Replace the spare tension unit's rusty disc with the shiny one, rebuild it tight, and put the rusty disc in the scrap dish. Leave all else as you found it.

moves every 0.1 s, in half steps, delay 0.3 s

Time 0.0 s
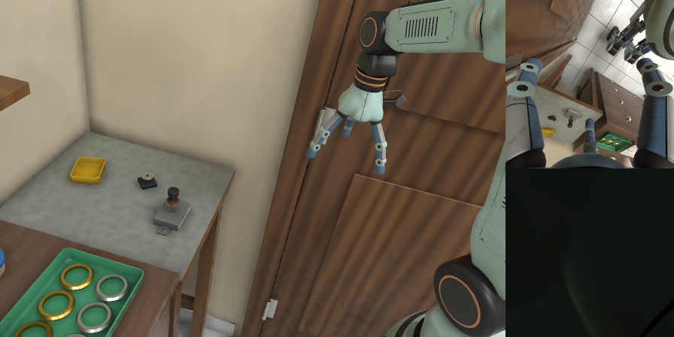C536 R568616435500600499480499402142t500418647i571541647m429541647e595527355

hold
B505499504
B517497514
B533495526
B546494536
B552493541
B552493541
B544494535
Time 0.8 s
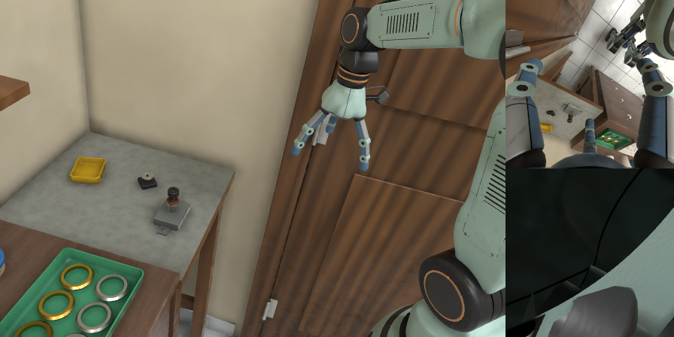C536 R556616436500600499485499401142t500418647i571541647m429541647e588527357

B530496525
B514498512
hold
hold
hold
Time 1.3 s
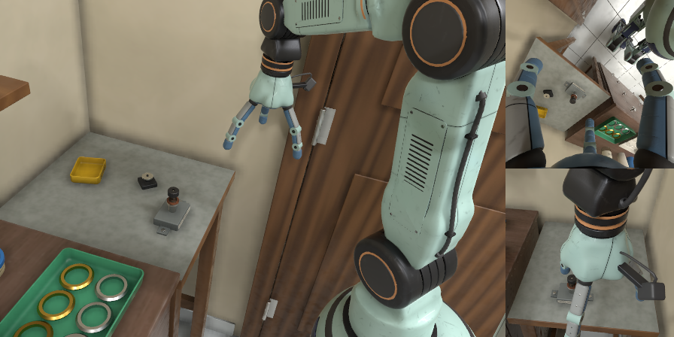C536 R522616437501600499497499400142t500418647i571541647m429541647e564527363

hold
hold
hold
R483506499500524500500t500503500i498499500m502499500
R463512498500552500500t500506502i493496503m507496503
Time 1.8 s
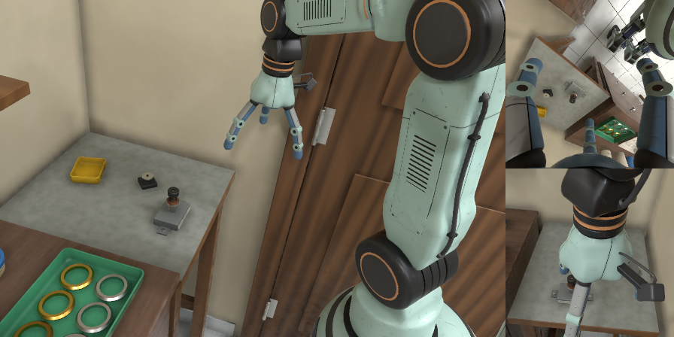C536 R524616437500600499497499400142t500418647i571541647m429541647e564527363

R452514497500576500500t500504500i496498500m504498500
R451514495500592500500t500503499i497498499m503498499
R454516496500600500500t500502499
R458514497501604502500t500503499i498499499m502499499
R459512499500606503500t500503500i496498500m504498500
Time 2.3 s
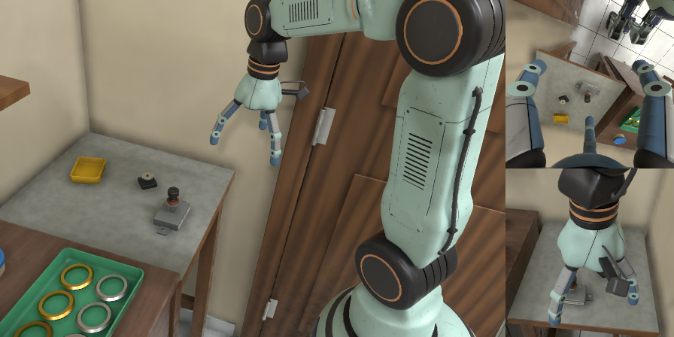C536 R516618436501600499456500410136t500423647i566538648m434538648e562528366

R462512496500602503500t500504500i496498500m504498500
R462512496500604500500t500504500i496498500m504498500
R465510496500604500500t500509500i496498500m504498500
R466512498500604503500i496498500m504498500
R466512498500602503500t500507500i496498500m504498500
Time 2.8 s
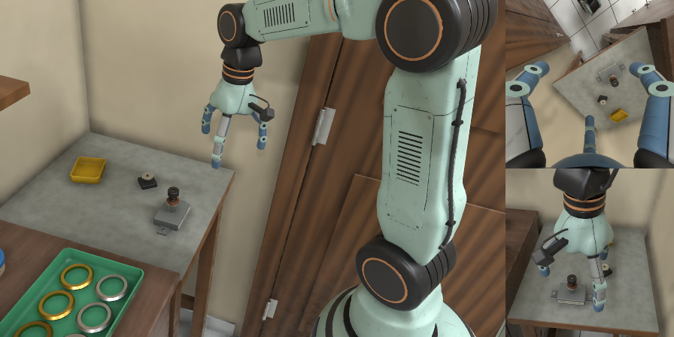C536 R505622435500600500401500485126t500428647i561535647m439535647e558529371

R466512498500604500500t500505500i496497500m504497500
R466514498500602500500t500505500i496497500m504497500
R466514498501604502500t500505500i496497500m504497500
R469516498500602503500t500505500i496498500m504498500
R468518496500604503500t500505500i496498500m504498500
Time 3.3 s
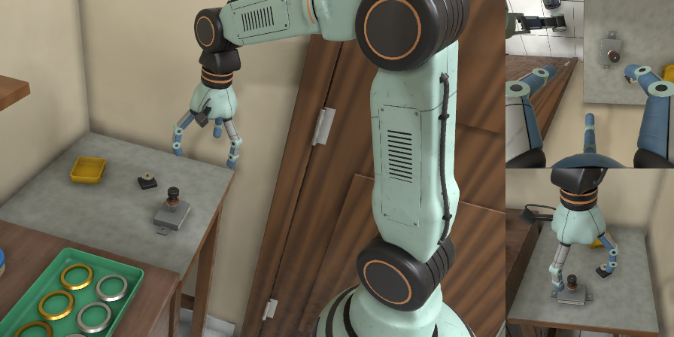C536 R495625434501600500432501573110t500439647i556532647m444532647e553531375

R469520498500602500500t500505500i496498500m504498500
R468524496500604500500t500505500i496497500m504498500
R467528499501602502500t500504500i491495500m509495500
R469536498500602503500t500500501
R473542497500602503500t500509499i483490498m517490498
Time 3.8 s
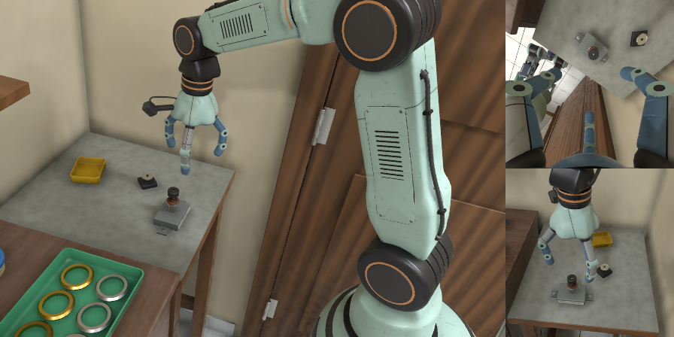C536 R486630433501600500521500598096t500446647i550529647m450529647e547533378

R477544499501590502500t500505500i496498500m504497500
R486544499500570500500t500502500i495497500m505497500
R494532500500540500500t500512498i484491497m516491497
R497518500t500505500i496498500m504498500
R500508500501502502500t500505500
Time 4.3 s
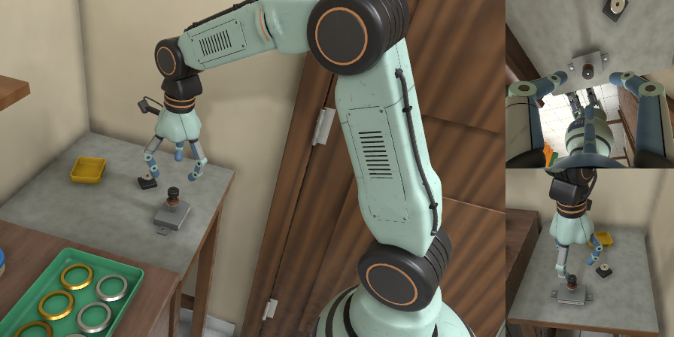C536 R479641433501600500589500546071t500454646i537521646m463521646e540537382

R500504500t500500501
R500502500m497502501
Rt500501500
hold
hold
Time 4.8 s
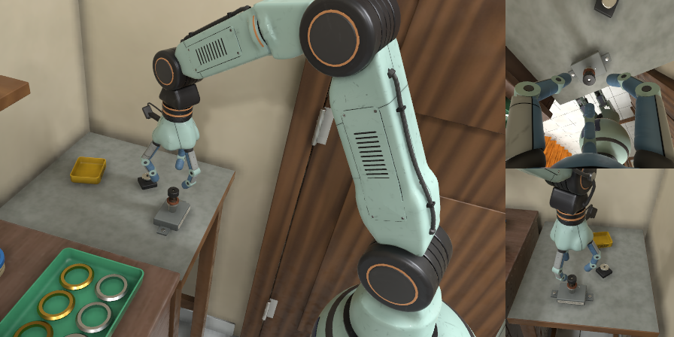C536 R479645433500600500594500535060t500461647i532519646m468519646e538538384

R502516499t500503499i497498499m504498499
R502534499t500510498i488493497m513492496
R499544498t500504500i497498500m504498500
R499542498t500503501i498499501m502499501
R500532500t500502501i499500502m500500502
R500518500t500504501i498499501
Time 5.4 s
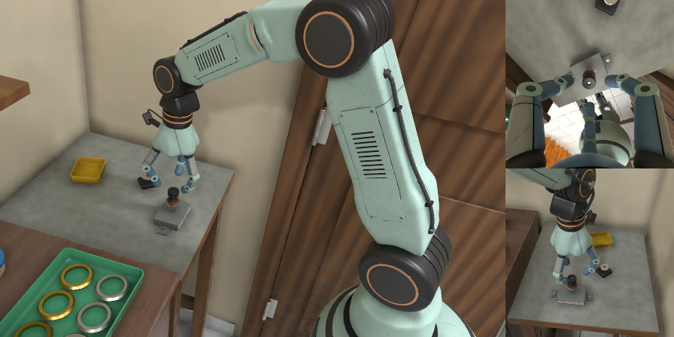C536 R479650433500600500594500535047t500467645i527516645m474515645e537539385

R500508500t500506499i493496498m508495498
Rt500501500i499499500m501499500
hold
Rt500505500i497498501m503498501
Rt500511500i491495500m510495500
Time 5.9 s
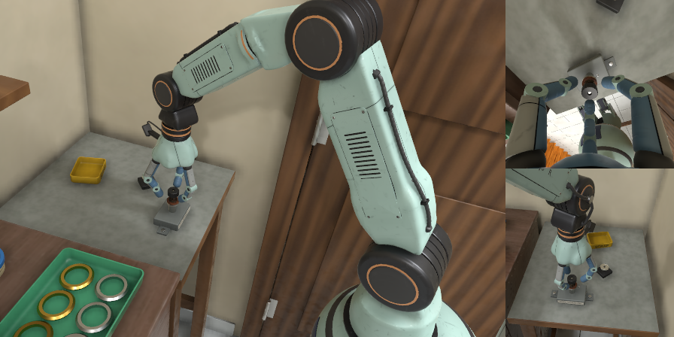C536 R479656432500600500594500535039t500472646i523514646m477513646e534541386

Rt500511500i490494500
Rt500503499i496497498m505498498
Rt500509495i487492493m514492492
Rt500516491i479488486m522487485
Rt500513494i483491490m519489489
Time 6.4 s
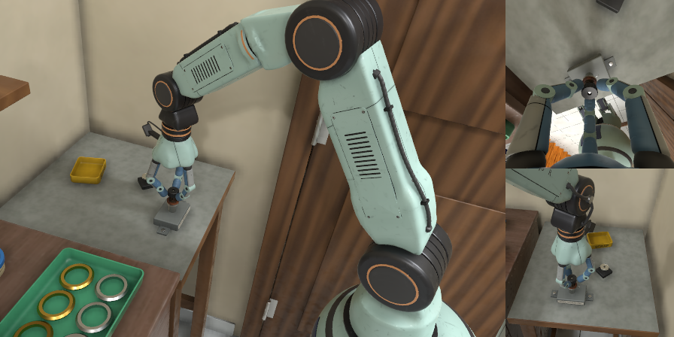C536 R479656432500600500594500535022t500481646i517510646m483510647e534541386

Rt500514493i481490488m521488487
Ri481490489
hold
Ri481491489
hold
hold
R500496500
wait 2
R500496500500454500500
R500496500500408500500
R500496500500392500500t500515493i480490488m523487486
R500496500500390500500t500517491i477488485m526486483
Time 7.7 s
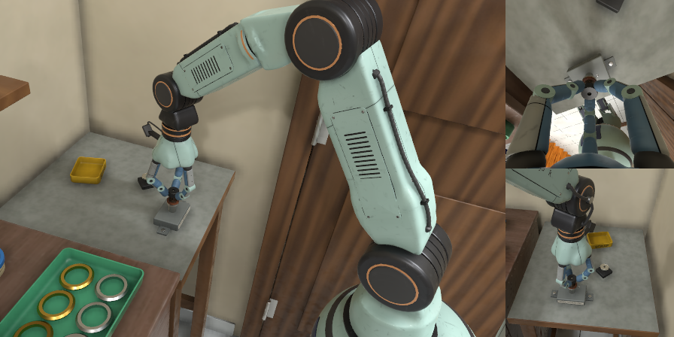C536 R479656433500600500594500535018t500483645i514508645m484509645e534541386

R500496500502390499500t500520489i475487482m529484480
R500496500502388499500t500521488i474486481m530484478
R501496502500388497500
R501496502499390498500
R501496502500390500500
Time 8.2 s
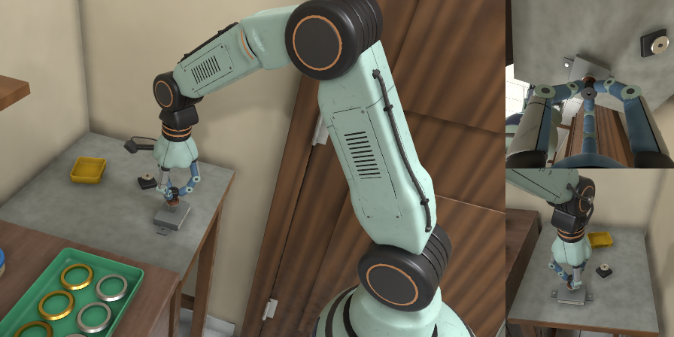C536 R479656432500600500526500597018t500483645i514507644m484508645e534541386

R501496502500388500500
R501496502502386499500i473488481m529484479
R500496503502388499500
R500496503500390500500
R500496503500390500500
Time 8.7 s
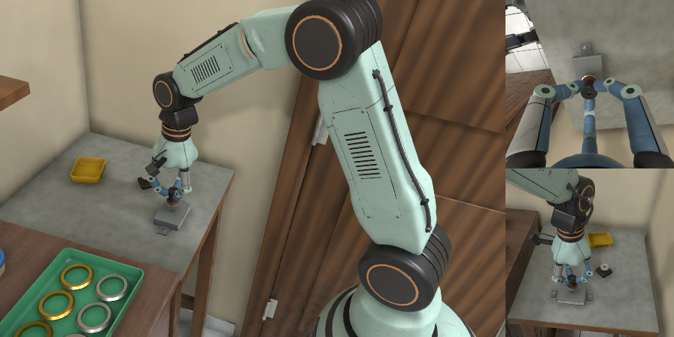C536 R479656432500600500429500571018t500483645i514507644m485509645e534541387

R500496503502386499500
R498496504503386500500
R498496504500388500500
R498496504500390500500i472489481
R498496504500388500500
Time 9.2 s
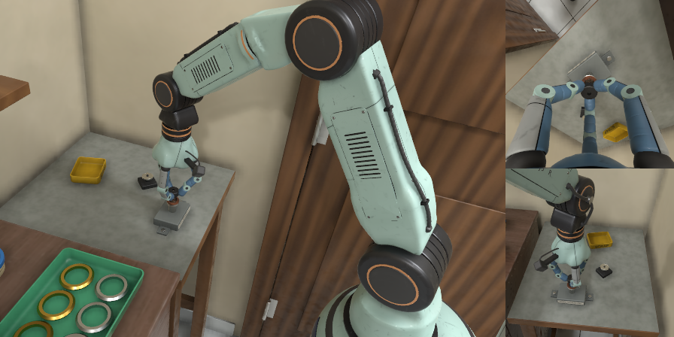C536 R479656432501600500403500475018t500483645i515507644m485509645e534541386

R497496503501388502500
R497496503503386500500
R497496503502386499500
R496496501500388500500
R497496500500396500500
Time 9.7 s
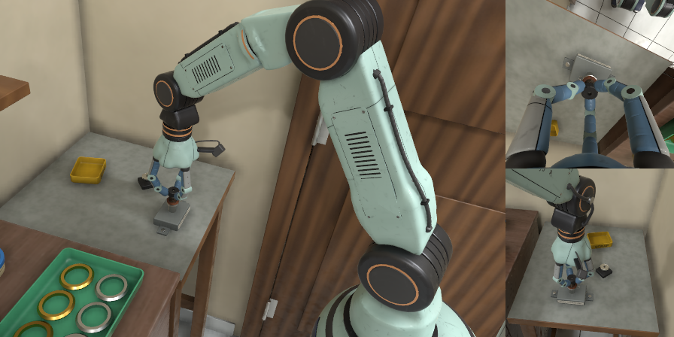C536 R479656432500600500472500404018t500483645i515507645m485509645e534541387

R497496500500434500500
hold
R497496500501496502500
hold
Rm529482478
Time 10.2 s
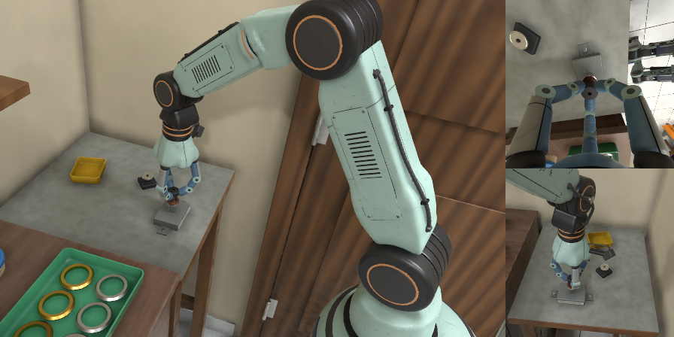C536 R479656432500600500559499419018t500484645i514508645m485509645e534541387

R497496500500502500500t500515492i478490487m523486485
R497496500500506500500t500505498i492497496m508495496
R499498498500510500500t500499500i501500500m499500500
R499498498500516500500t500497500i502501500m497501500
R499500498500526500500t500496500i502502500m497501500
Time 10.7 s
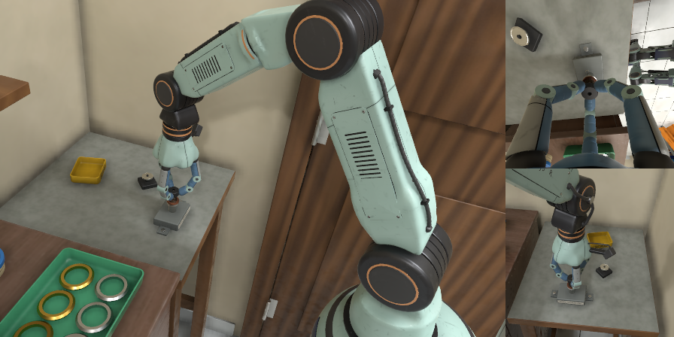C536 R479656433500600500560500420018t500483645i515508645m484509646e534541386

R500502497500560500500
R500502497500592500500t500499500
R500500500498606501500i501501500m499501500
R500500500498608501500t500498500i502501500m498501500
R500502500500608500500t500498501i503501501
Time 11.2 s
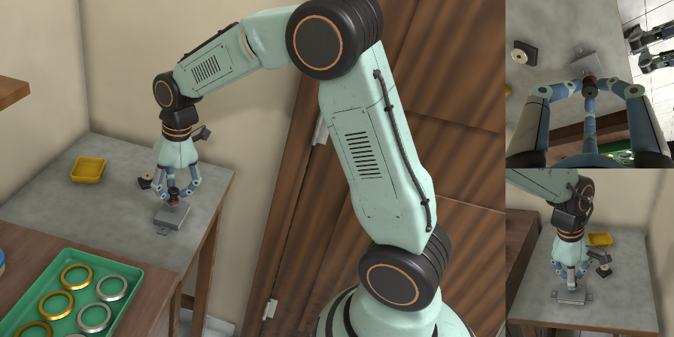C536 R479656432500600500529500404026t500479645i518510645m481511646e534541386

R500500500500610500500t500497501i503502501m498501500
R500500500500610500500
R502500499500610500500t500498501
R500500500500608500500
R500500500500610503500
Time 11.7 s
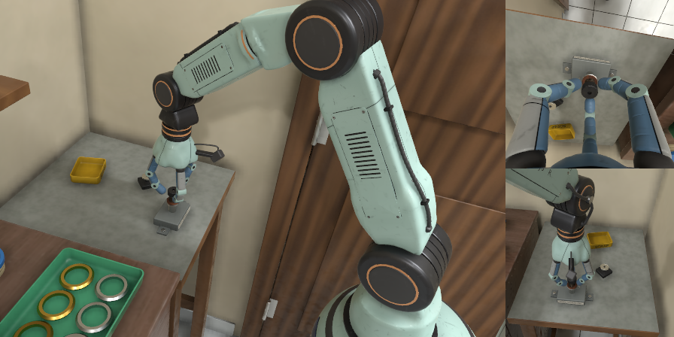C536 R479656432500600500434500425032t500477646i521512646m479512646e534541386

R500500500500610503500
R500500500498608501500
R500500500500608500500
R500500500500608500500
R500500500498608501500
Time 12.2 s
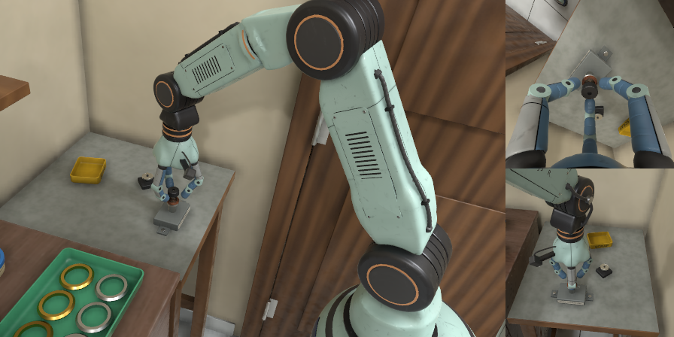C536 R479656432500600500402500518034t500475647i521512646m479513646e534541386

R500500500498610501500
R500500500500608500500
R500500500500610500500
R500500500498610501500
R500500500500610503500
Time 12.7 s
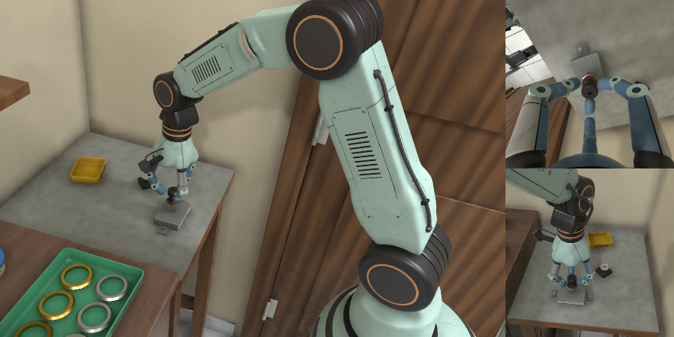C536 R479656432500600500464500593034t500475647i521512646m479513646e534541386

R500500500501612502500
R500500500500608500500
R500500500500610500500
R500500500500608500500t500505500i496498500m504497500
R500500500498608501500m508495500
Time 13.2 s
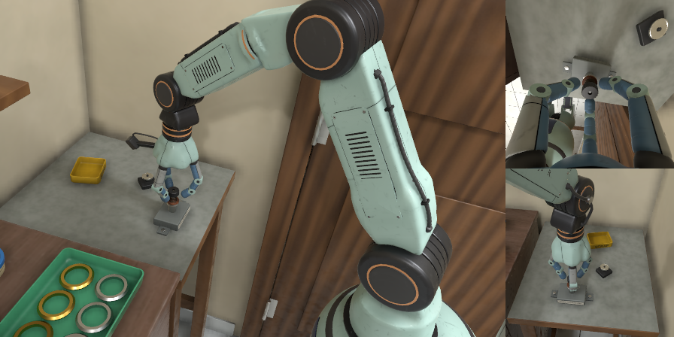C536 R479656432500600500561500579034t500475647i521512646m479513646e534541386

R500500500498610501500t500505500i496498500m503498500
R500500500500608500500t500505500i496498500m504498500
R500500500500594500500t500505500i496498500m499500500
R500500500500520500500t500501500i499500500
R500500500500434500500t500509495i488493493m512492493
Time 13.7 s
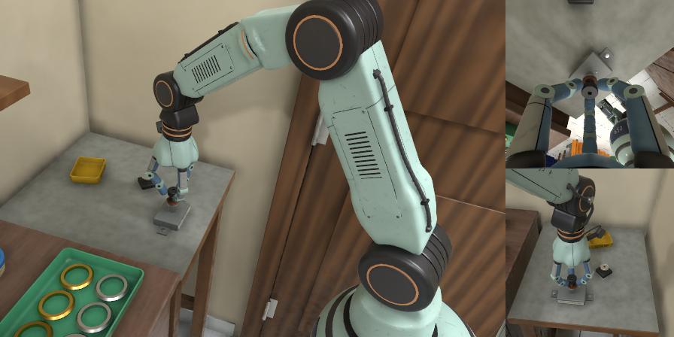C536 R479656432500600500599500489024t500480647i518510646m483510646e534541386

R500500500502396499500t500519489i477486484m524486485
R502500499502388499500t500524486i472483480m528484481
R502498499500386500500t500525485i471482478m530483478
R500498500500386500500m529483479
R500498500500386500500m528483479
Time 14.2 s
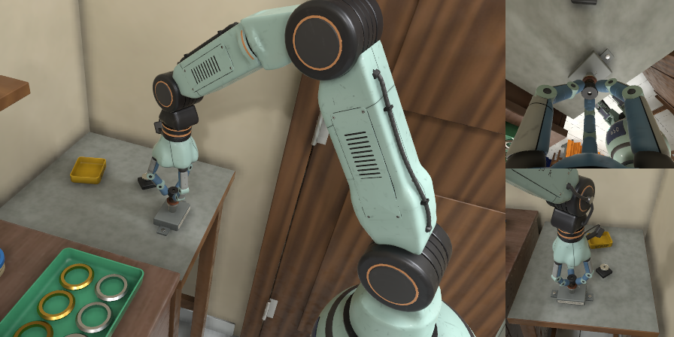C536 R479656432500600500599500514019t500483646i515510645m485509645e534541386

R500498500500390500500
R500498500502390499500
R500498500502388499500
R500498500500386500500
R500498500500390500500
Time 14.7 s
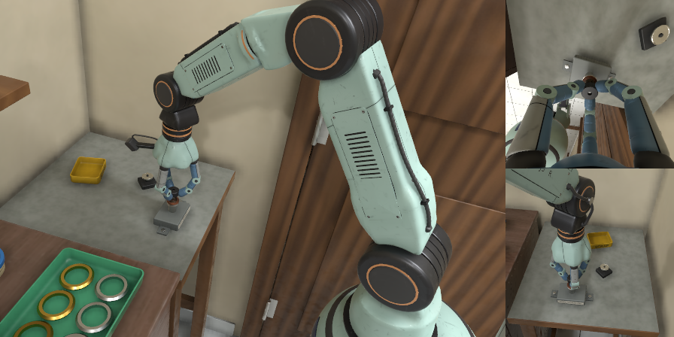C536 R479656432500600500537500593018t500483646i515510645m486509645e534541386

R500498500502388499500
R500496500502386499500i472481478
R500496500500390500500
R500498500500386500500
R500498500502388499500
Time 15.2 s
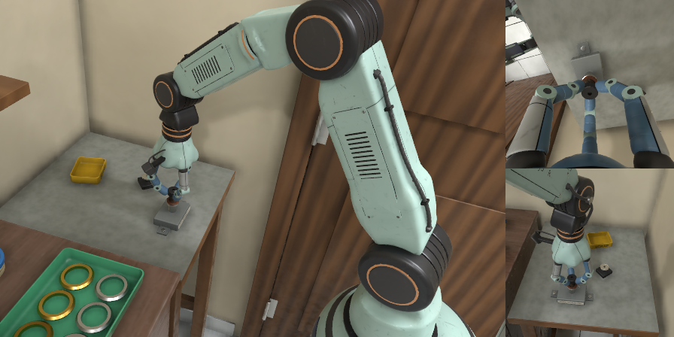C536 R479656432500600500438500579018t500483646i515510645m485509645e534541386

R500496500502388499500
R500496500502388499500
R500498500500388500500
R500498500500388500500
R500496500502390499500
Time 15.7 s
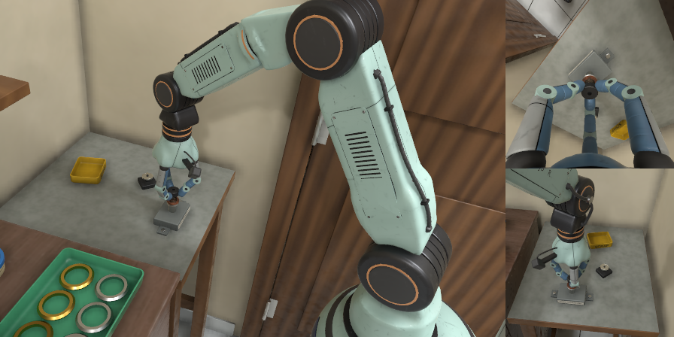C536 R479656432500600500401500486018t500483646i515509645m486509645e534541386

R500496500502388499500
R500496500502388499500
R500496500500388500500
R500496500500386500500
R500496500502388499500
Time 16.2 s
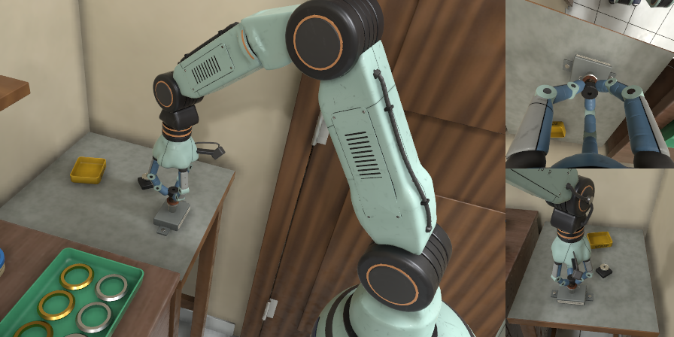C536 R479656432500600500463500407018t500483646i515509645m486509645e534541386

R500496500502396499500
R500496500500436500500
R500498500500478500500i472481478m527482479
hold
hold
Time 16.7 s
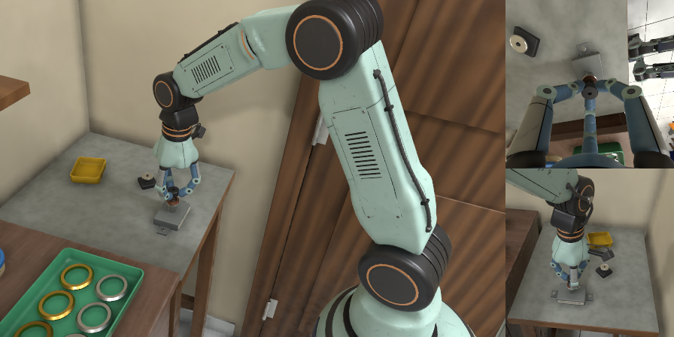C536 R479656432500600500557500418018t500483646i515509645m486509645e534541386

R500498500500504500500t500513493i485489491m515490491
R500498500500508500500t500501500i499500500m501500500
R500498500500514500500t500498500i502501500m498501500
R500498500500526500500t500496500i503502500m497502500
R500500500500560500500t500494500i504503500m495502500
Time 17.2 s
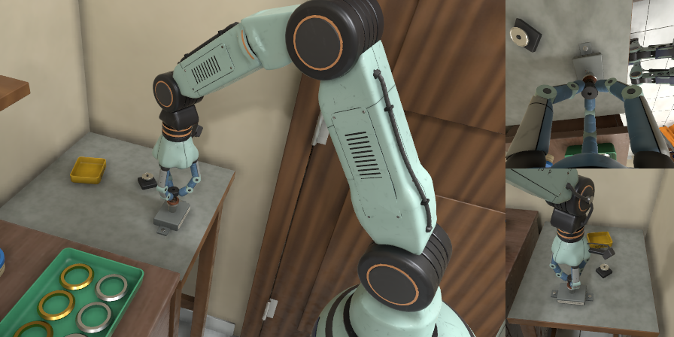C536 R479656432500600500559500419019t500483646i516509646m485509645e534541386

R500500500498592501500t500494500i504503500m494502500
R500500500498604501500
R502500499500606500500m498501500
R502500499500612500500i501500501m499500501
R500500500500610500500m500500501
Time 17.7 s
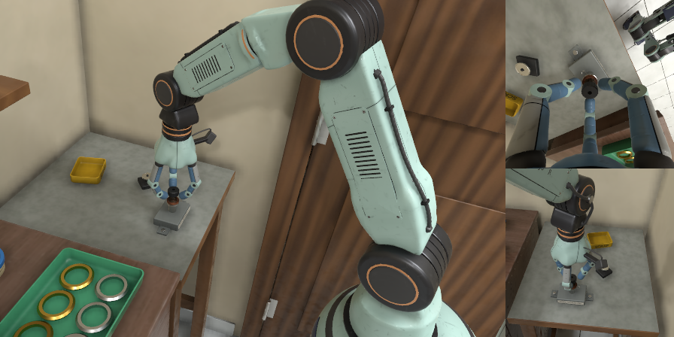C536 R479655432500600500510500400032t500475646i521512646m479512646e534541386

R500500500500610500500
R500502500498608501500
R500500500498610501500
R500500500500610500500
R500500500500610500500
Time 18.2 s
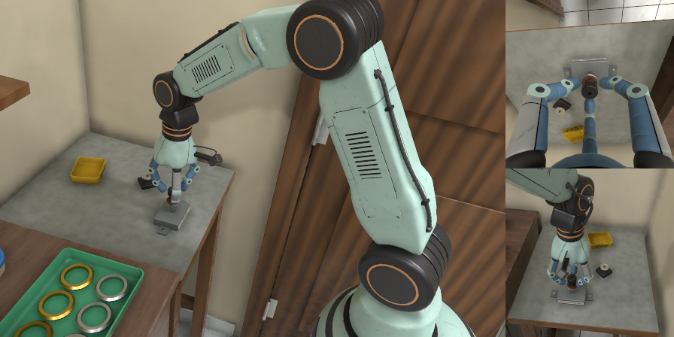C536 R479655432500600500420500440035t500474646i522513647m478513647e534541386

R500500500500610500500
R500500500498610501500
R500500500500610503500
R500500500501610502500
R500500500500610500500
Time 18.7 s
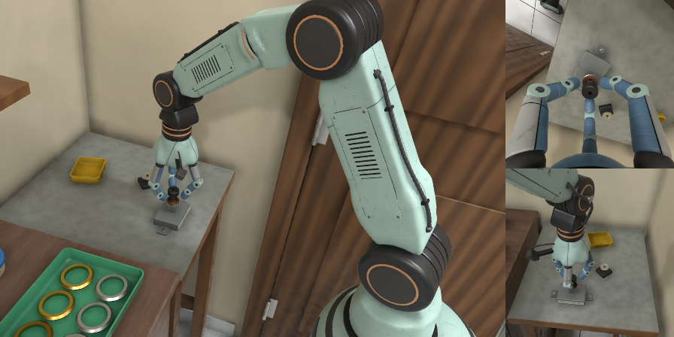C536 R479655432501600500407501537035t500474646i522513647m478513647e534541386

R500500500498608501500
R500500500498610501500
R500500500500612500500
R500500500500612500500
R500500500500610500500
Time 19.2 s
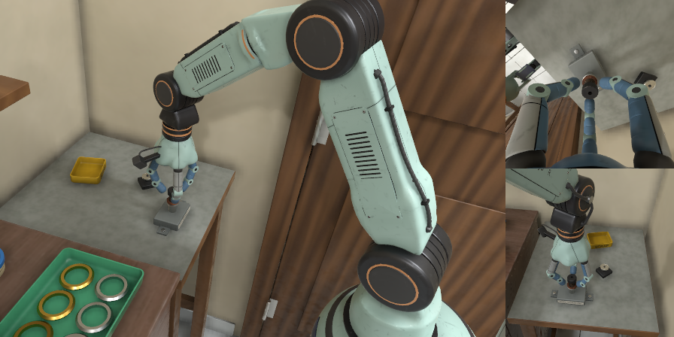C536 R479655432500600500483500599035t500474646i522513647m478513647e534541386

R500500500500610500500
R500500500501608502500
R500500500500610503500t500505501i495497500m505498500
R500500500498610501500t500510501
R500500500500608500500t500505500i495497500m505497500
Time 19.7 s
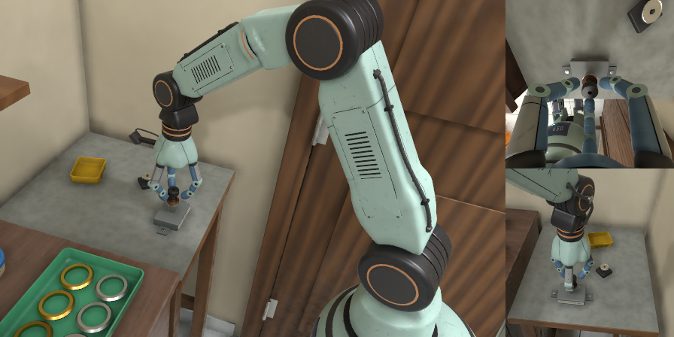C536 R479655432501600500576500565035t500474646i522513647m478513647e534541386

R500500500500610500500t500505500i495497500m505497500
R500500500500594500500t500505498i496498498m503498498
R500500500500518500500t500514494i484491491m514491492
R500500500500436500500t500523487i474485481m525485482
R500498500500396500500t500527483i469482476m530482477
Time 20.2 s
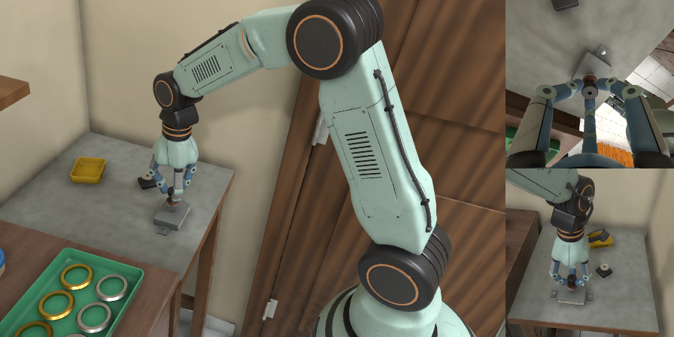C536 R479655432500600500595500470022t500481647i517509647m484510647e534541386

R502498499502390499500t500526484i471482477m529483478
R502498499502388499500t500525485i472481478
R502496499500386500500
R500496500500390500500m527482479
R500496500502388499500
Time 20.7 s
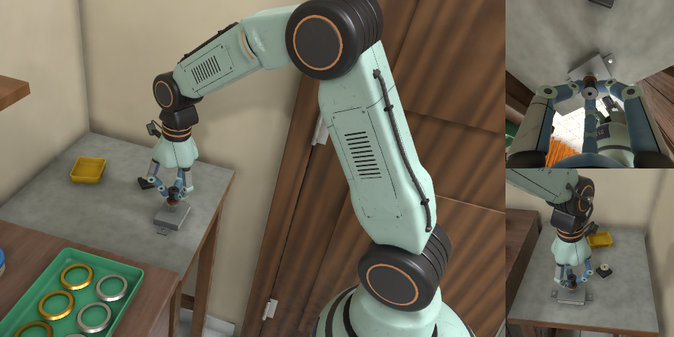C536 R479656432500600500594500535018t500484646i515510646m486510645e534541386

R500496500502388499500
R500496500500388500500
R500496500500388500500
R500496500502388499500
R500496500502390499500
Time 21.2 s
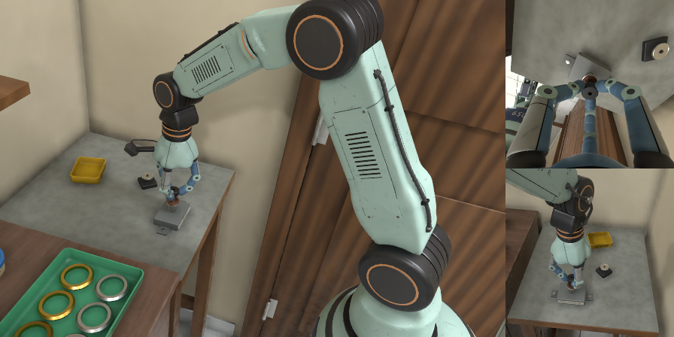C536 R479656432500600500517500599018t500484646i515509646m486510645e534541386

R500496500502388499500
R500496500500388500500
R500496500500386500500
R500496500502388499500
R500496500502390499500
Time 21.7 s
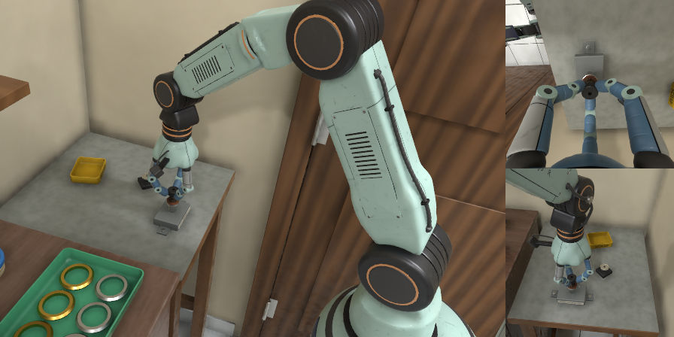C536 R479656432500600500423500564018t500484646i515509646m486509645e534541386

R500496500502386499500
R500496500500388500500
R500496500500386500500
R500496500502390499500
R500496500502388499500
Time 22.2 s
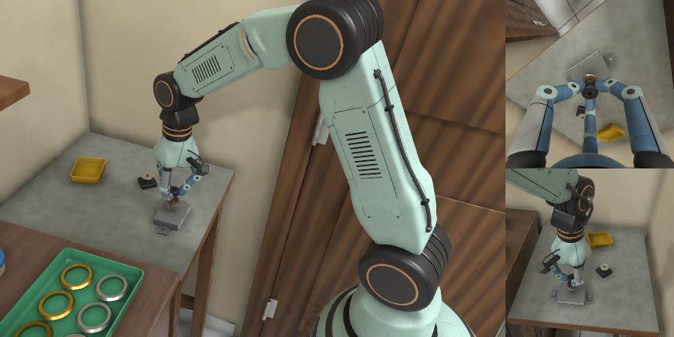C536 R479656432500600500406500465018t500484646i515509646m486509645e534541386

R500496500500388500500i473480479m527481479
R500496500500386500500
R502496499502388499500
R502496499502388499500
R500496500500396500500
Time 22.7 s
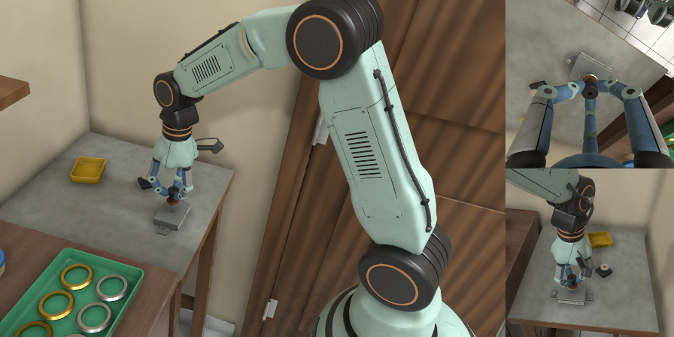C536 R479656432500600500483500402018t500484646i515509646m486509645e534541386

R500496500500432500500
hold
hold
hold
R500496500500500500500
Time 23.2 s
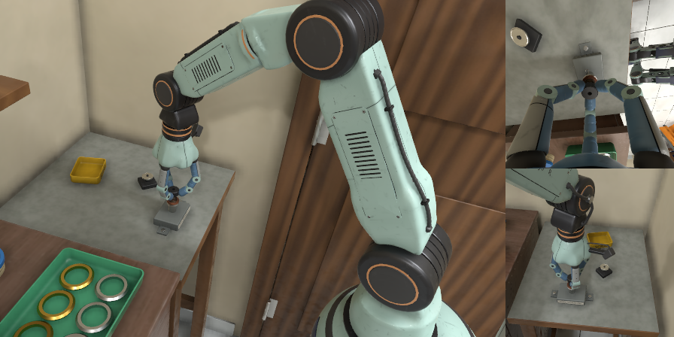C536 R479656432500600500560500420018t500483646i515509646m486509645e534541386

Rt500520489i479484485m521485485
R500496500500504500500t500507497i492494496m508495496
R500496500500508500500t500499500i501500500m499500500
R500498500500514500500t500497500i502502500m497501500
R502498499500526500500t500495500i504502500m496502500
R502500499500560500500t500493500i505503500m494502500
R500500500498592501500m494502500
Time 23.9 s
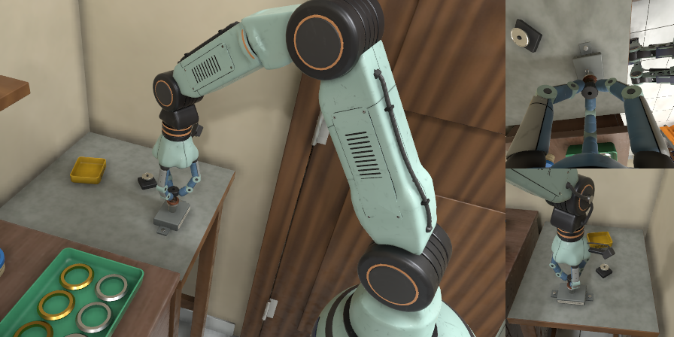C536 R479655432500600500558500419020t500482647i516510646m485510646e534541386

R500502500498606501500t500497500m497501501
R500500500500610500500
R500500500500608500500
R500500500500608500500
R500500500498610501500
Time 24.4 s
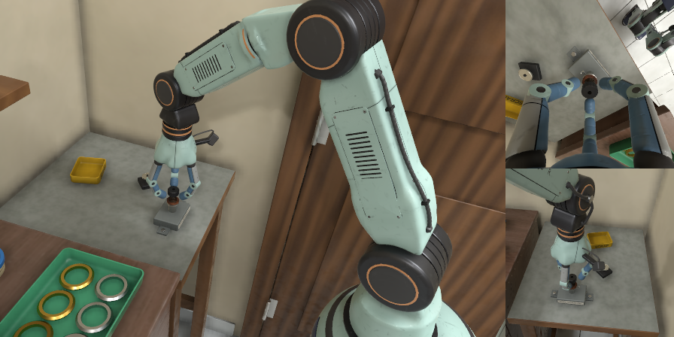C536 R479655432500600500498500400035t500474647i522513646m478513646e535541386

R500500500498608501500
R500500500500608500500
R500500500500610500500
R500500500498610501500
R500500500498608501500
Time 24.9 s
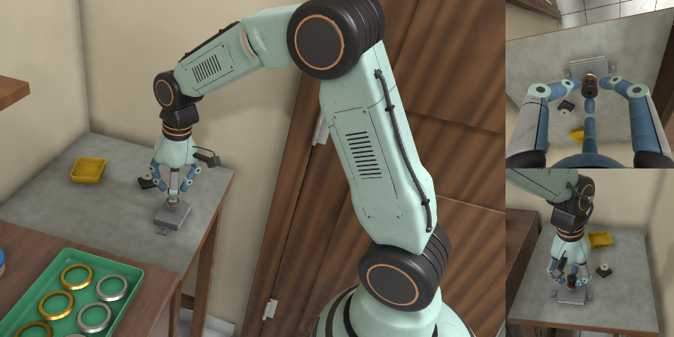C536 R479655432500600500414500449035t500475647i522513646m478513647e534541386

R500500500500608500500
R500500500500608500500
R500500500501608502500
R500500500501610502500
R500500500498608501500
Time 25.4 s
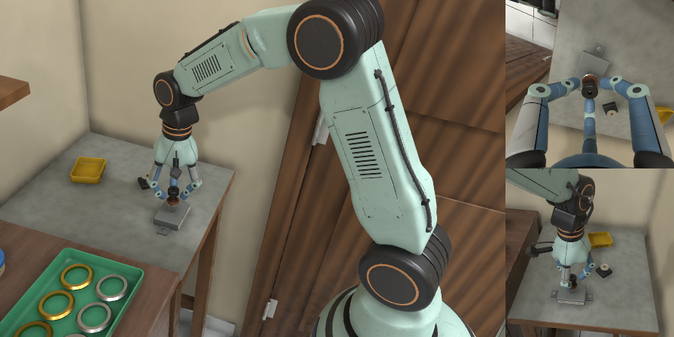C536 R479655432500600500412500547035t500475647i522513646m478513647e534541386

R500500500498612501500
R500500500498612501500
R500500500500610500500
R500500500500610500500
R500500500500610500500
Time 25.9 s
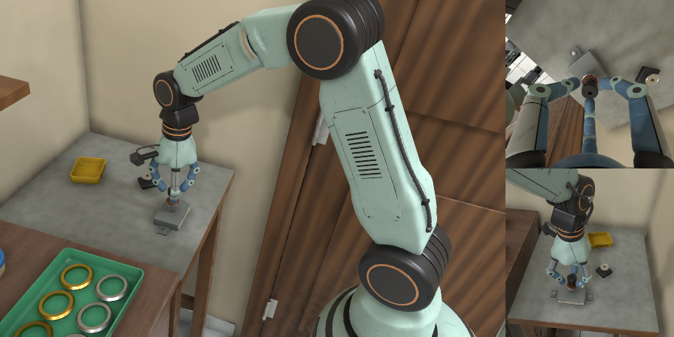C536 R479655432500600500494500600035t500475647i522513646m478513647e534541386

R500500500501610502500
R500500500501610502500t500505500i496497500m505497500
R500500500498608501500
R500500500498608501500t500505500m505497500
R500500500500610500500t500505500i496498500m505497500
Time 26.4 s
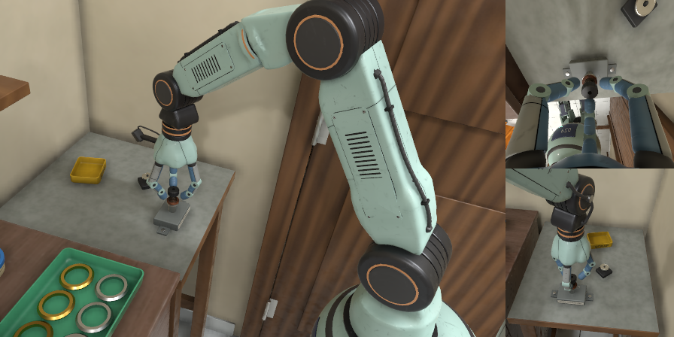C536 R479655432500600500582500557035t500475647i522513646m478513647e534541386

R500500500500594500500t500505500i496498500m505497500
R500500500500518500500t500503500i496498500m501499499
R500500500500436500500t500502499i499499499m503497498
R500500500502396499500t500511495i487492493m515491492
R500500500502388499500t500520489i478486485m525485484
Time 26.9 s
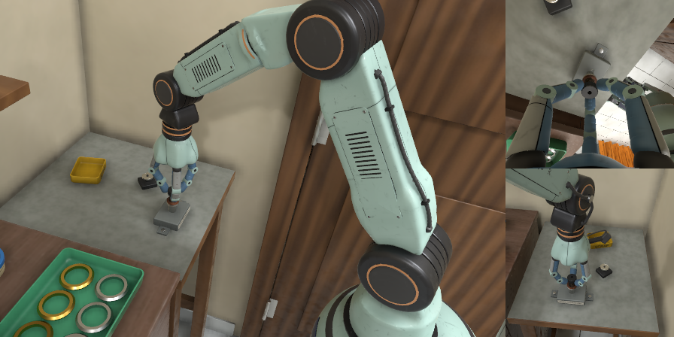C536 R479655432500600500593500463022t500481647i517510647m484510648e534541386

R500500500500386500500t500527484i470481477m533481475
R500500500500388500500
R500498500500390500500
R500498500502388499500
R500498500502388499500m530481476
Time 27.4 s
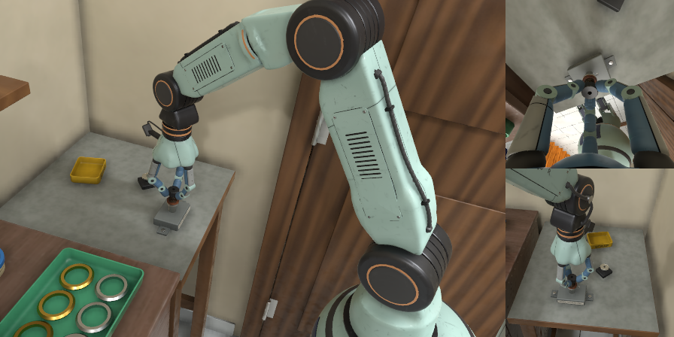C536 R479655432500600500589500545018t500483646i514510646m486509646e534541386

R500498500500390500500
R500498500499388498500
R499498498502386499500
R499498498502390499500
R500498500500388500500
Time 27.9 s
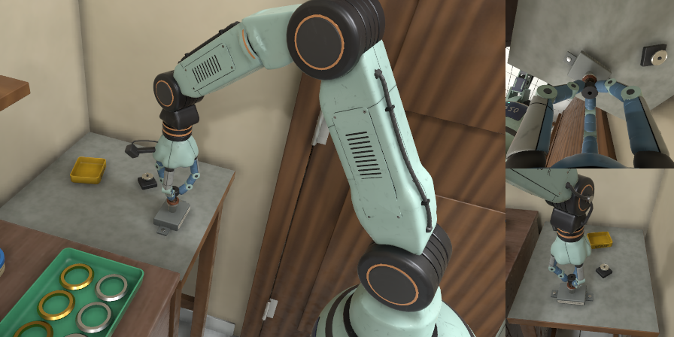C536 R479655432500600500507500600018t500483646i514510646m486509646e535541386

R500498500499388498500i473480478
R502498499502390499500
R502498499502386499500
R502498499500388500500
R502498499499386498500
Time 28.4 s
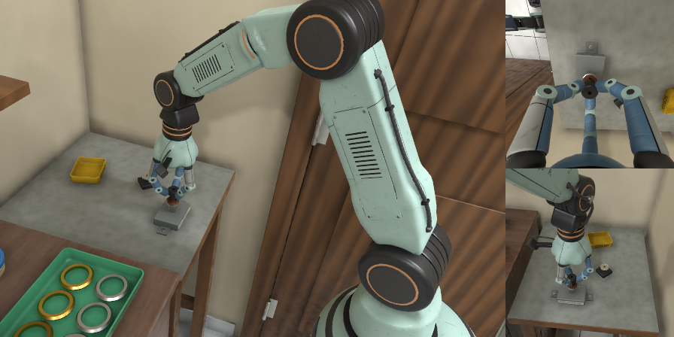C536 R479655432500600500417500556018t500483646i514510646m486509646e534541386

R502498499502386499500
R502498499502386499500
R502498499500386500500
R502498499499390498500
R502498499502388499500
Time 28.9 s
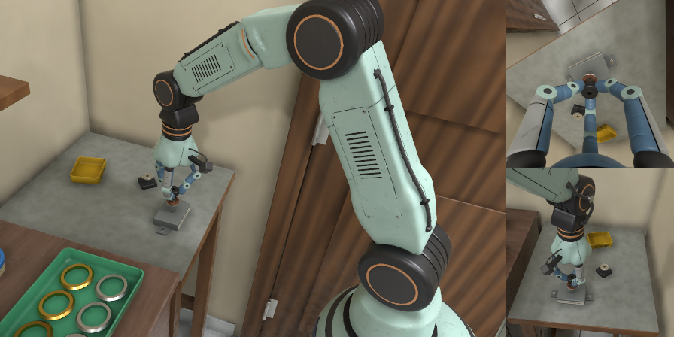C536 R479655432500600500410500456018t500483646i514509646m486509646e534541386

R502498499502386499500
R502498499502386499500
R500498500500390500500
R501498502500396500500
R501498502500434500500
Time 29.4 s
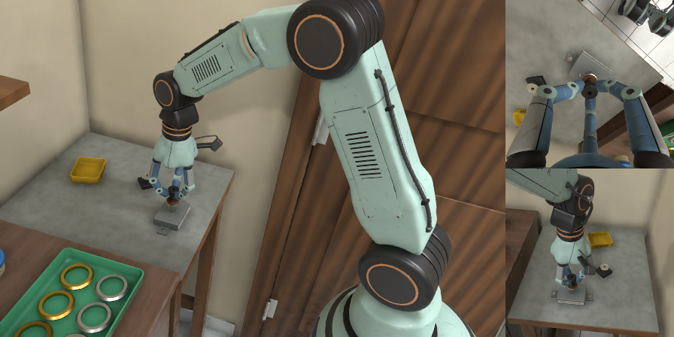C536 R479655432500600500494500400018t500483646i514509646m486509646e534541386

hold
Rt500523486i475481481m527482479
Rt500518490i481484487m521485485
R500498500t500515493i484487490m518487489
R500498500500502500500t500506498i494495497m507496497
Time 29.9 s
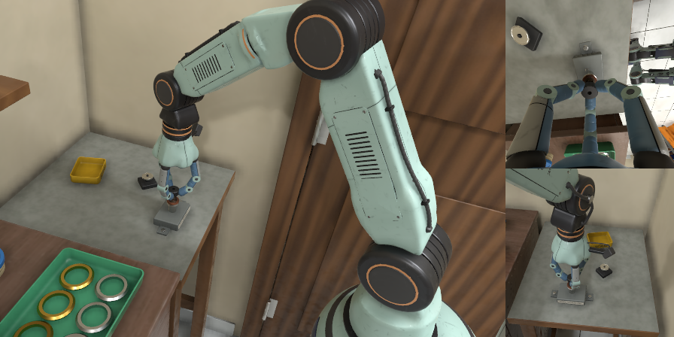C536 R479655432500600500560500420018t500483646i514509646m486509646e535541386

R500498500500508500500t500499500i500501500m499501500
R500498500500516500500t500498500i502502500m498502500
R500498500500526500500t500496499i504503499m496502499
R500498500500558500500t500494499i506504499m493503499
R500498500500592500500i505502501
R500500500500606500500t500497500i503501501m496501500
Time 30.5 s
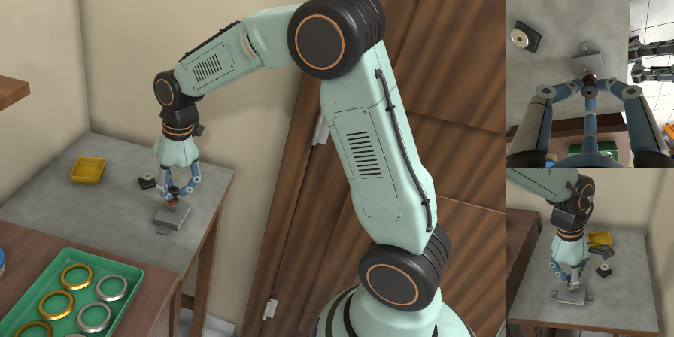C536 R479655432500600500555500417023t500480647i517510646m484511647e535541386

R500500500500610500500
R500500500500612500500
R500500500498608501500
R500500500498608501500
R500500500500610500500
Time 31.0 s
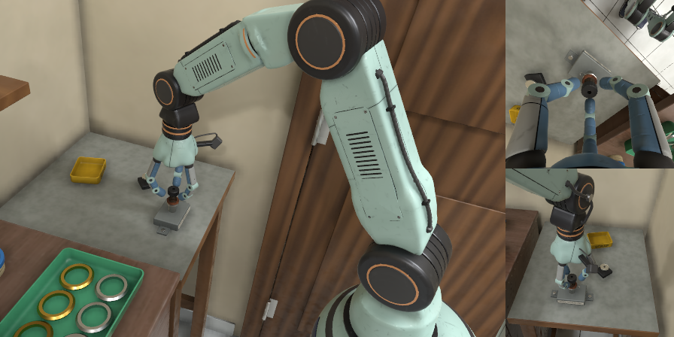C536 R479654432500600500479500402035t500475646i522513646m478513646e535541386

R500500500500610500500
R500500500500610500500
R500500500498608501500
R500500500500610503500
R500500500501612502500
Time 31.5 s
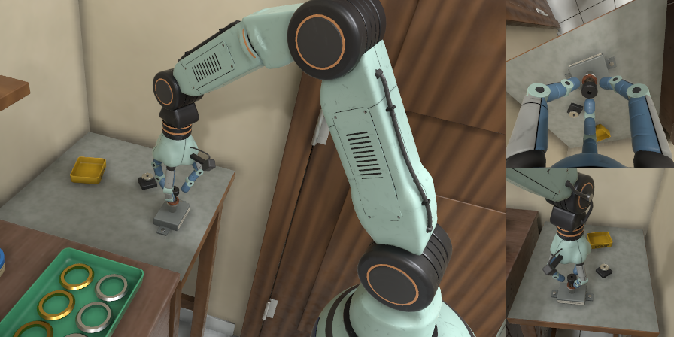C536 R479654432500600500405500467035t500474646i522513646m478513646e535541386

R500500500500610500500
R500500500498610501500
R500500500498610501500
R500500500500610500500
R500500500500608500500
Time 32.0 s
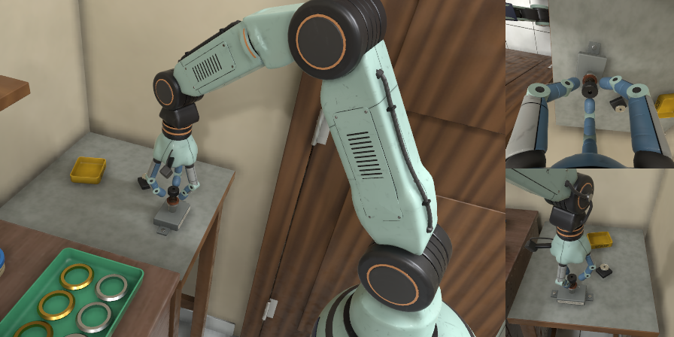C536 R479654432500600500423500564035t500474646i522513646m478513646e535541386

R500500500498610501500
R500500500500608503500
R500500500501610502500
R500500500500608500500
R500500500498608501500
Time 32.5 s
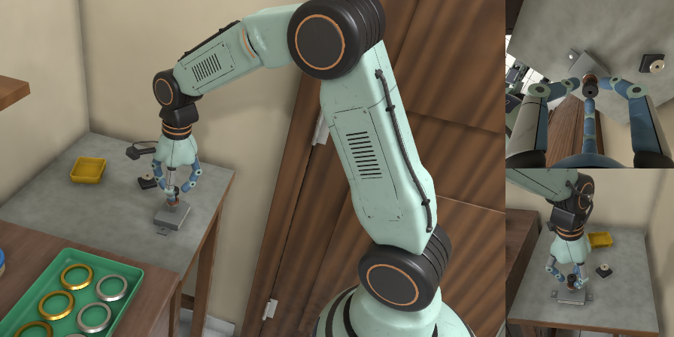C536 R479654432500600500514500599035t500474646i522513646m478513646e535541386

R500500500498610501500t500505500i496498500m504498500
R500500500500610500500t500510500m508495500
R500500500500610500500t500504500i496498500m505497500
R500500500500608500500t500504500i496497500m504498500
R501500502500596500500t500498500i496497500m504498500
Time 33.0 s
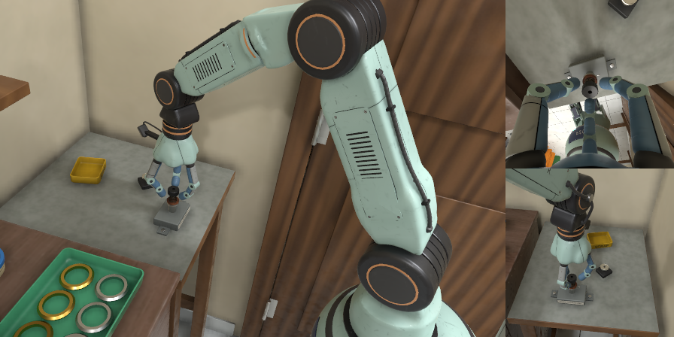C536 R479654432500600500592500539033t500475646i521512647m478512646e535541386

R500500500500518500500i496497500m499500500
R500500500500434500500t500501500i499500500m501499500
R498500501500396500500t500506498i495497497m506497497
R498498501500388500500t500509497i491493495m510494495
R500498500502388499500t500510496i488491493m513493493
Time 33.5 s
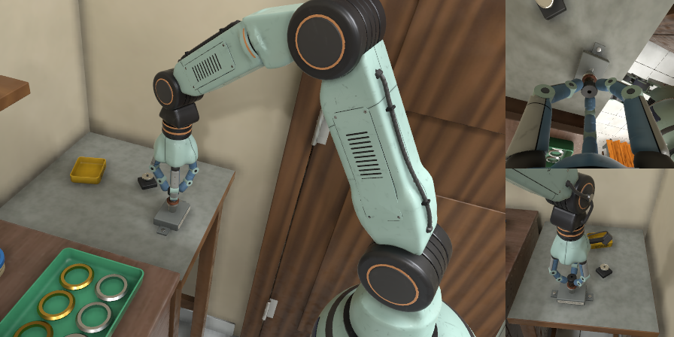C536 R479654432500600500594500467023t500479647i516509647m484510647e535541386

R500498500502388499500m512493494
R499498498500388500500m511493494
R499498498500390500500
R500498500500390500500
R499498498500388500500
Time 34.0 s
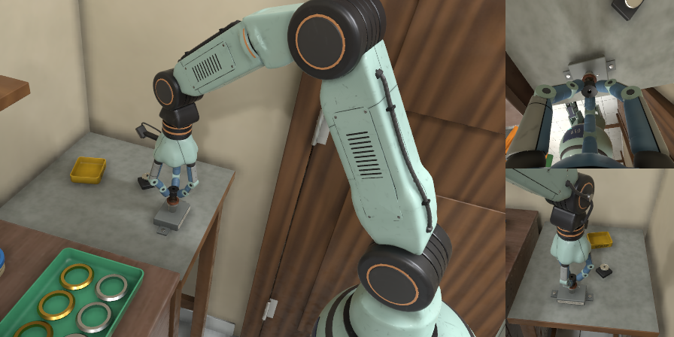C536 R479654432500600500578499563019t500482646i515510646m485509646e535541386

R499498498502390499500
R499498498502386499500
R500498497500388497500
R502498499499388498500
R502498499499390498500
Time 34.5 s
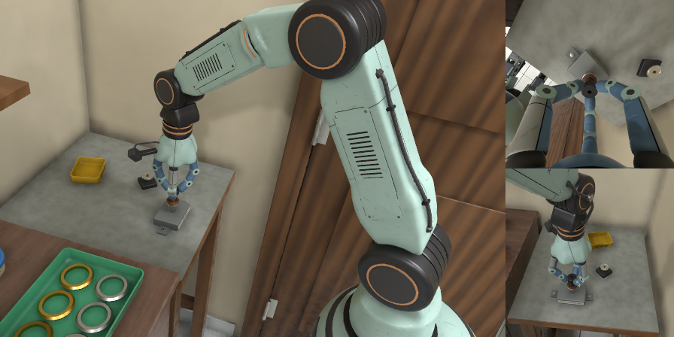C536 R479654432500600500485500599019t500482646i514511646m485509646e535541386

R502498499500388500500
R502498499502388499500
R502498499502388499500
R502498499500388500500
R502498499500390500500t500509496i490490494
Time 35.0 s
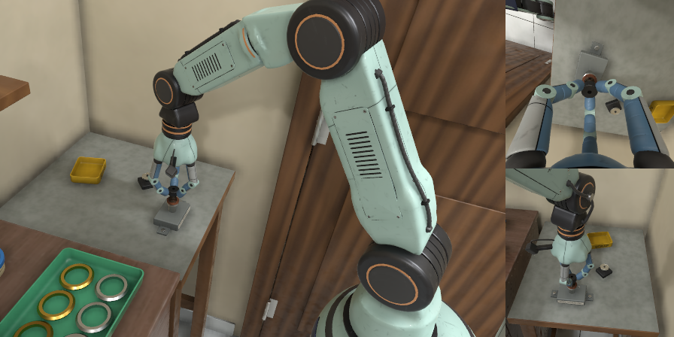C536 R479654432500600500407500537019t500482646i514511646m485509646e535541386

R502498499502388499500
R500498500502386499500
R500498500500390497500
R501496502502390499500
R500496500500388500500
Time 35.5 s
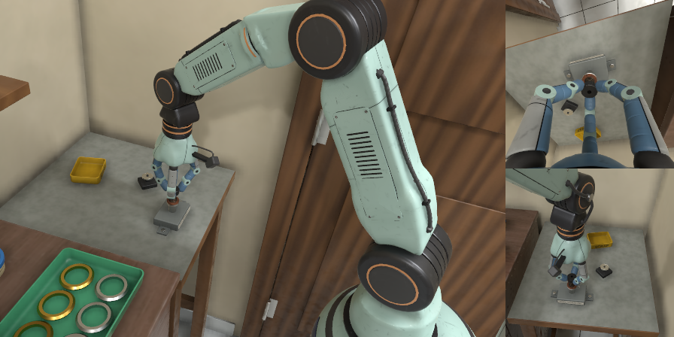C536 R479654432500600500422500438019t500482646i514510646m485509646e535541386

R500498500500386500500
R500500500502388499500
R500498500502396499500
R500498500500434500500
R500500500500478500500
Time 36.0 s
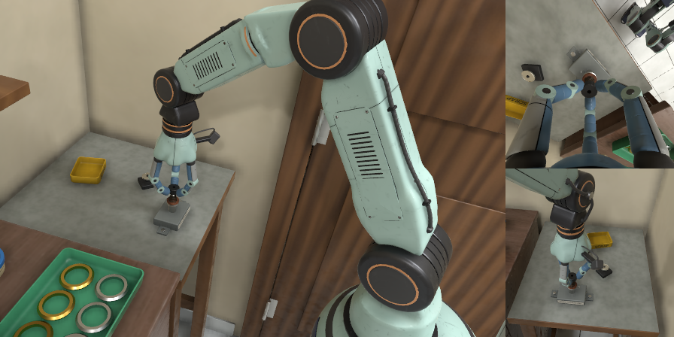C536 R479653432500600500515500401019t500481646i515509646m486509646e535541386

Rt500508496i491493495m508495496
R500500500500500500500t500507497i493495496m506496497
hold
hold
hold
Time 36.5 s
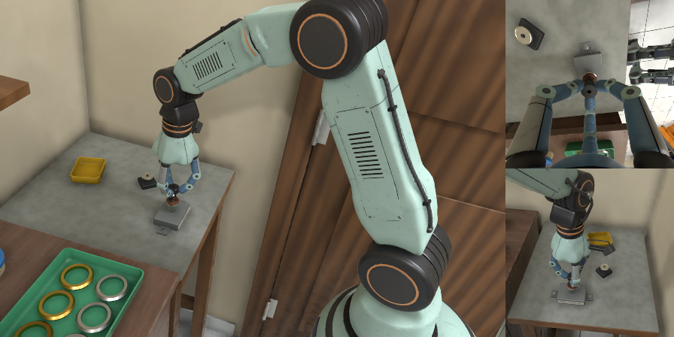C536 R479653432500600500560500420019t500481646i515509646m486509646e535540386

hold
hold
R500502500
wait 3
R500484500t500506497i495495497m505496497
R496470498i496496498m504496498
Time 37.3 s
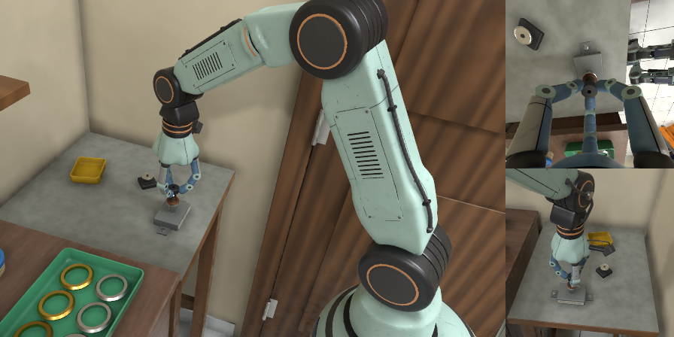C536 R479653432500600500560500420020t500481646i515510646m486509646e535541386

R481470493t500505498m503497498
R458482486m503497499
R432496480i496497498
R415510476t500505498m503497499
R418530476
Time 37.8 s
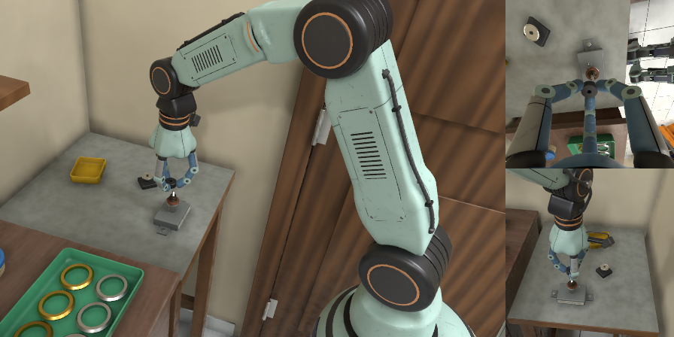C536 R476648431500600500560500420020t500481646i515510646m485509646e536540384

R431550478i497497498
R457572487
R479584494i496496498m504497498
R494574500t500506498m505496498
R500554500
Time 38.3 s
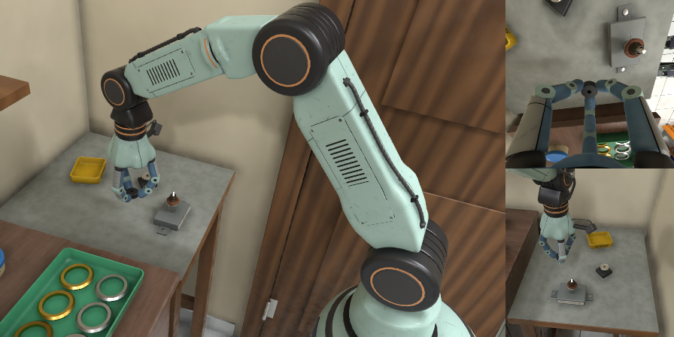C536 R456656425501600500560500420021t500481646i515510646m485509646e524548386

R502536499t500505498m504497498
R500520500t500503499i498498499m502498499
Rt500501500i499499500m501499500
Rt500499500i501501500m499500500
Rt500497500i503502500m497501500
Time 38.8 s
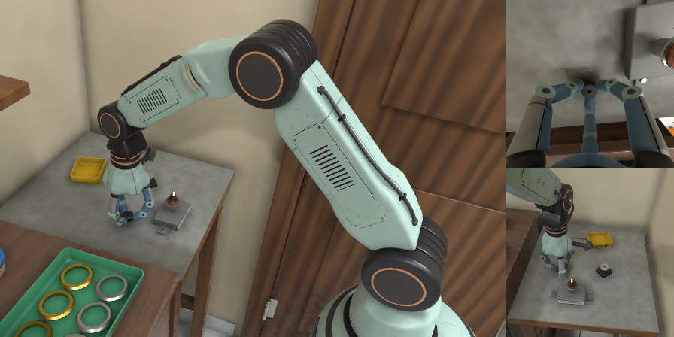C536 R455672425500600500560500420020t500481646i515510646m485509646e517556389

Rt500495500i504502500m495502500
Rt500492500i507503500m491505500
Rt500494500m493504500
hold
Ri502501500
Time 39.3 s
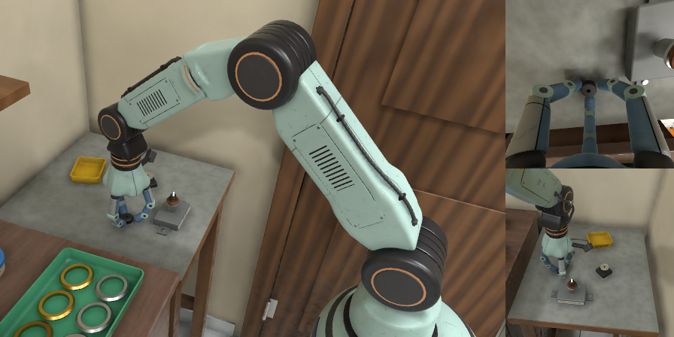C536 R455672425500600500560500420029t500477647i519512647m481511647e516556390

hold
Ri501500500
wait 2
R500482500
R500460500
R503432500
R510416502
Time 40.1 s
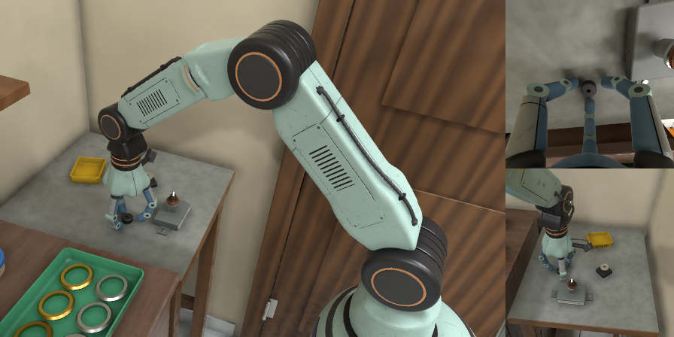C536 R455672425500600500560500420040t500472647i524514647m476514647e516556390

R532418509
R557434516
R579456524
R590478527
R575504522
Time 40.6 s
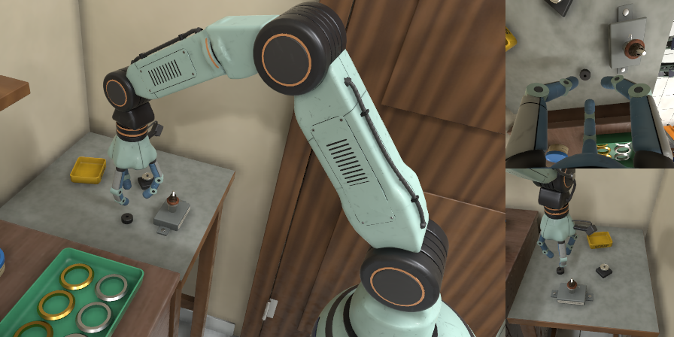C536 R460653426500600500560500420040t500472647i524514647m476514647e524548386

R554522516
R529538509
R510544505
R501536502
R500522500
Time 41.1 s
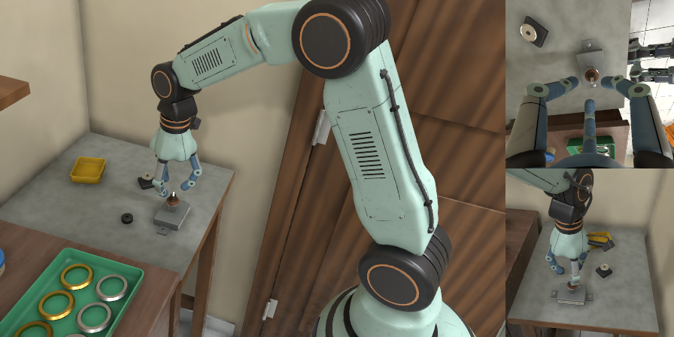C536 R478652432499600500560500420040t500472647i524514647m476514647e536540385

hold
R500502500
Rt500505500i496497500m505497500
hold
Rt500505500i496497500m505497500
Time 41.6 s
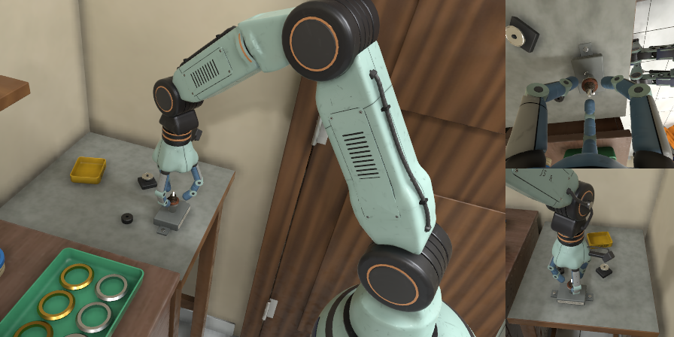C536 R479658432500600500560500420040t500472647i524514647m476514647e533542387

Rt500505500i495498500m505497500
Rt500505500i495498500m505497500
Rt500505500i495498500m505497500
Rt500505500i495497500m505497500
Rt500505500i496497500m505497500
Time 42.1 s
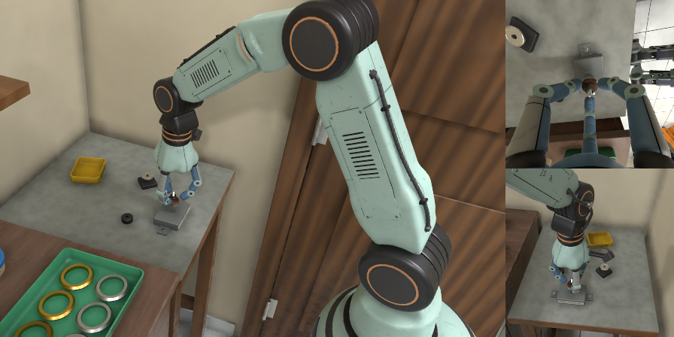C536 R479658432500600500560500420026t500479647i519511647m482510647e533542387

Rt500505500i495497500m505497500
Rt500505500i495497500m505497500
Rt500505500i495497500m505497500
Rt500503498i496498497m505498497
Rt500505497i493496495m508496495
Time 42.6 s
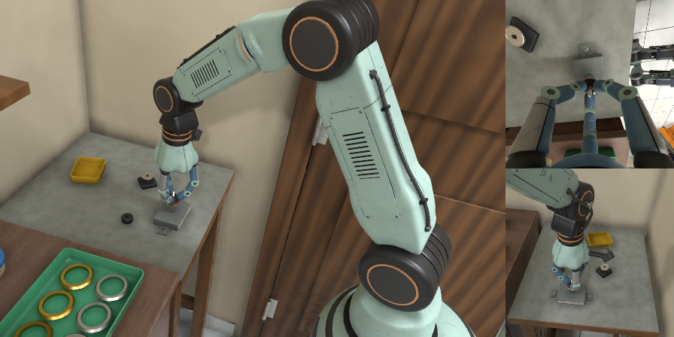C536 R479658432500600500560500420012t500486647i513507647m488507647e533542387

hold
Rt500504498i494497497m506497497
Rt500503498i495497497m504498497
R500500500
Rm505498497
Ri496497498
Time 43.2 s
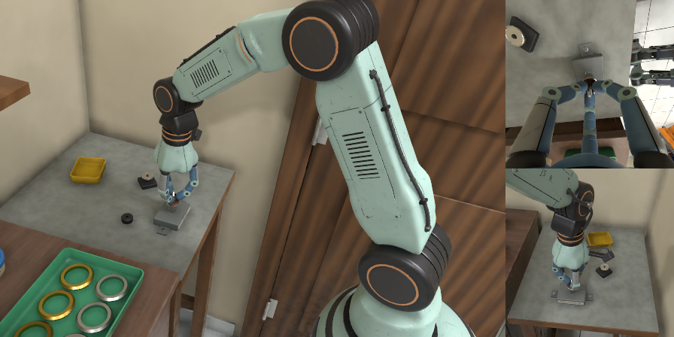C536 R479658432500600500560500420009t500487647i512507647m490506647e533542387

R500498500
R500482500
R500466500
R496454501i495497498m505497498
R488452505
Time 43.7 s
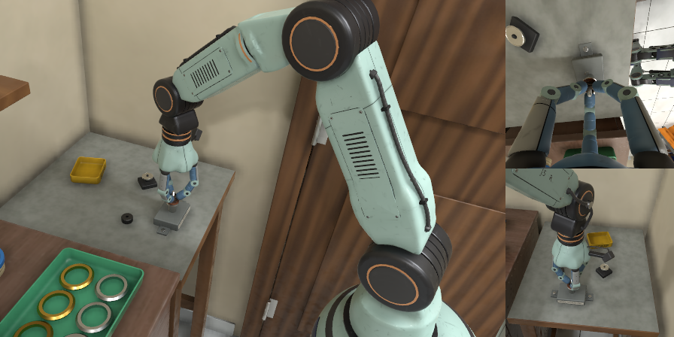C536 R479658432500600500560500420010t500487646i512507646m489506646e533542387

R466470516i494497497
R442494527
R424518535
R421540535
R442568527t500504498m507497497
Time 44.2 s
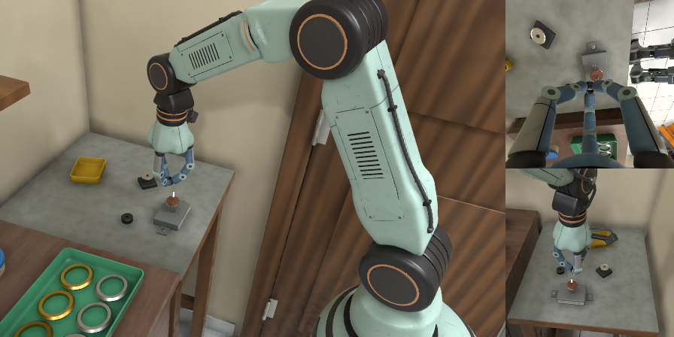C536 R474648435500600500560500420010t500487646i512507647m489506647e535541386

R466588516t500505498i494496497
R487582506
R496564501
R500542500
R500522500t500503499i495497498m505498498
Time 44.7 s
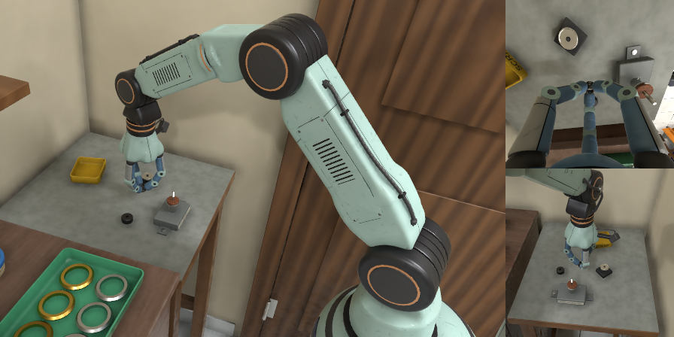C536 R459664441501600500560499420009t500487646i512507646m490506647e521555395

R500510500t500501499i498499499m502499499
Rt500499500i501501500m499500500
Rt500497500i503502500m497502500
Rt500495500i504502500m496503500
Rt500486500i512507500m486508500
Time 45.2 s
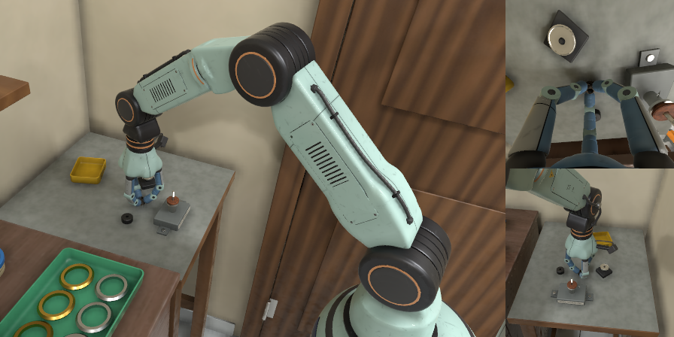C536 R459672441500600500560500420010t500487646i512507647m489506647e517559398

Rt500488500i510506500m488507500
hold
hold
Rm499501500
hold
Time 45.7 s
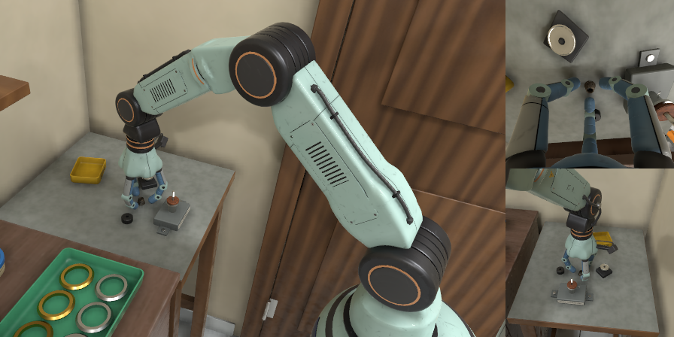C536 R459672441500600500560500420036t500473647i523513647m477513647e517559398

hold
R500482500
R502458499
R506428498
R512412495
R532414485
R557432474
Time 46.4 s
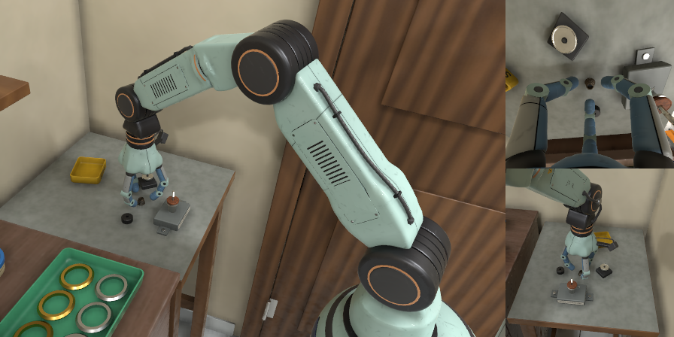C536 R459668441500600500560500420040t500472647i524514647m476514647e519557397

R576460465
R579486465
R560516474
R535542482
R515554492
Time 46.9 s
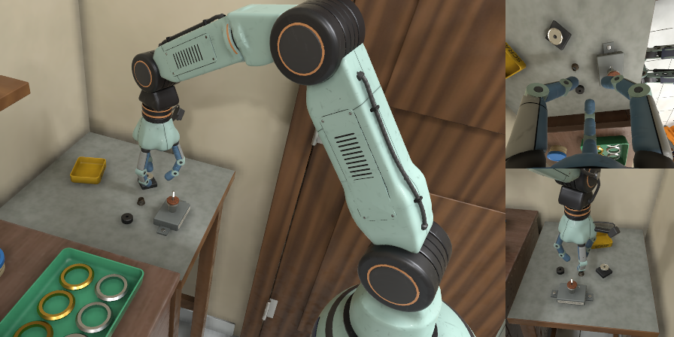C536 R470649436499600500560501420040t500472647i524514647m476514647e531544388

R502552499
R500538500
R500522500
R500508500
hold
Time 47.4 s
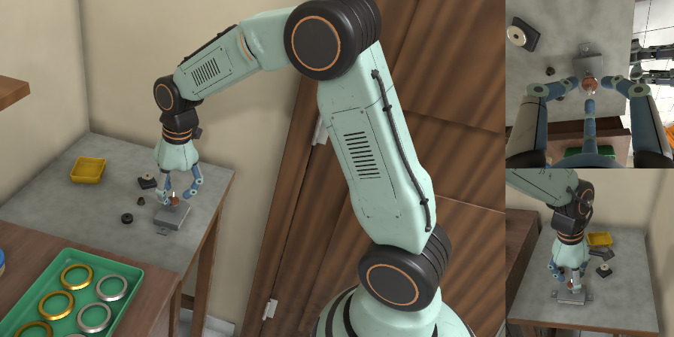C536 R479659432500600500560500420040t500472647i524514647m476514647e533542387

R500500500
Rt500506500i494497500m506496500
Rt500512500i489494500m511493500
Rt500512500i489494500m511493500
Rt500502499i496497498m505498498
Rt500503498i495497497m506497496
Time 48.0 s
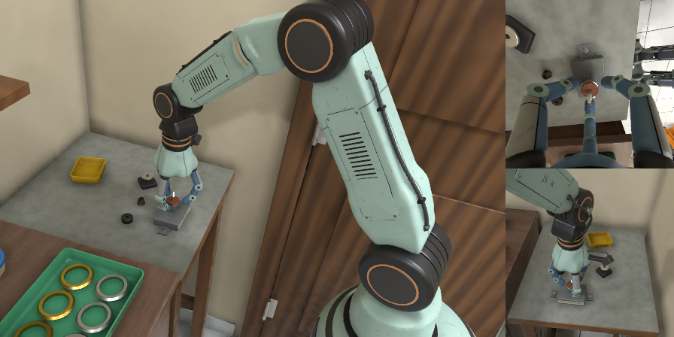C536 R479662432500600500560500420038t500473647i524514647m477514647e532543388

Ri495497496
hold
Ri495498498m504498498
hold
hold
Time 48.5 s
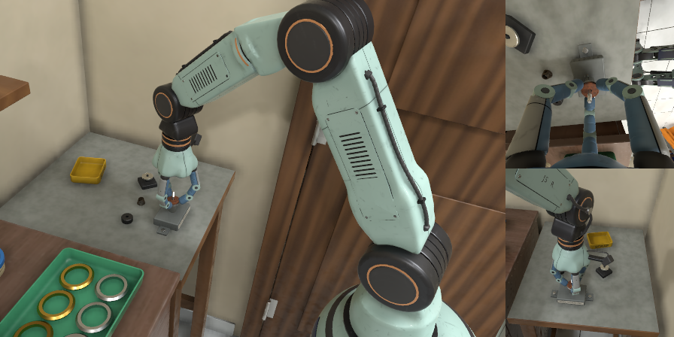C536 R479662432500600500560500420023t500480646i517510646m483509646e532543388

R500482500t500503499i496498499m504498499
R500464500
R500454500500502500500
R498450501
R482454510500500500500
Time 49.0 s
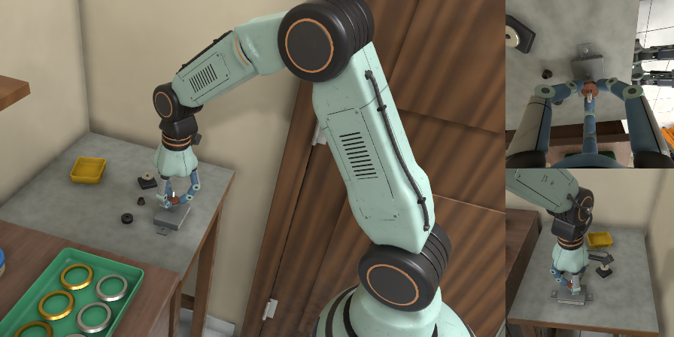C536 R479660432500600500560500420023t500480646i517510646m483509646e532543388

R462462520501500502500
R438484533502502506500
R418502546504502507500
R407510552505502509500
R403512553508504512500t500503498i495497497m505497497
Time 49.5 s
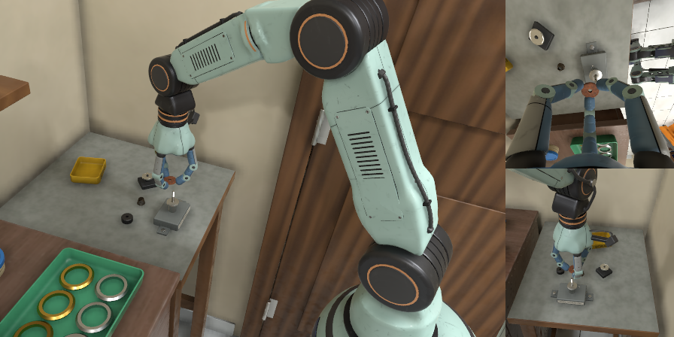C536 R475648434500600501560501420023t500481646i517510647m483509647e535541386

R403512553508504515500
R401512555508504515500
R401512555506504513500
R403512553506504513500m504498499
R403514553508502512500
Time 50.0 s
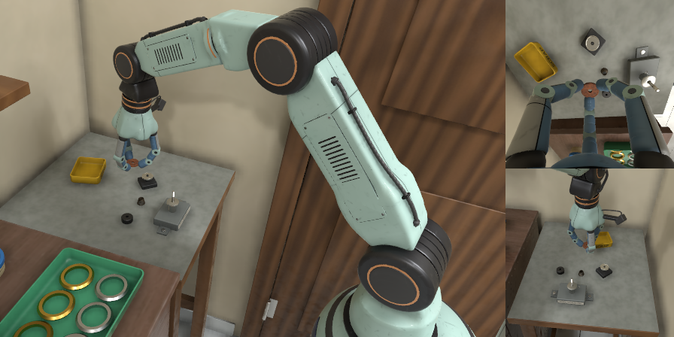C536 R451650448491599505557510418023t500480646i517510646m483509646e522554396

R407518552506502510500
R429526541504502507500
R454528527502502506500
R477522513
R490516506t500503499i497498499
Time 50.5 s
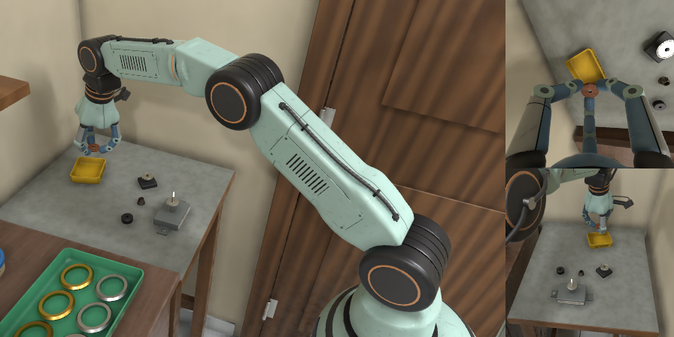C536 R425654462482598511553519418023t500480646i517510646m483509647e508579407

R497510503i498498499m504499498
R498504501501500502500
Rt500502499
R500500500i496498499m503498499
hold
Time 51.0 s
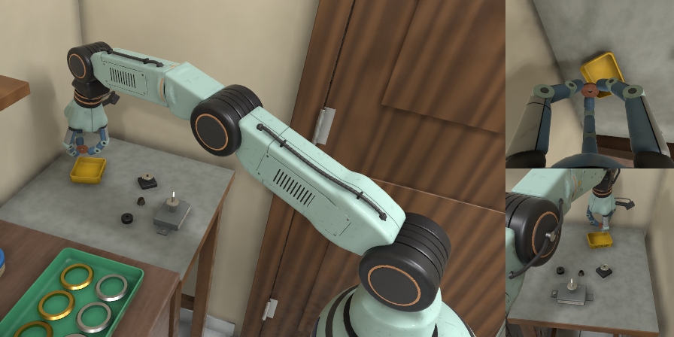C536 R418659466480597512552521417023t500480646i517510646m483509647e504592410

hold
R505514493499500498500
R507532486497502497500
R505544490497502497500
R502548496497502497500
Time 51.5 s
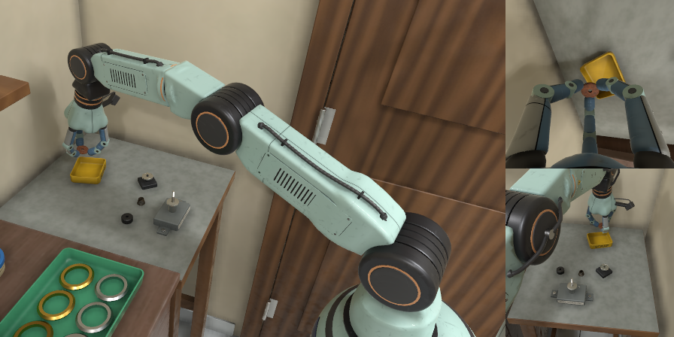C536 R418659466480597512552522417023t500480646i517510646m483509647e504591410

R500540500
R500522500t500502500i498499499m502499499
R500510500t500501500i499500500m501500500
Rt500499500i501501500m499501500
Rt500497500i503502500m497502500
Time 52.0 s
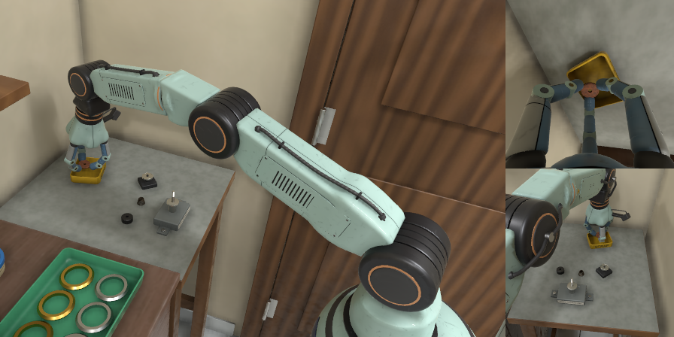C536 R420670464482598511551518416023t500480646i517510646m483509647e503594410

Rt500497500
hold
Rt500500499i504503501
hold
Ri505504502
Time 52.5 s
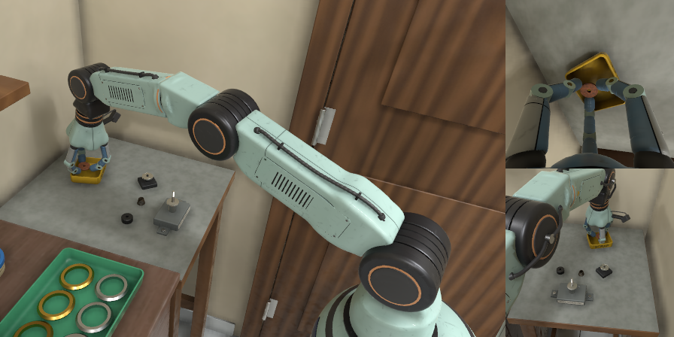C536 R420671464482598511551519416027t500477646i518509646m480511647e503595410

Rm499500500
Ri505504501
Ri505504501
Ri505504501m498500500
Ri506504502
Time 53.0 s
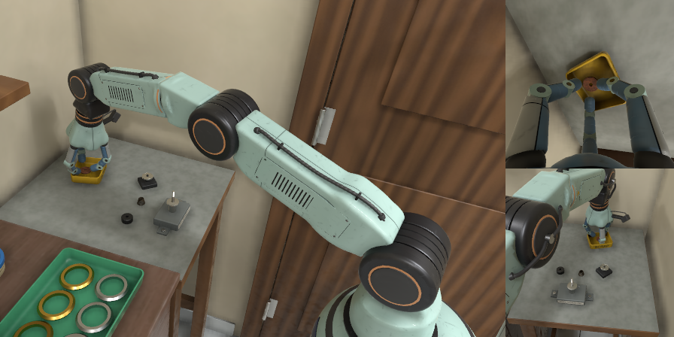C536 R420671464482598511551519416028t500477645i519510646m480511646e503595410

R500500500
R500486500i506504502m497500501
R503466500
R510444499499502498500i499500500m499500501
R524434497496504495500t500496501i500500499m497503500
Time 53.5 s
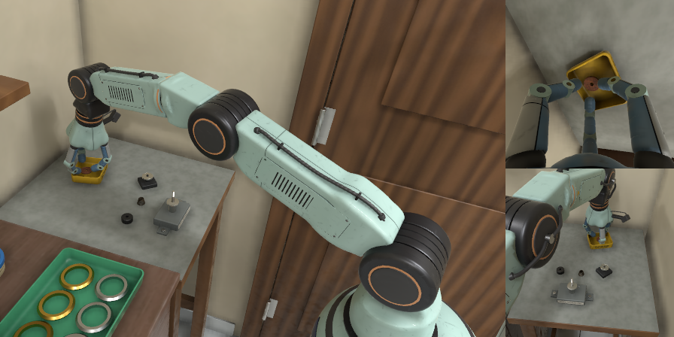C536 R420670464482598511551518416029t500477645i521511646m481511646e503595410

R551450498493508492500t500495501
R580472497491510489500
R598486494491512487500
R603492493490514485500
R603498493490512485500
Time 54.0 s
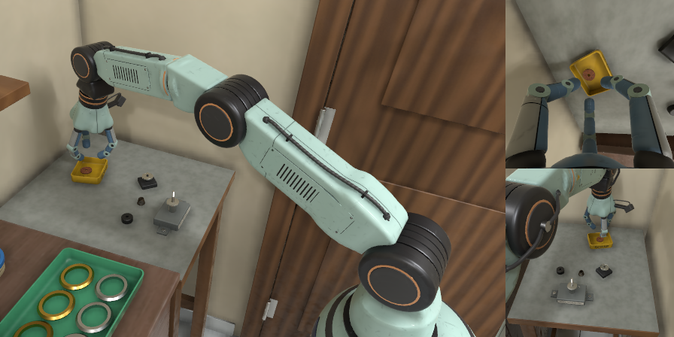C536 R425658463485599509549515414037t500474646i524514647m477513647e506585409

R595504493491510487500
R573514495494508490500
R546520497
R520518498499502496500
R508512501
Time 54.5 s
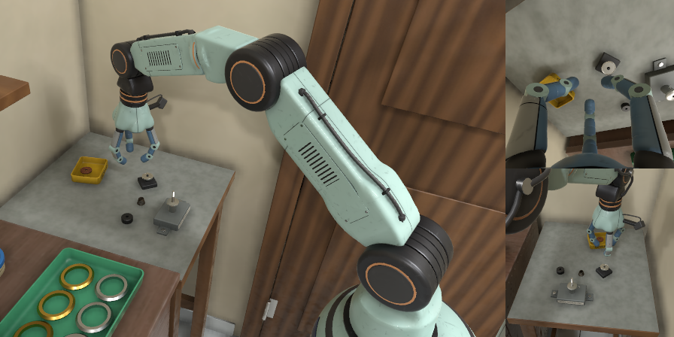C536 R452656461497600501541502409040t500473646i525514647m476514647e517565406

R503508500
hold
R499502498
hold
hold
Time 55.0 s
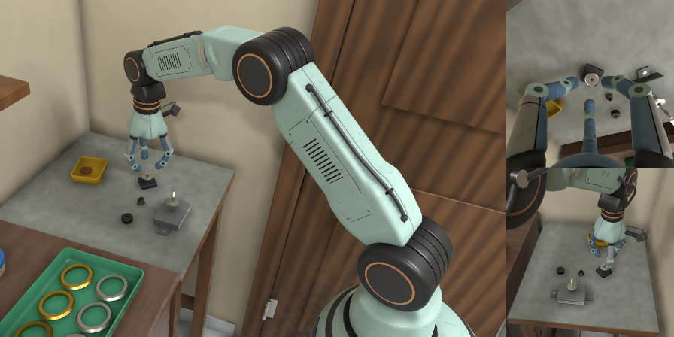C536 R459660461500600500538500408040t500473646i525514647m476514647e519563406

hold
R502514499
R503528495
R502536496
R499534498
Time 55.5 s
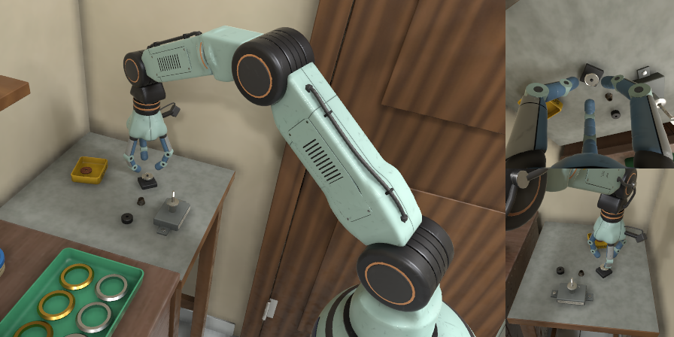C536 R459660461500600500538500408040t500473646i525514647m476514647e519564406

R500526500
R500516500
R500506500
R500502500
Rt500505501i495497500m505497500
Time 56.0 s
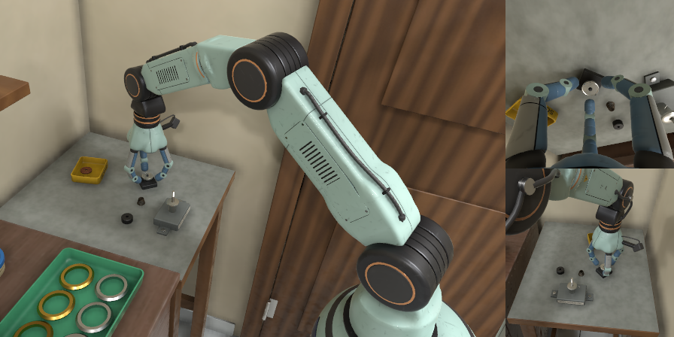C536 R459669460501600500538500408040t500473646i525514647m476514647e517566407

Rt500511501i489494500m510494500
Rt500512500m511494500
Rt500503499i497498499m503498499
Rt500504498i494496497m506497497
Ri495497497m505497497
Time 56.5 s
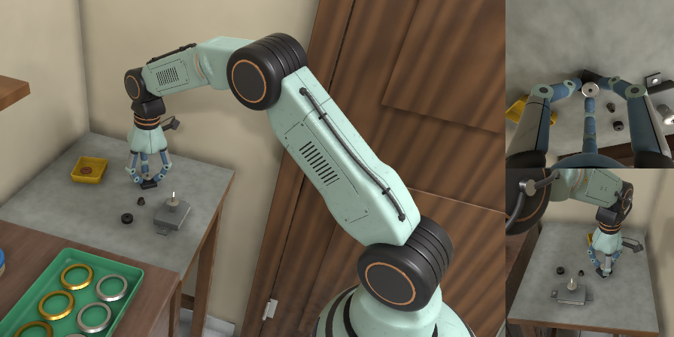C536 R459669460500600500538500408026t500480647i519511647m481511647e517566407

Rt500503498i496498498m504498498
hold
hold
Rt500503499
hold
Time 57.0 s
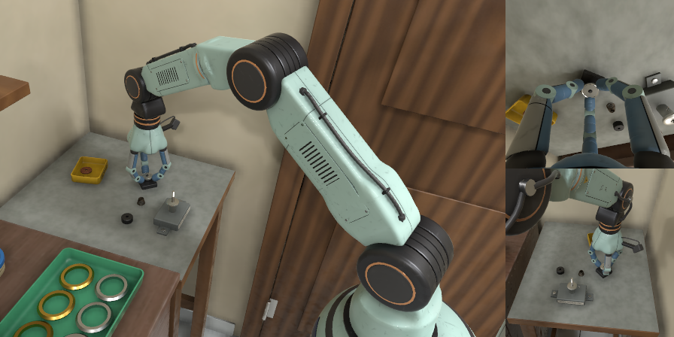C536 R459669460500600500538500408023t500481646i517510647m483510646e517566407

R500498500
R500484500
R502464499
R505440493
R512424484500498500500
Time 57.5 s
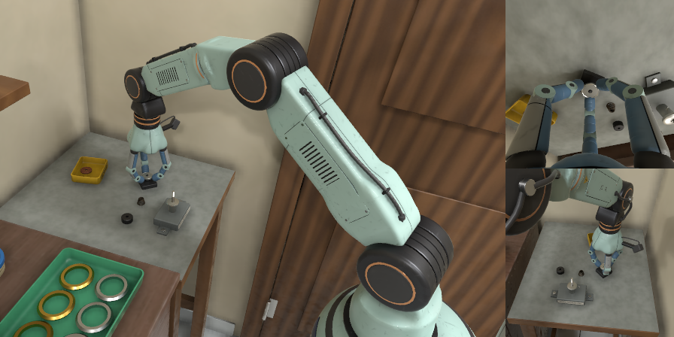C536 R459669460501600500538500408023t500481646i517510646m483510646e517566407

R526426463
R541442443500496500500
R551462428
R556480421499496498500i495498498m504497498
R555490423m505497498
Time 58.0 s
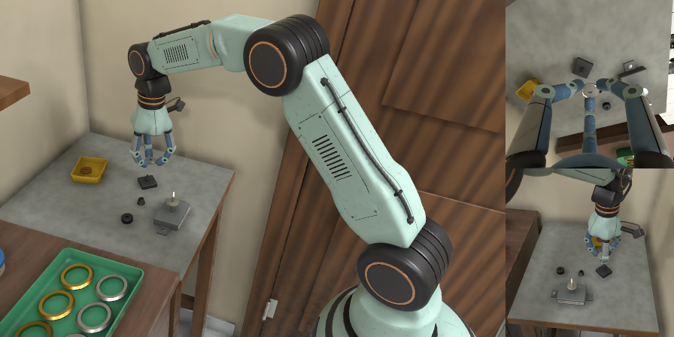C536 R463652455500600500539500408023t500481646i517510646m483510646e522557402

R551494428499498498500t500504499i494498498
R539504447m505497498
R522514470
R508516488t500503499i496498498
R502512496t500502499m504498498
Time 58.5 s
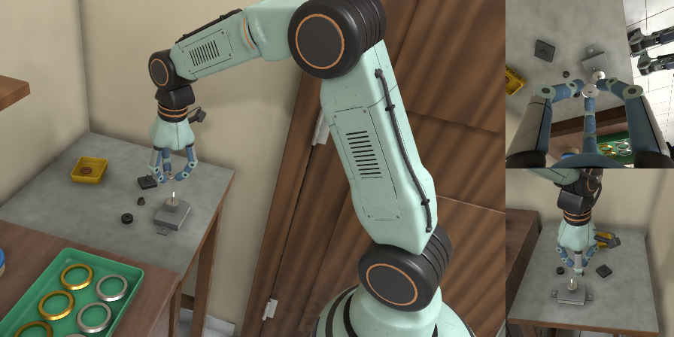C536 R477647435500600501542501409023t500481646i517510646m483510646e535541387

hold
R500502500
R500502500i497498499
hold
hold
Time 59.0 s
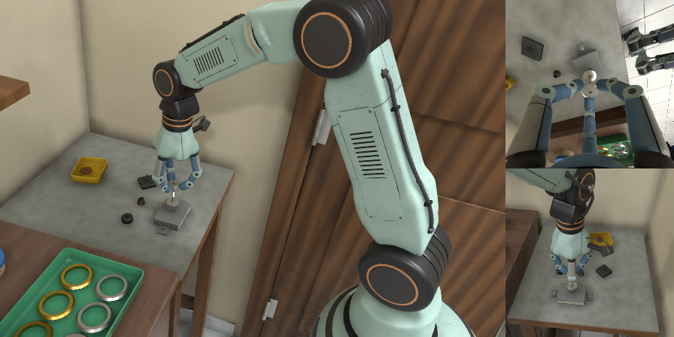C536 R479650432500600500542500409023t500481647i517510646m483510646e536540385

hold
R498510501
R498518501
R498520501
R500516500
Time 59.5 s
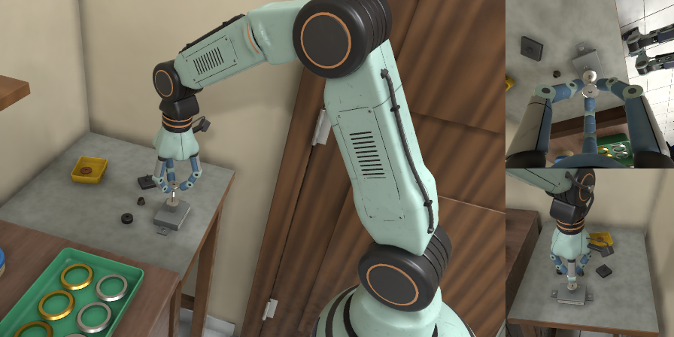C536 R479651432500600500542500409023t500481647i517510646m483510646e536540385

R500512500
R500508500
R500504500
R500502500
hold
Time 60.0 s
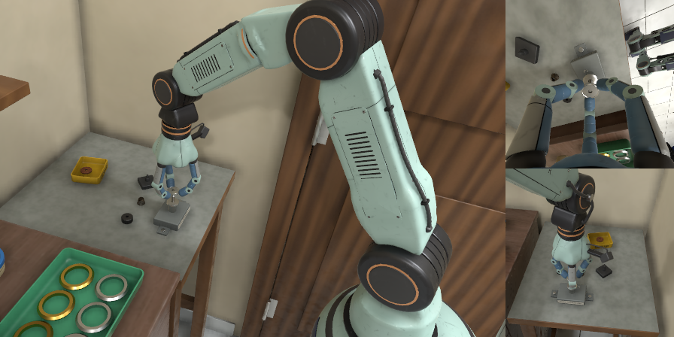C536 R479655432501600500542500409023t500481647i517510646m483510646e534541386

hold
R500510500
R500520500
R500526500
R500524500
R500518500
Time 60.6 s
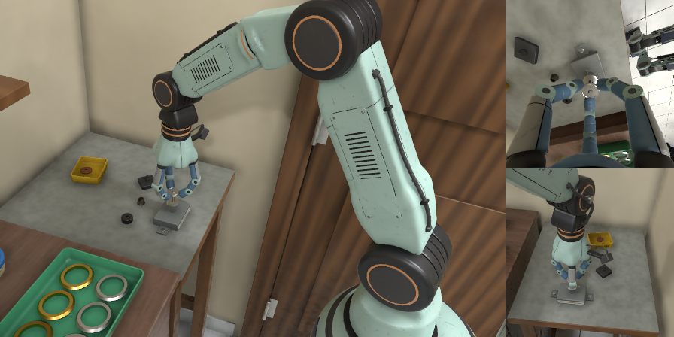C536 R479656432500600500542500409023t500481647i517510646m483510646e534542387

R500512500t500502499i497498499m503498499
Rt500501500i499499500m501499500
Rt500499500i501501500m499501500
Rt500497500i503502500m497502500
Rt500495500i504503500m495503500
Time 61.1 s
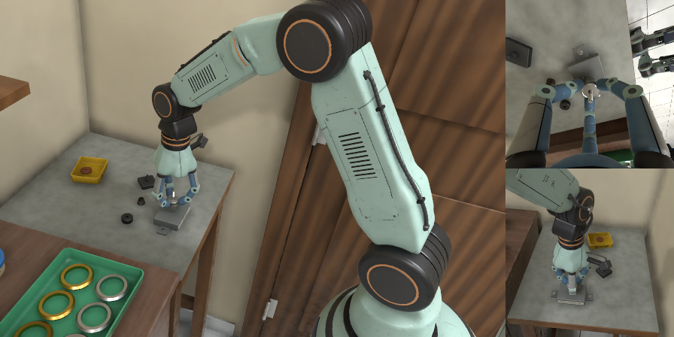C536 R479662432501600500542500409023t500481646i518510646m483510646e531544388

Rt500492500i506504500m494504500
Rt500494500i504503500m496502500
hold
hold
hold
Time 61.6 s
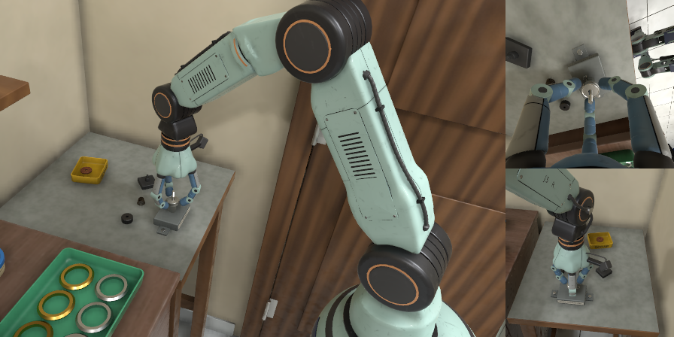C536 R479662432500600500542500409034t500475647i522513647m478513646e531544388

R500484500
R500466500498498501500
R500448500498496501500
R497440503500494500500
R484454509502490499500
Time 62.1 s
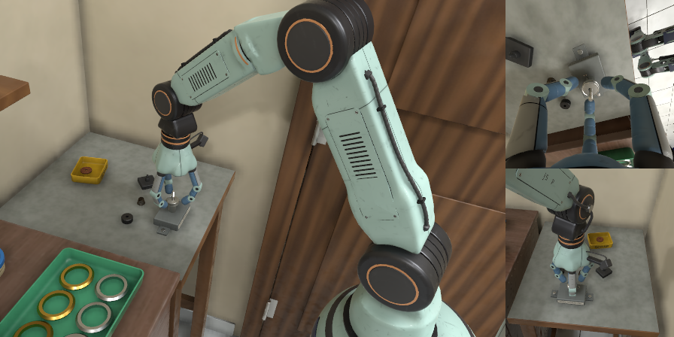C536 R479660432500600500542500409039t500472647i524514647m476513646e532543388

R465474518500488500500
R442500527500482500500
R426518533500478500500
R430540532500478500500
R447554525500482500500m500501500
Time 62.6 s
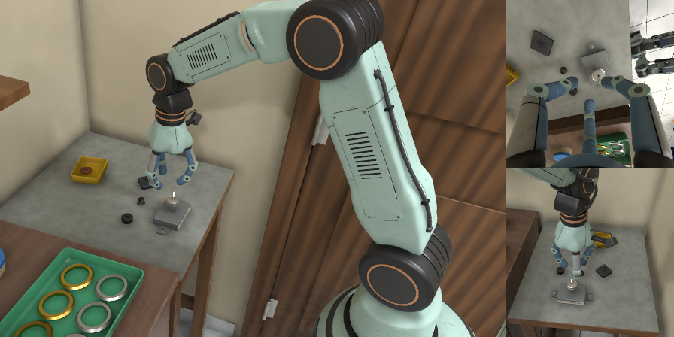C536 R473649435500600500550500413039t500472647i524514647m476513646e534541386

R471550515501488502500
R487540506501492502500
R496526501
R498514501
hold
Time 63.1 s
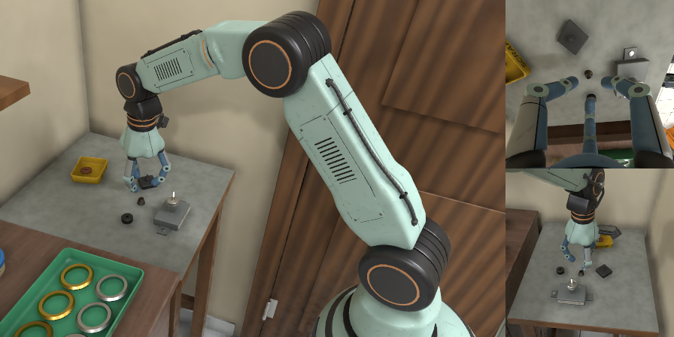C536 R460660442501600500564500423040t500472647i524514647m476514646e522554395

R500502500
hold
hold
R500516500
R500530500
R499538498
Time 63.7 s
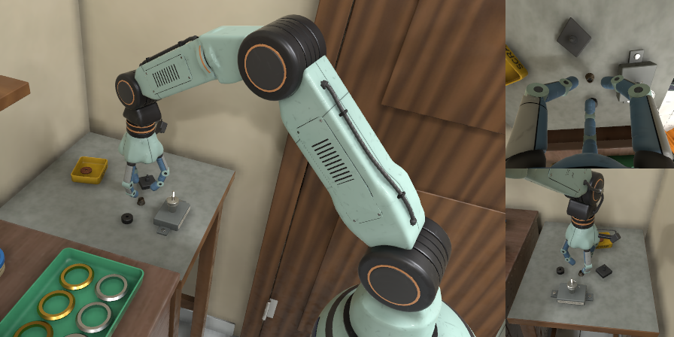C536 R459663442500600500564500423040t500472647i524514647m476514646e520556396

R497536500
R500526500
R500514500
R500508500
hold
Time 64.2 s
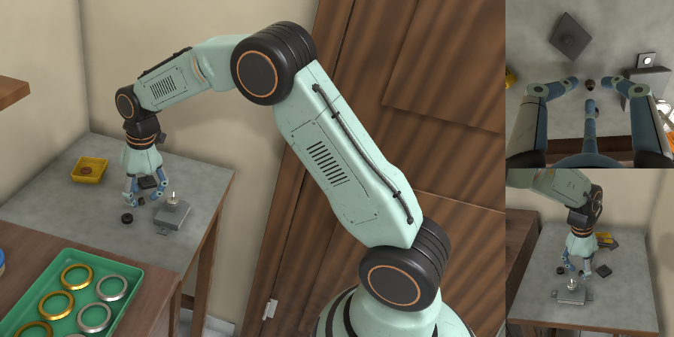C536 R459671442500600500564500423040t500472647i524514647m476514646e518559397

hold
Rt500505500i496497500m504497500
hold
Rt500505500i496497500
Rt500505500i495497500m504497500
Rt500505500i495497500m504498500
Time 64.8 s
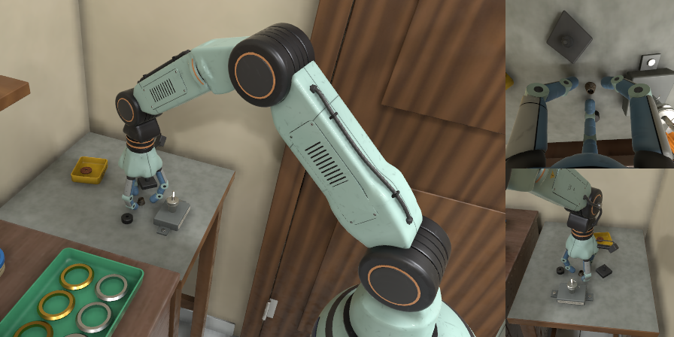C536 R459672442500600500564500423038t500473647i523514647m477514646e517560398

Rt500505500i495497500m504498500
Rt500505500i495497500m504498500
Rt500505500i495497500m504498500
Rt500505500i495497500m504497500
Rt500505500i495497500m504497500
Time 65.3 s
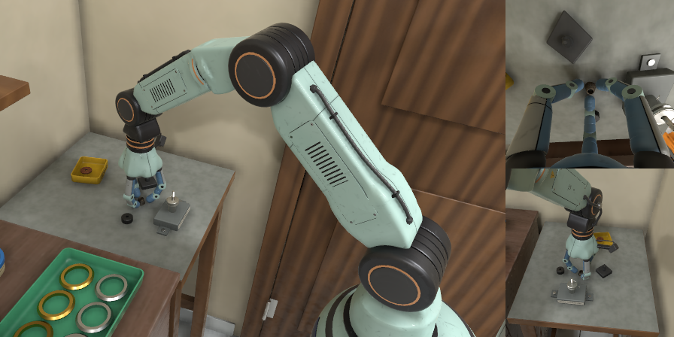C536 R459672442500600500564500423022t500481647i516509647m483510647e517560398

Rt500505500i495497500m504497500
Rt500502499i497498498m502499499
Rt500504497i493496495m507497496
Rt500505497m507496496
hold
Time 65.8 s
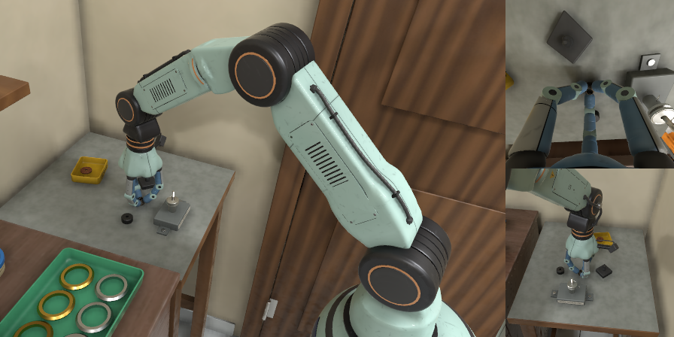C536 R459672442500600500564500423010t500487647i511506648m487507647e517560398

Rm506497497
Rt500504498
hold
hold
R500480500
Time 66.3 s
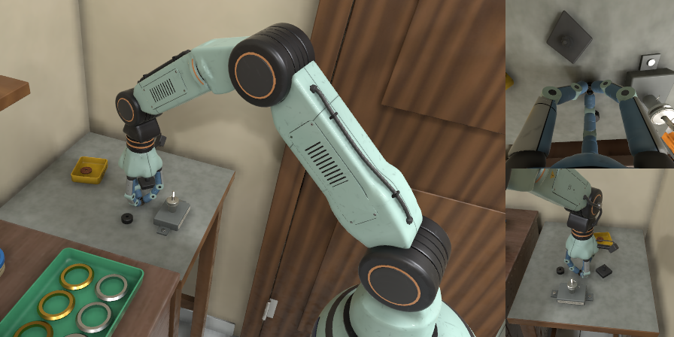C536 R459672442500600500564500423009t500488646i510506646m488507647e517560398

R500458500
R504432499500502500500
R510414496
R526410488500504500500
R550422478500504500500
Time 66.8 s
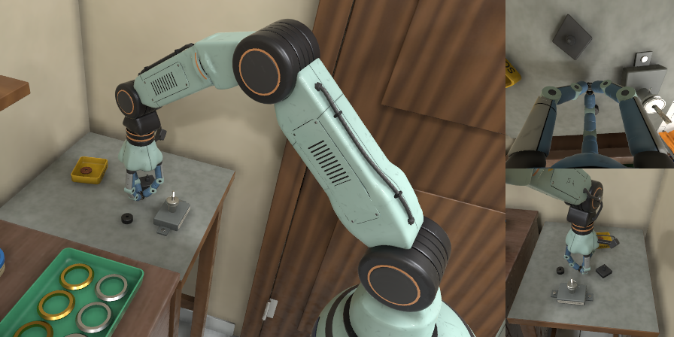C536 R459666442500600500564500423009t500488646i510505646m488507647e519558397

R570446468500504500500
R580472464499504498500i494498497m505496497
R567502470
R544524480499502498500
R520536490
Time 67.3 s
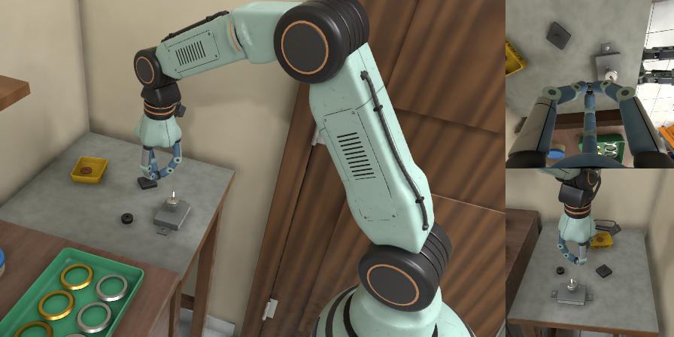C536 R471647436499600500561501421009t500488646i510505646m488507647e531544389

R506536498
R500534500
R500532500
R500524500
R500518500t500503498i496498498m505497497
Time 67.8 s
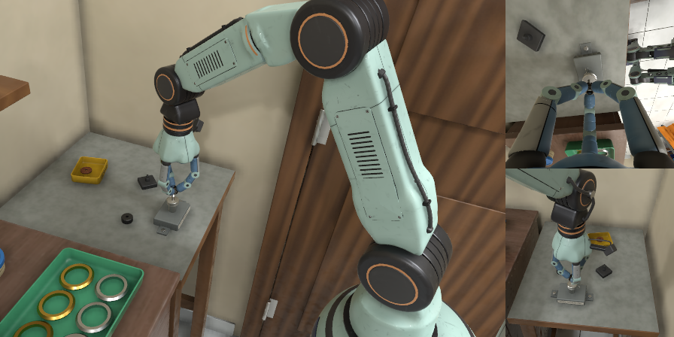C536 R479654433500600500560500420009t500488646i510506646m488507646e535540386

Rt500501499i498499499m502499499
Rt500499500i501501500m499501500
Rt500497500i503502500m497502500
R500502500t500495500i504503500m495502500
Rt500485500i513508500m487507500
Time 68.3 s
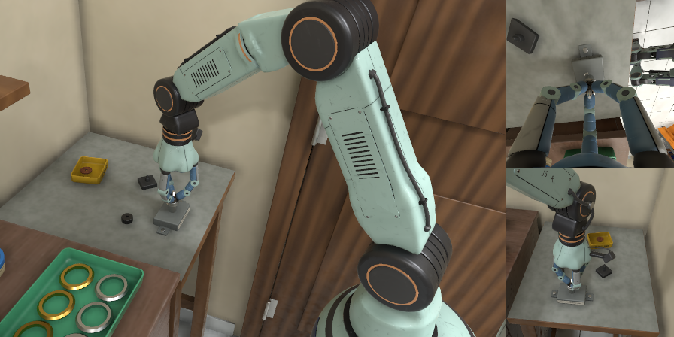C536 R479658433500600500560500420010t500487646i511506647m487507646e533542387

Rt500487500i511507500m490506500
Rm494504500
hold
hold
Ri501500500
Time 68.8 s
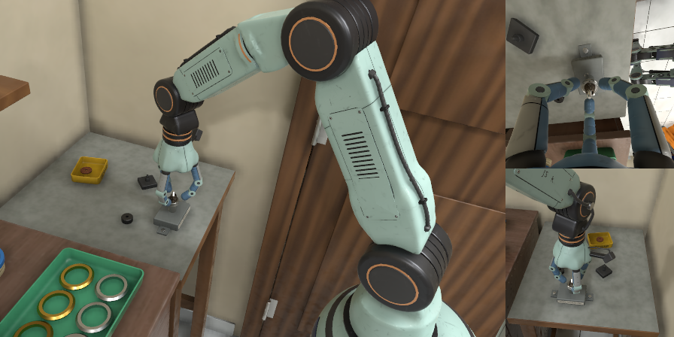C536 R479659433500600500560500420037t500473646i522513647m477513646e533542387

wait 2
R500484500
R499466498
R495454497
R486452496500498500500
R465468491500496500500
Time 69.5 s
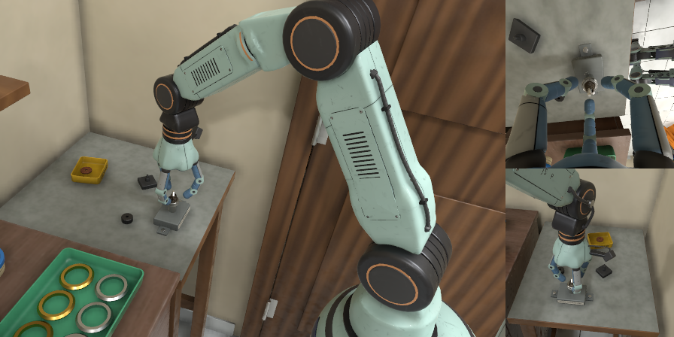C536 R479656433500600500560500420040t500472646i524514647m476513646e534542387

R443492484500496500500
R425514478500494500500
R415524476500494500500
R425540478498494501500
R444554482498494501500
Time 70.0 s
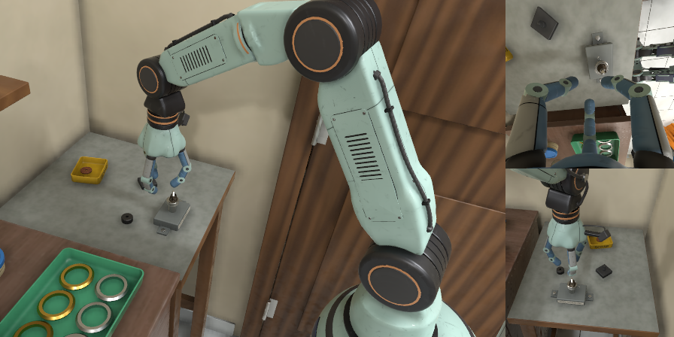C536 R470649430500600500562500422040t500472646i524514647m476513646e533541385

R468550491
R486538496501498502500
R497522500
R500512500
R500506500
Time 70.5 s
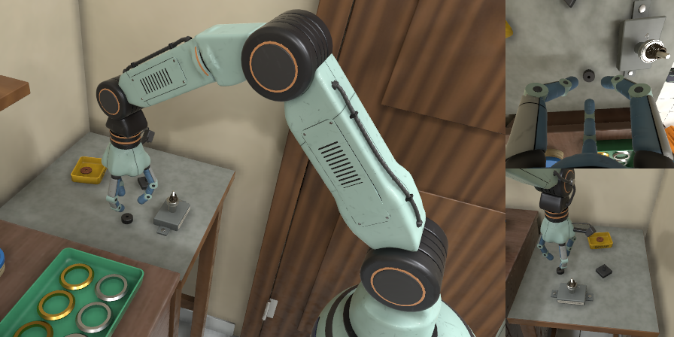C536 R455661425500600500566499425040t500472646i524514647m476513646e521552388

R500504500
hold
hold
hold
R500514500
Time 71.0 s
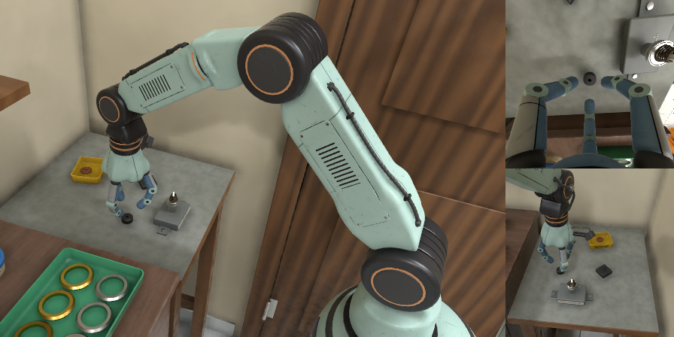C536 R455663425500600500566500425040t500472646i524514647m476513646e519553388

R500530500
R498536501
R500536500
R499526498
R500518500
hold
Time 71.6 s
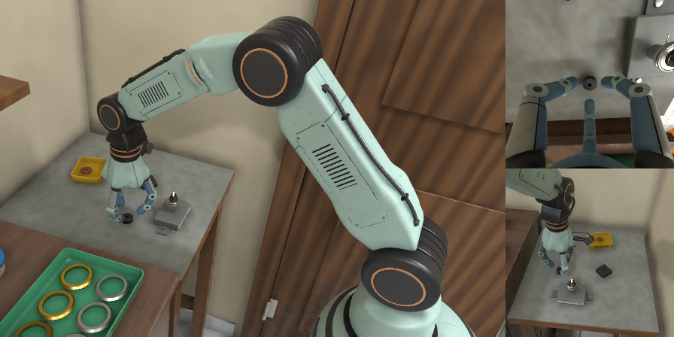C536 R455668425500600500566500425040t500472646i524514647m476513646e518555389

R500502500
Rt500505500i495497500m505498500
Rt500511500i490494500m510495500
Rt500511500i490494500m510494500
Rt500504500i498499499m502499499
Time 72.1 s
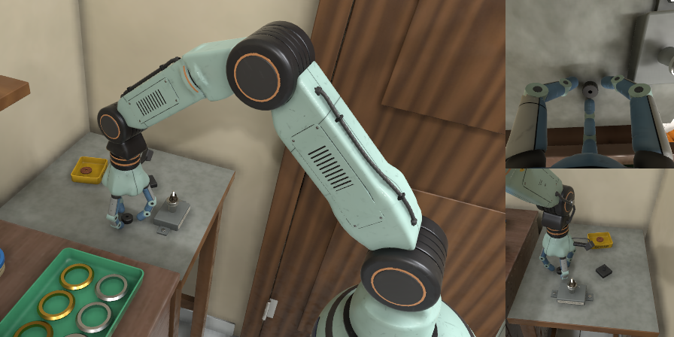C536 R455673425500600500566500425040t500472646i524514647m476513646e516557390

Rt500503498i495497497m505497497
Rt500505498i492496496m508496496
Rm507496497
Rt500504498
Ri494497497
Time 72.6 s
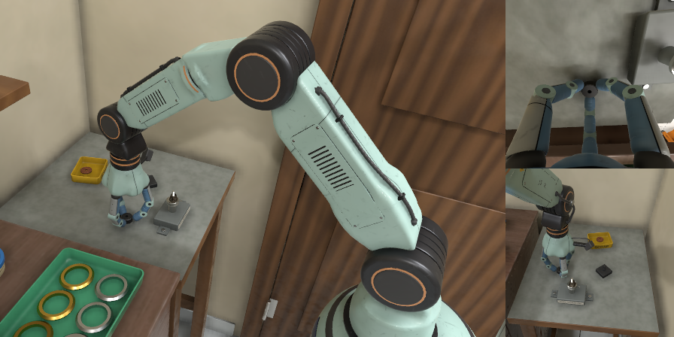C536 R455673425500600500566500425023t500481646i517510646m483510646e516557390

hold
hold
R500480500
R503458500
R506432500500502500500
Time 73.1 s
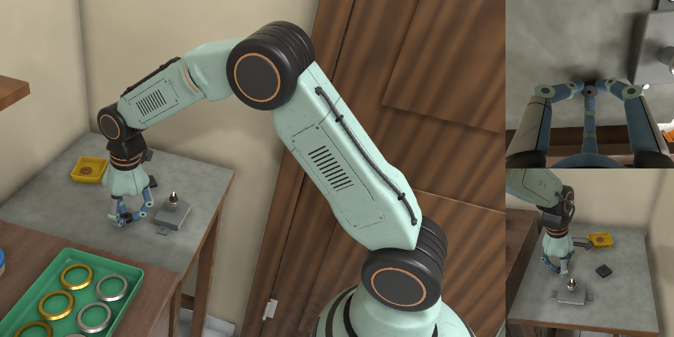C536 R455673425500600500566500425021t500481646i516509646m484509646e516557390

R514414504500504500500
R538414510500506500500
R564428518500506500500
R582454524499506498500
R589476526499506498500
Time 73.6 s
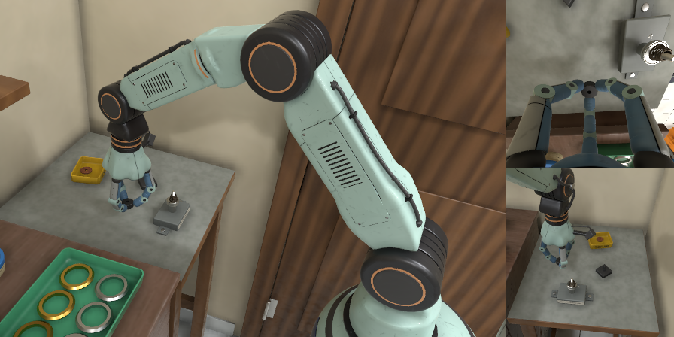C536 R456659426500600500565500424021t500481646i516509646m484509646e522551387

R574496520
R550508515
R525512507502502499500
R508512503
R501508502
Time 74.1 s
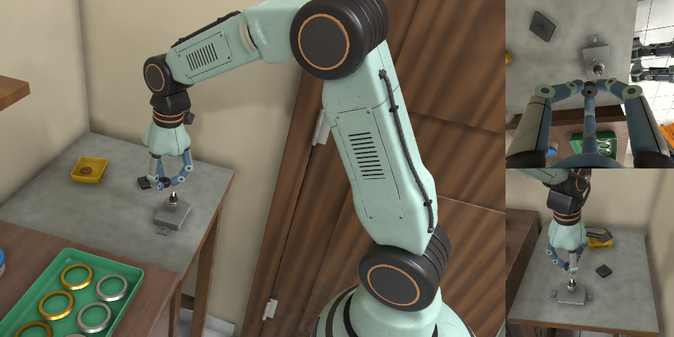C536 R476648431499600500561500421021t500481646i516509646m484509646e536540384

R500506500
hold
hold
hold
R500506500
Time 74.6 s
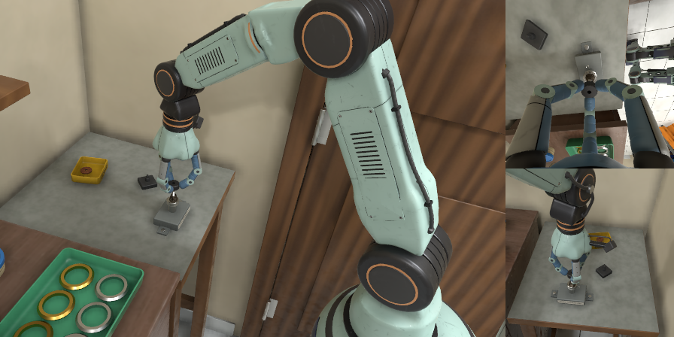C536 R479650432500600500561500420021t500481646i516509646m484509646e536540385

R500514500
R500516500
R500514500i495497498
R500512500
R500510500
R500506500
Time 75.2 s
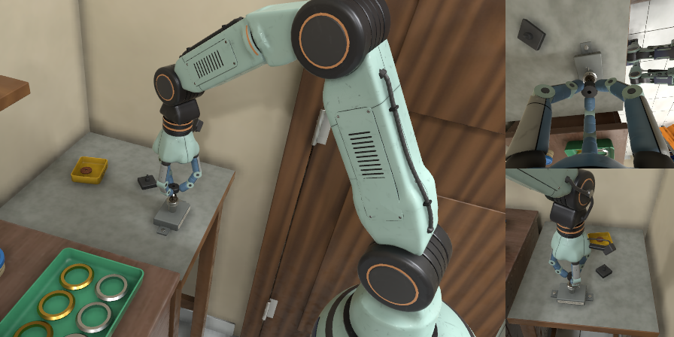C536 R479653432500600500561500420021t500481646i516509646m484509646e536540385

hold
hold
R499504498499544498500t500507497i490494495m510494495
R497504500498586501500t500511496i486492493m514491493
R498504501498604501500t500511495
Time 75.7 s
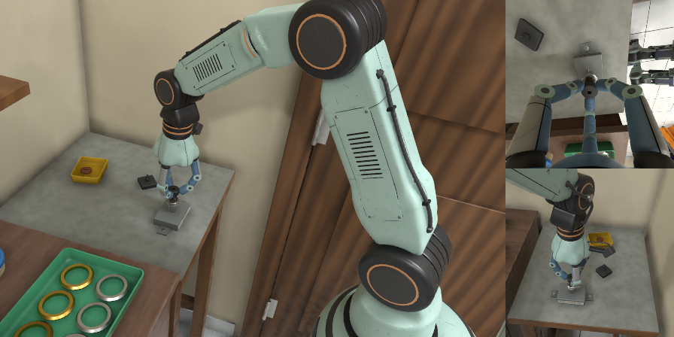C536 R479654432500600500561501420020t500482645i516509646m484509646e535541386

R500504500498604501500i484493493m513491493
R500504500500604500500
R500504500500606500500
R497504500498608501500
R498504501498606501500
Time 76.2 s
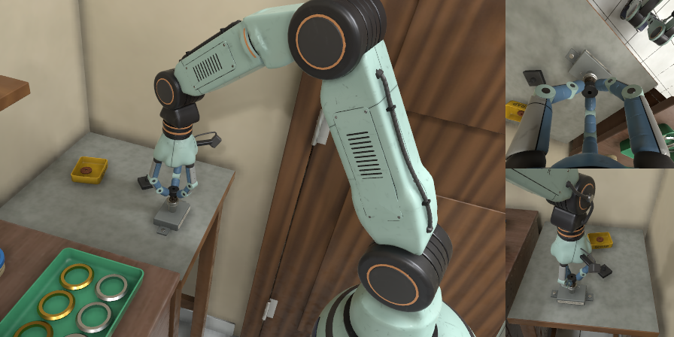C536 R479654432499600500486500401019t500483645i516508646m485510645e535541386

R498504501498604501500
R498504501500606500500
R500504500499606498500
R500504500498606501500
R498504501498606501500
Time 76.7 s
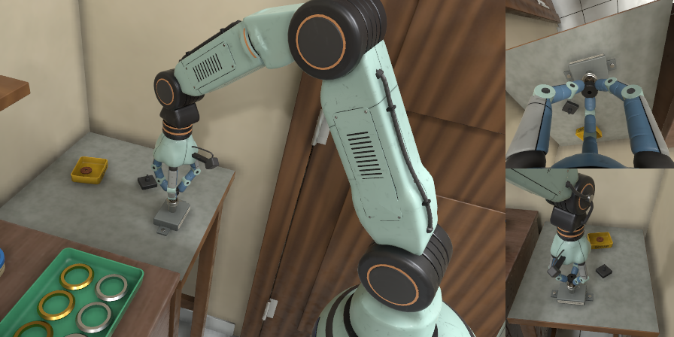C536 R479655432499600500410500456019t500482645i516508646m485509645e535541386

R500504500498604501500
R500504500500608500500
R500504500500606500500
R500504500498604501500
R500504500498606501500
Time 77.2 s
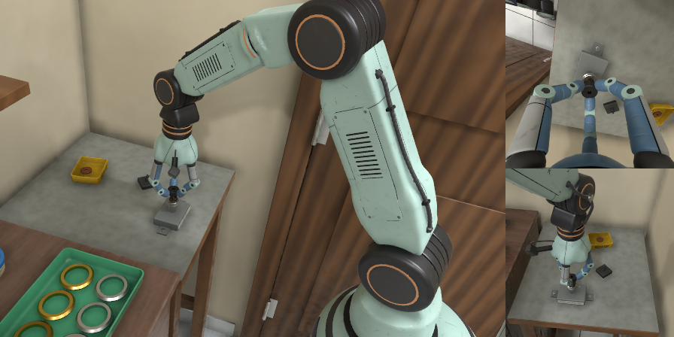C536 R479655432500600500414500551019t500482645i516508646m485509645e535541386

R500504500500608500500
R500504500500606500500i485494492m513490492
R500504500498608501500
R500504500498606501500
R500504500500604500500
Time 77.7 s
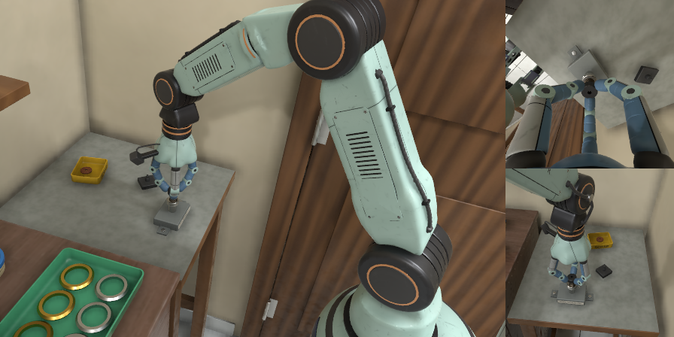C536 R479655432500600500493500600019t500482645i516508646m485509645e535541386

R500502500500604500500
R500502500498604501500
R499504498498604501500
R499504498500604500500
R499502498500604500500
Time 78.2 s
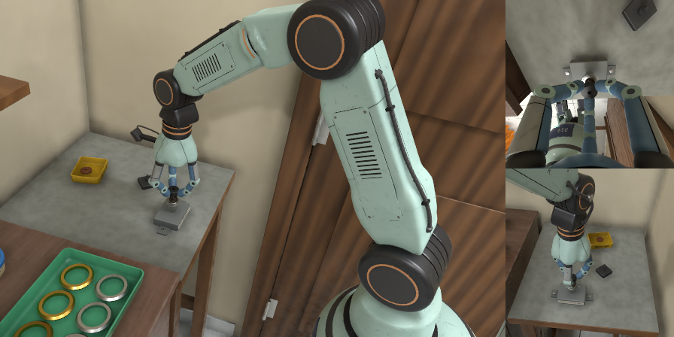C536 R479655432500600500579500561019t500483645i515509646m484509645e535541386

R499502498500608500500
R499504498498600501500
R499504498498562501500
R499502498500524500500
hold
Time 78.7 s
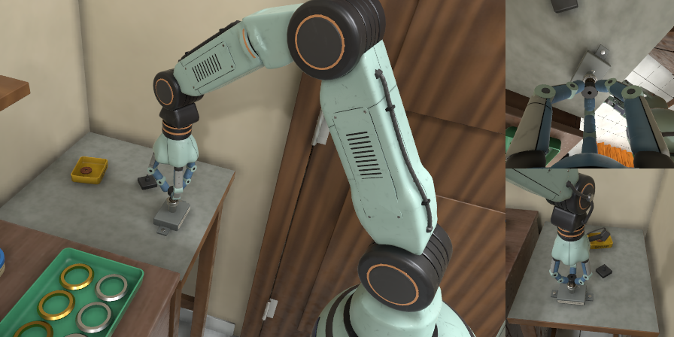C536 R479655432500600500595500469019t500483645i515509646m484509645e535541386

hold
R499504498500496500500t500508497i489494495m511493495
R499504498500492500500t500503499i496498499m504498499
R499504498500484500500t500499500i501501500m499500500
R499504498500472500500t500497500i503502500m497502500
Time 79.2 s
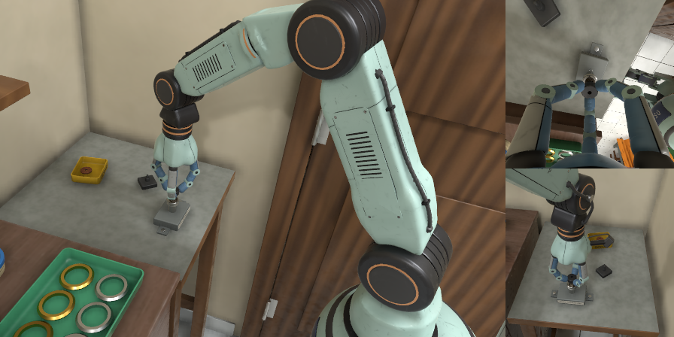C536 R479655432500600500588500452019t500483645i515509646m484509645e535541386

R499504498500442500500t500496500i503502500m497502500
R500504500500408500500
R500502500502394499500i502501500m498501500
R500500500502392499500t500498500i502501500m498501500
R500498500500392500500t500497501i502501501m498501501
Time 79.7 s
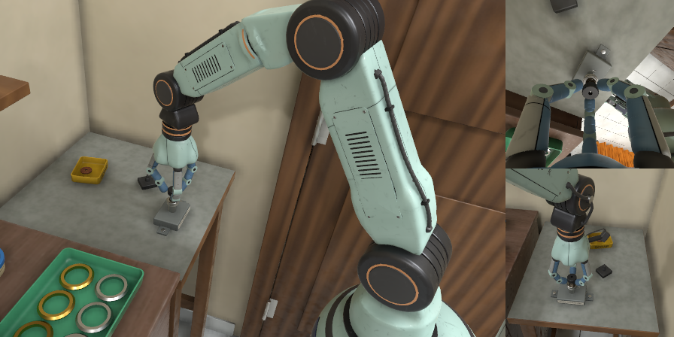C536 R479655432500600500599500485026t500479645i518511646m482511646e534541386

R500498500500392500500m498501501
R500500500502390499500i502501501
R500500500502390499500i501500500
R500500500500390500500
R500500500500390500500
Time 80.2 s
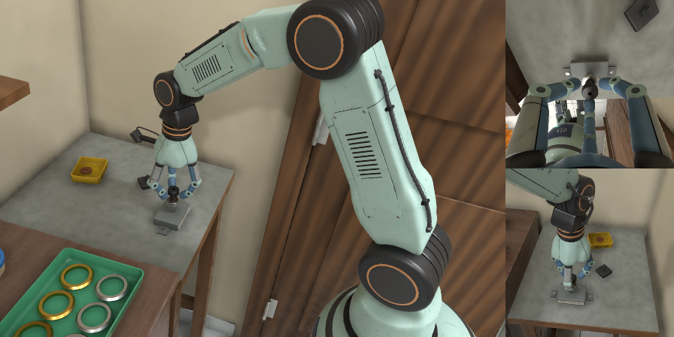C536 R479655432500600500565500576033t500475646i521513647m479512647e534541386

R500500500502392499500
R500500500502390499500t500499500
R500500500499392498500
R500500500499392498500
R500500500502390499500
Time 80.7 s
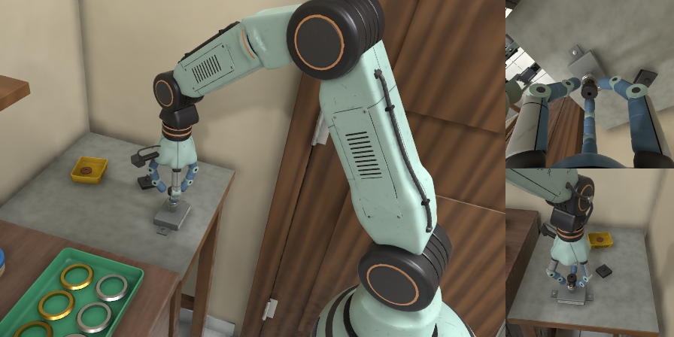C536 R479655432500600500467500595033t500475646i522513647m479512647e534541386

R500500500503390500500
R500500500500390500500
R500500500499390498500
R500500500502392499500
R500500500502390499500
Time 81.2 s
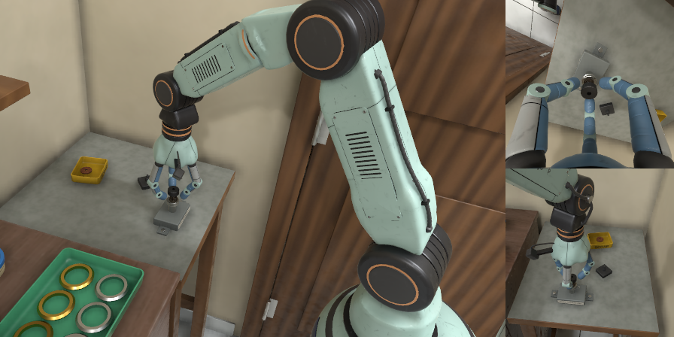C536 R479655432500600500402500521034t500474646i522513647m479512647e534541386

R500500500500390500500
R500502500500390500500
R500500500502390499500
R500500500502390499500t500505500i495497500m504498500
R500500500500388500500t500510500
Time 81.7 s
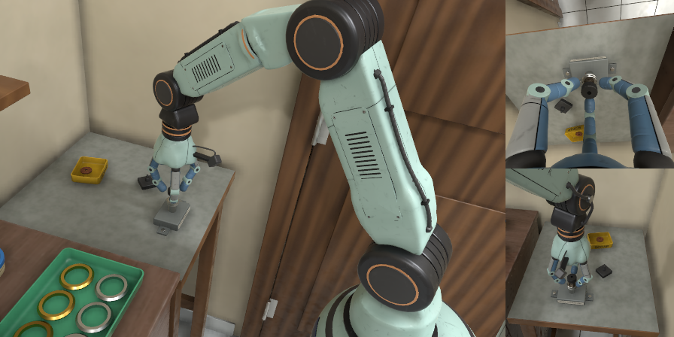C536 R479655432500600500431499428034t500474646i522513647m479512647e534541386

R500500500500390500500t500504500i495497500m505497500
R500500500502392499500t500504500i495497500m505497500
R500500500502406499500t500504498i494496497m505497497
R500500500500484500500t500515493i482489489m516491490
R500500500498564501500t500523487i473483480m526485481
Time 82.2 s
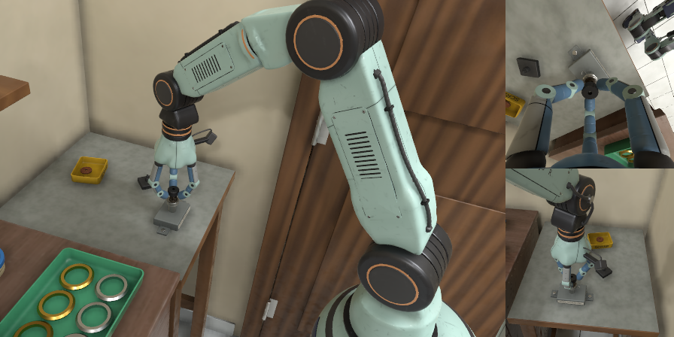C536 R479655432500600500526500404024t500480647i517511647m483510647e534541386

R500500500498604501500t500518491i478487486m520488487
R500498500500610500500t500519490i475486484m522486485
R499498498500610500500t500522488i472485480m525484482
R499498498500612500500t500524486i470484477m528483479
R500498500498614501500
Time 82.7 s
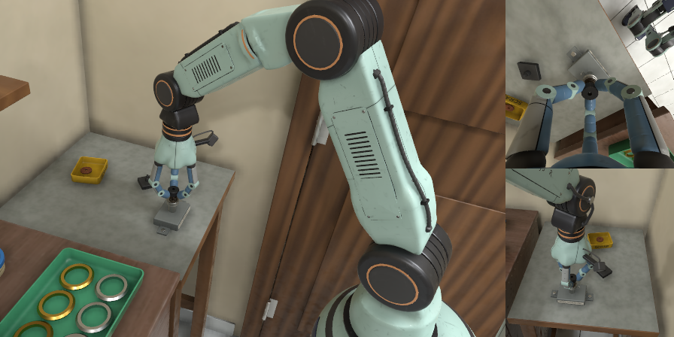C536 R479656432500600500500500400019t500483646i516508646m485509645e534541386

R498498501498610501500i470484478
R497498500500614500500
R499498498500614500500
R500498500500612503500
R498498501500612503500
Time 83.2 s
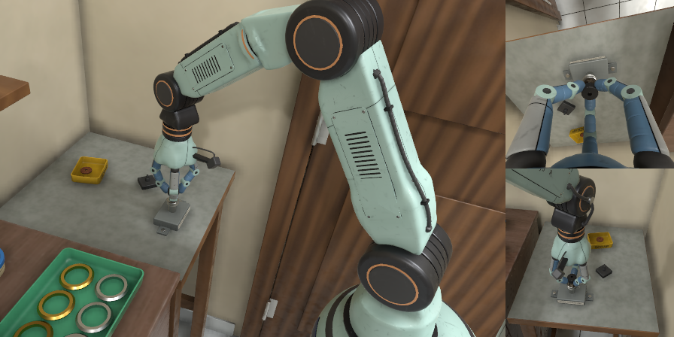C536 R479656432500600500413500450018t500483645i516508646m486509645e534541387

R498498501500610500500
R498498501500612500500i470485478m527482479
R498498501498612501500
R500498500498610501500
R500498500498612501500
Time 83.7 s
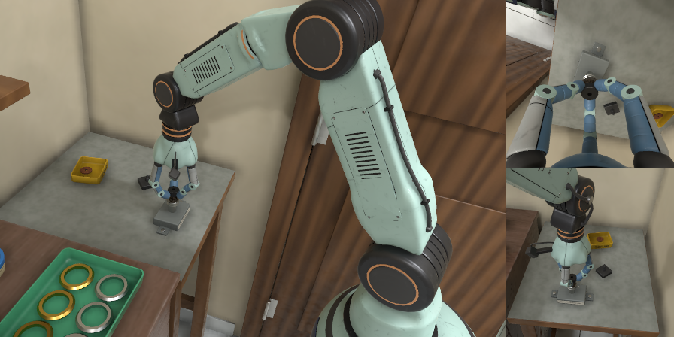C536 R479656432500600500414500550018t500483645i515508646m486509645e534541386

R500498500501612502500
R500498500501614502500
R500498500500614500500
R500498500498612501500
R500498500498612501500
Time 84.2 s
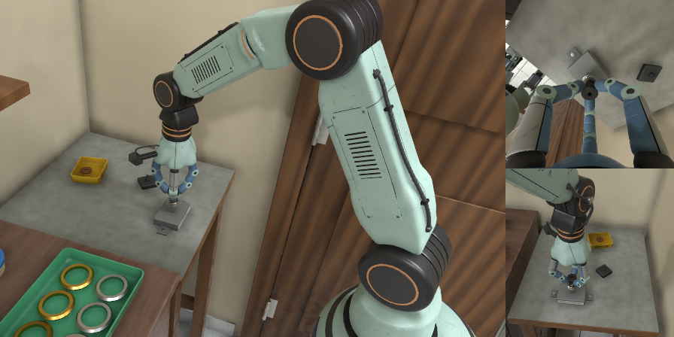C536 R479656432500600500500500600018t500483645i515508646m485508645e534541386

R500498500500610500500
R500498500500612500500
R500498500500614500500
R500498500500612500500
R500498500500612500500
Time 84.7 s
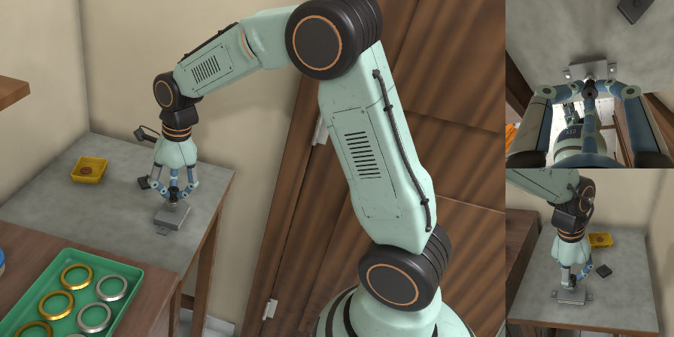C536 R479656432500600500587500550018t500483645i515508646m485508645e534541387

R499498498501604502500
R499498498500564500500
R499498498500526500500
hold
hold
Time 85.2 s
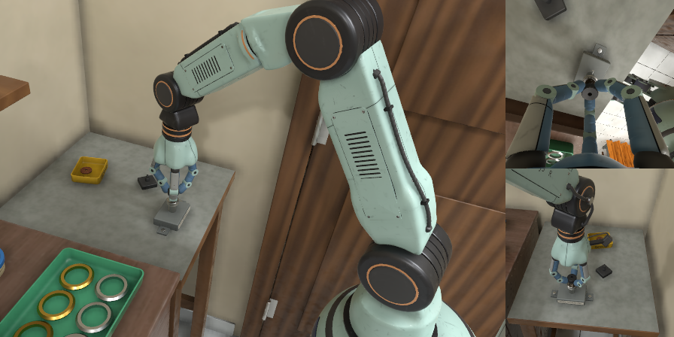C536 R479656432500600500590500456018t500483645i515508646m485509645e534541386

R500498500500494500500t500518490i476488485m521486486
R499498498500490500500t500506497i491496496m508495496
R499498498500484500500t500499500i501500500m499501500
R499498498500472500500t500497500i503501500m498502500
R500498500500440500500t500495500i504501500m496502500
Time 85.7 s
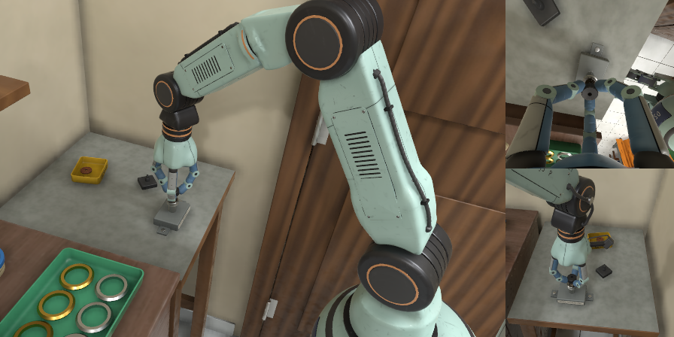C536 R479656432500600500588500453018t500483645i515509646m485508645e534541386

R500500500500408500500
R500500500502394499500i503501500
R500500500502392499500t500498500i502502500m498501500
R500500500500392500500t500498501m498501501
R500500500500390500500t500498501i501501500m498501501
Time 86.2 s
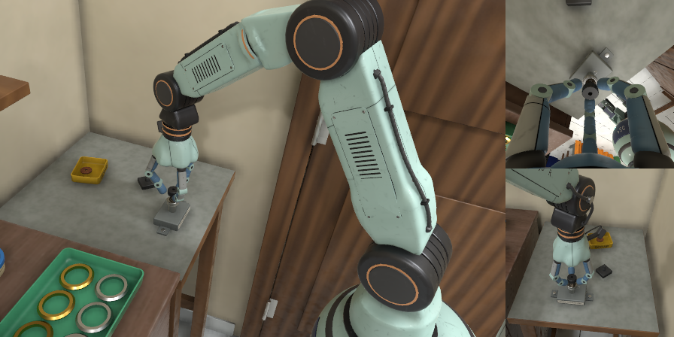C536 R479656432500600500600500506028t500478646i520511646m481511646e534541386

R500500500500390500500
R500500500502390499500t500499500
R500500500502390499500
R500500500500390500500
R500500500500392500500
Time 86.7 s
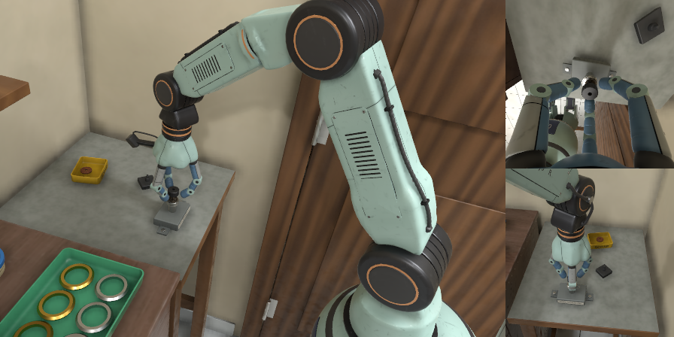C536 R479655432500600500548500588033t500475647i521512646m479512647e534541386

R500500500502390499500
R500500500502390499500
R500500500500392500500
R500500500500392500500
R500500500502392499500
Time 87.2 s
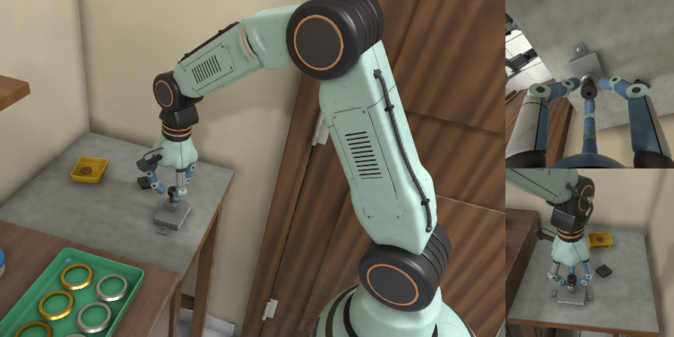C536 R479656432500600500449500586034t500475646i521512646m479512647e534541386

R500500500502392499500
R500500500502390499500
R500500500502392499500
R500500500502392499500
R500500500499392498500
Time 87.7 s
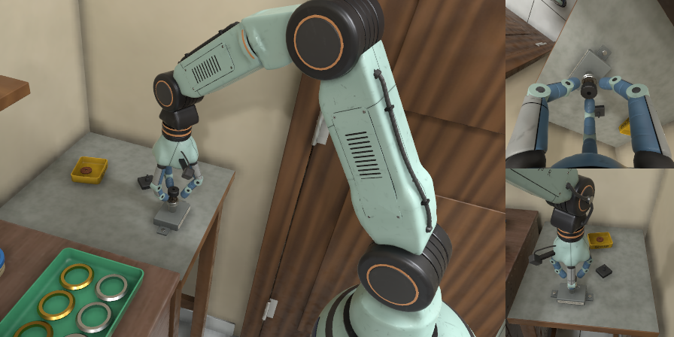C536 R479656432499600500400499501034t500475646i521512646m479512647e534541386

R500500500499388498500
R500500500502390499500
R500500500503390500500t500505500i496498500m504498500
R500500500500390500500
R500500500500390500500i496498500m504498500
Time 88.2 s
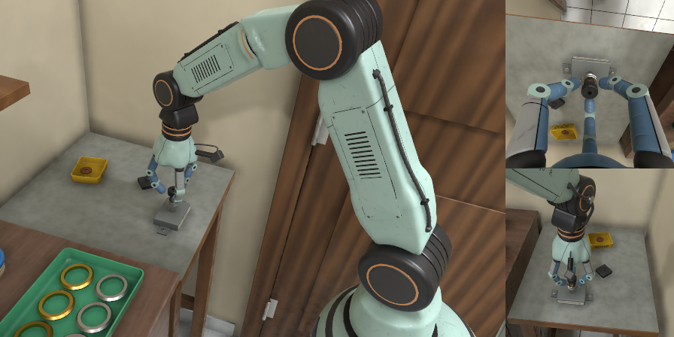C536 R479656432500600499446499416034t500475646i521512646m479512647e534541387

R500500500502390499500t500505500i496498500m504497500
R502500499502406499500i501500500m504498500
R500500500500480500500t500502499i497497498m503498498
R500500500498566501500t500511494i485491491m515492491
R500500500498604501500t500519489i475486484m523486484
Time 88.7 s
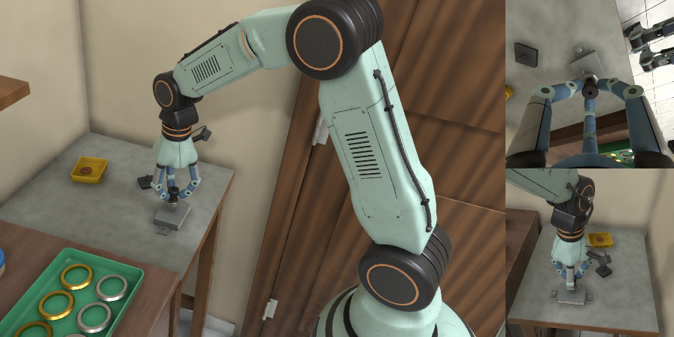C536 R479656432500600500544500410023t500481647i517511647m483509647e534541386

R500500500500610500500t500519489i475487484m523486484
R500498500500610500500t500521488i473486482m525484481
R500498500500614500500t500522487i471485480m528483479
R500498500498614501500
R499498498498612501500i471486480m528482479
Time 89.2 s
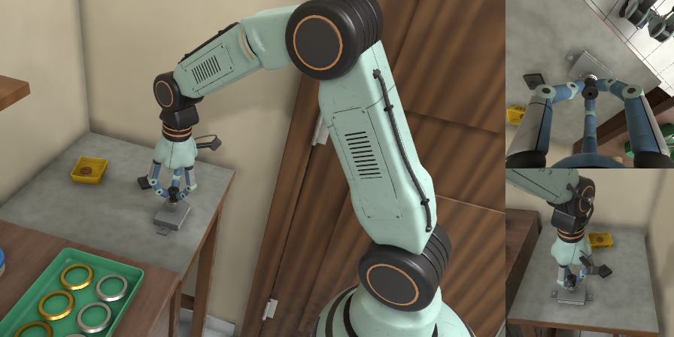C536 R479656432500600500480500402018t500483645i516508645m486509645e534541386

R499498498500610500500
R499498498500610500500
R500498500498612501500
R498498501498612501500
R498498501500614500500
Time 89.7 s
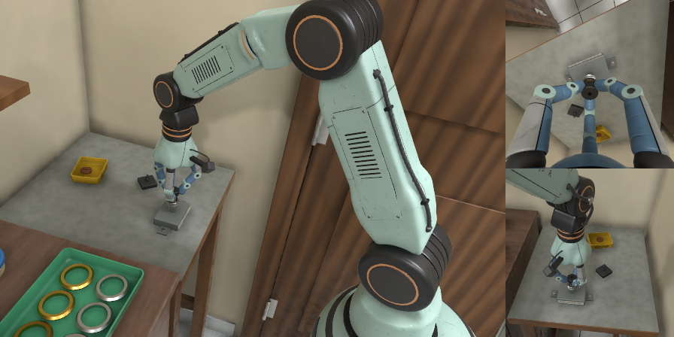C536 R479656432500600500405500469018t500483645i515508645m485508645e534541386

R500498500500612500500
R500498500498614501500
R500498500498612501500i471487480m528482479
R500498500500612500500
R500498500500612500500
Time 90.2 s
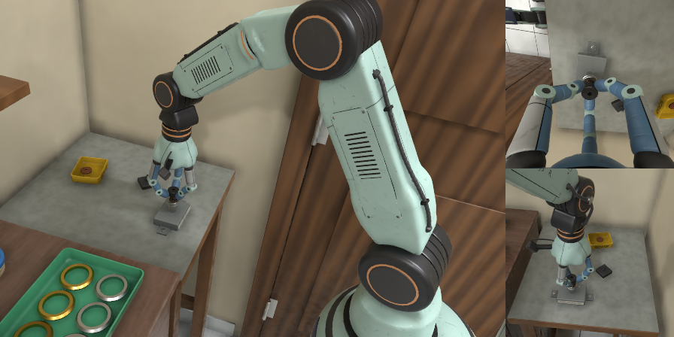C536 R479656432500600500426500567018t500483645i515508645m485508645e534541386

R500498500501612502500
R500498500501612502500
R500498500498612501500
R500498500498612501500
R500498500500610500500
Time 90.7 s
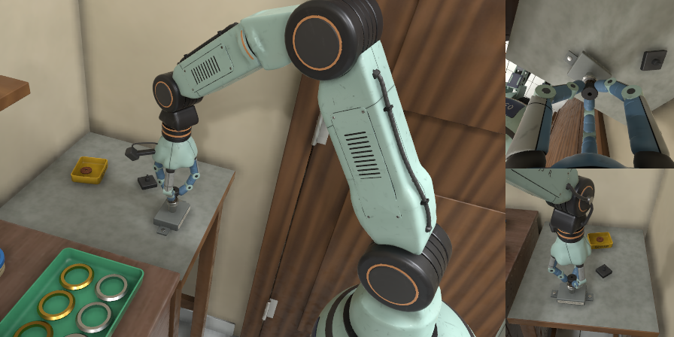C536 R479656432500600500520500598018t500483645i515508645m485508645e534541386

R500498500500612500500
R500498500501614502500
R500498500501612502500
R500498500498612501500
R500498500498606501500
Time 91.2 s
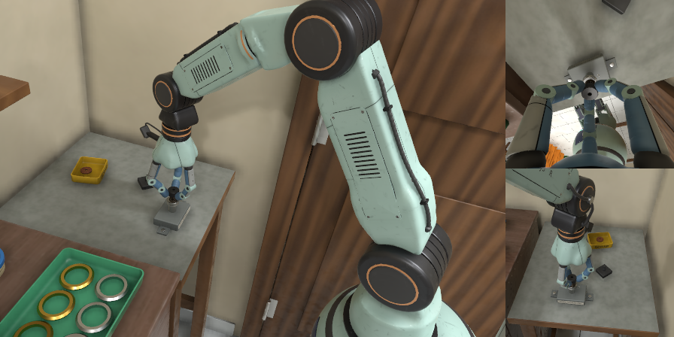C536 R479656432500600500595500532018t500483645i515508645m485508645e534542387

R499498498500566500500
hold
hold
R499498498500500500500
hold
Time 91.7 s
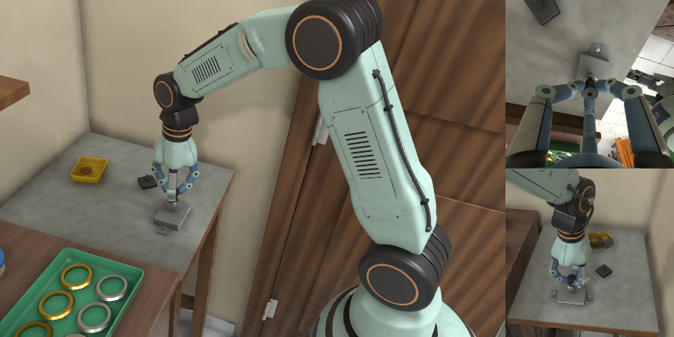C536 R479656432500600500588500452018t500483645i515509645m485508645e534541387

hold
R499498498500496500500t500517491i477490487m522485485
R499498498500490500500t500506497i492496496m508495496
R499498498500484500500t500499500i501500500m499500500
R499498498500472500500t500497500i503501500m498502500
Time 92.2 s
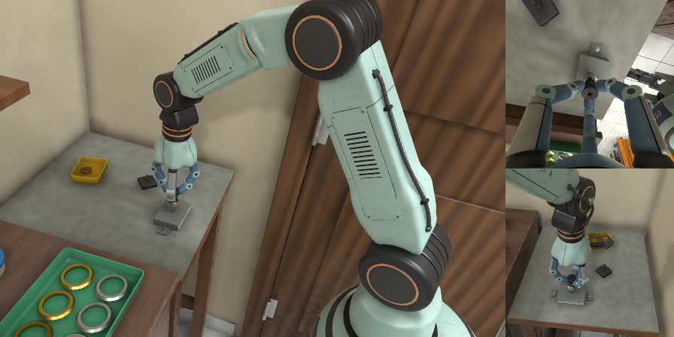C536 R479656432500600500588500452018t500483645i515509645m485508645e534542387

R500500500500440500500t500496500i503501500m497502500
R500500500500408500500
R500500500502392499500t500499500
R500500500503390500500
R500500500500392500500t500499500i501501500m498501500
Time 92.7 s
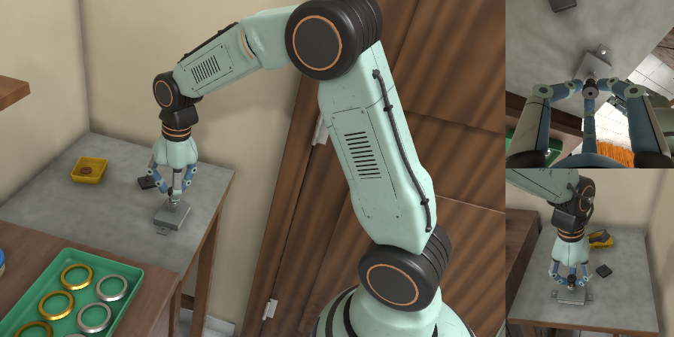C536 R479656432500600499599500484026t500479645i518510646m482510646e534541387

R500500500500390500500t500497501i502502501m498502501
R500500500500390500500i502502501m498502501
R502500499500388500500i502501501
R500500500502390499500t500499500m499501500
R500500500502390499500t500499500
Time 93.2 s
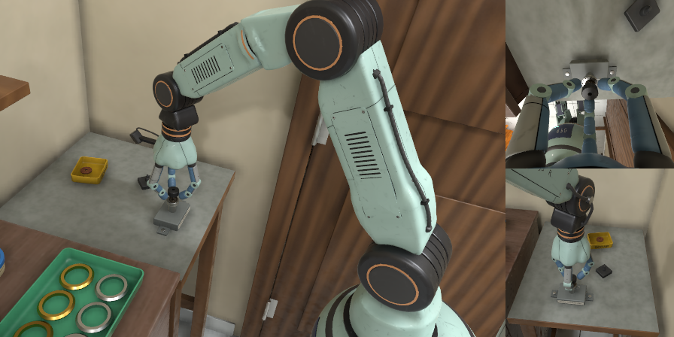C536 R479656432500600500565500576030t500477646i520512646m480511646e534541386

R500500500500390500500
R500500500500392500500i501501500
R500500500502392499500
R500500500502390499500
R500500500500392500500
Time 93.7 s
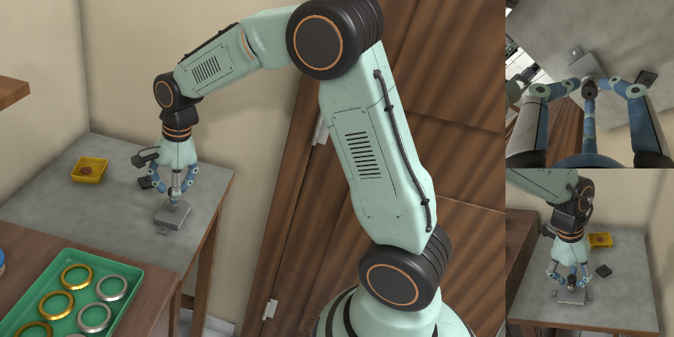C536 R479656432499600500468500595033t500475646i521512647m478513647e534541386

R500500500500392500500
R500500500502388499500
R500500500502388499500
R500500500502390499500
R500500500502390499500
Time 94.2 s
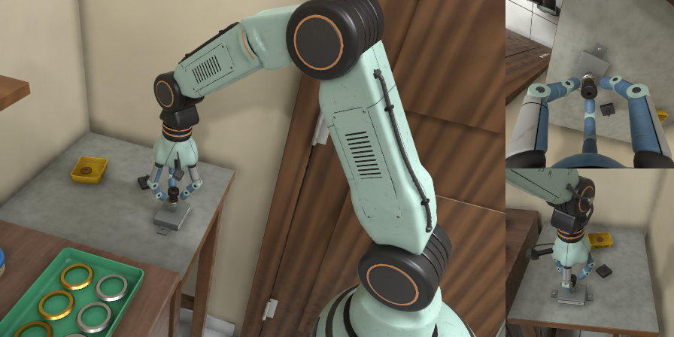C536 R479656432499600500403499523034t500475646i522513647m478513647e534541386

R500500500502390499500
R500500500500390500500
R500500500500390500500
R500500500502390499500t500505500i495497500m504497500
R500500500502392499500t500509500
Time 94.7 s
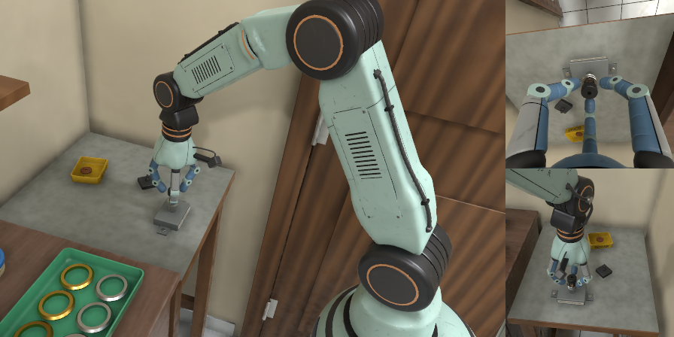C536 R479656432500600500430500428034t500475646i522513647m478513647e534541386

R500500500502390499500t500504500m504497500
R500500500502390499500t500504500i495497500m504498500
R500500500500406500500t500501500i499499500m501500500
R500500500500482500500t500511496i487492493m512493494
R500500500500564500500t500520489i477486484m523487485
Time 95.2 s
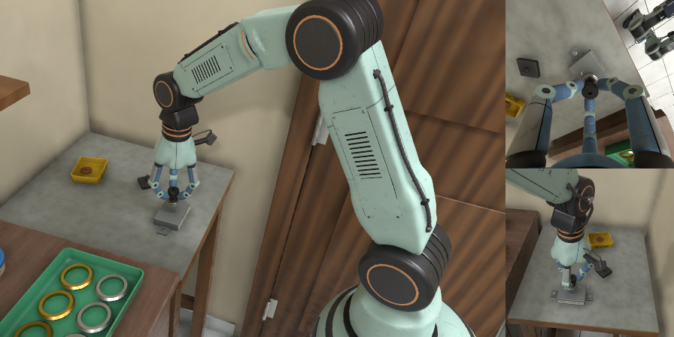C536 R479656432500600500525500403024t500481646i518511647m482510647e534541386

R500500500500604500500t500522487i474485481m526485482
R500500500498612501500t500518490i477488485m520487486
R499498498498614501500t500520489i474487483m524484483
R499498498500612500500t500523486i470486479m527482479
R499498498500612500500t500524486
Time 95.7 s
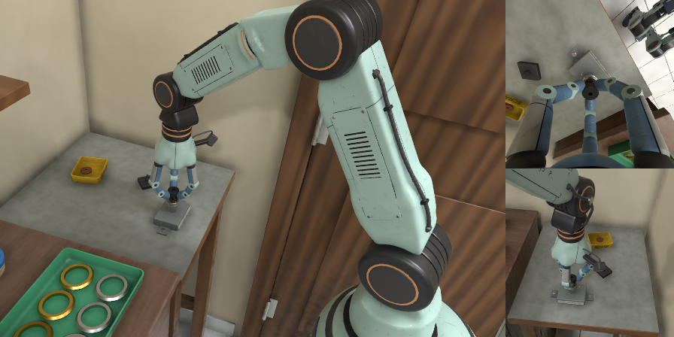C536 R479656432500600500500500400018t500483645i516508646m486510645e534541386

R499498498498612501500
R499498498498614501500m527482479
R499498498500612500500
R497498500500612500500
R497498500498610501500
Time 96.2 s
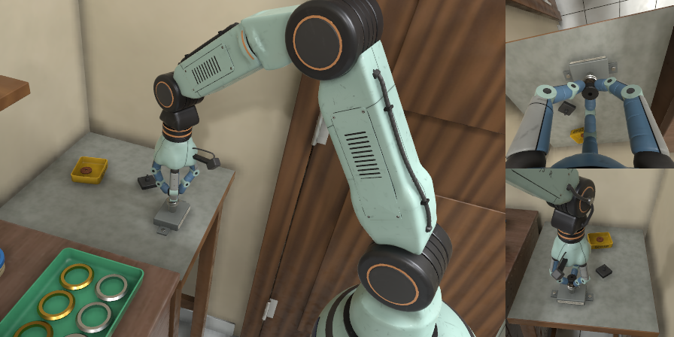C536 R479656432500600500413500450018t500483645i516507646m486509645e534541387

R497498500500610503500
R497498500501612502500i470487479m526481479
R497498500500612500500
R498498501498614501500
R498498501500614503500
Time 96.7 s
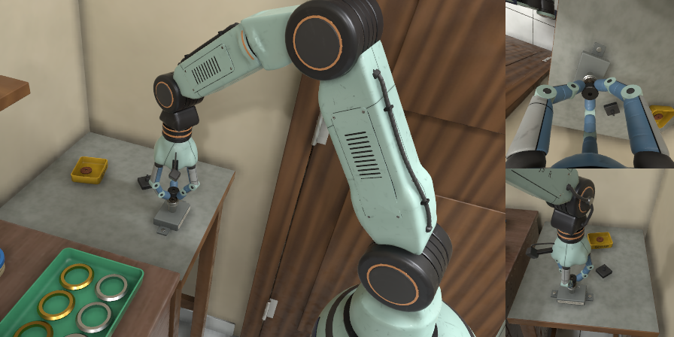C536 R479656432500600500413500549018t500483645i515508645m485509645e534541386

R498498501500612503500
R498498501498610501500
R498498501500612500500
R500498500500614500500
R500498500500612500500
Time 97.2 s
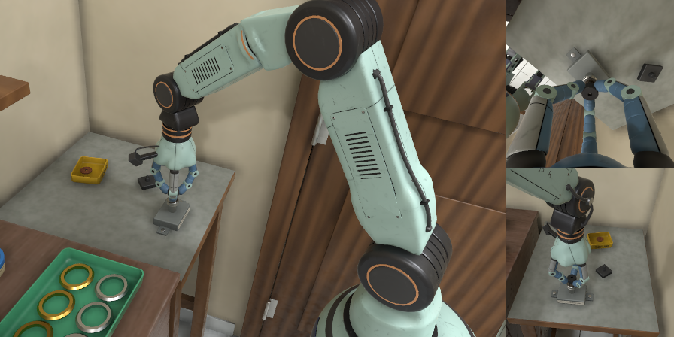C536 R479656432500600500499500600018t500483645i515508645m485508645e534541386

R501498502500612500500
R500498500501610502500
R500498500501612502500
R500498500498610501500
R500498500498612501500
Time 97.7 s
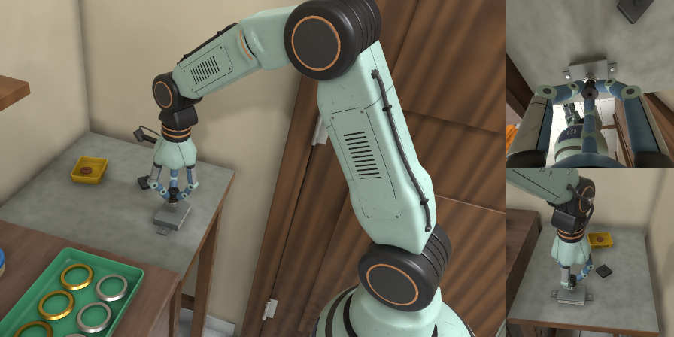C536 R479656432500600500587500550018t500483645i515508645m485508645e534542387

R502498499500606500500
R502498499500566500500
R499498498500524500500
hold
Rt500521487i473488482m524482482
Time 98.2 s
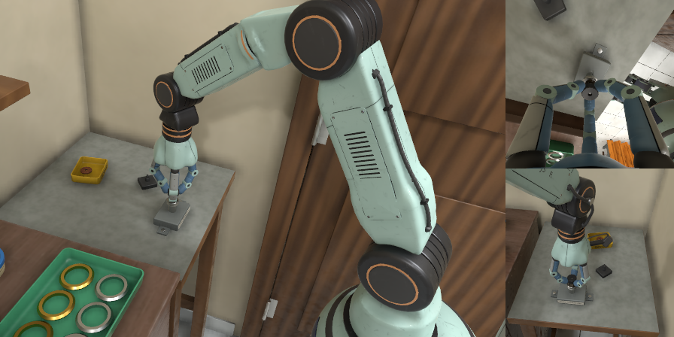C536 R479656432500600500590500456018t500483645i515508645m485508645e534542387

Rt500518491i478490487m520485487
R500498497500496500500t500506497i492496496m507495496
R500498497500492500500t500499500i501500500m499501500
R500498500500484500500t500497500i502501500m497502500
R500498500500472500500t500496500i504502500m496502500
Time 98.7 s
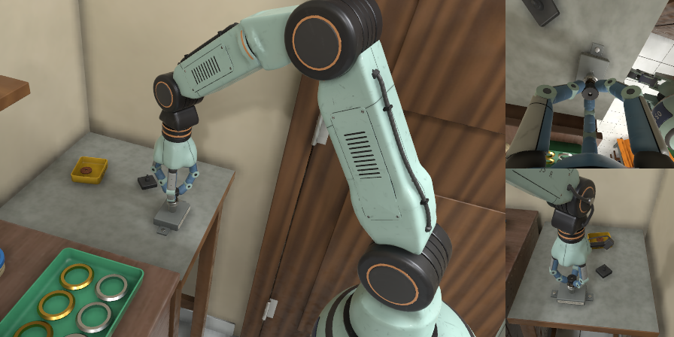C536 R479656432500600500588500452018t500483646i515509646m484508646e534542387

R500500500502442499500t500494500i505503500m495503500
R500500500502412499500
R500500500500398500500m498502501
R500500500500396500500
R500500500500396500500
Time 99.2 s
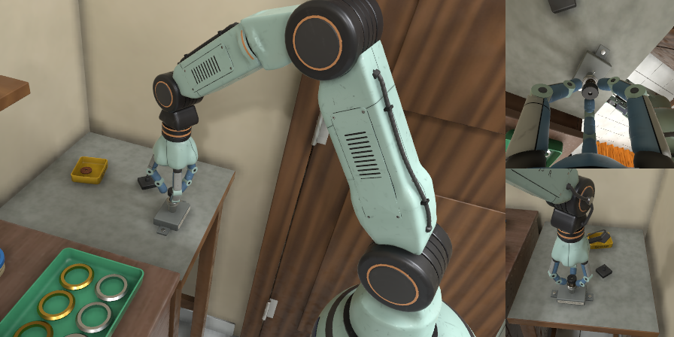C536 R479656432500600500599500484030t500477646i520512646m480511646e534541386

R500500500500398500500
R500500500502398499500
R500500500502398499500
R500500500500396500500
R500500500500396500500
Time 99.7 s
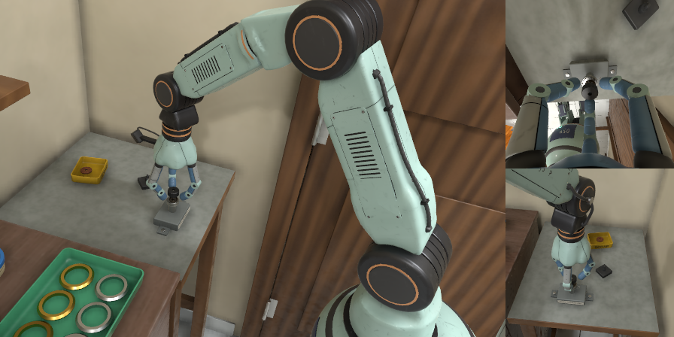C536 R479656432500600500568500573034t500475646i522513646m478513647e534541387

R500500500500398500500
R500500500502398499500
R500500500502396499500
R500500500500396500500
R500500500500398500500
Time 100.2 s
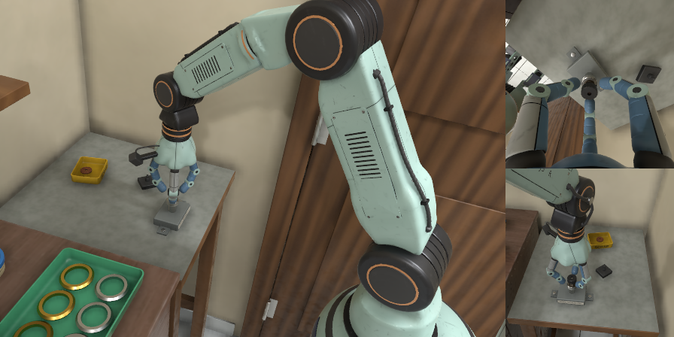C536 R479656432500600500478500598034t500475646i522513646m478513647e534541386

R500500500502398499500
R500500500502394499500
R500500500502394499500
R500500500500394500500
R500500500500396500500
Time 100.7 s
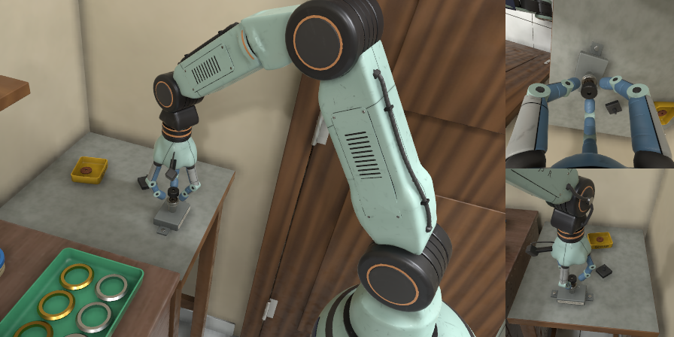C536 R479656432500600500407500537034t500475646i522513646m478513647e534541386

R500500500502396499500
R500500500502396499500
R500500500502396499500
R500500500502394499500t500505500i495497500m504497500
R500500500500396500500t500509500i492495500
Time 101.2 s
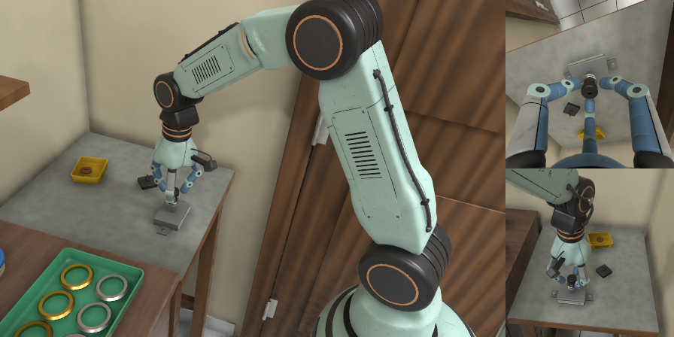C536 R479656432500600500418500443034t500475646i522513646m478513647e534541386

R500500500500396500500t500504500i496498500m504497500
R500500500502394499500t500504501i496498500m505498500
R500500500502410499500t500503499i495496498m505497498
R500500500500482500500t500514494i483488490m517491491
R500500500500560500500t500522487i472482480m526485481
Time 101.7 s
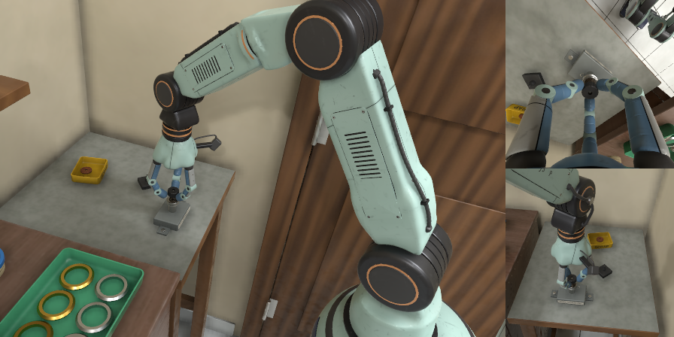C536 R479656432500600500501500400024t500481646i517511647m482510647e534541387

R500500500500598500500t500517491i478486486m520488487
R500500500498604501500t500516492i480487487m517488489
R500498500498604501500t500518490i477485484m520486486
R500498500500604500500t500521488i474483481m523485483
R500500500500604500500t500522487i473483480m524484482
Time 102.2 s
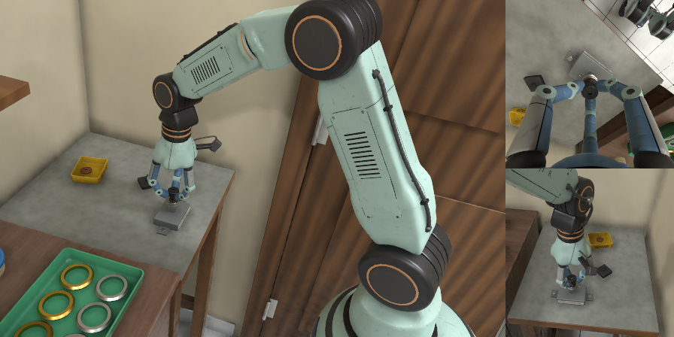C536 R479656432500600500478500403018t500483646i515510646m486509645e534541386

R500498500498604501500i473482480
R500498500498604501500
R500498500500602500500i473482479m525483481
R500498500500604500500t500523486
R499498498498604501500
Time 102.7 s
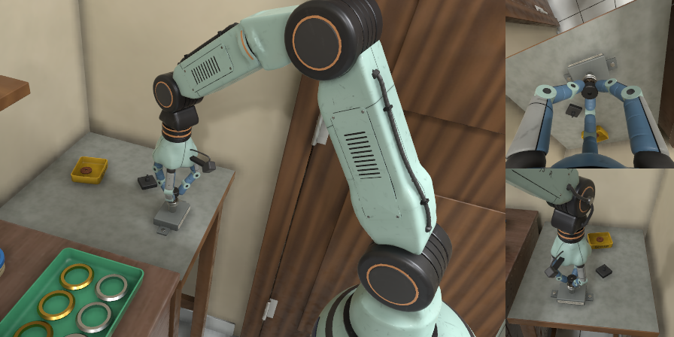C536 R479656432500600500407500464018t500483646i515509646m486509645e534542387

R499498498500606503500i472481479
R500498500500604500500t500524486i472481478m526483480
R499498498500606500500
R499498498498604501500
R499498498500604503500
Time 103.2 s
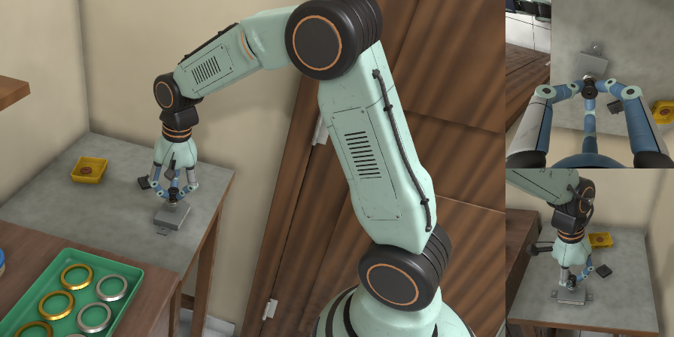C536 R479656432500600500418500557018t500483646i514509646m486509645e534542387

R499498498500604500500
R499498498500606500500
R499498498500606500500
R499498498501604502500
R497498500500604503500m525481480
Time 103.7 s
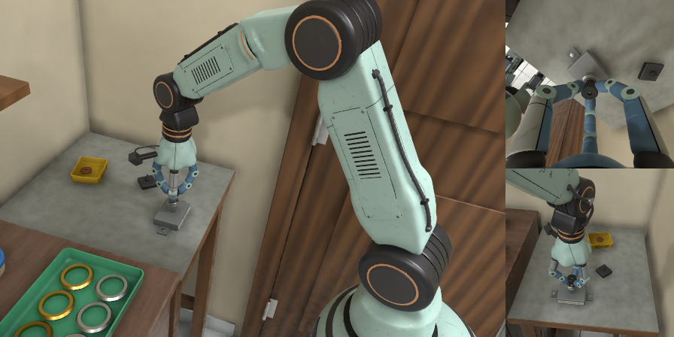C536 R479656432500600500502500600018t500483646i514509646m486509645e534542387

R497498500500606503500
R497498500500596500500m523479480
R496498501500564500500
Ri468485477m521478481
R497498503m520477481
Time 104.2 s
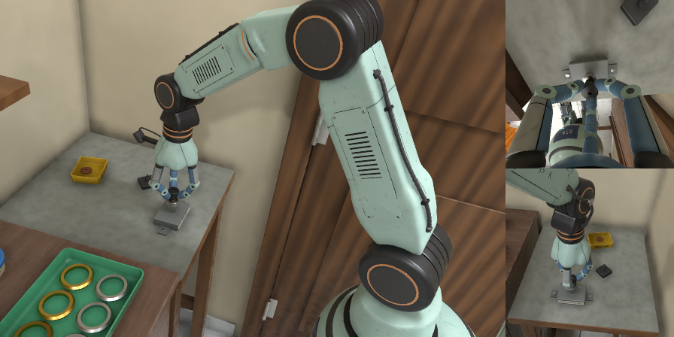C536 R479656432500600500583500556018t500483646i516507646m488511645e534541387

Rm519476482
Rt500519490i474489485m518484487
Rt500507497i491496496m506493497
Rt500499500i501500500m499500500
Rt500497500i502501500m497501500
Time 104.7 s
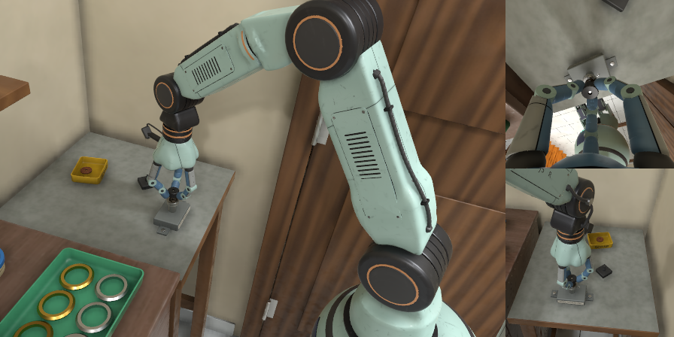C536 R479656432500600500592500539018t500483646i517506646m489511645e534541386

Rt500495500i504502500m496502500
Rt500482500i515510500m483506500
Rt500482501i514511500m478508500
Rm483505500
Rm493501500
Rt500499500
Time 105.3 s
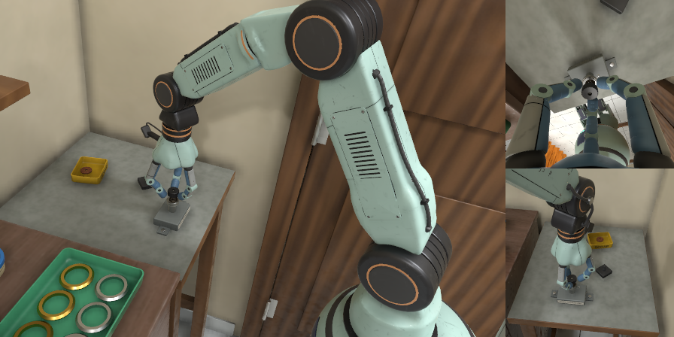C536 R479656432500600500592500539033t500475646i523510647m482515646e534541387

Ri500501500
hold
R500496500m500500501
R500482500
R500464500
R502440499
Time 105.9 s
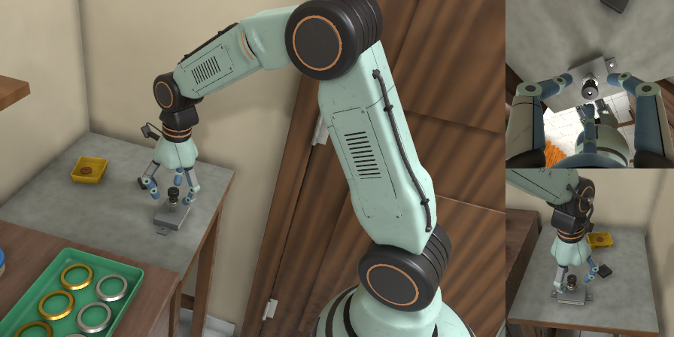C536 R479656432500600500592500539060t500462647i533519646m467519646e534541387

R507420496
R519412488
R530414482
R533432479
R531454481
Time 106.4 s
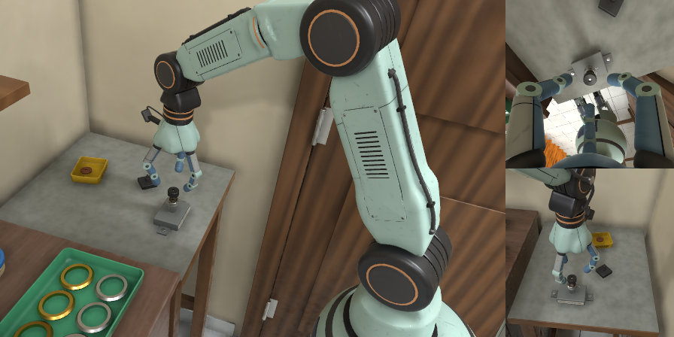C536 R479644432500600500592500539060t500462647i533519646m467519647e539538383

R521476487
R512486492
R505494496
hold
hold
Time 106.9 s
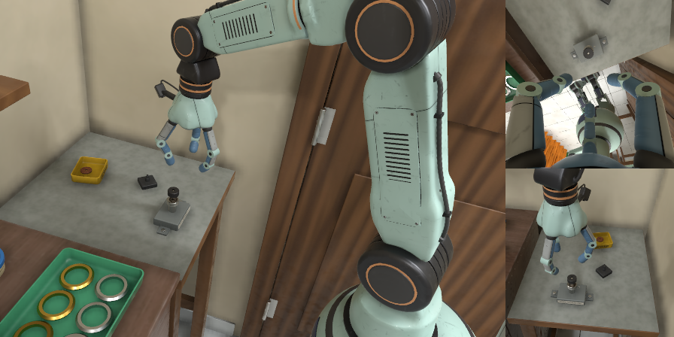C536 R487628427499600500592501539060t500462647i533519646m467519647e550532375

hold
hold
hold
hold
hold
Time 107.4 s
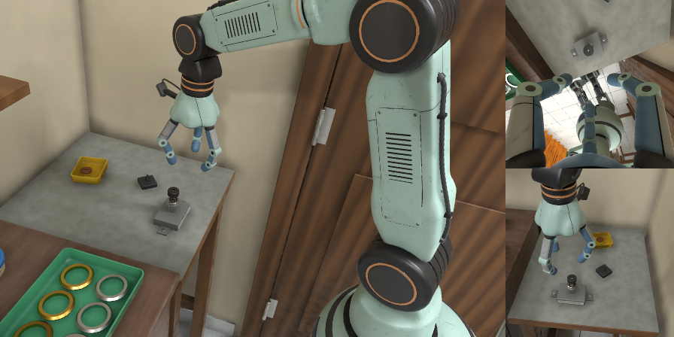C536 R487627427500600500592500539060t500462647i533519646m467519647e550531374

hold
hold
hold
hold
hold
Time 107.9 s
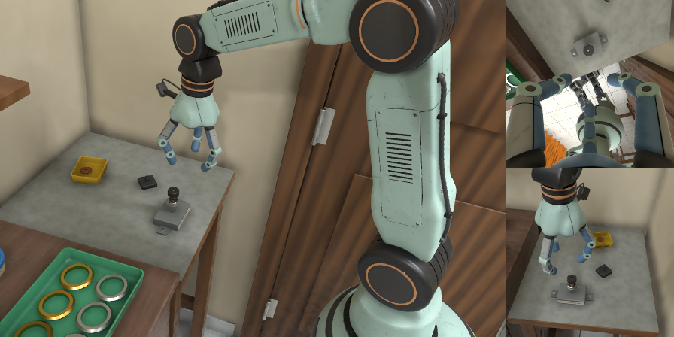C536 R487627427500600500592500539060t500462647i533519646m467519647e550531374

done
